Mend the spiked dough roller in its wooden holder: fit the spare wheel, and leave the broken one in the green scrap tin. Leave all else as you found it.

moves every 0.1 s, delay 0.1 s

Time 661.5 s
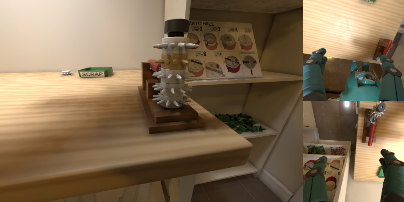C522 R527455334500600501404500470126t500425646i512574647m488574647e592417302 L441446312500600500596501529126t500575645i512426647m488426647e402411254 E484523

hold
R500496500e500502503 L500496499e498503504
R500488499501500500500e500501506 L501488499501500500500e496505509
R500479499e499496507 L500479499e497502511
R500473499e498492506 L500473498e500497511
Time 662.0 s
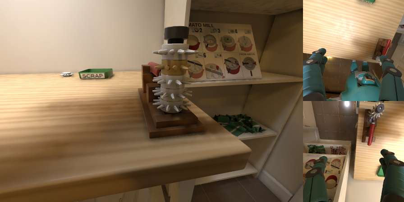C523 R525451333500600502404500471126t500425646i512574647m488574647e589418302 L439442312500600501596500528126t500575645i512426647m488426647e398413257 E484523

R501471499500500500500e496489505 L500471498e503492509
R501476499e497487502 L500476500e504489506
R500482500e497488501 L500482501e504487502
R499489502e497492502 L499489502e503487499
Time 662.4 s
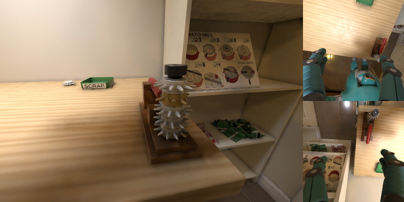C523 R531448332500600502404500471126t500425646i512574647m488574647e593421303 L445440312500600501596500528126t500575645i512426647m488426647e405417260 E484523

R499498503499500500500e498498503 L499498503499500500500e501491499
R499503502e498502504 L500504503
L500503502
hold
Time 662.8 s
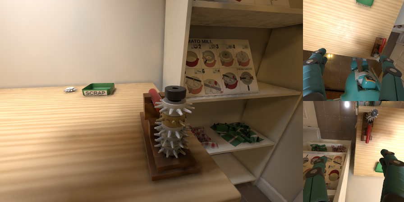C523 R526458332500600501404500471126t500425646i512574647m488574647e589431304 L441449311500600500596500529126t500575645i512426647m488426647e401424257 E484523

R500499499
hold
hold
hold
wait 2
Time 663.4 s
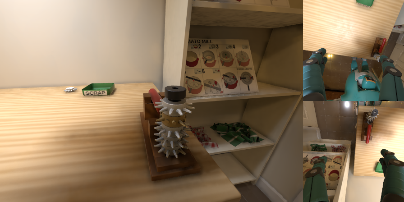C523 R526457332500600501404500471126t500425646i512574647m488574647e589431304 L441449311500600500596500529126t500575645i512426647m488426647e401424257 E484523

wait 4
R491501494500498500500t500503500i500497500m500497500e495495500 L492504493500497500500t500497500i500503500m500503500
R481503488500496500500t500512500i500489500m500489500e491489499 L483509485500493500500t500488500i500512500m500512500e481497480
R469506481500495500500i500489500m500489500e485483497 L472514477500490500500t500488500i500512500m500512500e473492466
R462507477500494500500t500510499i500489499m500489499e480480497 L466517471500487500500t500490500i500511500m500511500e470492458
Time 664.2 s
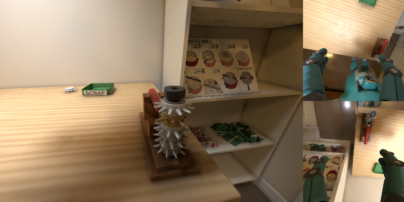C523 R521458329500600501406500467116t500433646i512566647m488566647e585427303 L436452307499600500594501535116t500567646i512434647m488434647e394423249 E484523

R458507474500493500500t500507499i500490499m500490499e474484500 L463520469500485499500t500493500i500511500m500511500e468501457
R457507474500492500500t500506500i500489500m500489500e470491504 L463520469500484499500t500494500i500511500m500511500e469508458
R457510474499491500500t500506500i500488500m500488500e467496506 L462521469500482500500t500495500i500511500m500511500
R456508474500490501500t500506500i500487500m500487500 L462519469500481500500t500494499i500511498m500511498
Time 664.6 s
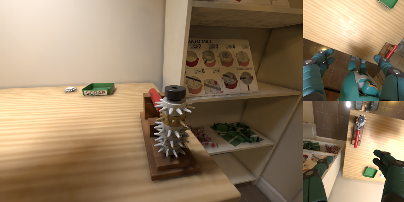C523 R503462318500600501410501457094t500442646i512553647m488553647e572422304 L420460294500600500583500555093t500558646i512448647m488448647e381425231 E484523

R456508473500490501500t500507500i500488500m500488500 L462521468499482500500t500493499i500511494m500511494
R457508473500490500500t500508500i500489500m500489500 L463523469500482500500t500492500i500512489m500512489
R457508474500490500500t500509500i500495500m500495500 L466529472500482500500t500491499i500513486m500513486
R457508474500490500500t500509500i500495500m500495500 L471536477500483500500t500491495i500511489m500511489
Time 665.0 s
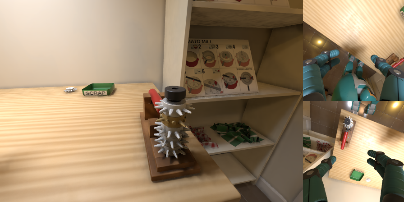C523 R484466306501600501417501444071t500451646i512539647m488539647e555421305 L404470280500600501565499576069t500549645i512463639m488463639e373432212 E484523

R457509474500490501500t500509500 L481542485499485500500t500491491i500505494m500505494
R458512475500490501500t500499500i500498500m500498500 L490544491500486500500t500490488i500502498m500502498
R461520477499490500500t500508499i500492499m500492499 L496536496500489500500t500488489i500503500m500503500
R467529480500491500500t500503500i500499500m500499500 L499525499500491500500t500490492
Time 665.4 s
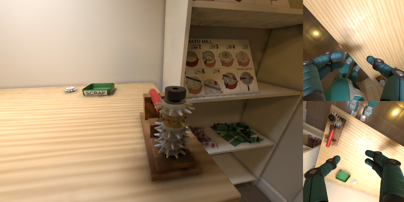C523 R466471295500600501427501432061t500458646i512536647m488536647e538423303 L397488274500600500546500589048t500536635i512471630m488471630e370438204 E484523

R478537486500492501500t500505500i500501500m500501500 L500514501t500496501i500502500m500502500
R489540493500493501500 Lt500496502i500508497m500508497
R496535498500495500500 Lt500502499i500501500m500501500
R499525499500496500500 Lt500499497i500499501m500499501
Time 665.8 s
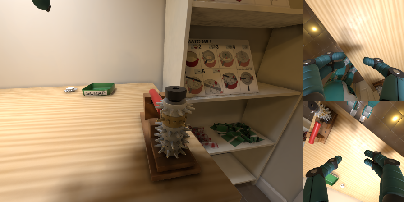C523 R458486290501600500435501424055t500463645i512535646m488535646e531430304 L397493274500600500541500591035t500528632i512477629m488477629e370438204 E484523

R500513499 Lt500499498
R500504500
Li500499500m500499500
hold
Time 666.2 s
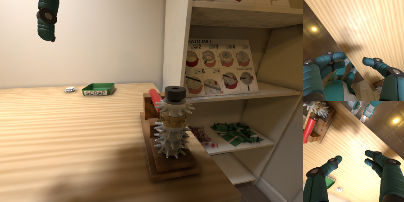C523 R457491289500600500437501422055t500463645i512535646m488535646e531432305 L397493274500600500541500591037t500528630i512474631m488474631e370438204 E484523

hold
B499502495
B499505486
B498508475
B497512466
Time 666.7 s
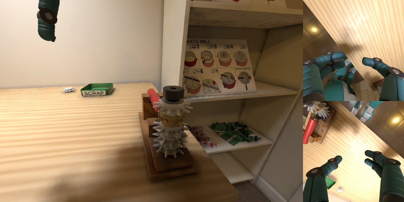C523 R458491290500600500435500424055t500463645i512535646m488535646e532432304 L397493275500600500543500590037t500527630i512474631m488474631e369438207 E484523

B496515457
B495518448
B495520440
B494522433
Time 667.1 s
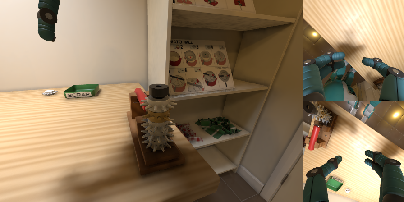C523 R460492290500600500433500426055t500463645i512535646m488535646e535432301 L399493277500600500545500589037t500527630i512474631m488474631e368439212 E484523

B494524429
R500500500 B494526425
B494527421
B494528419
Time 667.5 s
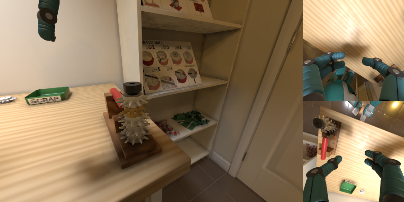C522 R459492291500600500432500427055t500463645i512535646m488535646e535433300 L397494280500600500547500588037t500527630i512474631m488474631e364439216 E484523

L500500500 B494528419
B494528420
B494527422
B494525425
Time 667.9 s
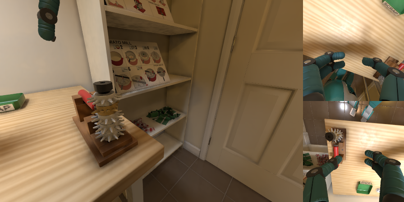C523 R460493290500600500432500427055t500463645i512535646m488535646e535434300 L398495279500600500547500588037t500527630i512474631m488474631e366440214 E484523

B494523430
B494522437
B495519444
B496517451
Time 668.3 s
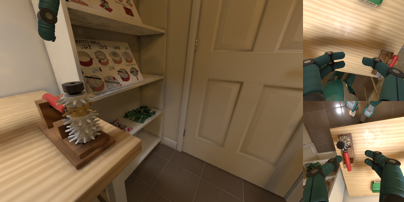C523 R460493292500600500433500426055t500463645i512535646m488535646e535433302 L398494279500600500546500589037t500527630i512474631m488474631e367440213 E484523

B497514460
B497510469
B498507479
B499503489
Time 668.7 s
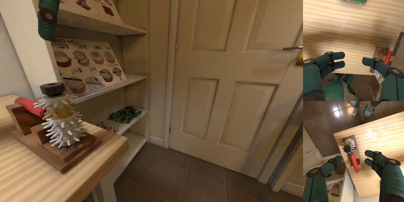C522 R461493289500600500435500424055t500463645i512535646m488535646e535433303 L400495275500600500543500590037t500527630i512474631m488474631e371440206 E484523

hold
hold
hold
hold
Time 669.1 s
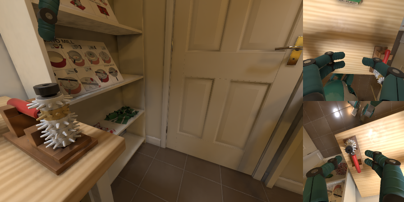C522 R460493289500600500437500423055t500463645i512535646m488535646e533433304 L399495273500600500542500591037t500527630i512474631m488474631e372440203 E484523

hold
E509499
E532498
E564495
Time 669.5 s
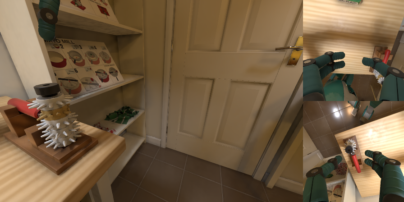C522 R460493289500600500436501423055t500463645i512535646m488535646e533433304 L399495273500600500542500591037t500527630i512474631m488474631e372440204 E485523

E598493
E624490
E640489
E643489
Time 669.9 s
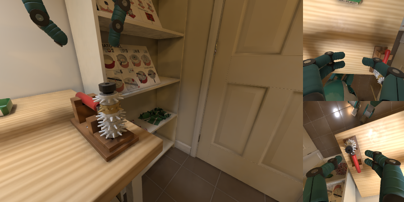C521 R476492298500600500418501443055t500463645i512535646m488535646e551432293 L414494300500600500565500576037t500527630i512474631m488474631e368439241 E508521

E631490
E608492
E573495
hold
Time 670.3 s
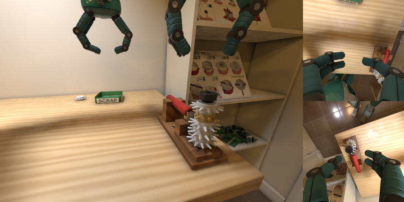C519 R520493300501600500400501499055t500463645i512535646m488535646e579433253 L470494337500600500597500526037t500527630i512474631m488474631e399440313 E540518

hold
hold
hold
hold
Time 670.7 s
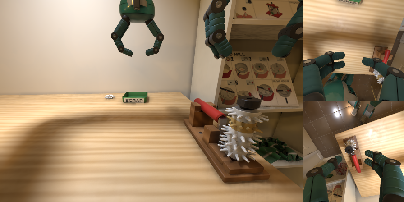C518 R534493293500600500402501518055t500463645i512535646m488535646e582433236 L491495339500600500600500507037t500527630i512474631m488474631e417440329 E545518

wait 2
R503508500t500505500i500495500m500495500
R506517500
R509525499t500505500i500495500m500495500
R509528499t500505500i500495500m500495500
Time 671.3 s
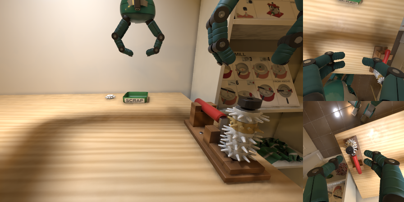C518 R535498293500600500402500519047t500467645i512532646m488532646e584437236 L491495339500600500600500507037t500527630i512474631m488474631e417440329 E545518

R507527499i500497500m500497500
R504521500t500515496i500489498m500489498
R502514500t500505499i500497500m500497500
R501510500t500498501i500500501m500500501
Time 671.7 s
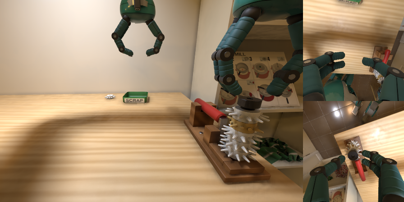C518 R538508293500600500402500519030t500477644i512524646m488524646e586441236 L491495339500600500600500507037t500527630i512474631m488474631e417440329 E545518

R500505500
Rt500496501
Ri500501500m500501500
hold
R500500500
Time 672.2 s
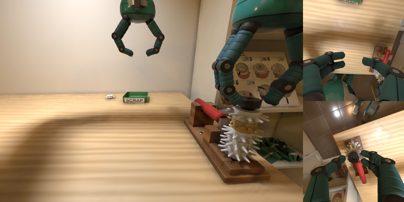C518 R538510293500600500402500519037t500472645i512527647m488527647e586442236 L491495339500600500600500507037t500527630i512474631m488474631e417440329 E545518

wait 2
R500503500t500505500i500494500m500494500
R500506501
R500505501t500505500i500494500m500494500
Rt500505500i500494500m500494500
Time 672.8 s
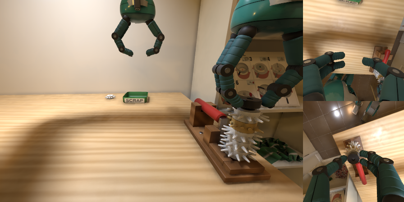C518 R538511293500600500402500519027t500477645i512521647m488521647e586443237 L491495339500600500600500507037t500527630i512474631m488474631e417440329 E545518

Rt500505500i500494500m500494500
Rt500502500i500494500m500494500
Rt500507498i500494498m500494498
Rt500521491i500485494m500485494
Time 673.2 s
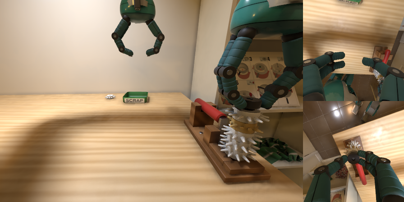C518 R538511293500600500402500519021t500478646i512517647m488517647e586443237 L491495339500600500600500507037t500527630i512474631m488474631e417440329 E545518

R500500500500499500500t500532483i500477489m500477489
R500500500500493500500t500534481i500475488m500475488
R500500500500487500500i500474487m500474487
R500500500500481500500
R500500500500477500500
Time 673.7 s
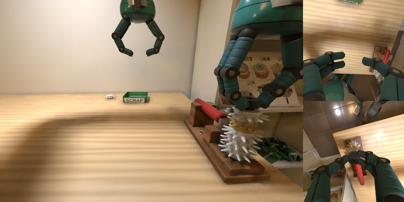C518 R538512293500600500400500506019t500481645i512517647m488516646e587444237 L491495339500600500600500507037t500527630i512474631m488474631e417440329 E545518

R500499500500473500500
R500499500500471500500
R500500500500476500500
R500500500500482500500
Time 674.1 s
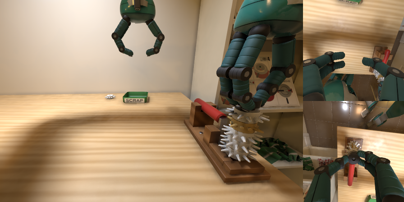C518 R538512293500600500405500468018t500481645i512516646m488516646e587446237 L491495339500600500600500507037t500527630i512474631m488474631e417440329 E545518

R500499500500485500500
R500500500500486500500
R500500500500486499500
R500499499500483499500
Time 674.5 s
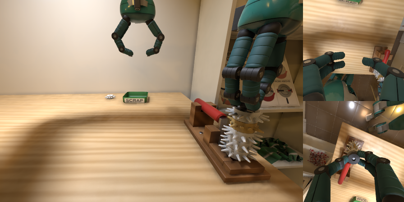C518 R538512293500600500415500448018t500481645i512516646m488516646e587447237 L491495339500600500600500507037t500527630i512474631m488474631e417440329 E545518

R500499500500469500500
R500500500500453501500
R500500500500445500500
R500500499500444500500
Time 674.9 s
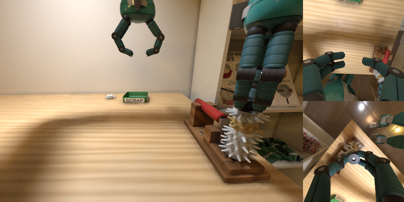C518 R538512293500600500453500412018t500481645i512516646m488516646e588450237 L491495339500600500600500507037t500527630i512474631m488474631e417440329 E545518

R500499500500443500500
R500499500500444501500
R500500500500444501500
R500500500501443500500e501501499
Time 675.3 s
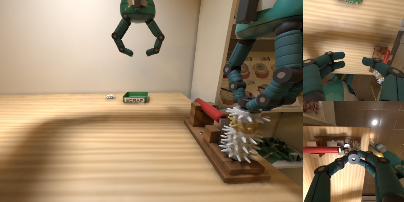C518 R538512293500600500534500406018t500481645i512516646m488516646e589453237 L491495339500600500600500507037t500527630i512474631m488474631e417440329 E545518

R500499499501443500500
R500499499500444500500
R500500500500444501500
R500500500500444501500
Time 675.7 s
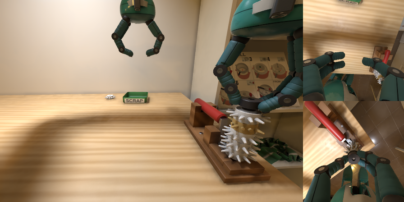C518 R538512293500600500592500462018t500481645i512516646m488516646e589454237 L491495339500600500600500507037t500527630i512474631m488474631e417440329 E545518

R500499500500443500500
R499500500500443500500
R499500500500443500500
R500500499500444500500
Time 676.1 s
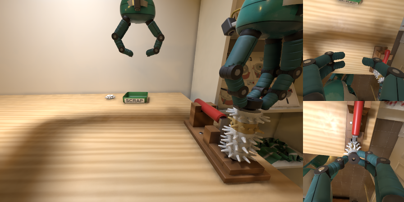C518 R538512293500600500590500543018t500481645i512516646m488516646e589457238 L491495339500600500600500507037t500527630i512474631m488474631e417440329 E545518

R500500500500444501500
R500499500499444501500
R500500500500444500500
R500500500500444500500
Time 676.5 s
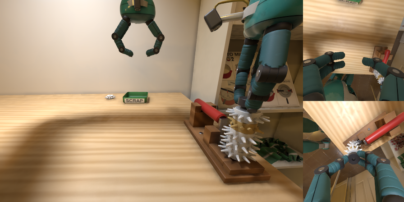C518 R538512293500600500529501596018t500481645i512516646m488516646e589459238 L491495339500600500600500507037t500527630i512474631m488474631e417440329 E545518

R500500500500444500500
R500500500499447500500
R500500500499467500500
R500500500500488500500
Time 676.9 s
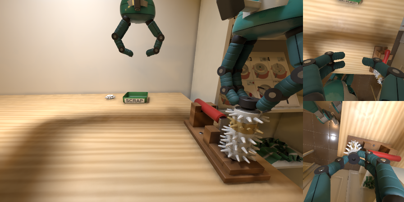C518 R538512293500600500454500589018t500481645i512516646m488516646e589460238 L491495339500600500600500507037t500527630i512474631m488474631e417440329 E545518

hold
hold
R500500500499502500500t500525488i500480491m500480491
R500500500499506500500t500509497i500493498m500493498
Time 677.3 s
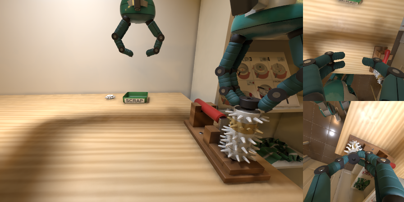C518 R538512293500600500450500587018t500481645i512516646m488516646e589460238 L491495339500600500600500507037t500527630i512474631m488474631e417440329 E545518

R500500500500512500500t500499500i500501500m500501500
R500500500500520500500t500498500i500502500m500502500
R501500500500535499500t500497500i500503500m500503500
R500500500500549499500t500497500i500504500m500503500
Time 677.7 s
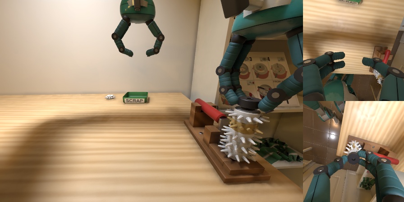C518 R538512293500600500472500596024t500478645i512518647m488519647e589460238 L491495339500600500600500507037t500527630i512474631m488474631e417440329 E545518

R500500500500555500500t500495500i500507500m500506500e500495500
R500500500500556500500t500497500
R500500500500556500500t500499500i500503500
R500500500500556500500i500501500m500501500
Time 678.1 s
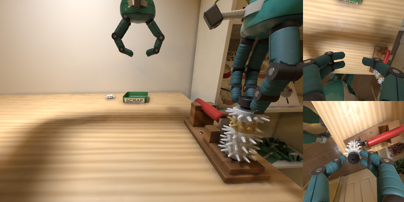C518 R538511293500600499550501587034t500473645i512525647m488525647e589458238 L491495339500600500600500507037t500527630i512474631m488474631e417440329 E545518

R500500500500556500500
R500499500500556500500
R500499500500556499500
R500500500500556499500e500491498
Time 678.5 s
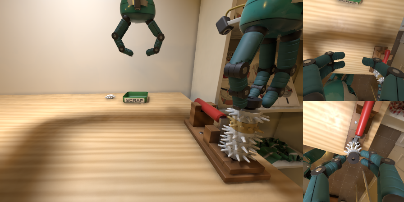C518 R538511293499600500598501521034t500474645i512525647m488525647e589456238 L491495339500600500600500507037t500527630i512474631m488474631e417440329 E545518

R500501500500556500500
R500500500501555500500
R500500500500556500500
R500499500500556500500
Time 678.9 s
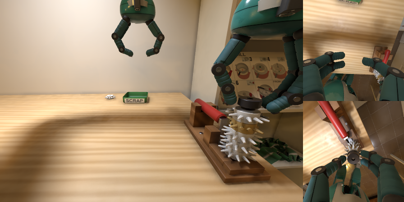C518 R538512293500600501582501443034t500474645i512525647m488525647e589453237 L491495339500600500600500507037t500527630i512474631m488474631e417440329 E545518

R500500500500556500500
R500500500500556499500
R500500500500556499500
R500500500500556500500
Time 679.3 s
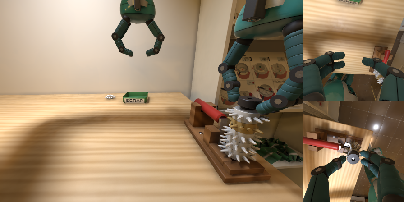C518 R538511293500600501513500401034t500474645i512525647m488525647e588451237 L491495339500600500600500507037t500527630i512474631m488474631e417440329 E545518

R500500500500556500500
R500500500500556500500e497489500
R499500500500556500500
R500500500500556500500
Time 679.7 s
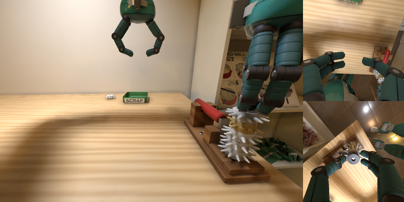C518 R538511293501600500435501424034t500474645i512525647m488525647e588447237 L491495339500600500600500507037t500527630i512474631m488474631e417440329 E545518

R500500500500556500500
R500500500500556500500
R500500500500556500500
R500500500500552500500
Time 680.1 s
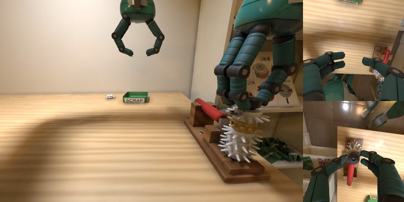C518 R538511293500600500400500497034t500474645i512525647m488525647e587444237 L491495339500600500600500507037t500527630i512474631m488474631e417440329 E545518

R500500500500533500500
hold
R500500500500502500500
hold
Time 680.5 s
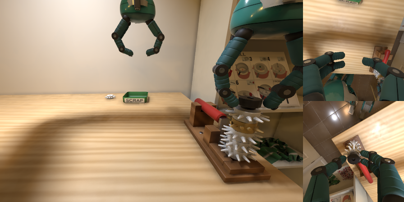C518 R538511293500600500407500536034t500474645i512525647m488525647e586443236 L491495339500600500600500507037t500527630i512474631m488474631e417440329 E545518

hold
Rt500503500i500496500m500495500
Rt500504500i500495500
Rt500504500i500495500m500494500
Rt500504500i500495500m500494500
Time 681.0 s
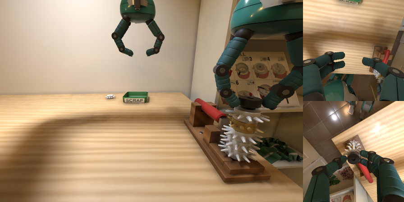C518 R538511293500600500407500536028t500477645i512521647m488521647e586443236 L491495339500600500600500507037t500527630i512474631m488474631e417440329 E545518

Rt500504500i500495500m500494500
Rt500499500i500495500m500499500
Rt500502499i500498499m500497499
Rt500508497i500495498m500494497
R501500500t500513496i500493497m500491497
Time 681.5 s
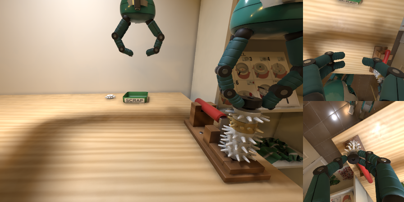C518 R538511293500600500407500536022t500478645i512517647m488518647e586443236 L491495339500600500600500507037t500527630i512474631m488474631e417440329 E545518

Rt500510497i500494498m500493498
R500499500500496500500
R500499500500477500500t500509497m500492497
R500500500500456500500
R500500500500446500500t500510497i500493498
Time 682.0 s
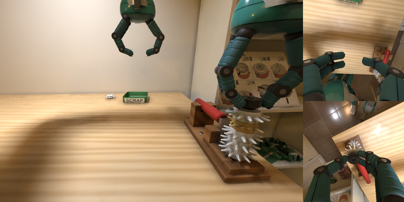C518 R538511293500600500401500513022t500479645i512518647m488518647e587444237 L491495339500600500600500507037t500527630i512474631m488474631e417440329 E545518

R500499500500444500500
R499499500500443500500t500511496i500492497m500491497
R499500500500443500500t500513496i500491497m500490497
R500500500500444500500
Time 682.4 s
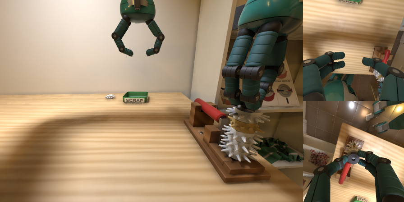C518 R538511293500600500423500436021t500479645i512517646m488517647e588448237 L491495339500600500600500507037t500527630i512474631m488474631e417440329 E545518

R500500500500444500500
R500500499500443500500
R500500499500443500500
R500500500500444500500e501503500
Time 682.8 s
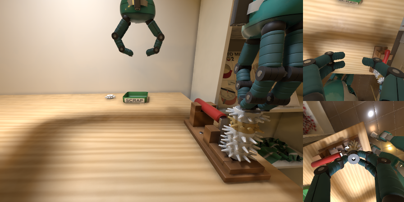C518 R538511293500600501496501400021t500479645i512517646m488517647e589451237 L491495339500600500600500507037t500527630i512474631m488474631e417440329 E545518

R500500500500444500500
R500499500500444500500
R500500500500444500500
R500500500500444500500
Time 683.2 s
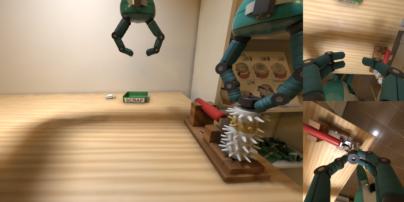C518 R538511293500600501571500430021t500479645i512517646m488517647e589453237 L491494339500600500600500507037t500527630i512474631m488474631e417440329 E545518

R500500500500443500500
R500500500499444500500
R500500500499444500500
R500500500500443501500
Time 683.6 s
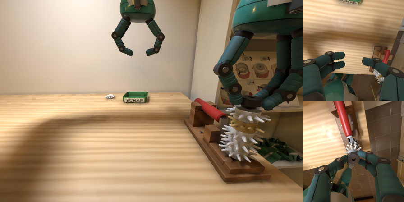C518 R538511293500600500600500506021t500479645i512517646m488517647e589456238 L491494339500600500600500507037t500527630i512474631m488474631e417440329 E545518

R500500500500443501500
R500500500500444500500
R500500500500443500500
R500500500500443500500
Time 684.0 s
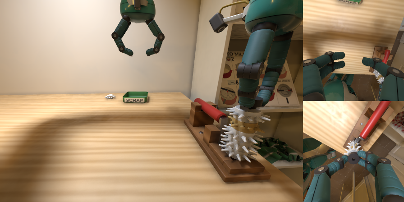C518 R538511293500600500563500578021t500479645i512517646m488517647e589458238 L491494339500600500600500507037t500527630i512474631m488474631e417440329 E545518

R500500500500444500500
R499500500500444500500
R499500500500447501500e499499500
R500500500499466500500
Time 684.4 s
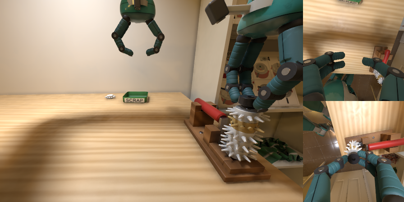C518 R538511293500600500485500599021t500479645i512517646m488517647e589459238 L491494339500600500600500507037t500527630i512474631m488474631e417440329 E545518

R501500500500488500500
R500500500
hold
Rt500509497i500493498m500492498
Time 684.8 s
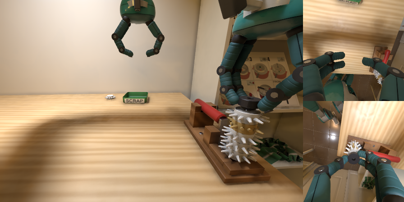C518 R538511293500600500465500594021t500479645i512517646m488518647e589459238 L491495339500600500600500507037t500527630i512474631m488474631e417440329 E545518

R500500500500502500500t500503499i500498499m500497499
R500500500500506500500t500499500i500501500m500501500
R500500500500512500500t500498500i500502500m500502500
R500500500500520500500t500497500i500503500m500503500
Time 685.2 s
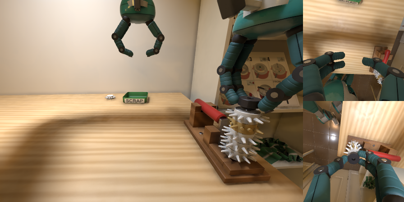C518 R538511293500600500471500596024t500478646i512519647m488519647e589459238 L491495339500600500600500507037t500527630i512474631m488474631e417440329 E545518

R500500500500535500500t500496500i500504500m500504500
R500500500500548500500t500496500i500506500m500505500
R500500500500554500500t500499500i500504500
R500500500500555500500
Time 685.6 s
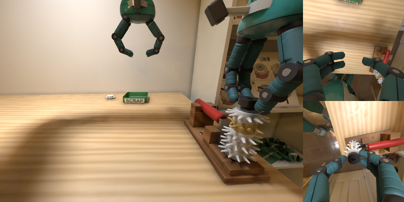C518 R538511293500600500527500596033t500473646i512523647m488524647e589458238 L491495339500600500600500507037t500527630i512474631m488474631e417440329 E545518

R500500500500556500500
R500500500500556500500
R500500500500556500500
R500500500500555500500
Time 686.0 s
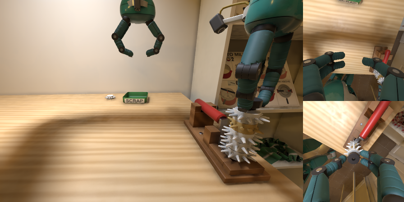C518 R538511293499600500589500545034t500474646i512525647m488525647e589457237 L491495339500600500600500507037t500527630i512474631m488474631e417440329 E545518

R500500500500555500500
R500500500500555500500e499492500
R500500500500556500500
R500500500500555500500
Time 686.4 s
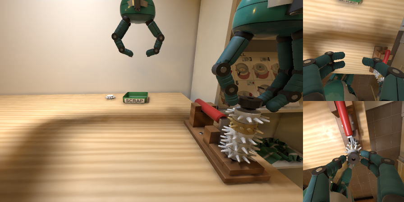C518 R538511293499600501594501466034t500474646i512525647m488525647e589454237 L491495339500600500600500507037t500527630i512474631m488474631e417440329 E545518

R500500500500556500500
R500500500500556500500
R500500500500556500500
R500500500499556500500
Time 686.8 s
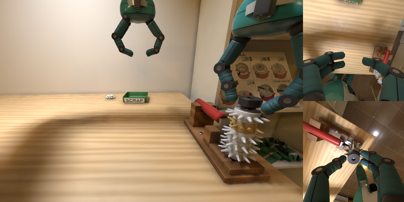C518 R538511293500600501539501408034t500474646i512525647m488525647e589452237 L491495339500600500600500507037t500527630i512474631m488474631e417440329 E545518

R500500500499555500500
R500499500500555499500
R500499500500555499500e498489499
R500500500500556500500
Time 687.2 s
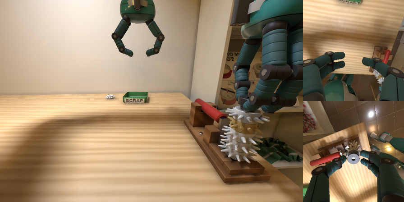C518 R538511293501600500459501409034t500474646i512525647m488525647e588449237 L491495339500600500600500507037t500527630i512474631m488474631e417440329 E545518

R500500500500556500500
R500500500500556500500
R500500500500555500500
R500500500500555500500
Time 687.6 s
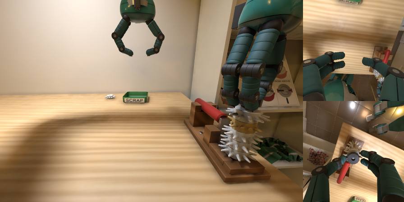C518 R538511293500600500405500469034t500474646i512525647m488525647e587445237 L491495339500600500600500507037t500527630i512474631m488474631e417440329 E545518

R500500500500556500500
R500500500500552499500
R500500500500532500500
R500500500500512500500
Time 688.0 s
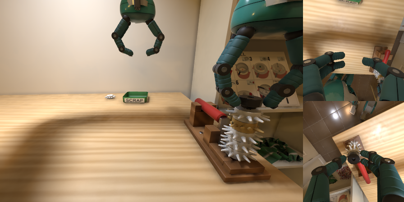C518 R538511293501600500410501543034t500474646i512525647m488525647e586442236 L491495339500600500600500507037t500527630i512474631m488474631e417440329 E545518

R501500500
hold
Rt500504500i500496500m500494499
Rt500505500i500495500
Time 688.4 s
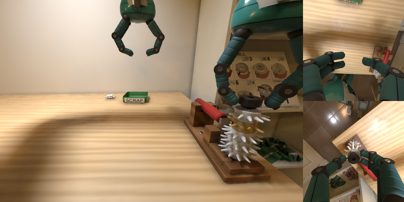C518 R538511293501600499412501547032t500475646i512524647m488524647e586442236 L491495339500600500600500507037t500527630i512474631m488474631e417440329 E545518

Rt500505500i500495500m500494500
Rt500505500i500495500m500495500
Rt500501500i500495500m500495500
Rt500501500i500499500m500499500
Rt500507498i500496499m500496499
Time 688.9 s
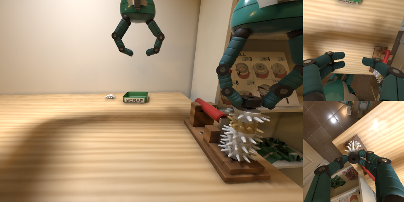C518 R538511293501600500412501547023t500478646i512519647m488518647e586442236 L491495339500600500600500507037t500527630i512474631m488474631e417440329 E545518

Rt500512495i500493497m500493497
R500500500500496500500t500515494i500490496m500490496
R500500500500477500500
R499500500500456500500i500490496m500490496
R499500500500446501500
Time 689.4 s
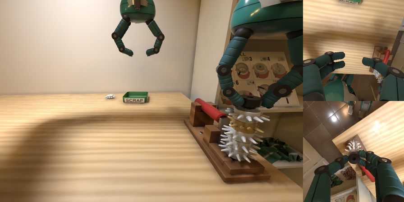C518 R538511293501600500403501525020t500480645i512518646m488518646e587444237 L491495339500600500600500507037t500527630i512474631m488474631e417440329 E545518

R500500500500443500500i500490497m500490497
R500500500500444500500
R500500500500444500500
R500500499500444500500e501503500
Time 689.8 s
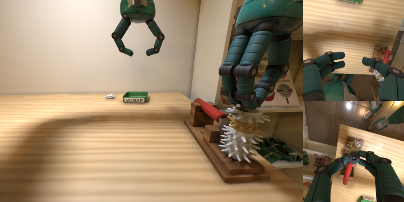C518 R538511293500600500416501446020t500480645i512518646m488518647e588448237 L491495339500600500600500507037t500527630i512474631m488474631e417440329 E545518

R500500499500443500500
R500500499500443500500
R500500500500443500500
R500500500500443500500
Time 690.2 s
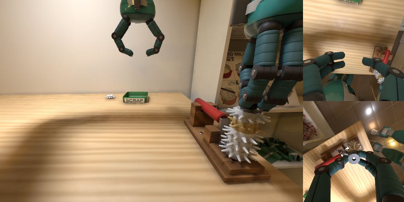C518 R538511293500600501484501401020t500480645i512518647m488518647e589450237 L491495339500600500600500507037t500527630i512474631m488474631e417440329 E545518

R500500500500444500500
R500500499500444500500
R500500499500443500500
R500500500500443500500
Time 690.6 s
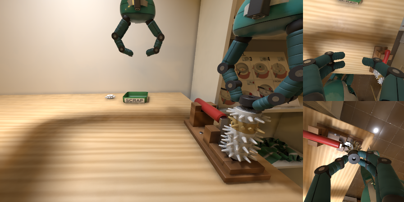C518 R538511293500600501562501422020t500480645i512518647m488518647e589453237 L491495339500600500600500507037t500527630i512474631m488474631e417440329 E545518

R500500500500444500500
R500500500500444500500
R500500500500444500500
R500500500499443500500
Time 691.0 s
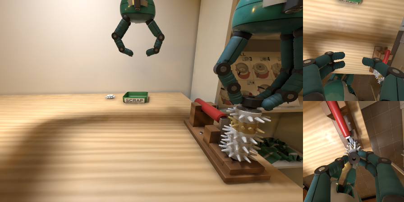C518 R538511293500600501600500493020t500480645i512518647m488518647e589456237 L491495339500600500600500507037t500527630i512474631m488474631e417440329 E545518

R500500500499443500500
R500500500500443501500
R500500500500444501500
R500500501500444500500
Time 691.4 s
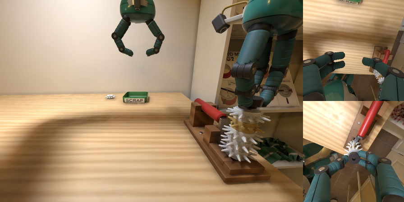C518 R538511293499600500572501570020t500480645i512518647m488518647e589458238 L491495339500600500600500507037t500527630i512474631m488474631e417440329 E545518

R500500501500443500500
R500500500500444501500
R500500500500447501500
R500500500500467500500
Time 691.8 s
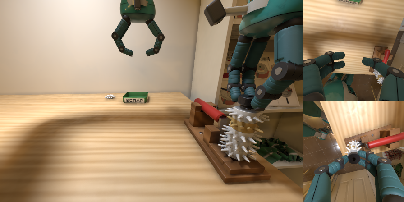C518 R538511293499600500497500600020t500480645i512518647m488518647e589460238 L491495339500600500600500507037t500527630i512474631m488474631e417440329 E545518

R500500500500487499500
hold
hold
R500500500500503500500t500510497i500492497m500492497
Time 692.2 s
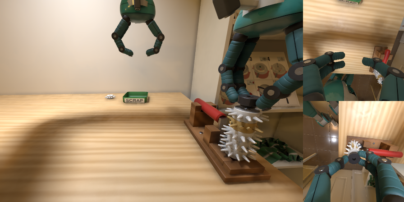C518 R538511293500600500477500597020t500480645i512518647m488518647e589460238 L491495339500600500600500507037t500527630i512474631m488474631e417440329 E545518

R500500500500506500500t500503499i500497499m500497499
R500500500500512500500t500499500i500501500m500501500e500496500
R500500500500520500500t500498500i500502500m500502500
R500500500500535500500t500497500i500504500m500503500
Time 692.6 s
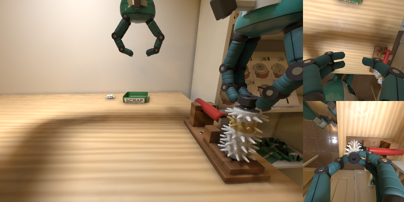C518 R538511293500600500490500599023t500479645i512519647m488519647e589458238 L491495339500600500600500507037t500527630i512474631m488474631e417440329 E545518

R500500500500548500500t500496500i500505500m500504500
R500500500500553500500t500496500i500505500m500505500
R500500500500554500500t500498500i500503500
R500500500500554500500
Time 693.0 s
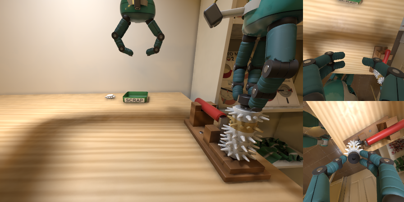C518 R538510293500600500556500583032t500474646i512524647m488524647e589457238 L491494339500600500600500507037t500527630i512474631m488474631e417440329 E545518

R500500500500554500500
R500500500500554500500
R500500500500554500500
R500500500500554500500e500492498
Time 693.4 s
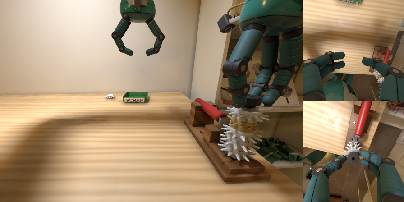C518 R538511293499600500598501517034t500474646i512525647m488525647e589456238 L491494339500600500600500507037t500527630i512474631m488474631e417440329 E545518

R500500500500554500500
R500500500500554499500
R500501500500554499500
R500499500500554500500
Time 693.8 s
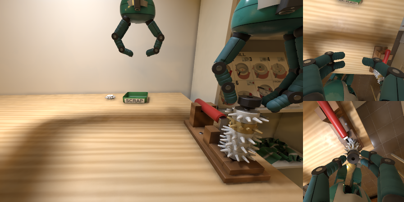C518 R538511293500600500581500441034t500474646i512525647m488525647e589453237 L491495339500600500600500507037t500527630i512474631m488474631e417440329 E545518

R500499500500554500500
R500500500500555500500
R500500500500555500500
R500500500500554499500
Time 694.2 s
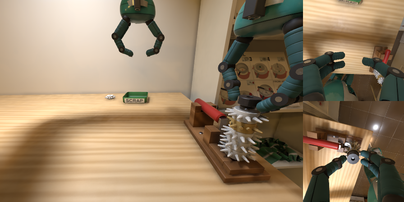C518 R538511293500600500514500401034t500474646i512525647m488525647e589451237 L491495339500600500600500507037t500527630i512474631m488474631e417440329 E545518

R500500500500554499500
R500500500500554500500
R500500500500554500500e498490499
R500500500500554500500
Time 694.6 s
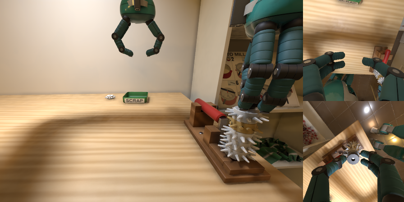C518 R538511293500600500439500421034t500474646i512525647m488525647e588448237 L491495339500600500600500507037t500527630i512474631m488474631e417440329 E545518

R500500500500555500500
R500500500500554500500
R500499500500554499500
R500500500500554500500
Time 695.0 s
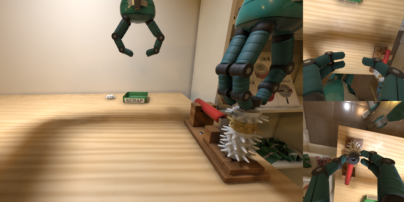C518 R538511293501600500401501490034t500474646i512525647m488525647e587445237 L491495339500600500600500507037t500527630i512474631m488474631e417440329 E545518

R499500500500551500500
R500500500500532500500
hold
R500500500500502500500
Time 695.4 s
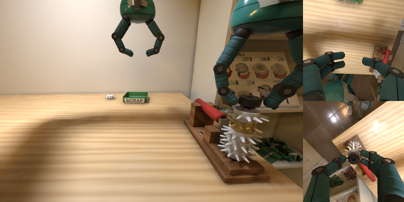C518 R538511293500600500411500546034t500474646i512525647m488525647e586443236 L491495339500600500600500507037t500527630i512474631m488474631e417440329 E545518

hold
hold
Rt500504500i500496500m500495500
Rt500505500i500495500
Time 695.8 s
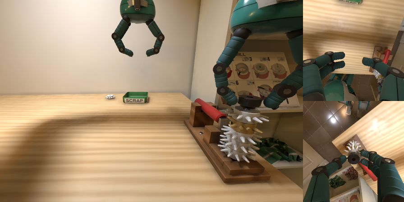C518 R538511293500600500412501547032t500475646i512524647m488524647e586443236 L491495339500600500600500507037t500527630i512474631m488474631e417440329 E545518

Rt500505500i500495500m500494500
Rt500505500i500495500m500494500
Rt500502500i500495500m500494500
Rt500500499i500495500m500499500
Rt500504498i500498499m500497498
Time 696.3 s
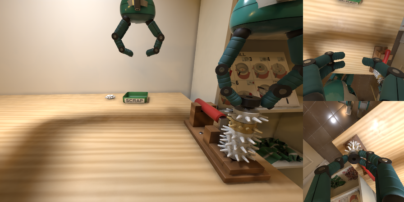C518 R538511293500600500412501547023t500478646i512518647m488519647e586443236 L491495339500600500600500507037t500527630i512474631m488474631e417440329 E545518

Rt500510497i500496498m500494497
Rt500514496i500493497m500491497
hold
R500500500500496500500m500490497
R500500500500477500500t500511496i500492497
R500500500500456500500
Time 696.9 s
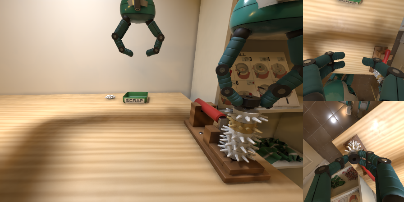C518 R538511293501600500409501541021t500481645i512518646m488519647e586443237 L491495339500600500600500507037t500527630i512474631m488474631e417440329 E545518

R500500500500446500500
R500500500500444500500
R500500500500443500500t500512496i500491497m500489497
R500500500500443500500t500513495
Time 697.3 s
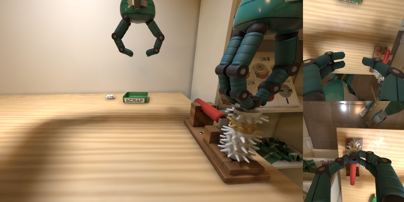C518 R538511293501600500407501464020t500481645i512518646m488518647e588447237 L491495339500600500600500507037t500527630i512474631m488474631e417440329 E545518

R500500499500444500500
R500500499500444500500m500489496
R500500500499443500500
R500500500499444500500
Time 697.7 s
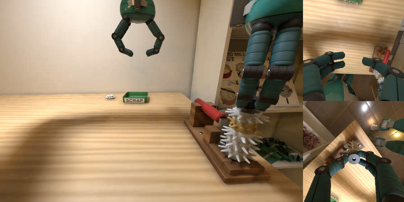C518 R538511293500600501464501407020t500481645i512518646m488518647e588451237 L491495339500600500600500507037t500527630i512474631m488474631e417440329 E545518

R500500500500444500500e501503500
R500500499500444500500
R500500499500443500500
R500500500500443501500
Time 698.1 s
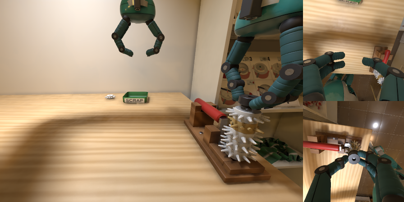C518 R538511293500600500545500411020t500481645i512518646m488518647e589452237 L491495339500600500600500507037t500527630i512474631m488474631e417440329 E545518

R500500500500444501500
R500500499500444500500
R500500499500444500500
R500500500500443500500
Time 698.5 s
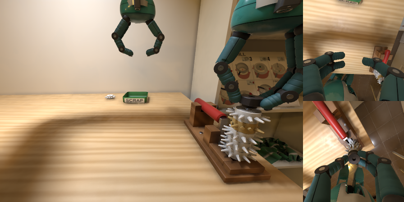C518 R538511293500600500596500473020t500481645i512518646m488518647e589455237 L491495339500600500600500507037t500527630i512474631m488474631e417440329 E545518

R501500500500443500500
R500500500500443500500
R500500500500444500500
R500500500500444500500
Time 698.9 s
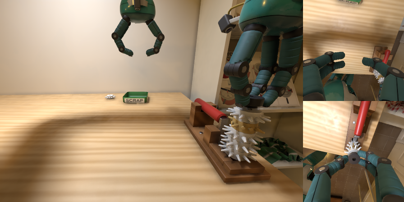C518 R538511293500600500584500554020t500481645i512518646m488518647e589457238 L491495339500600500600500507037t500527630i512474631m488474631e417440329 E545518

R500500500500444500500
R500500500500443501500
R500500501499443501500
R500500501500448500500
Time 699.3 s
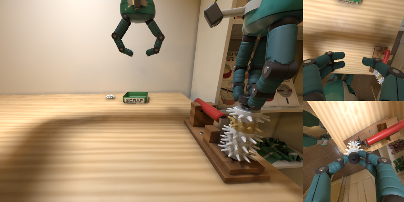C518 R538510293499600500517500599020t500481645i512518646m488518647e589459238 L491495339500600500600500507037t500527630i512474631m488474631e417440329 E545518

R500500500500467500500
R500500500500487500500
hold
hold
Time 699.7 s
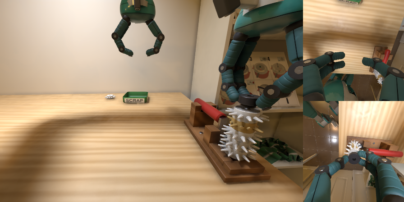C518 R538510293500600500477500597020t500481645i512518646m488518647e589460238 L491495339500600500600500507037t500527630i512474631m488474631e417440329 E545518

R500500500500503500500t500510497i500493498m500492498
R500500500500506500500t500503499i500498499m500497499
R500500500500512500500t500499500i500501500m500501500
R500500500500521500500t500498500i500502500m500502500e500495500
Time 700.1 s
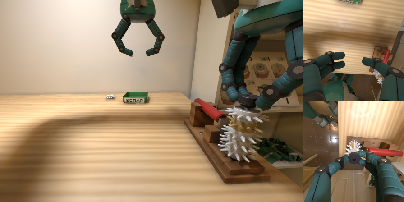C518 R538510293500600500483500599022t500480646i512518646m488519647e589460238 L491495339500600500600500507037t500527630i512474631m488474631e417440329 E545518

R500500500500535500500t500497500i500503500m500503500
R500500500500548500500t500496500i500504500m500504500
R500500500500553500500t500496500i500505500m500505500
R500500500500555500500m500503500
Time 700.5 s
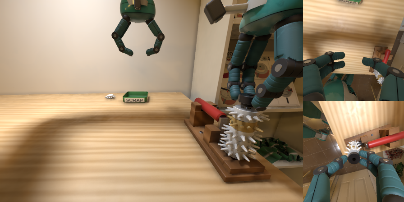C518 R538510293499600500539500592029t500476646i512522646m488523647e589457238 L491494339500600500600500507037t500527630i512474631m488474631e417440329 E545518

R500500500500556499500
R500500500500555499500
R500500500500554500500
R500500500500555500500
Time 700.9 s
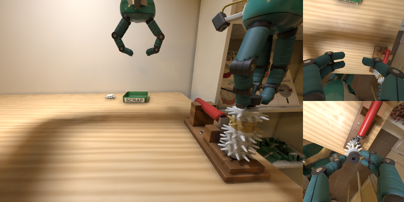C518 R538510293500600500594500535034t500474646i512525647m488525647e589456238 L491494339500600500600500507037t500527630i512474631m488474631e417440329 E545518

R500500500500555500500
R500500500500556500500
R500500500500555500500
R500500500500555500500e500492498
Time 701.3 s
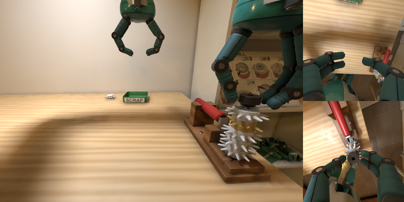C518 R538510293499600500590500456034t500474646i512525647m488525647e589454237 L491494339500600500600500507037t500527630i512474631m488474631e417440329 E545518

R500500500500555500500
R500500500500556499500
R500500500500556499500
R500499500500555500500
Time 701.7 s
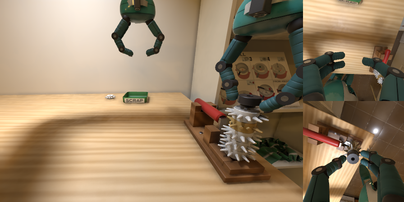C518 R538511293500600500529500404034t500474646i512525647m488525647e588451237 L491495339500600500600500507037t500527630i512474631m488474631e417440329 E545518

R500500500500555500500
R500500500500555500500
R500500500500555500500
R500500500500555500500
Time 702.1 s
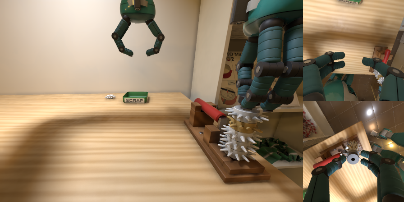C518 R538510293500600500450500413034t500474646i512525647m488525647e588449237 L491495339500600500600500507037t500527630i512474631m488474631e417440329 E545518

R500500500500556499500e497489499
R500500500500552499500
R500500500500532500500
R500501500500512500500
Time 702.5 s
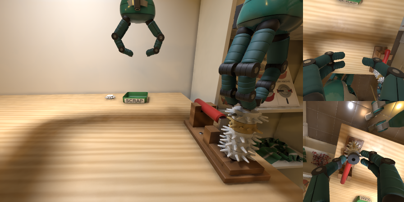C518 R538511293501600500404501472034t500474646i512525647m488525647e587446237 L491495339500600500600500507037t500527630i512474631m488474631e417440329 E545518

hold
hold
Rt500505500i500496500m500495500
Rt500506500i500495500m500494500
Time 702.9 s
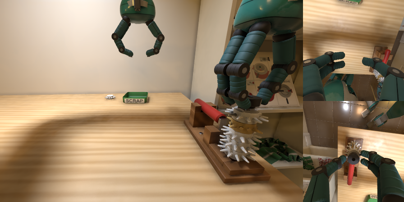C518 R538511293501600500403501476032t500475646i512524646m488524647e587446237 L491495339500600500600500507037t500527630i512474631m488474631e417440329 E545518

Rm500494500
Rt500506500i500495500m500494500
Rt500501499i500495500m500498499
Ri500495500
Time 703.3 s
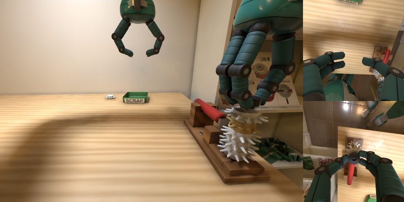C518 R538511293501600500403501476023t500479646i512519647m488520648e587446237 L491495339500600500600500507037t500527630i512474631m488474631e417440329 E545518

Rt500504499i500499500m500496499
Rt500511497i500497498m500493498
Rt500513496i500495498m500491498
hold
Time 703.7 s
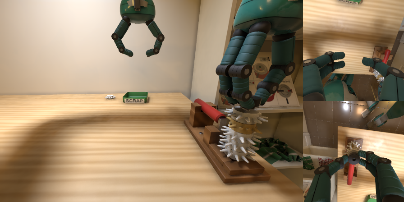C518 R538511293501600500403501476021t500480646i512519646m488519647e587446237 L491495339500600500600500507037t500527630i512474631m488474631e417440329 E545518

R500500500500496500500i500493498m500490497
R500499500500478501500
R500499500500458501500
R500500500500448500500
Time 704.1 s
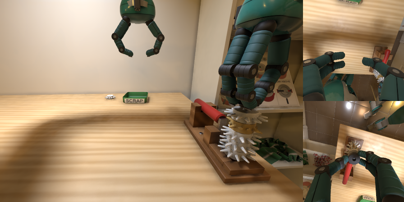C518 R538511293500600500415500447021t500480645i512518646m488519647e588447237 L491495339500600500600500507037t500527630i512474631m488474631e417440329 E545518

R499500500500446500500t500511496
R499500499500446500500i500492497
R500500499500446500500
R500500500500446500500t500512495m500489496
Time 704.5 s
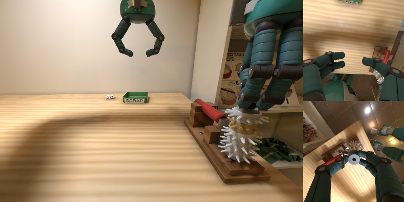C518 R538511293500600500479500402021t500480645i512518646m488519647e588451237 L491495339500600500600500507037t500527630i512474631m488474631e417440329 E545518

R500500500500447500500t500512496
R500499500500446500500
R500499499500446500500m500490497
R500500499500446500500t500513496
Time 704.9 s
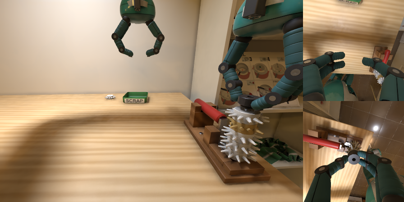C518 R538511293500600500555500416021t500480646i512518646m488518647e589453237 L491495339500600500600500507037t500527630i512474631m488474631e417440329 E545518

R500500499500446500500t500514495i500492497m500489496
R500499500500446500500
R500500500500447500500t500514495i500491497
R500500500500446500500
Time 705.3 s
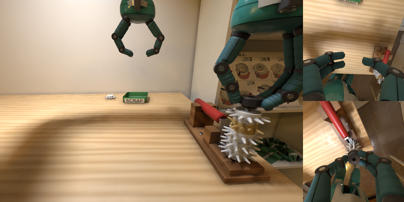C518 R538511293500600500598500480020t500480646i512518646m488518647e589456237 L491495339500600500600500507037t500527630i512474631m488474631e417440329 E545518

R500499499499446500500
R500499500499446500500
R500500500500446501500
R500500500500446501500
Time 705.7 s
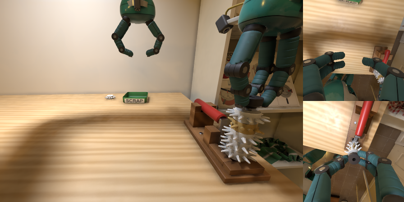C518 R538511293500600500582501557020t500481646i512518646m488518647e589458238 L491495339500600500600500507037t500527630i512474631m488474631e417440329 E545518

R501500500500446500500
R500500500500447500500
R500499500500450500500
R500497500500468500500
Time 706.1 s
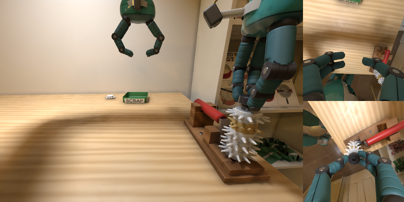C518 R538511293500600500519500598020t500481646i512518646m488518647e589459238 L491495339500600500600500507037t500527630i512474631m488474631e417440329 E545518

R500496500500488500500
R500494500
R500493500
hold
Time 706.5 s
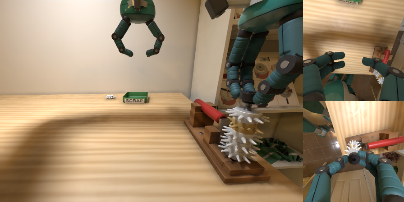C518 R538508293500600500509500600020t500481646i512518646m488518647e589458238 L491495339500600500600500507037t500527630i512474631m488474631e417440329 E545518

hold
R500500500
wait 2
R500494500
R500488500e499490500
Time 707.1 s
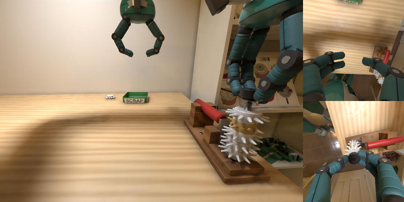C518 R538507293500600499509501600020t500481646i512518646m488518647e588458238 L491495339500600500600500507037t500527630i512474631m488474631e417440329 E545518

R500481500e499486499
R502479498
R513481488500503500500
R525487477500507500500 L502500499
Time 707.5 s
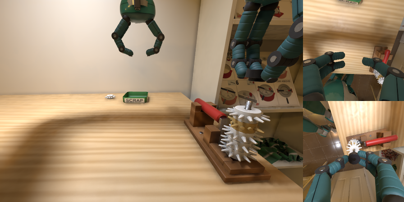C518 R540499291500600500510500599020t500481646i512518646m488518647e590452236 L491495339500600500600500507037t500527630i512474631m488474631e417440329 E545518

R534495468500510500500 L509501491
R538500464500511500500 L518502482
R540503462499511500500 L528504473
R540504462499511500500 L535505466
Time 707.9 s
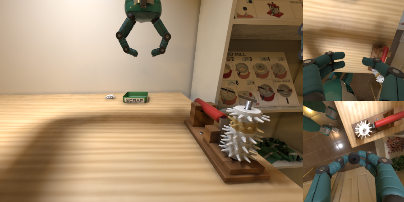C518 R556498276500600500526500597020t500481646i512518646m488518647e603453219 L498496332500600500600500507037t500527630i512474631m488474631e423439332 E545518

R540504463500512500500 L538505463
R540504463500512500500e521500448 L540505462e547492509
R537504464499511500500e516498449 L539505461e549491505
R535503466499510500500 L539505461e552491502
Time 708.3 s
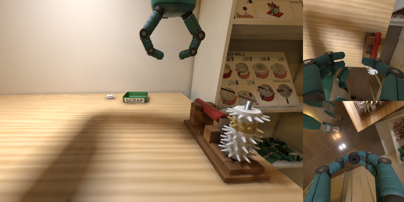C518 R573500260500600500542500591020t500481646i512518646m488518647e613453198 L515498315500600500600500507037t500527630i512474631m488474631e443436336 E545518

R528502473500508500500 L539505461e554496500
R520502481500505500500 L539505462e555497496
R510501490499503500500 L538508464e552497493
L534511467
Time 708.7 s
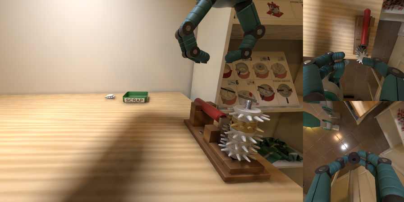C518 R582500251500600500550500587020t500481646i512518646m488518647e615453185 L532500299500600501600500507037t500527630i512474631m488474631e466434335 E545518

L522517478
R500501501 L510520490
L503512498
hold
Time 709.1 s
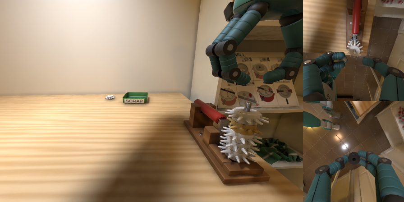C518 R582501252500600500550501587020t500481646i512518646m488518647e614454185 L538508293500600500600500507037t500527630i512474631m488474631e476437333 E545518

L500500500
hold
hold
L500505501500493500500
L501511501500486500500
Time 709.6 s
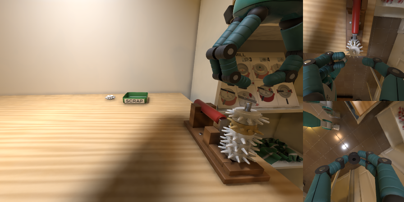C518 R582501251500600500550500587020t500481646i512518646m488518647e614453185 L538509293500600500599499511037t500527630i512474631m488474631e476438333 E545518

L501514500500484500500
L501515500499485500500
L501519501500491500500
L501520501500497500500
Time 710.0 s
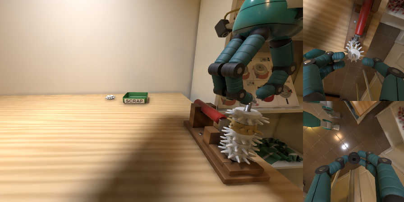C518 R582501251500600500550500587020t500481646i512518646m488518647e614453185 L538515293500600500595500530037t500527630i512474631m488474631e477441334 E545518

L500516500
L500509500
L500504500500500500500
hold
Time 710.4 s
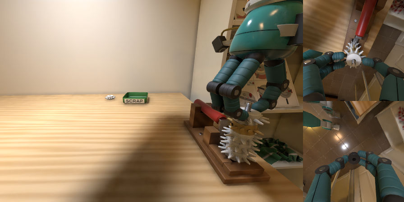C518 R582501251500600500550500587020t500481646i512518646m488518647e614453185 L539520293500600500595500531037t500527629i512474631m488474630e478443334 E545518

hold
Lt500495500i500505500m500505500
hold
Li500505500
Lt500502500i500500499m500504501
Lm500504500
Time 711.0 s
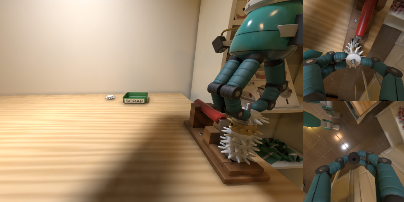C518 R582501251500600500550500587020t500481646i512518646m488518647e615454185 L539520293500600500595500531029t500524629i512477631m488478630e478443334 E545518

Lm500505500
Lm500505500
Li500499501
Lt500497500i500501500m500499500
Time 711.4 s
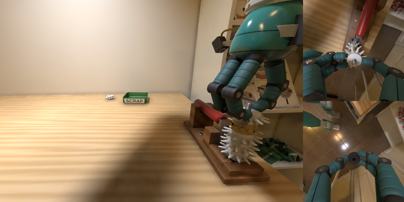C518 R582501251500600500550500587020t500481646i512518646m488518647e615453185 L539520293500600500595500531030t500527629i512477630m488482630e478443334 E545518

Lt500494499i500502500m500501500
Lt500493498i500504499m500502499
Lm500504498
L500501500t500495499i500503499m500506498
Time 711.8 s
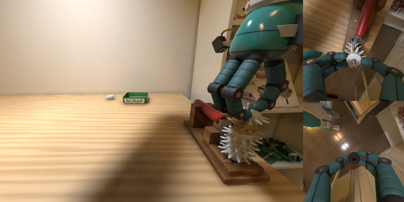C518 R582501251500600500550500587020t500481646i512518646m488518647e615453185 L539520293500600500595500531027t500523629i512479630m488480630e478443334 E545518

L500499500
L500494500m500507498
L500487500e498491498
L500482500e496486497
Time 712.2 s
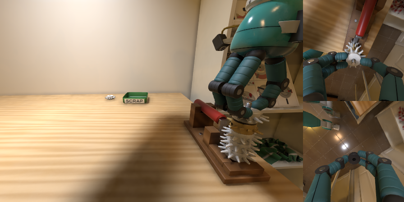C518 R582501252500600500550500587020t500481646i512518646m488518647e615454185 L539517293500600500595500531026t500523629i512480629m488480631e478441334 E545518

L499479500e496488497
L498476502
R500502500500500500500 L492479504
R500500500 L482483511
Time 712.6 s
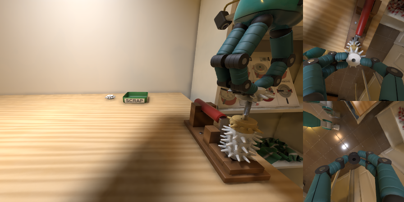C518 R582501252500600500550500587020t500481646i512518646m488518647e615453185 L537507294500600500595500531026t500523629i512480629m488480631e474436333 E545518

L469495520
L459506525
L457512527
L461519525
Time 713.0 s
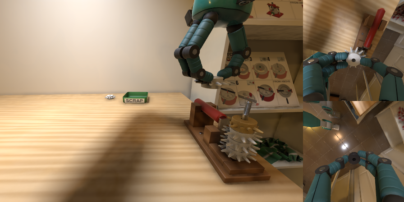C518 R582500252500600500550500587020t500481646i512518646m488518647e615453185 L522508304501600500595500531026t500523629i512480629m488480631e455438337 E545518

L467531521e463511503
L472540517t500495498i500502500m500508497
L476543515
L479545514
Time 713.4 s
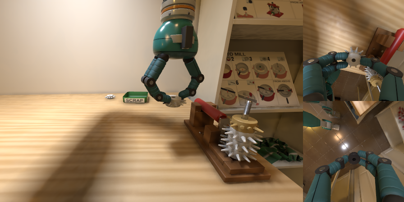C518 R582500251500600500550500587020t500481646i512518646m488518647e615453185 L509523312500600499595500531026t500523629i512480630m488481631e442444338 E545518

L482545511
L487540508
L494530504
L498521502e505507502
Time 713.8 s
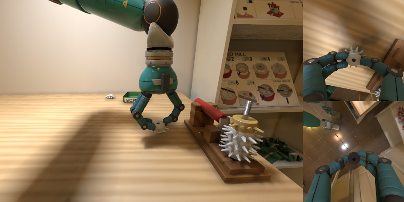C518 R582500251500600500550500587020t500481646i512518646m488518647e615453185 L503540315500600499595500531025t500523629i512481630m488481631e439452340 E545518

Rm500490497 L500513501
L500506500
hold
hold
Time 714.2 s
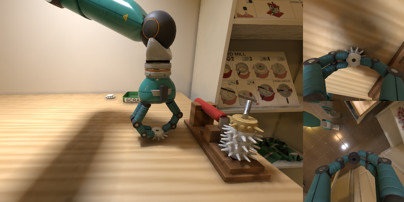C518 R582500251500600500550500587020t500481646i512518646m488518647e615453185 L503543315500600500595500531026t500523629i512481630m488481631e440452340 E545518

L500500500
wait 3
Lm500507497
L500501500t500498500i500501500m500503499
L500502500t500501500i500499500m500499500
Lt500502500i500498500m500498500
Lt500503500i500496500m500497500
Lt500504500i500495500m500495500
Lt500505501i500495500m500493500
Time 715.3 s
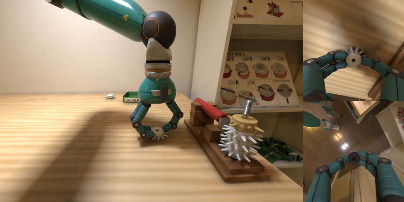C518 R582500251500600500550500587020t500481646i512518646m488518647e615453185 L503543315500600500595500531031t500526629i512477630m488478630e440452340 E545518

Lm500493500
Lt500503501i500497501m500494501
hold
hold
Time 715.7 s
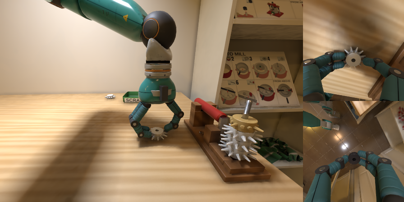C518 R582500251500600500550500587020t500481646i512518646m488518647e615453185 L503543315500600500595500531039t500529629i512474630m488472631e440452340 E545518

L500500500i500498501
hold
L500494500i500498501m500501500
L500486499t500498500
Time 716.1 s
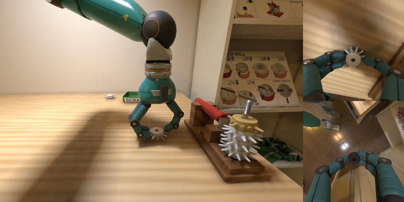C518 R582500252500600500550500587020t500481646i512518646m488518647e615453185 L503542315500600500595500531041t500530630i512473631m488471631e440452340 E545518

L505473497t500497499i500501500m500502499
L511462494t500498500i500501500m500502500
L516455490500501500500t500498499i500502499m500502499
L520453487t500499500i500501500m500501500e515479496
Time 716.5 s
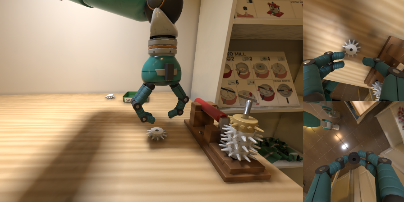C518 R582500251500600500550500587020t500481646i512518646m488518647e615453185 L507527313500600500595500530038t500528629i512473631m488473631e441446339 E545518

L524453485500501500500e522479496
L527455483500502500500e528479495
L533468479500502501500
L541481475500502500500
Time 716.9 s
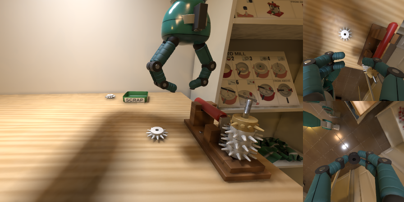C518 R582500252500600500550500587020t500481646i512518646m488518647e615453185 L519509306500600500596500528037t500527629i512474631m488473630e453437337 E545518

L544494472499503500500
L544499473500503500500
L534505480500502500500
L520511488e525503494
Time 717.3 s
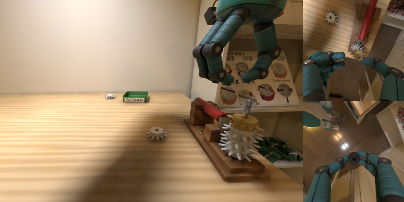C518 R582500251500600500550500587020t500481646i512518646m488518647e615453185 L537508295499600500597501524037t500527629i512474631m488473630e474437334 E545518

L509510495
L503504498
hold
hold
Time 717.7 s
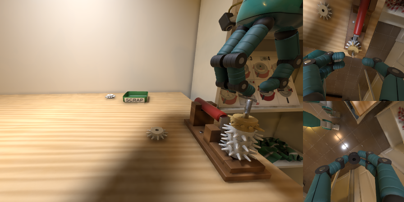C518 R582500251500600500550500587020t500481646i512518646m488518647e615453185 L539511293500600500597500524037t500527629i512474631m488473630e478437333 E545518

hold
L499502501500508500500
L499504501500516500500
L500505500500519500500
L500505500500519500500
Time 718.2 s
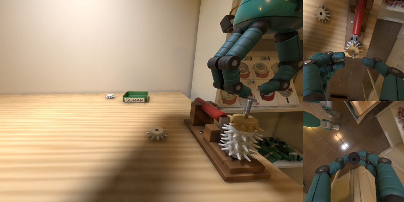C518 R582500252500600500550500587020t500481646i512518646m488518647e615453185 L539512293500600500600500510037t500527629i512474631m488473630e478439334 E545518

L500505500500519500500
L500505500500519500500
L500505500500518499500
L500505500500518499500e500501500
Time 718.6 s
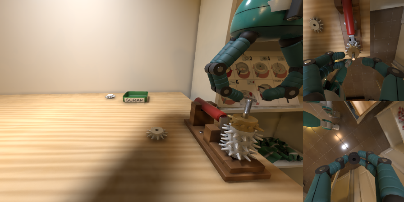C518 R582500251500600500550500587020t500481646i512518646m488518647e615453185 L539514293500600500598500481037t500527629i512474631m488473630e478442335 E545518

L500505501500519500500
L500506500500518500500
L499513500500512500500
L499517500500507500500
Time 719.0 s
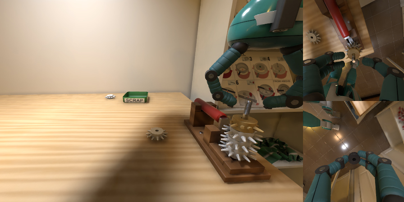C518 R582500251500600500550500587020t500481646i512518646m488518647e615453185 L539517293500600500590500456037t500527629i512474631m488473630e478444335 E545518

L500516500
L500510500
L500505500
hold
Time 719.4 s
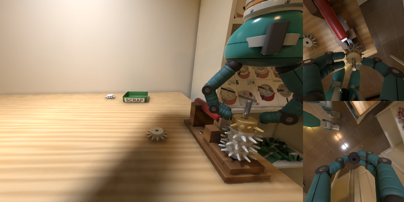C518 R582500251500600500550500587020t500481646i512518646m488518647e615453185 L538523293500600500588500453037t500527629i512474631m488473630e479447335 E545518

hold
Lt500497500i500504500m500504500
Lt500496500i500505500m500505500
Lt500496500i500505500m500505500
Lt500497500i500505500m500505500
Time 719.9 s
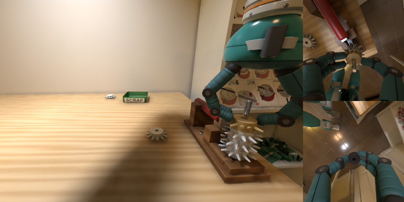C518 R582500251500600500550500587020t500481646i512518646m488518647e615453185 L539523293500600500588500453029t500524630i512478631m488478630e479447335 E545518

Lt500497500i500505500m500505500
Lt500502500i500505500m500505500
Lt500500499i500501499m500501499
Lt500497498i500501499m500501499
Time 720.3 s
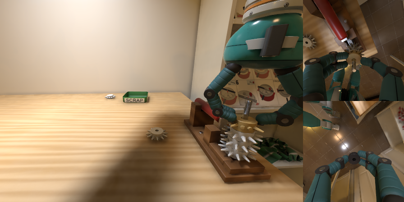C518 R582500251500600500550500587020t500481646i512518646m488518647e615453185 L539523293500600500588500453027t500525630i512482631m488481631e479447335 E545518

Lt500494497i500502498m500502498
hold
Lt500494498i500505498m500505498
L500499500
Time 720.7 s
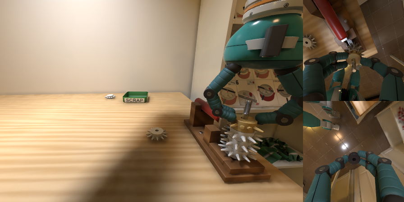C518 R582500251500600500550500587020t500481646i512518646m488518647e615453185 L539523293500600500588500453026t500523629i512481631m488480630e479447335 E545518

L500496500
L500490500
L500484500
L500481500
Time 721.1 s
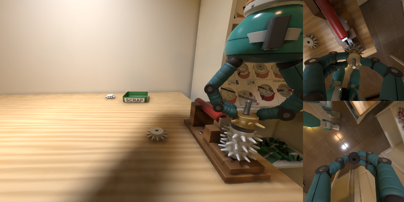C518 R582500251500600500550500587020t500481646i512518646m488518647e615453185 L539519293500600500588500453025t500523629i512482631m488480630e478445335 E545518

L500479500
L500478501
L499479502
L495480508500501500500
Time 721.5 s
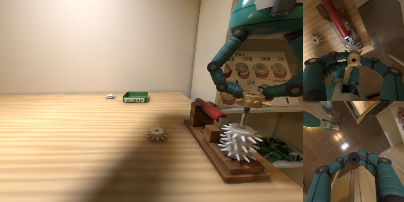C518 R582500251500600500550500587020t500481646i512518646m488518647e615453185 L538510294500600500588500453025t500523629i512482631m488480630e476441334 E545518

L489484518500502500500e479491503
L481493530500503500500
L476502540500504500500
L474508544500504501500
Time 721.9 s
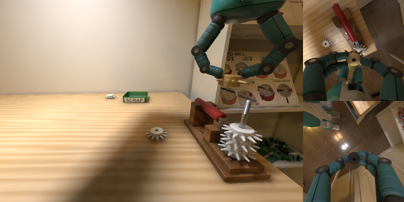C518 R582500251500600500550500587020t500481646i512518646m488518647e615453185 L531506306500600500586499449025t500523629i512482631m488480630e463440337 E545518

L474509544500503501500
L474510544501503500500e462505502
L474510544501504500500
L474511543500505500500
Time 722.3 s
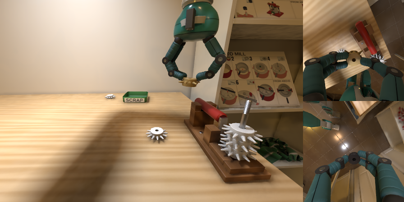C518 R582500251500600500550500587020t500481646i512518646m488518647e615453185 L520510325500600500583500444025t500523629i512482631m488480630e447443339 E545518

L474512543500504500500
L474512544501504500500
L474512544501504500500
L474512543500504500500
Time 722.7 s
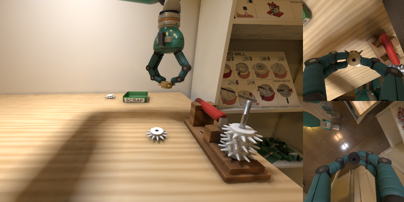C518 R582500251500600500550500587020t500481646i512518646m488518647e615453185 L509516343500600500579500439025t500523629i512482631m488480630e435446338 E545518

L474511543500504500500
L474511543501504500500e487503497
L474512543501504500500e490501497
L475512544501504500500
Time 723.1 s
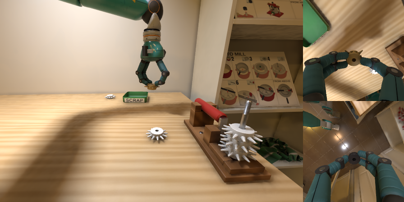C518 R582500251500600500550500587020t500481646i512518646m488518647e615453185 L497521362500600500576500435025t500523629i512482631m488480630e429448336 E545518

L475512543500504500500
L474511543500504500500
L474512543501504500500
L476511542501504500500
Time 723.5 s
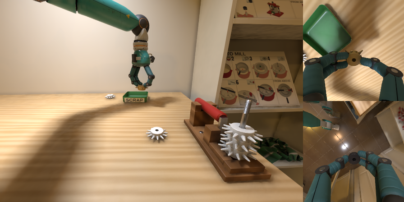C518 R582500251500600500550500587020t500481646i512518646m488518647e615453185 L486526381500600499572499430025t500523629i512482631m488480630e428451337 E545518

L478511538501503500500
L484513527501502500500
L491515515
L496509506
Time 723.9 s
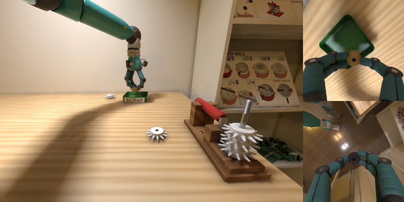C518 R582500251500600500550500587020t500481646i512518646m488518647e615453185 L479531393500600499569499428025t500523629i512482631m488480630e431455339 E545518

L499503502
hold
hold
hold
L501505509
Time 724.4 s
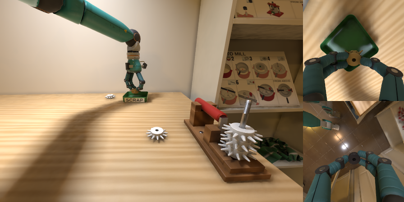C518 R582500251500600500550500587020t500481646i512518646m488518647e615453185 L479532393500600500569500428025t500523629i512482631m488480630e431455339 E545518

L502511516
L502518513
L501521505
L500517500
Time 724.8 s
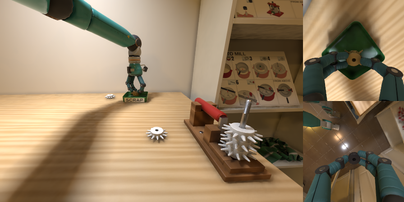C518 R582500252500600500550500587020t500481646i512518646m488518647e615453185 L479539398500600500569500428025t500523629i512482631m488480630e436460341 E545518

L500509500
L500504500
hold
hold
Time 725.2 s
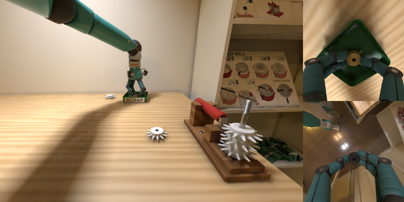C518 R582500251500600500550500587020t500481646i512518646m488518647e615453185 L479541398500600500569500428025t500523629i512481631m488480630e437461341 E545518

Lt500497499i500502499m500503499
L500500500t500500501i500501500m500501500
Lt500502500i500498500m500498500e502496500
Lt500503500i500497500m500497500
Lt500505500i500495500m500495500
Lt500502500i500495500
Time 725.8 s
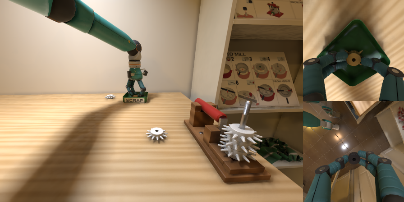C518 R582500251500600500550500587020t500481646i512518646m488518647e615453185 L479542398500600500569500428031t500526630i512479631m488477631e437461341 E545518

hold
hold
Lt500499500
Ri500490496
L500499500
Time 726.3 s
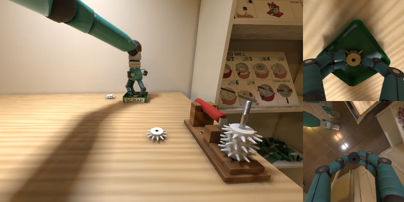C518 R582500251500600500550500587020t500481646i512518646m488518647e615453185 L479542398500600500569500428034t500526629i512475631m488475631e437460341 E545518

hold
L500495500
L500488500
L500482500
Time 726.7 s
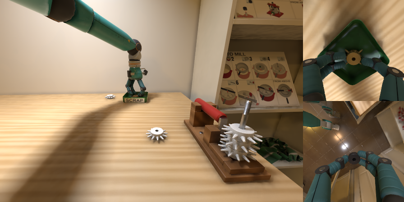C518 R582500251500600500550500587020t500481646i512518646m488518647e615453185 L479539398500600500569500428034t500526629i512475631m488475631e437459340 E545518

L499479500
L491481502500499500500
L479485504500497500500
L466492507500495500500
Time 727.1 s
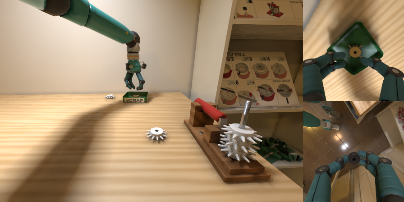C518 R582500251500600500550500587020t500481646i512518646m488518647e615453185 L475531399500600500571500429034t500526629i512475631m488475631e433456339 E545518

L456498509500493500500
L452503510499493500500
L452504510500493500500
L454504509500492500500
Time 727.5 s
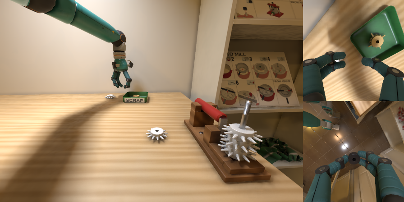C518 R582500251500600500550500587020t500481646i512518646m488518647e615453185 L456532403500600500578500437034t500526629i512475631m488475631e425456337 E545518

L456505509500492500500
L466510507500494500500
L481515504
L493514501
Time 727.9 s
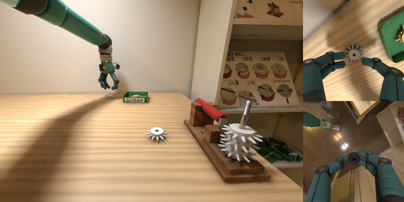C518 R582500251500600500550500587020t500481646i512518646m488518647e615453185 L441536406501600500583499444034t500526629i512475631m488475631e422458336 E545518

L498507501
hold
hold
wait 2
L503506497t500502500i500498500m500498500
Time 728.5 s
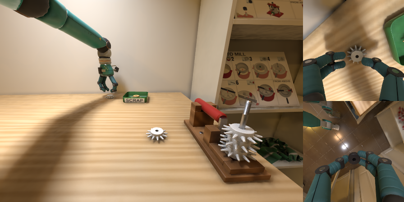C518 R582500251500600500550500587020t500481646i512518646m488518647e615453185 L441537406500600500583500444034t500526629i512475631m488475631e422459336 E545518

L505511494500501500500
L504513494t500501500m500499500
L502511497
L501509499
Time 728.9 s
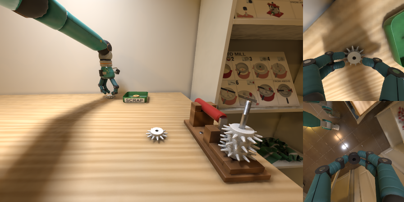C518 R582500251500600500550500587020t500481646i512518646m488518647e615453185 L442542404500600500582500443037t500528629i512474631m488474631e422460336 E545518

L500506500
L500503500
hold
hold
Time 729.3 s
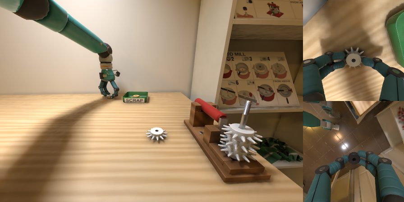C518 R582500251500600500550500587020t500481646i512518646m488518647e615453185 L442543404500600500582500443037t500527629i512474630m488474631e422460336 E545518

Lt500494500i500505500m500505500
hold
Lm500505500
Lt500502500i500504500m500501500
Li500505500
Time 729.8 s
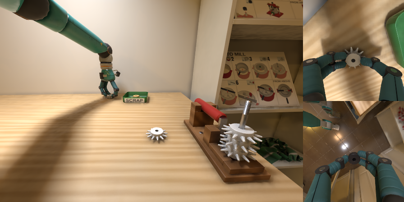C518 R582500251500600500550500587020t500481646i512518646m488518647e615453185 L442543404500600500582500443029t500524629i512479630m488476631e422460336 E545518

hold
Lt500500501i500499500
Lt500497500i500499500m500502500
Lt500495498i500501499m500503498
Lt500495498i500504498m500504498
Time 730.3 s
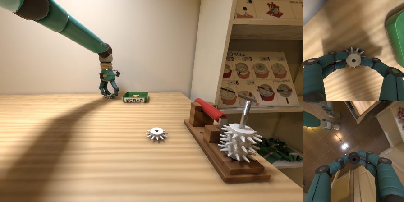C518 R582500251500600500550500587020t500481646i512518646m488518647e615453185 L443543404500600500582500443028t500524629i512480630m488477631e422460336 E545518

L500501500t500497499i500503499m500503499
L500499500t500497499i500504499m500503499
L500494500t500496499
L500489500t500497499m500502500
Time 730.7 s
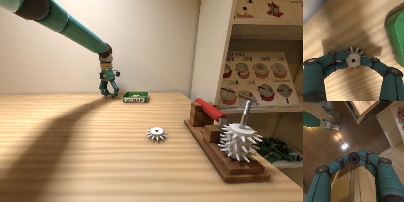C518 R582500252500600500550500587020t500481646i512518646m488518647e615453185 L443543404500600500582500443026t500523629i512480630m488479630e422460336 E545518

L502481496i500504499
L507473490500499500500
L515472481500498500500t500496499
L525480469500497500500
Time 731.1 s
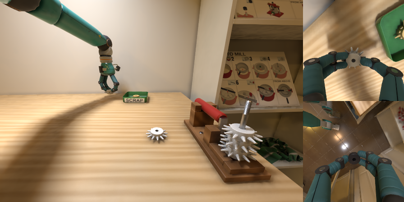C518 R582500251500600500550500587020t500481646i512518646m488518647e615453185 L446533400500600500583500444026t500523629i512481631m488479630e417454333 E545518

L531487462499496500500
Rt500515494i500491497 L533489459499495500500
L532490459499495500500i500505498m500503499
L532490460500495500500t500496499m500504499
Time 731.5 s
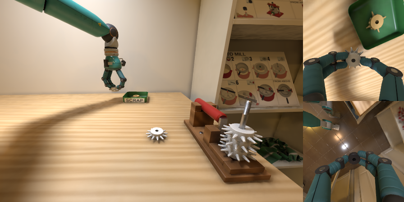C518 R582500251500600500550500587020t500481645i512518646m488519647e615453185 L459528383500600500586500450026t500523629i512480631m488479630e411449329 E545518

L532489460499495500500t500495498i500506497
L532489460499496500500i500506498
L532490460499496500500m500504498
L532490460499495500500
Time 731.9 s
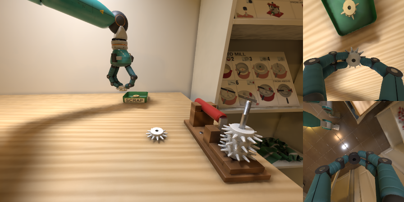C518 R582500251500600500550500587020t500481645i512518646m488519647e615453185 L473523365500600500590500456026t500523629i512481631m488480630e411447328 E545518

L533489459499495500500e509496504
L533489460500496499500e511495505
L533489460500496500500
L531490459499495500500
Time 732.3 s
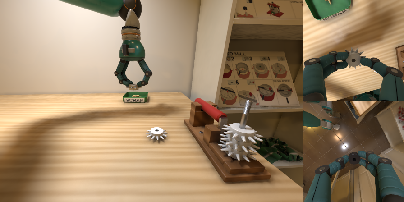C518 R582500251500600500550500587020t500481645i512518646m488519647e615453185 L487518348500600501592501462025t500523629i512481631m488480630e416446331 E545518

L532490460499495500500
L532489460499495500500
L533490460499495500500
L532490459499496500500e536495510
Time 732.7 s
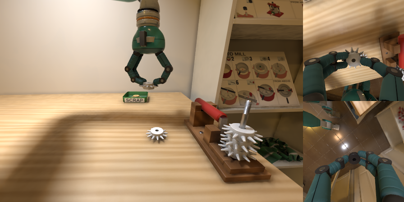C518 R582500251500600500550500587020t500481645i512518646m488519647e615453185 L501514330500600500595500469025t500523629i512481631m488480630e427446336 E545518

L532489459499496500500
L532489460500495499500
L532490460500495499500
L533492459499495500500
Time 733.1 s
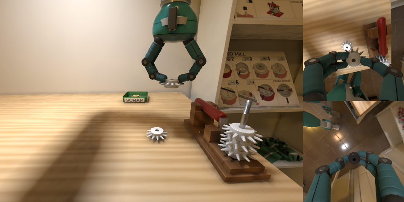C518 R582500251500600500550500587020t500481645i512518646m488519647e615453185 L515509313500600501597500475025t500523629i512481631m488480630e445444339 E545518

L533494459499495500500
L533496459500496500500e552492495
L532497460500496500500
L531497461499496500500
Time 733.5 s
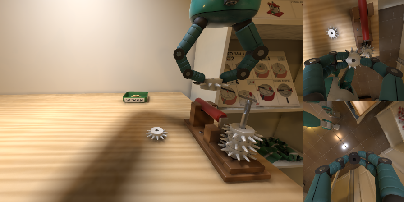C518 R582500251500600500550500587020t500481645i512518646m488519647e615453185 L529507295500600501598501482025t500523629i512481631m488480630e467441337 E545518

L526499468499496499500
L517502478500497499500
L509504488
L504503495
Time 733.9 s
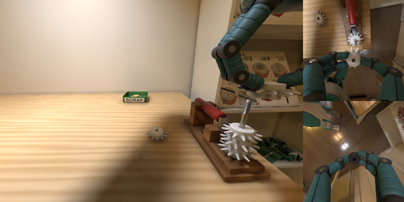C518 R582500251500600500550500587020t500481645i512518646m488519647e615453185 L537507285500600500599500486025t500523629i512481631m488480630e480441333 E545518

hold
hold
hold
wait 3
L501500508500494500500
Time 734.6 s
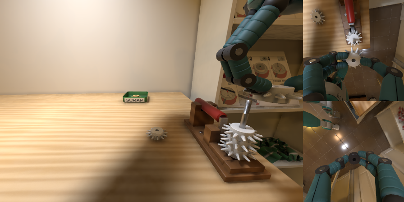C518 R582500251500600500550500587020t500481645i512518646m488519647e615453185 L537508285500600500599500486025t500523629i512481631m488480630e481441333 E545518

L502500516500489500500
L503501520500486500500
L502502518500487500500
L501504511500492500500
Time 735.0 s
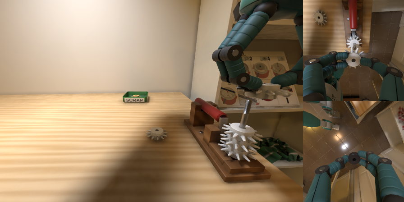C518 R582500252500600500550500587020t500481645i512518646m488519647e615453185 L538508291500600500600500502025t500523629i512481631m488480630e477442335 E545518

L501505505500497500500
hold
hold
hold
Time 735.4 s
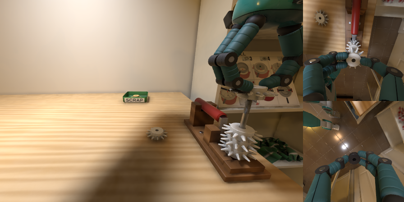C518 R582500251500600500550500587020t500481645i512518646m488519647e615453185 L539510293500600500600500507025t500523629i512481631m488480630e477443335 E545518

L500502500
L500504500
L500505500
L500505500
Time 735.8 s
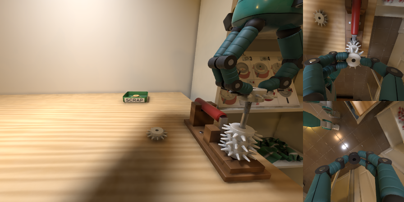C518 R582500251500600500550500587020t500481645i512518646m488519647e615453185 L539511293500600500600500506025t500523629i512481631m488480630e477443335 E545518

L500505500
hold
hold
hold
L500509500
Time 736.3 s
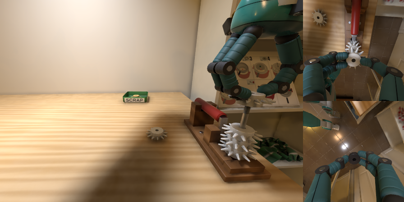C518 R582500251500600500550500587020t500481645i512518646m488519647e615453185 L539512293500600500600500506025t500523629i512481631m488480630e477444335 E545518

L500518500
L500522500e503508501
L501520500
L500515500
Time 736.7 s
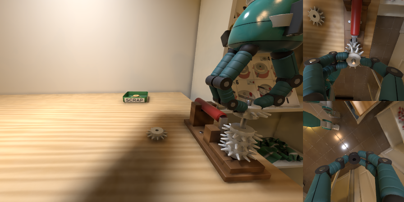C518 R582500252500600500550500587020t500481645i512518646m488519647e615453185 L539519293500600500600500506025t500523629i512481631m488480630e479447336 E545518

L500510500
L500504500
hold
hold
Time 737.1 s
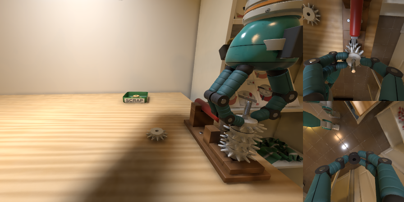C518 R582500251500600500550500587020t500481645i512518646m488519647e615453185 L539523293500600500600500506025t500523629i512481631m488480630e479449336 E545518

hold
Lt500498500i500503499m500502499
Lt500500501i500501500m500501500
Lt500502500i500498500m500498500
Lt500503499i500497500m500497500
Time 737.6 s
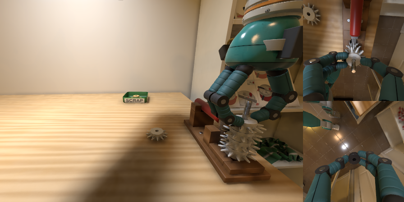C518 R582500251500600500550500587020t500481645i512518646m488519647e615453185 L539523293500600500600500506026t500524630i512481631m488480630e479449336 E545518

Lt500504500i500496500m500495500
Lt500504500i500494500m500495500
Lt500502500
hold
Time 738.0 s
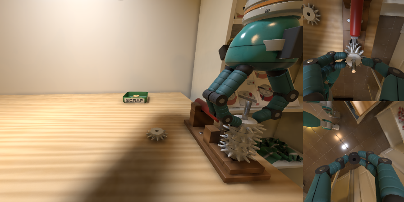C518 R582500251500600500550500587020t500481645i512518646m488519647e615453185 L538523293500600500600500506036t500528630i512476631m488475630e479449336 E545518

hold
hold
L500499500t500499500
hold
L500494500
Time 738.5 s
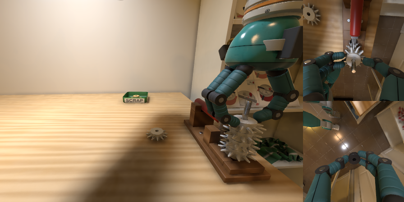C518 R582500251500600500550500587020t500481645i512518646m488519647e615453185 L539523293500600500600500506037t500528629i512474631m488474630e479449336 E545518

L500487500
L500482500
L500479500
L499478501
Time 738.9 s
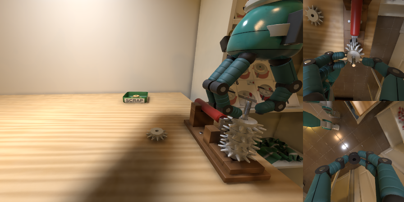C518 R582500251500600500550500587020t500481645i512518646m488519647e615453185 L538517293500600500600500506037t500527629i512474631m488474630e478446335 E545518

L499477501
L490480506500498500500
L476487515500495500500
L464495523500492500500e456495508
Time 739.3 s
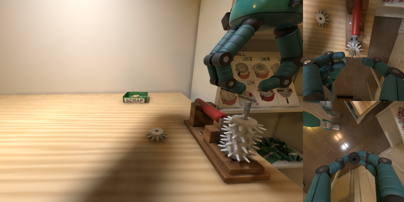C518 R582500251500600500550500587020t500481645i512518646m488519647e615453185 L535508295500600500600500509037t500527629i512474631m488474630e470442336 E545518

L458501526500491500500e448496507
L458509526500492501500
L462520523500493501500
L468531520500494500500
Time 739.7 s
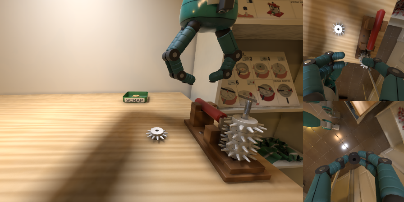C518 R582500251500600500550500587020t500481645i512518646m488519647e615453185 L518510306500600500598500521037t500527629i512474631m488474630e449443339 E545518

L473539518500494500500
L476542515500495501500
L479541513500495501500
L485535510
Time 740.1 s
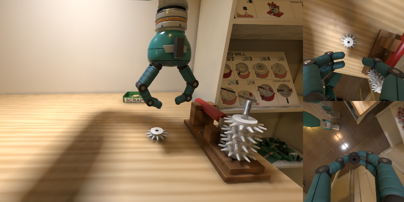C518 R582500251500600500550500587020t500481645i512518646m488519647e615453185 L507527313500600500596500528037t500527629i512474631m488474630e438450339 E545518

L491528506e495507501
L497518502
L500508500
hold
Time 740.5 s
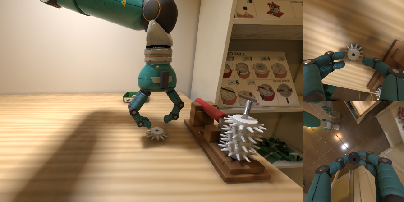C518 R582500251500600500550500587020t500481645i512518646m488519647e615453185 L503537315500600500595500530037t500527629i512474631m488474630e438453340 E545518

hold
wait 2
L500509500500501500500
L500517500500502500500
L500516500500502500500
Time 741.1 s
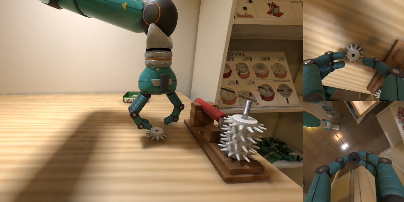C518 R582500251500600500550500587020t500481645i512518646m488519647e615453185 L503540315499600500596501529037t500527629i512474631m488474630e439454340 E545518

L500510501
L500505500
hold
Rt500513495m500489497
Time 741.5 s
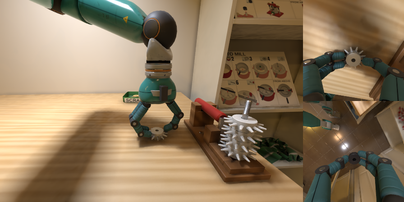C518 R582500251500600500550500587020t500481645i512518646m488519647e615453185 L503543315500600500596500528037t500527629i512474630m488474630e439456341 E545518

hold
Lt500496500i500504500m500504500
Li500505500
Lt500496500m500505500
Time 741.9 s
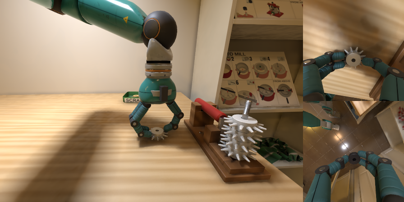C518 R582500251500600500550500587020t500481645i512518646m488519647e615453185 L503543315500600500596500528034t500526629i512475630m488475630e439456341 E545518

Lt500497500i500504500m500504500
Lt500500501i500500501m500499500
Lt500501500i500501500m500501500
Lt500500499i500502499m500502499
L500500500
L500498500t500498499i500503499m500503499
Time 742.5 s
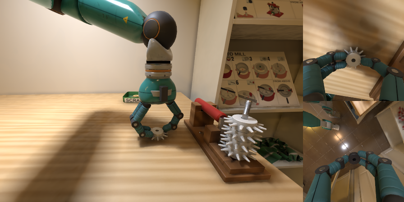C518 R582500251500600500550500587020t500481645i512518646m488519647e615453185 L503543315500600500596500528029t500524628i512478630m488478630e439456341 E545518

L500492500i500503500
L500485499t500497500i500503500m500503500
L504475497t500497500i500503500m500503500
L508465493t500496499i500503499m500503499
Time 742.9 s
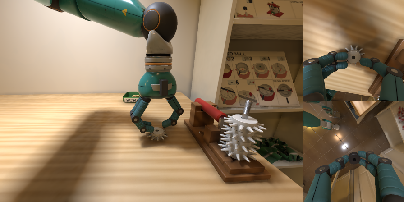C518 R582500251500600500550500587020t500481645i512518646m488519647e615453185 L504537315500600500596500528023t500521628i512481630m488481630e438453340 E545518

L510467492500500500500t500497501i500504501m500504501
L506483495t500497501
Lt500497501i500504501m500503501
Lt500497501i500505501m500504501
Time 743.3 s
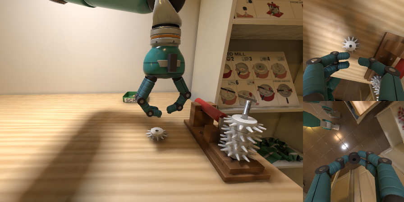C518 R582500252500600500550500587020t500481645i512518646m488519647e615453185 L506528313500600500596500528016t500517629i512485631m488485630e440450340 E545518

L500500500t500496500i500505500m500505500
Lt500496500i500505500m500505500
Lt500496500i500505500m500505500
Lt500496500i500505500m500505500
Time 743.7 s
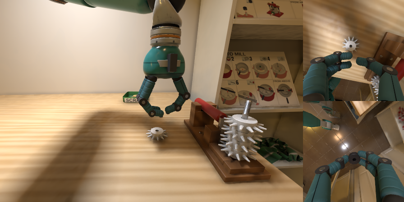C518 R582500251500600500550500587020t500481645i512518646m488519647e615453185 L506528313500600500596500528006t500513629i512491631m488490631e440450340 E545518

Lt500496500i500505500m500505500
L500501500t500503500i500494500m500495500
L497507502t500512500i500484500m500485500
L495514504t500517500i500480500m500481500
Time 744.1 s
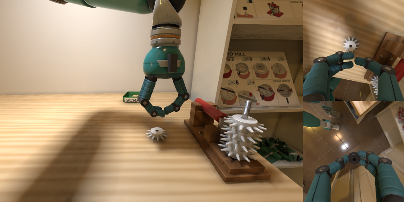C518 R582500251500600500550500587020t500481645i512518646m488519647e615453185 L506530313500600500596500528010t500515629i512488631m488488631e439450340 E545518

L493517505500499500500
Rm500488496 L493518506m500492500
L495519505
L497519503t500501501
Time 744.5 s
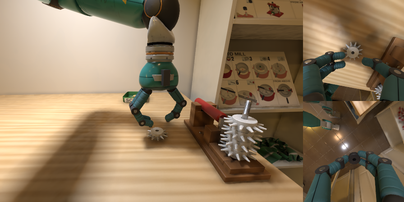C518 R582500251500600500550500587020t500481645i512518646m488519647e615453185 L503537315500600500596500529037t500528629i512474631m488474631e437454340 E545518

L498515501t500500501
L499510501
L500507500
L501506500
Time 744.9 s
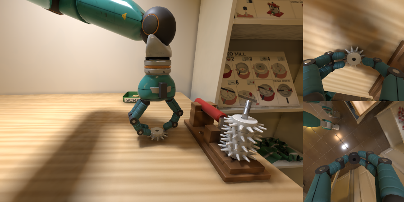C518 R582500251500600500550500587020t500481645i512518646m488519647e615453185 L503542315500600500596500529037t500528630i512474631m488474631e438456340 E545518

hold
hold
Lt500500499
hold
L500501500
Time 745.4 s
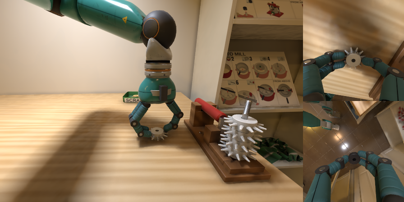C518 R582500251500600500550500587020t500481645i512518646m488519647e615453185 L503543316500600500596500529037t500528630i512474631m488473631e438457341 E545518

hold
L500502500
L500500500
hold
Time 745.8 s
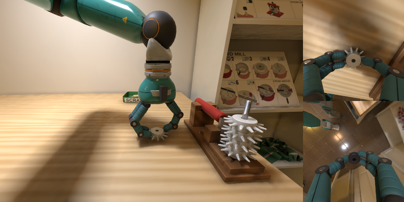C518 R582500251500600500550500587020t500481645i512518646m488519647e615453185 L503543316500600500596500529037t500528629i512474631m488474630e438457341 E545518

hold
hold
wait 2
Lt500495500i500505499m500505500
Li500505500
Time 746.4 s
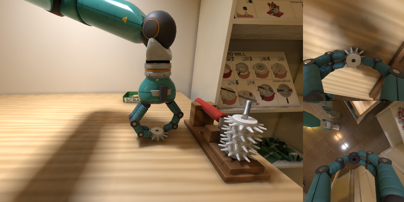C518 R582500251500600500550500587020t500481645i512518646m488519647e615453185 L503543316500600500596500529037t500527629i512474631m488474630e438457341 E545518

Li500505500m500505500
Lt500503500i500505500m500505500
Li500505500m500505500
Li500505500
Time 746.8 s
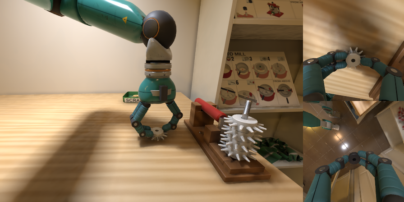C518 R582500251500600500550500587020t500481645i512518646m488519647e615453185 L503543316500600500596500529029t500525629i512480631m488479630e438457341 E545518

Lt500501500i500505500m500505500
Li500505500m500499500
Lt500497500i500501500m500499500
Lt500494499m500501499
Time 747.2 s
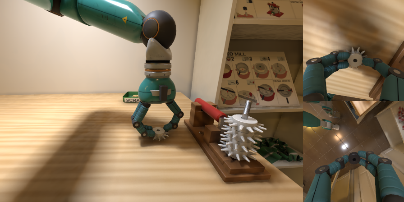C518 R582500251500600500550500587020t500481645i512518646m488519647e615453185 L503543316500600500596500529028t500528629i512484631m488482630e438457341 E545518

Lt500492498i500502498m500503499
Lt500494498
L499500500i500504498m500504499
L499499500i500505498
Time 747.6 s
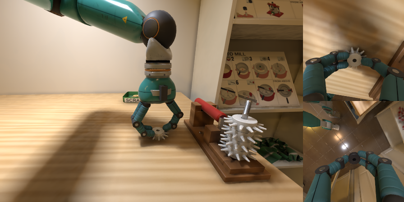C518 R582500251500600500550500587020t500481645i512518646m488519647e615453185 L503543316500600500596500529026t500525629i512483631m488482630e438457341 E545518

L500495500
L501490500
L502481498
L506471495t500495498
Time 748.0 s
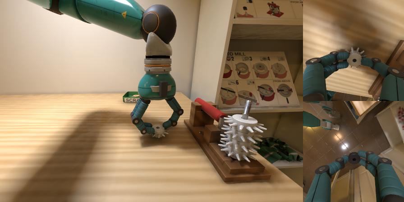C518 R582500251500600500550500587020t500481645i512518646m488519647e615453185 L503539315500600500596500529026t500525629i512483631m488482631e437455340 E545518

L511463491
L516458487
L519456484
L521456483t500494498m500505498e522480499
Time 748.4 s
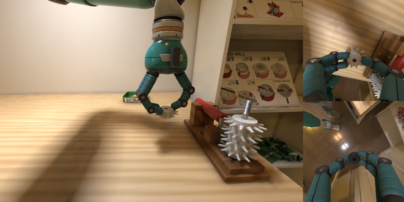C518 R582500251500600500550500587020t500481645i512518646m488519647e615453185 L510521310500600500596500529026t500525629i512483631m488482631e442449340 E545518

L524461481
L530470476
L535481472499501500500i500506497
L538490469
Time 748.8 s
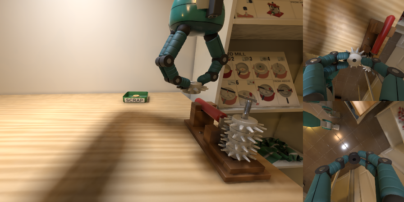C518 R582500251500600500550500587020t500481645i512518646m488519647e615453185 L522508300500600500596500528025t500525629i512483631m488482631e458443339 E545518

L539496469500501500500e553495490
L537498470e549494487
L532499474
Rm500487495 L522503482
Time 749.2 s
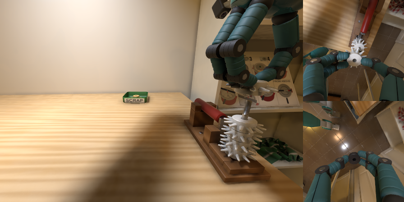C518 R582500251500600500550500587020t500481645i512518646m488519647e615453185 L537507287499600500596501528025t500525629i512483631m488482631e479441334 E545518

L513504490
L505503496
hold
hold
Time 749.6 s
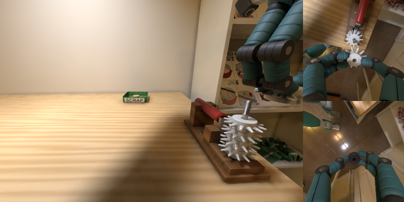C518 R582500251500600500550500587020t500481645i512518646m488518647e615453185 L541508285500600500596500528025t500525629i512483631m488482631e484442332 E545518

hold
hold
L497500508
L495500515
L493501519500499500500
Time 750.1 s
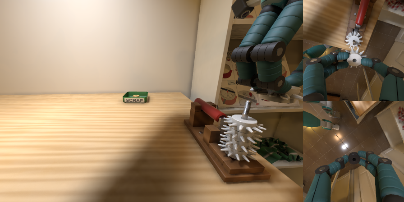C518 R582500251500600500550500587020t500481645i512518646m488518647e615453185 L540508288500600500596500528025t500525629i512483631m488482631e481442333 E545518

L493502518
L496504512
L499505505
L500504501
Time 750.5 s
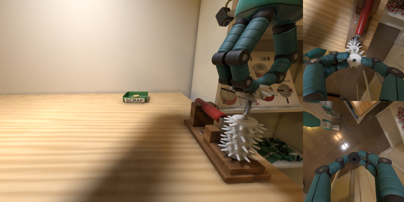C518 R582500251500600500550500587020t500481645i512518646m488518647e615453185 L538509293500600500596500528025t500525629i512483631m488482631e477444335 E545518

hold
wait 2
L500501500
L500503500
L500505500
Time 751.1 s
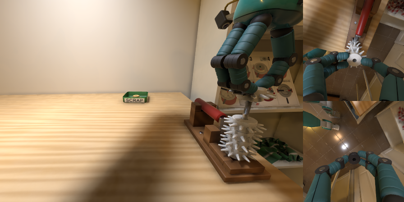C518 R582500251500600500550500587020t500481645i512518646m488518647e615453185 L538510293500600500596500528025t500525629i512483631m488482631e477444335 E545518

L500506500
L500505500
L500503500
hold
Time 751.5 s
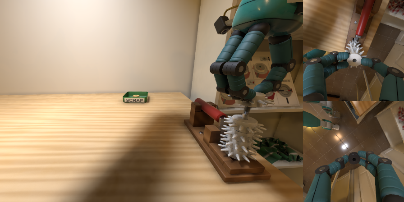C518 R582500251500600500550500587020t500481645i512518646m488518647e615453185 L538512293500600500596500528025t500525629i512483631m488482631e477445336 E545518

hold
L500508500
L500516500
L500516500
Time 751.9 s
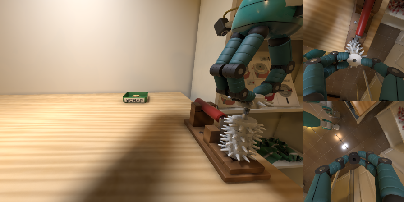C518 R582500251500600500550500587020t500481645i512518646m488518647e615453185 L538515293500600500596500528025t500525629i512483631m488482631e477447336 E545518

L500511500
L500505500
hold
hold
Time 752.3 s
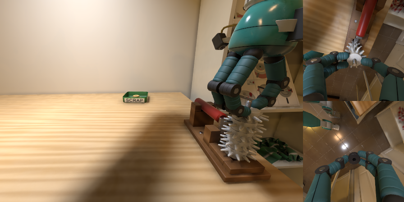C518 R582500251500600500550500587020t500481645i512518646m488518647e615453185 L538519293500600500596500528025t500525629i512483631m488482631e478449336 E545518

Lt500497500i500503499m500503499
Lt500500499i500501500m500501500
Lt500502500i500498500m500498500
Lt500503500i500497500m500497500
Lt500504500i500495500m500495500
Lt500505500i500492500m500493500
Lt500501500
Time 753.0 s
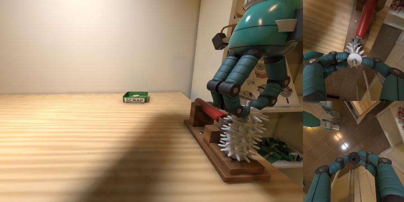C518 R582500251500600500550500587020t500481645i512518646m488518647e615453185 L538519293500600500596500528033t500529630i512479631m488478631e478449336 E545518

Lt500499500
L500499500t500498500
Lt500498500
L500494500i500500499
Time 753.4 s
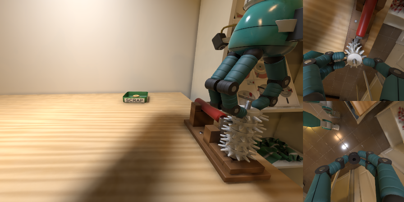C518 R582500251500600500550500587020t500481645i512518646m488518647e615453185 L538518293500600500596500528038t500529629i512474631m488474631e478448336 E545518

L500487500
L497477503
L492468508e484481500
L482469517
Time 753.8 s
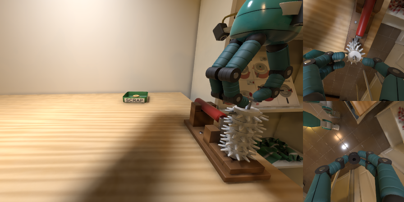C518 R582500251500600500550500587020t500481645i512518646m488518647e615453185 L537511294500600500596500528037t500528629i512474630m488474631e474443336 E545518

L470482528
R495500505500499500500 L463491536
R487501514500496500500 L461496538
R479501524500493500500 L461496538
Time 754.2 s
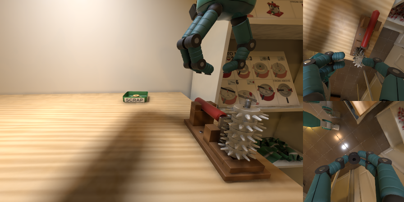C518 R581500253500600500549500587020t500481645i512518646m488518647e615453189 L524503307500600500596500528037t500528629i512474630m488474631e453442339 E545518

R471501533500490500500 L460496538e447498495
R466502539500488500500 L460496538
R463502540500487500500 L461496537
R463503540500487500500 L461497537
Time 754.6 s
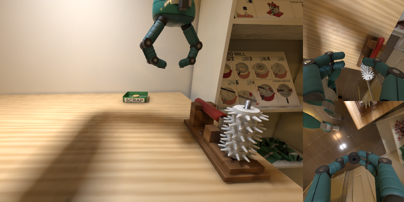C518 R568501267500600499535501594020t500481645i512518646m488518647e609455210 L507502323500600500596500528037t500528629i512474630m488474631e431442336 E545518

R463502541500488500500e474498548 L463496536
R463501540501488500500 L468496531
R465501539501488500500i500492498 L476497523
R473505531501490500500 L486498514
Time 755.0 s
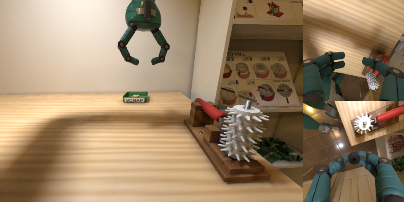C518 R552502285500600499517501599020t500481645i512518646m488518647e597455229 L492500337500600499596500528037t500528629i512474630m488474631e417443330 E545518

R483509519500494500500 L494499506
R492510509501497500500
R497506504
hold
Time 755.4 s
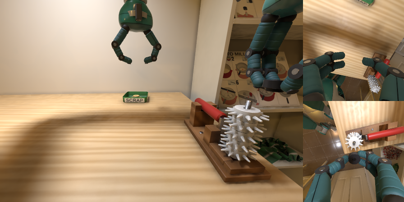C518 R545505292500600499509501600020t500481645i512518646m488518647e592456235 L490500339500600500596500528037t500528629i512474630m488474631e416443329 E545518

hold
hold
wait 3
R493500500
R486501501
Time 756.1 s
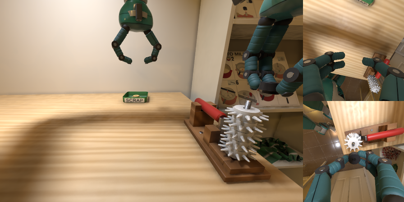C518 R545505292500600500509500600020t500481645i512518646m488518647e592456235 L490500339500600500596500528037t500528629i512474630m488474631e416443330 E545518

R483502501
R485503501
R491504501
R496504501
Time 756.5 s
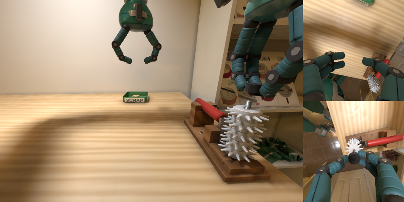C518 R538506293500600500509500600020t500481645i512518646m488518647e589457238 L490500339500600500596500528037t500528629i512474630m488474631e416443330 E545518

R499503500
hold
hold
hold
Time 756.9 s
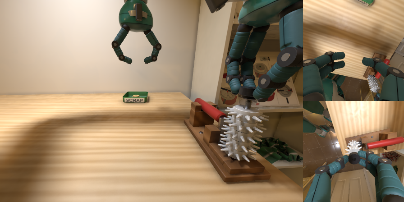C518 R538507293500600500509500600020t500481645i512518646m488518647e589457238 L490500339500600500596500528037t500528629i512474630m488474631e416443330 E545518

R500500500500496500500
R500501500500489500500
R500502500500483500500
R500502500499481500500
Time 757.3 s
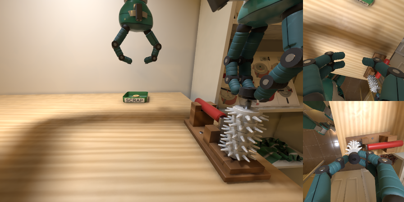C518 R538508293500600500494500600020t500481645i512518646m488518647e589458238 L490500339500600500596500528037t500528629i512474630m488474631e416443330 E545518

R500502500499481500500
R500502500500481501500
R500502500500481501500
R501502500500482500500
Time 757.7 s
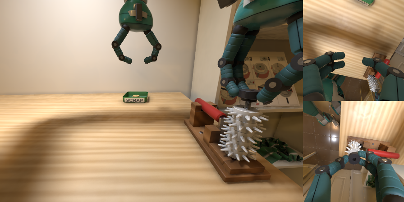C518 R538508293500600499466500594020t500481645i512518646m488518647e589459238 L490500339500600500596500528037t500528629i512474630m488474631e416443330 E545518

R500503500500486500500
R500505500500493500500
R500506500
R500505500
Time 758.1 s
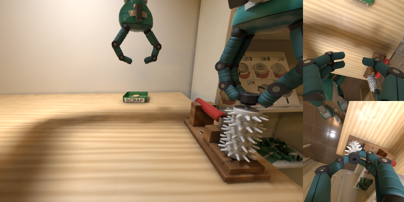C518 R538510293500600499454501589020t500481645i512518646m488518647e589460238 L490500339500600500596500528037t500528629i512474630m488474631e416443330 E545518

R500504500
hold
R500500500
hold
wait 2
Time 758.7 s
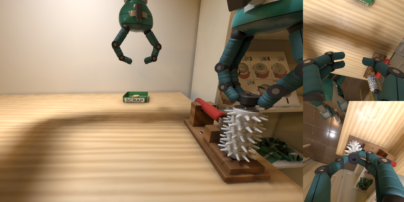C518 R538510293500600500455500589020t500481645i512518646m488518646e589460238 L490500339500600500596500528037t500528629i512474630m488474631e416443330 E545518

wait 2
R500500500500523500500
R500500500500546500500
R500501500500555499500
R500501500500557499500
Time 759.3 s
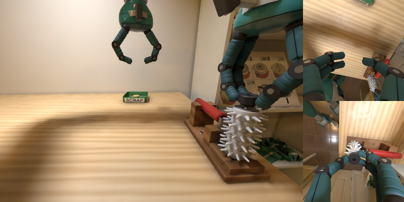C518 R538510293500600500496500600020t500481645i512518646m488518646e589459238 L490500339500600500596500528037t500528629i512474630m488474631e416443330 E545518

R500500500500557500500
R500500500500556500500
R500501500500556500500
R500501500500556500500
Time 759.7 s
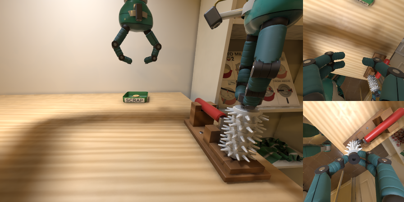C518 R538510293500600500572500570020t500481645i512518646m488518646e589458238 L490500339500600500596500528037t500528629i512474630m488474631e416443330 E545518

R500500500500556500500
R500500500500557500500
R500501500500557500500i500491497m500489496
R501501500500556500500
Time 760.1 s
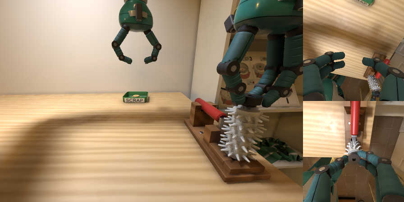C518 R538510293500600500600500493020t500481645i512518646m488518646e589457238 L490500339500600500596500528037t500528629i512474630m488474631e416443330 E545518

R501500500500556500500e501493498
R500500500500557500500
R500501500500556500500
R500500499500556500500
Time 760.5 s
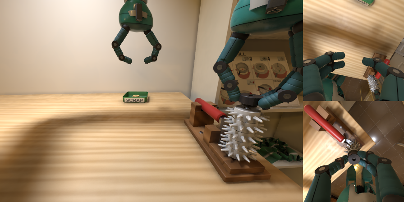C518 R538510293500600500562500422020t500481645i512518646m488518646e589455238 L490500339500600500596500528037t500528629i512474630m488474631e416443330 E545518

R500500499500556500500
R500501500500557500500
R500501500500556500500
R500500499500556499500
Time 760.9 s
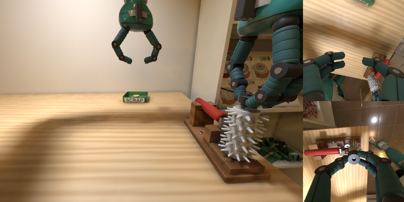C518 R538510293500600500484500401020t500481645i512517646m488518646e589453237 L490500339500600500596500528037t500528629i512474630m488474631e416443330 E545518

R500500499500556499500
R500501500500557500500
R500501500500557500500
R500500500500556500500
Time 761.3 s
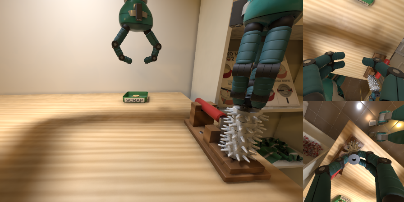C518 R538511293500600500416500446020t500481645i512518646m488518646e588450237 L490500339500600500596500528037t500528629i512474630m488474631e416443329 E545518

R500500500500556500500e498490499
R500501500500553499500
R500500500500534499500
hold
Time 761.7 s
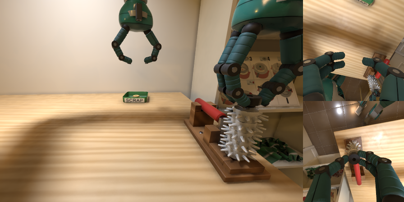C518 R538511293501600500402501520020t500481645i512517646m488518646e587447237 L490500339500600500596500528037t500528629i512474630m488474631e416443330 E545518

hold
hold
R500501500500498500500t500507498i500496499m500494499
R500501500500494500500t500501500i500499500m500499500
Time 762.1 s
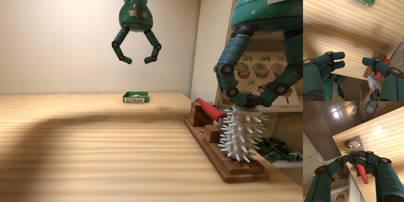C518 R538511293501600500403501524020t500480645i512518646m488518646e587447237 L490500339500600500596500528037t500528629i512474630m488474631e416443330 E545518

R500500500500488500500t500499500i500501500m500502500
R500501500500480500500t500498500i500503500m500503500
R500501500500465500500t500497500i500504500m500504500
R499500500500452500500t500495499i500505500m500505500
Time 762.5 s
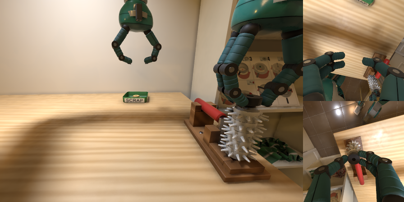C518 R538511293501600500400501500025t500478646i512520646m488520647e588448237 L490500339500600500596500528037t500528629i512474630m488474631e416443330 E545518

R499500500500446500500
R500500500500444500500t500498500
R500500500500444500500
R500500500500445500500i500501500
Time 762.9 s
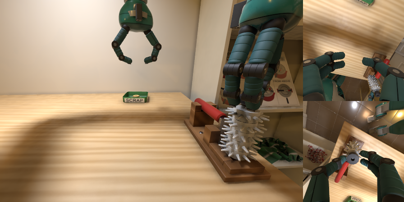C518 R538511293501600501430501428034t500474645i512524646m488525647e589451237 L490500339500600500596500528037t500528629i512474630m488474631e416443330 E545518

R500500500500445500500
R500500500499445500500
R500500500499445500500
R500500500500445501500
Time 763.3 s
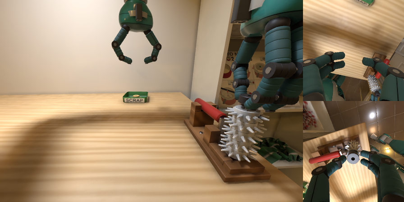C518 R538511293500600500504500400034t500474646i512525646m488525647e589454238 L490500339500600500596500528037t500528629i512474630m488474631e416443330 E545518

R500500500500445501500
R501500500500445500500
R500500500500444500500
R500500500500444500500
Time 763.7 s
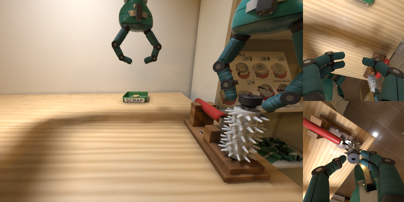C518 R538511293500600500576500435034t500474646i512525646m488525647e589456238 L490500339500600500596500528037t500528629i512474630m488474631e416443330 E545518

R500500501500445500500
R500500500500445500500
R500500500500445501500
R500500500500444501500
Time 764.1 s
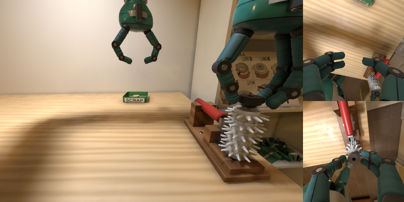C518 R538510293500600500599500511034t500474646i512525646m488525647e589458238 L490500339500600500596500528037t500528629i512474630m488474631e416443330 E545518

R500500500500444500500
R500500500500445500500
R500500500500445500500
R500500500500445500500
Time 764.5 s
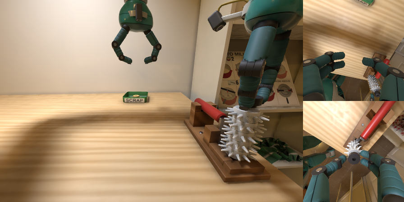C518 R538510293500600500560501580034t500474646i512525646m488525647e589460238 L490500339500600500596500528037t500528629i512474630m488474631e416443330 E545518

R500500500500445500500
R500500501500444500500
R500500501500444500500
R499500500499448500500
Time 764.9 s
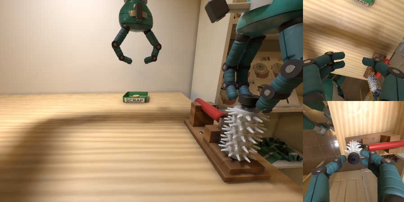C518 R538510293500600500481500598034t500474646i512525646m488525647e589461239 L490500339500600500596500528037t500528629i512474630m488474631e416443330 E545518

R499500499499468500500
R500500500500488500500
hold
hold
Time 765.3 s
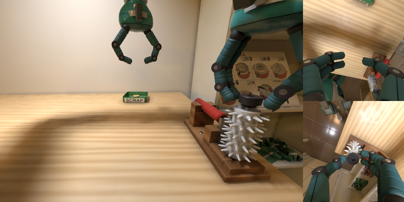C518 R538510293501600500445501583034t500474646i512525646m488525647e589461239 L490500339500600500596500528037t500528629i512474630m488474631e416443330 E545518

Rt500505500i500497500m500496500
Rt500506500i500496500m500495500
Rt500506500i500496500m500495500
Rt500500499i500496500m500495500
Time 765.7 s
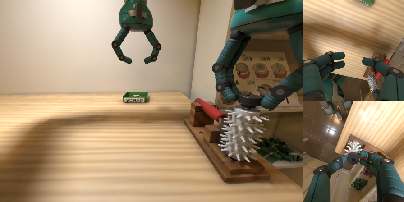C518 R538510293501600500445501584026t500478646i512522646m488521647e589461239 L490500339500600500596500528037t500528629i512474630m488474631e416443330 E545518

Ri500496500m500495500
Ri500496501m500500499
Ri500496500m500501500
Ri500495500
Rt500502500i500498499m500497500
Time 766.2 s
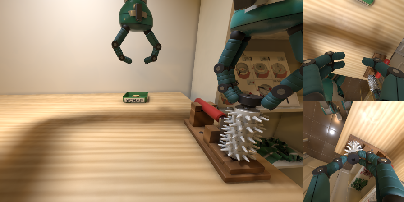C518 R538510293501600500445501584025t500476645i512517647m488520647e589461239 L490500339500600500596500528037t500528629i512474630m488474631e416443329 E545518

Rt500506498i500496498m500494498
R500500500500504500500
R500500500500523500500t500506498
R500500499500544500500t500506498i500496498m500495498e501495499
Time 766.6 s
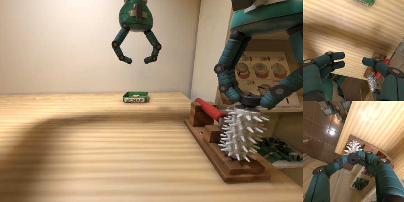C518 R538511293501600500457501591022t500478645i512516646m488519646e588461239 L490500339500600500596500528037t500528629i512474630m488474631e416443330 E545518

R500500499500554500500t500508498i500495498m500493498
R500500500500556500500
R500499500500556500500t500508498i500494498m500492498
R501499500500557500500t500509497i500493498
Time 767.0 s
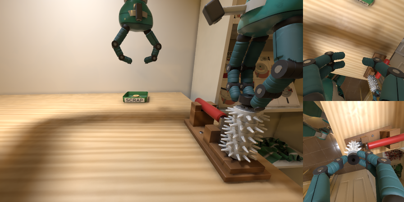C518 R538510293500600499537501593022t500479645i512516646m488519646e589459238 L490500339500600500596500528037t500528629i512474630m488474631e416443330 E545518

R500500500500557500500m500491497
R500500500500556500500t500510497i500492498m500490497
R500500499500556499500i500492497
R500500499500556499500
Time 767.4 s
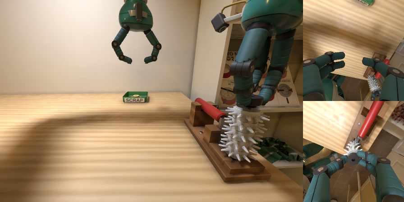C518 R538510293500600500594501535021t500479645i512516646m488518646e589458238 L490500339500600500596500528037t500528629i512474630m488474631e416443330 E545518

R500500499500557500500t500510496
R500500500500556500500
R500500500500556500500
R500500500500557500500
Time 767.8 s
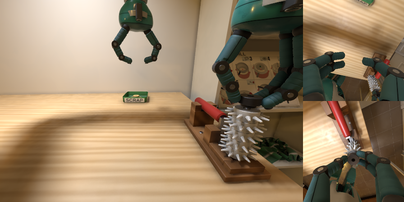C518 R538511293499600500589501454021t500479645i512515646m488518646e589457238 L490500339500600500596500528037t500528629i512474630m488474631e416443330 E545518

R500499499500557499500
R499499499500556499500e499491499
R499500500500556500500
R500500500500556500500
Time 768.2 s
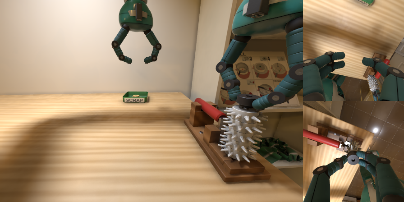C518 R538511293500600500526500403021t500479645i512515646m488518646e589454237 L490500339500600500596500528037t500528629i512474630m488474631e416443329 E545518

R500500500500556500500
R500500500500557499500
R500500501500557499500
R500500501500557500500
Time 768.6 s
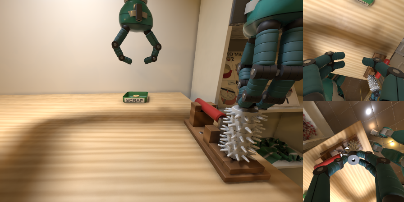C518 R538511293501600500445500416021t500479644i512515646m488518646e588452238 L490500339500600500596500528037t500528629i512474630m488474631e416443330 E545518

R500499500501556500500
R501499500500556500500
R500500500500556500500
R500500500500553500500
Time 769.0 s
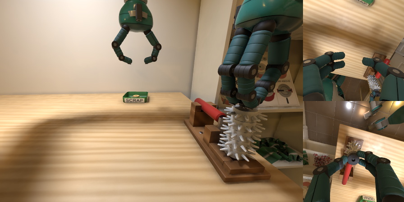C518 R538511293500600500401500484021t500479644i512515646m488518646e588450237 L490500339500600500596500528037t500528629i512474630m488474631e416443330 E545518

R500499500500533500500
R500499500500512500500
hold
R500500500i500494498m500490496
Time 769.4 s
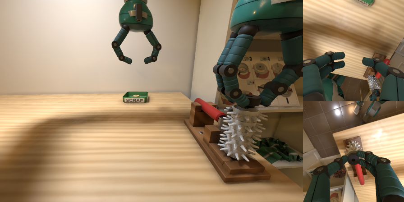C518 R538511293500600500401500513021t500479644i512515646m488518646e588448237 L490500339500600500596500528037t500528629i512474630m488474631e416443330 E545518

Rt500508498i500495499m500492498
R500500500500498500500t500503499i500498499m500497499
R500499500500495500500t500499500i500501500m500501500
R500500500500488500500t500498500i500502500m500502500
R500500500500480500500t500497500i500503500m500503500
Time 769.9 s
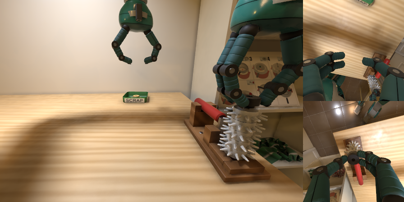C518 R538511293500600500400500505024t500477645i512517646m488520647e588449237 L490500339500600500596500528037t500528629i512474630m488474631e416443330 E545518

R500500500500465500500i500503500m500503500
R500500500500453500500t500498500
R500500500500447500500t500499500i500505500m500504500
R500500500500446500500i500505500e500503501
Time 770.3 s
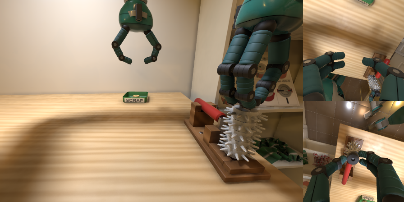C518 R538511293500600501417500445030t500474645i512521646m488523647e589451237 L490500339500600500596500528037t500528629i512474630m488474631e416443330 E545518

R500500500500446500500
R500500500500446500500
R500500500500446500500
R500500500500446500500t500500501
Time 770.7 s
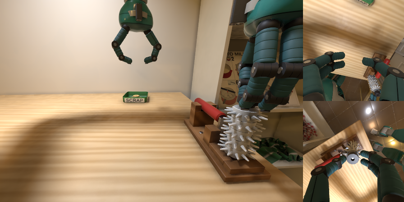C518 R538511293500600501482501402033t500474645i512524646m488525647e589453237 L490500339500600500596500528037t500528629i512474630m488474631e416443330 E545518

R500500500500446500500
R500501500500446500500
R500500500500446500500
R500500500500446500500
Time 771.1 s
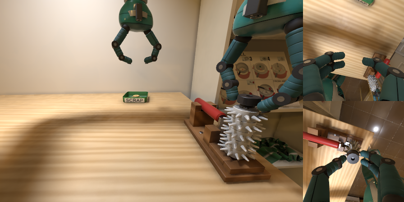C518 R538511293500600501558501419034t500474646i512524646m488525647e589455238 L490500339500600500596500528037t500528629i512474630m488474631e416443330 E545518

R500500500500445500500
R500500500500445500500
R500500500500446500500
R500500500500446500500
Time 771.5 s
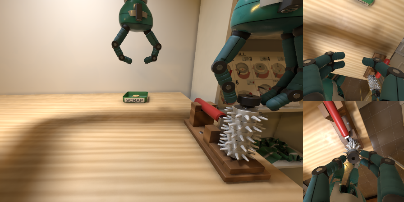C518 R538511293500600500599500486034t500474646i512524646m488525647e589457238 L490500339500600500596500528037t500528629i512474630m488474631e416443330 E545518

R500500500500446500500
R500500500499446500500
R500500500499446501500
R500500500500446501500
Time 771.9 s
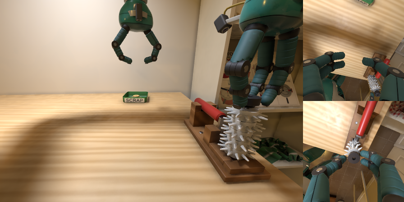C518 R538511293500600499579501561034t500474646i512524646m488525647e589459238 L490500339500600500596500528037t500528629i512474630m488474631e416443330 E545518

R500500500500445500500
R500500500500445500500
R500500501500446500500
R500500500500446500500
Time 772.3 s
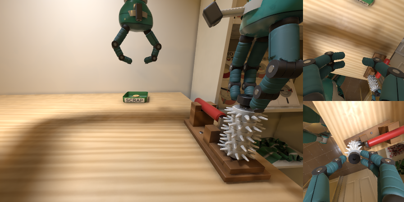C518 R538511293500600499510501599034t500474646i512524646m488525647e589460239 L490500339500600500596500528037t500528629i512474630m488474631e416443330 E545518

R500500500500446500500
R500500500500450501500
R500500500500468500500
R500500500500488500500
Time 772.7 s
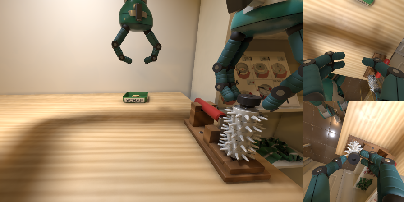C518 R538511293500600500447500585034t500474646i512524646m488525647e589461239 L490500339500600500596500528037t500528629i512474630m488474631e416443330 E545518

hold
hold
Rt500505500i500497501m500496500
Rt500506500i500496501m500495500
Rt500506500i500495500m500495500
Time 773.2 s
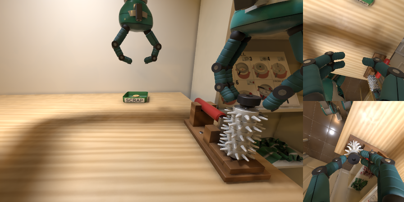C518 R538511293500600500445500583030t500476646i512523647m488523647e589461239 L490500339500600500596500528037t500528629i512474630m488474631e416443330 E545518

Ri500494500m500495500
Rt500500499i500494500m500495500
Ri500494500m500499500
Rt500506498i500498499m500497499
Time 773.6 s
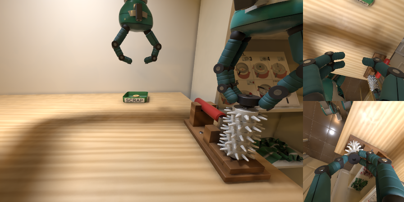C518 R538511293500600500445500584024t500478646i512518647m488519647e589461239 L490500339500600500596500528037t500528629i512474630m488474631e416443330 E545518

Rt500512497i500496498m500494498
Rt500515495i500493497m500492497
Ri500492497
R500500500500504500500i500491497m500491497
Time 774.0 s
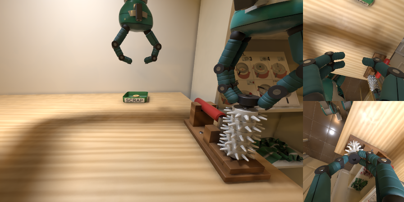C518 R538511293500600500445500584021t500480645i512518647m488519647e589461239 L490500339500600500596500528037t500528629i512474630m488474631e416443330 E545518

R500500500500523500500m500490497
R500500500500544500500
R501500500500554500500t500513496e500494499
R501500500500556500500i500490496
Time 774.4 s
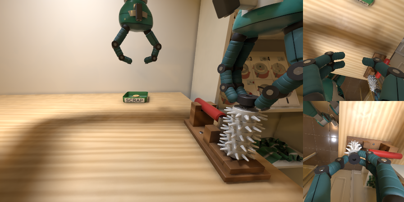C518 R538511293500600500495500600021t500481645i512518647m488519647e589460238 L490500339500600500596500528037t500528629i512474630m488474631e416443330 E545518

R500500500500556500500t500514495m500489496
R500500500500557500500
R500500500500557500500
R500500500500556500500
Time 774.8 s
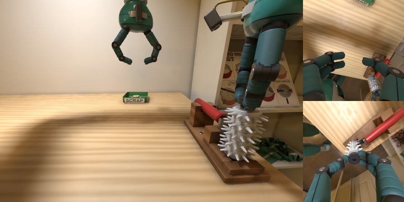C518 R538511293499600500571500570021t500481645i512518647m488519647e589459238 L490500339500600500596500528037t500528629i512474630m488474631e416443329 E545518

R500500500500556500500
R500500500500557500500
R500500499500557500500
R500500499499557500500
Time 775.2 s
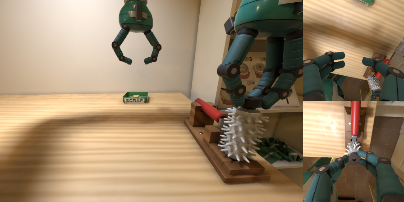C518 R538511293499600501600501495021t500481646i512518647m488519647e589458238 L490500339500600500596500528037t500528629i512474630m488474631e416443329 E545518

R500500500499556500500
R500500500500556499500
R500500500500557499500e500492499
R500500499500556500500
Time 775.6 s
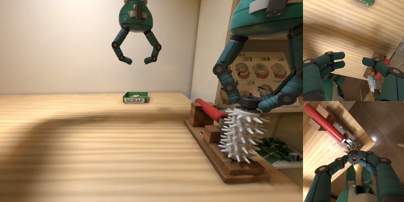C518 R538511293500600500563501422020t500481646i512518646m488519646e589456238 L490500339500600500596500528037t500528629i512474630m488474631e416443329 E545518

R500500499500556500500
R500500500500556500500
R500500500500557500500
R500500499500557499500
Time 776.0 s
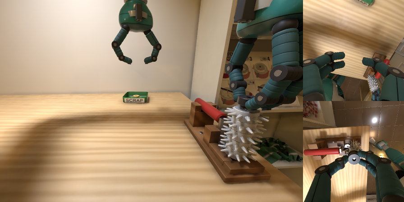C518 R538511293500600501485501401020t500481646i512518646m488519646e589454237 L490500339500600500596500528037t500528629i512474630m488474631e416443329 E545518

R500500499500557499500
R500500500500556500500
R500500500500556500500
R500500500500557500500
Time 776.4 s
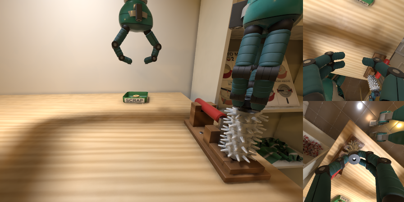C518 R538511293501600500417501445020t500481645i512518646m488519646e588451237 L490500339500600500596500528037t500528629i512474630m488474631e416443329 E545518

R500500500500557500500e498490499
R500500501500553500500
R500500501500533500500
R500500500500512500500
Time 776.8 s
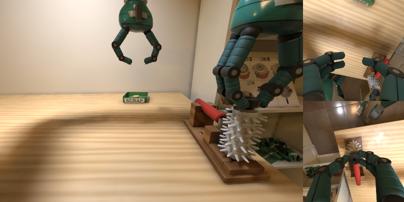C518 R538511293501600500401501511020t500481645i512518646m488519646e587448237 L490500339500600500596500528037t500528629i512474630m488474631e416443329 E545518

hold
hold
R500500500500497500500t500510497i500492498m500492498
R500500500500494500500t500503499i500497499m500497499
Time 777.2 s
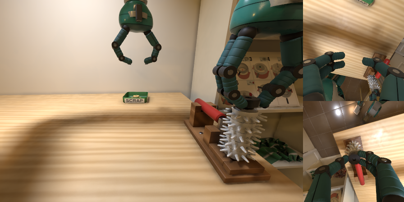C518 R538511293501600500401501512021t500481646i512518647m488519647e588448237 L490500339500600500596500528037t500528629i512474630m488474631e416443329 E545518

R500500500500488500500t500499500i500501500m500501500
R500500500500480501500t500498500i500502500m500502500
R500500500500466501500t500497500i500503500m500503500
R500500500500453500500t500496500i500504500m500504500
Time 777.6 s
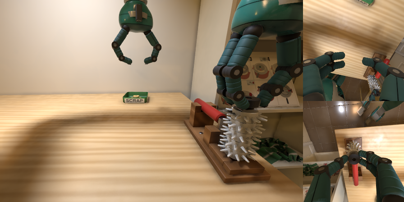C518 R538511293500600500402500481026t500478646i512520647m488521647e588450237 L490500339500600500596500528037t500528629i512474630m488474631e416443329 E545518

R499500500500447500500t500496500i500505500m500505500
R499500500500446500500m500503500
R500500500500446500500
R500500500500445500500
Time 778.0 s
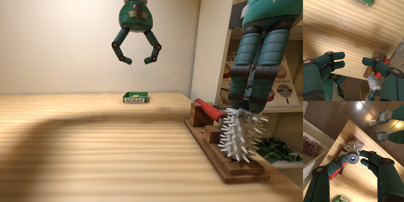C518 R538511293500600500445501417034t500474646i512525647m488525647e589452237 L490500339500600500596500528037t500528629i512474630m488474631e416443329 E545518

R500500500500445500500
R500500500500446500500
R500500500500446500500
R500500500500446500500
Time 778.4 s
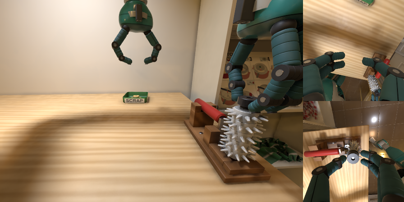C518 R538511293500600501522501402034t500474646i512525647m488525647e589455237 L490500339500600500596500528037t500528629i512474630m488474631e416443329 E545518

R500500500500446500500
R500501500500446500500
R500501500500446500500
R500500500500445500500
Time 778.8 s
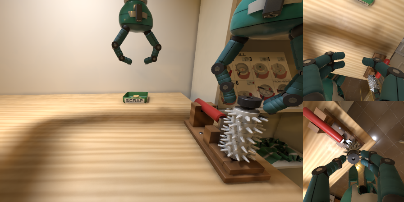C518 R538511293500600501585500448034t500474646i512525647m488525647e589457238 L490500339500600500596500528037t500528629i512474630m488474631e416443329 E545518

R500499501500445501500
R500500500499446501500
R500501500499446500500
R500500500500446500500
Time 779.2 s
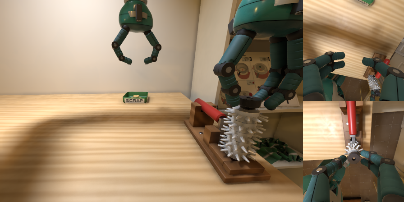C518 R538511293499600499597501526034t500474646i512525647m488525647e589459238 L490500339500600500596500528037t500528629i512474630m488474631e416443329 E545518

R500500500501446500500
R500500500500445500500
R500500500500446500500
R500500500500446500500
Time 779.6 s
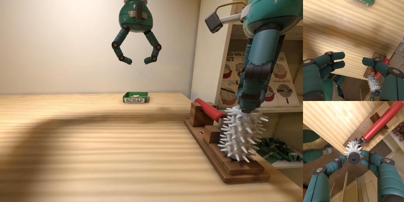C518 R538511293500600500548500588034t500474646i512525647m488525647e589460238 L490500339500600500596500528037t500528629i512474630m488474631e416443329 E545518

R500500500500446500500
R500500500499445500500
R500500500499446501500
R500500500500450501500
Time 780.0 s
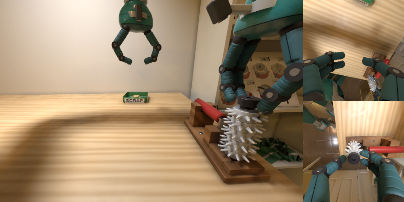C518 R538511293500600499470501596034t500474646i512525647m488525647e588461239 L490500339500600500596500528037t500528629i512474630m488474631e416443329 E545518

R500500500500468500500
hold
R500500500500498500500
R500500500
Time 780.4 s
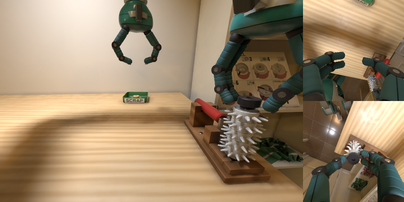C518 R538511293500600499445501583034t500474646i512525647m488525647e588462239 L490500339500600500596500528037t500528629i512474630m488474631e416443329 E545518

hold
Rt500505500i500495500m500495500
Rt500506500i500494500
Rt500506500m500495500
Rt500501500i500494500m500494500
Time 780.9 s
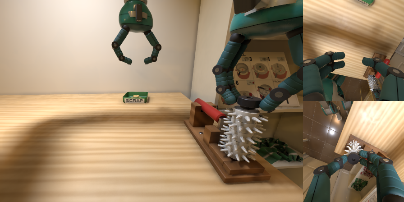C518 R538511293500600499445501583025t500478646i512520647m488521647e589462239 L490500339500600500596500528037t500528629i512474630m488474631e416443329 E545518

Ri500494500m500495500
Ri500494500m500499500
Rt500508498i500497499m500497499
Rt500513495i500495497m500494497
R500500500500504500500t500515495i500493497m500492497
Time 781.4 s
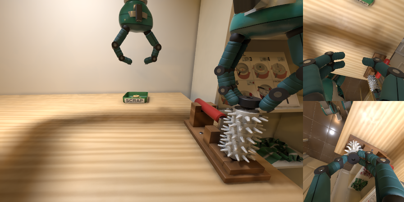C518 R538511293500600499445501583021t500479646i512518647m488518647e589462239 L490500339500600500596500528037t500528629i512474630m488474631e416443329 E545518

R500500500500523500500i500492497
R500500500500544500500i500491497m500490497
R500500500500554499500
R500500500500556499500i500490497
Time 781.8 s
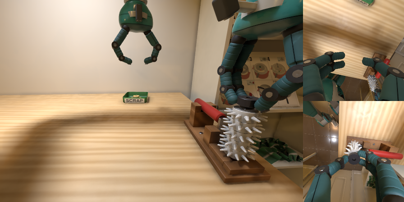C518 R538511293500600499496501600020t500481645i512518647m488519647e589461239 L490500339500600500596500528037t500528629i512474630m488474631e416443329 E545518

R500500500500556500500t500514495i500489496m500489496
R500500500500556500500e501494499
R500500500500557500500
R501499500500557500500
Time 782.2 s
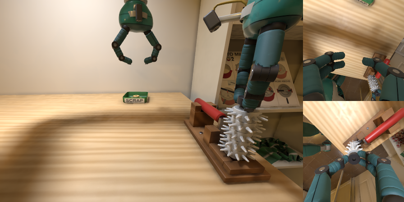C518 R538511293500600499571501571020t500481645i512518647m488518646e589459238 L490500339500600500596500528037t500528629i512474630m488474631e416443330 E545518

R500499500500557500500
R500500500500556500500
R500500500500556499500
R500500500500556499500
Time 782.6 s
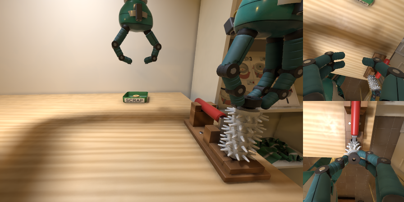C518 R538511293499600500600501495020t500481645i512518647m488518646e589458238 L490500339500600500596500528037t500528629i512474630m488474631e416443329 E545518

R500500500500556500500
R500500499500557500500
R500499500500557500500
R500499500500556499500
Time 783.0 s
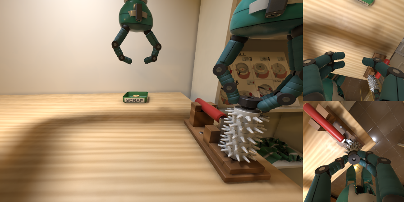C518 R538511293499600500563501422020t500481645i512517647m488518646e589456238 L490500339500600500596500528037t500528629i512474630m488474631e416443329 E545518

R500500500500556499500
R500500499500556500500
R500499500500557500500
R500500500500557500500
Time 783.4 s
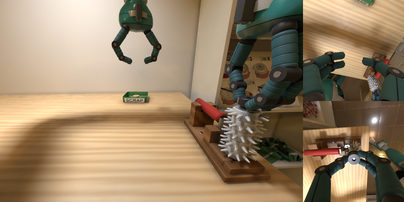C518 R538511293500600500485500401020t500481645i512517647m488518646e589455238 L490500339500600500596500528037t500528629i512474630m488474631e416443330 E545518

R500500500500556500500e499491499
R500499500500556500500
R500500500500557500500
R500500500500557499500
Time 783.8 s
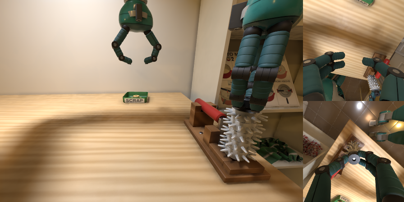C518 R538512293500600500416500445020t500481645i512518647m488518646e588451237 L490500339500600500596500528037t500528629i512474630m488474631e416443330 E545518

R500499500500556499500
R500500501500552500500
R500500501500533500500
R500499500500512500500
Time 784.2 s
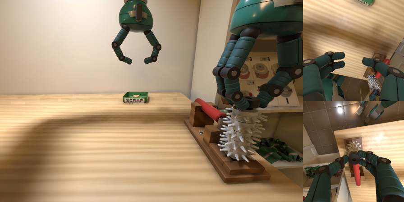C518 R538512293501600500401501511020t500481645i512517647m488518646e588449237 L490500339500600500596500528037t500528629i512474630m488474631e416443329 E545518

hold
hold
R500500500500498500500t500510496i500492497m500492497
R500500500500495500500t500503499i500497499m500497499
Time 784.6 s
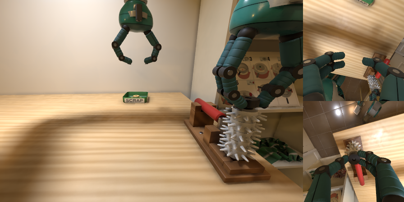C518 R538512293501600500401501512020t500480645i512518647m488518646e588449237 L490500339500600500596500528037t500528629i512474630m488474631e416443329 E545518

R500500500500488500500t500499500i500501500m500501500
R500500500500480500500t500498500i500502500m500502500
R500500500500466501500t500497500i500503500m500504500
R500500500500454501500t500496500i500504500m500505500
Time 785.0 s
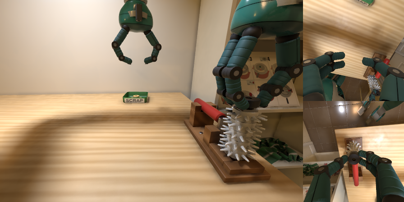C518 R538511293500600500402500481026t500477646i512520647m488521647e588450237 L490500339500600500596500528037t500528629i512474630m488474631e416443329 E545518

R500500500500449500500t500496500i500505500m500505500
R500500500500448500500m500503500
R500500500500447500500
R500500500500447500500
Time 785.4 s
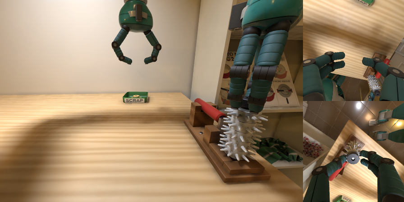C518 R538511293500600500443500418034t500474646i512524647m488525647e589453237 L490500339500600500596500528037t500528629i512474630m488474631e416443329 E545518

R500500500500448500500
R500500500500448500500
R500500500500447500500
R499500500500447500500
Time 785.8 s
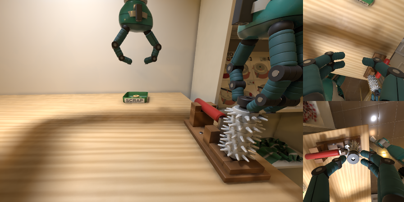C518 R538511293500600501517500401034t500473646i512525647m488525647e589455238 L490500339500600500596500528037t500528629i512474630m488474631e416443330 E545518

R499500500500448500500
R500501500500448500500
R501501500500447500500
R500500500500447501500
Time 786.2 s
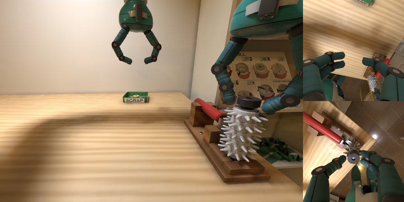C518 R538512293500600500581500442034t500473646i512525647m488525647e589457238 L490500339500600500596500528037t500528629i512474630m488474631e416443329 E545518

R500499500500448501500
R500500500500448500500
R500500500500448500500
R500500500500448500500
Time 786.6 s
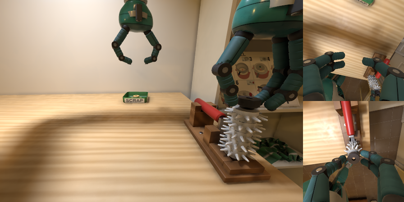C518 R538511293499600500599501515034t500473646i512525647m488525647e589459238 L490500339500600500596500528037t500528629i512474630m488474631e416443330 E545518

R500500500500448500500
R500500500500447500500
R500500500500447500500
R500500500500451500500
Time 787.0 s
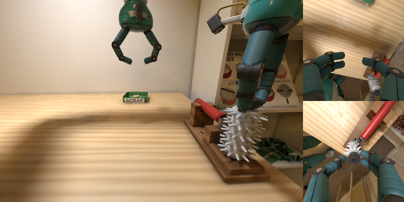C518 R538511293500600500559500580034t500473646i512525647m488525647e589460238 L490500339500600500596500528037t500528629i512474630m488474631e416443330 E545518

R500500500500469500500
hold
hold
hold
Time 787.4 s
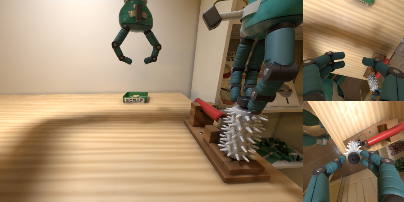C518 R538511293500600500535500594034t500473646i512525647m488525647e589461238 L490500339500600500596500528037t500528629i512474630m488474631e416443329 E545518

Rt500506500i500494500m500495500
hold
Rt500506500i500494500m500495500
Rt500506500i500494500m500495500
Rt500501500i500499500m500495500
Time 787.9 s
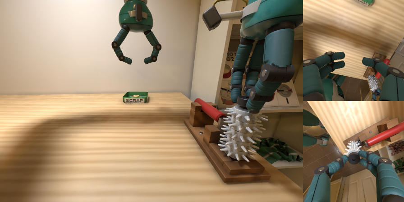C518 R538511293500600500536500593023t500479647i512519647m488520647e589461238 L490500339500600500596500528037t500528629i512474630m488474631e416443330 E545518

Rt500507497i500494498m500495498
Rt500520491i500485494m500486495
Rt500531484i500476489m500478490
R500500500500512500500i500477490
R500500500500534500500m500477490
R500500500500549500500t500529485i500477490
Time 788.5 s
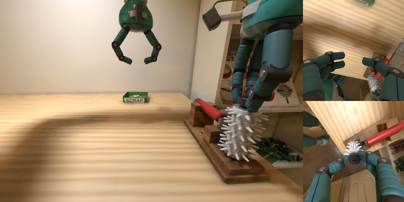C518 R538512293500600500548500588019t500482645i512517646m488519646e589461238 L490500339500600500596500528037t500528629i512474630m488474631e416443329 E545518

R500500500500554500500m500476490e500494500
R500499500500555500500
R500499500500555500500t500530484i500476489m500475489
R500499500500555500500t500532482i500474488m500474488
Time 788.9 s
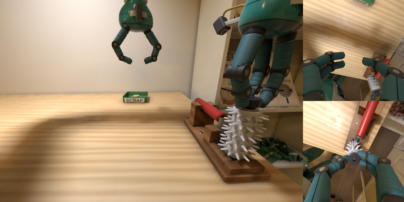C518 R538511293500600500596500527019t500482645i512517646m488519646e589458238 L490500339500600500596500528037t500528629i512474630m488474631e416443330 E545518

R500500500500556500500
R500500500500555500500
R500499500500555500500
R500499500500555500500
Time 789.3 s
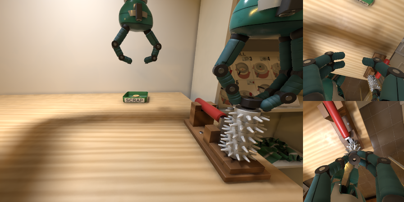C518 R538511293500600500586501448019t500482645i512517646m488519646e589457238 L490500339500600500596500528037t500528629i512474630m488474631e416443329 E545518

R500499500500556500500
R500499499500555500500
R500499499500555499500
R500499500500543500500
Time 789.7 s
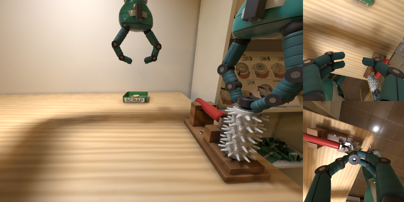C518 R538511293500600500521500402019t500482645i512517646m488519646e589455238 L490500339500600500596500528037t500528629i512474630m488474631e416443330 E545518

R499499500500522500500
hold
hold
hold
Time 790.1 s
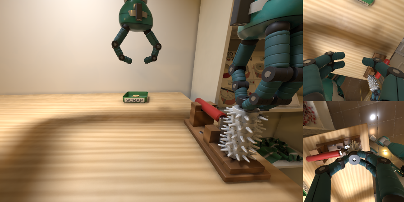C518 R538511293500600500491500400019t500482645i512517646m488519646e589455238 L490500339500600500596500528037t500528629i512474630m488474631e416443330 E545518

hold
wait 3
R500499500501506500500
R500499500501513500500
R500498500500515500500
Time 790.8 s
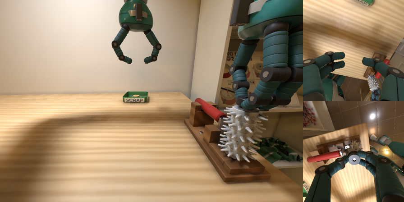C518 R538511293500600501483501402019t500482645i512517646m488519646e589455238 L490500339500600500596500528037t500528629i512474630m488474631e416443329 E545518

R500499500500515500500
R500499500500515500500
R500499499500515500500
R500499500500515500500
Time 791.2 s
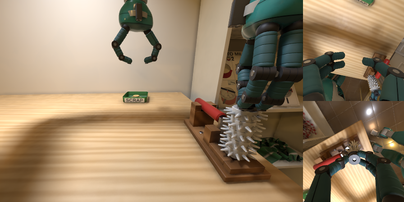C518 R538511293500600500461500408019t500482645i512517646m488519646e589454238 L490500339500600500596500528037t500528629i512474630m488474631e416443329 E545518

R500499500500515500500e500494499
R500499500500516500500
R500499500500516500500
R500499500500515500500
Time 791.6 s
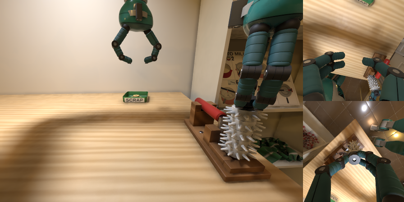C518 R538511293500600500441500419019t500482645i512517646m488519646e588452238 L490500339500600500596500528037t500528629i512474630m488474631e416443330 E545518

R500499500501515500500
R500499500501515500500t500531483m500473487
R500499500500515500500
R500499500500512500500
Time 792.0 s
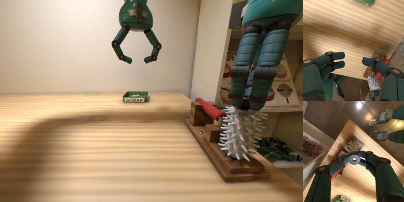C518 R538511293500600500425500434019t500482645i512517646m488519646e589452238 L490500339500600500596500528037t500528629i512474630m488474631e416443330 E545518

R500499500500508499500
R500499501500506500500
R500499501500505500500
R500499501500505500500
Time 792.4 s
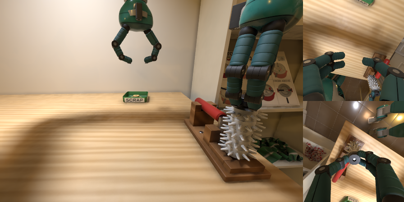C518 R538511293500600500419500441019t500482645i512517646m488519646e588451238 L490500339500600500596500528037t500528629i512474630m488474631e416443330 E545518

R500499501500506500500
R500499500500506500500
R500500500500499500500
hold
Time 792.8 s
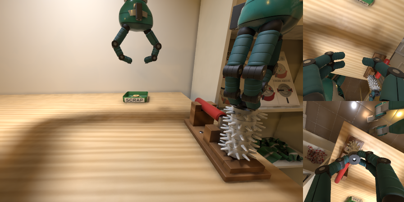C518 R538511293500600500417500444019t500482645i512517646m488518646e588451238 L490500340500600500596500528037t500528629i512474630m488474631e416443330 E545518

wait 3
Rt500521491i500483494m500482493
Rt500505499i500496499m500495499
R500499500t500499500i500501500m500501500
Rt500498500i500502500m500502500
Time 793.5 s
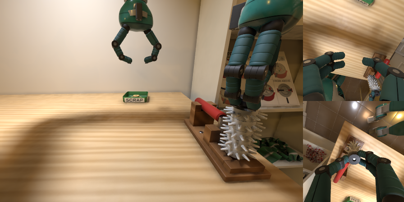C518 R538511293500600500418500443023t500480645i512519647m488520647e588451238 L490500339500600500596500528037t500528629i512474630m488474631e416443330 E545518

R500499500500500500500t500497499i500503499m500503499
Rt500495499i500506499m500505499
Rt500486500i500515500m500513500
Rt500479501i500521501m500520501
hold
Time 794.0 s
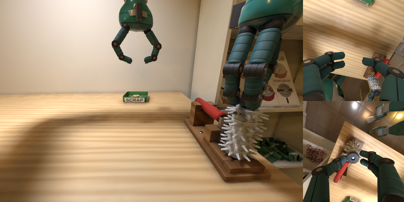C518 R538511293500600500418500443042t500470645i512529646m488529646e588451238 L490500339500600500596500528037t500528629i512474630m488474631e416443330 E545518

hold
hold
hold
hold
Ri500501500
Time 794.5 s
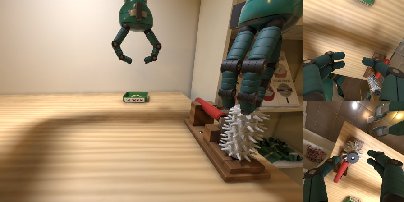C518 R538511293500600500418500443068t500456646i512542647m488542647e588451238 L490500339500600500596500528037t500528629i512474630m488474631e416443330 E545518

R500497500
R500492500
R500485500
R500477499
R502471493
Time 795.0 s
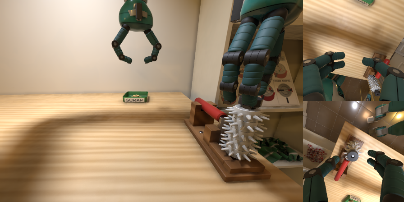C518 R538506293500600500418500443069t500456646i512542647m488542647e588448237 L490500339500600500596500528037t500528629i512474630m488474631e416443330 E545518

R506470479
R509472467
R510476461
R510482462
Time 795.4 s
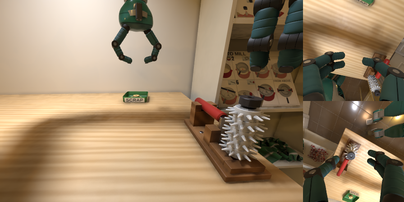C518 R541494283500600500418501443069t500456646i512542647m488542647e594441228 L490500339500600500596500528037t500528629i512474630m488474631e416443329 E545518

R508487470
R505491480
R502496491
hold
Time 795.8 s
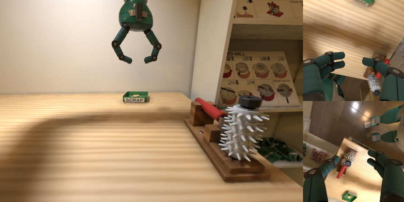C518 R544489272500600500418501443069t500456646i512542647m488542647e599439221 L490500340500600500596500528037t500528629i512474630m488474631e416443330 E545518

hold
hold
hold
hold
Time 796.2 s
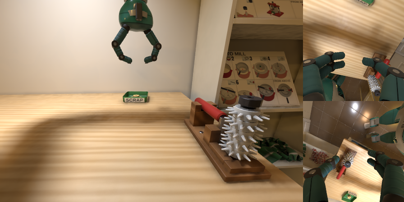C518 R544489271500600500418500443069t500456646i512542647m488542647e598439221 L490500339500600500596500528037t500528629i512474630m488474631e416443330 E545518

hold
hold
hold
hold
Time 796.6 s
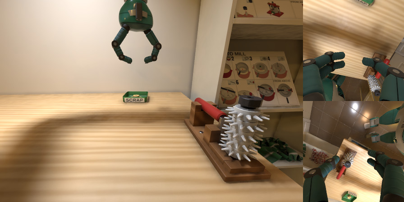C518 R544489271500600500418500443069t500456646i512542647m488542647e598439221 L490500339500600500596500528037t500528629i512474630m488474631e416443330 E545518

hold
hold
hold
hold
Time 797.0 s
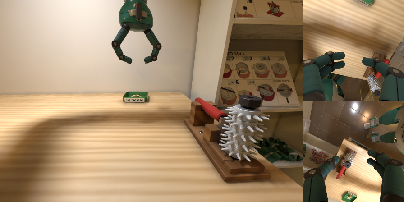C518 R544489272500600500418500443069t500456646i512542647m488542647e598439221 L490500339500600500596500528037t500528629i512474630m488474631e416443330 E545518

done
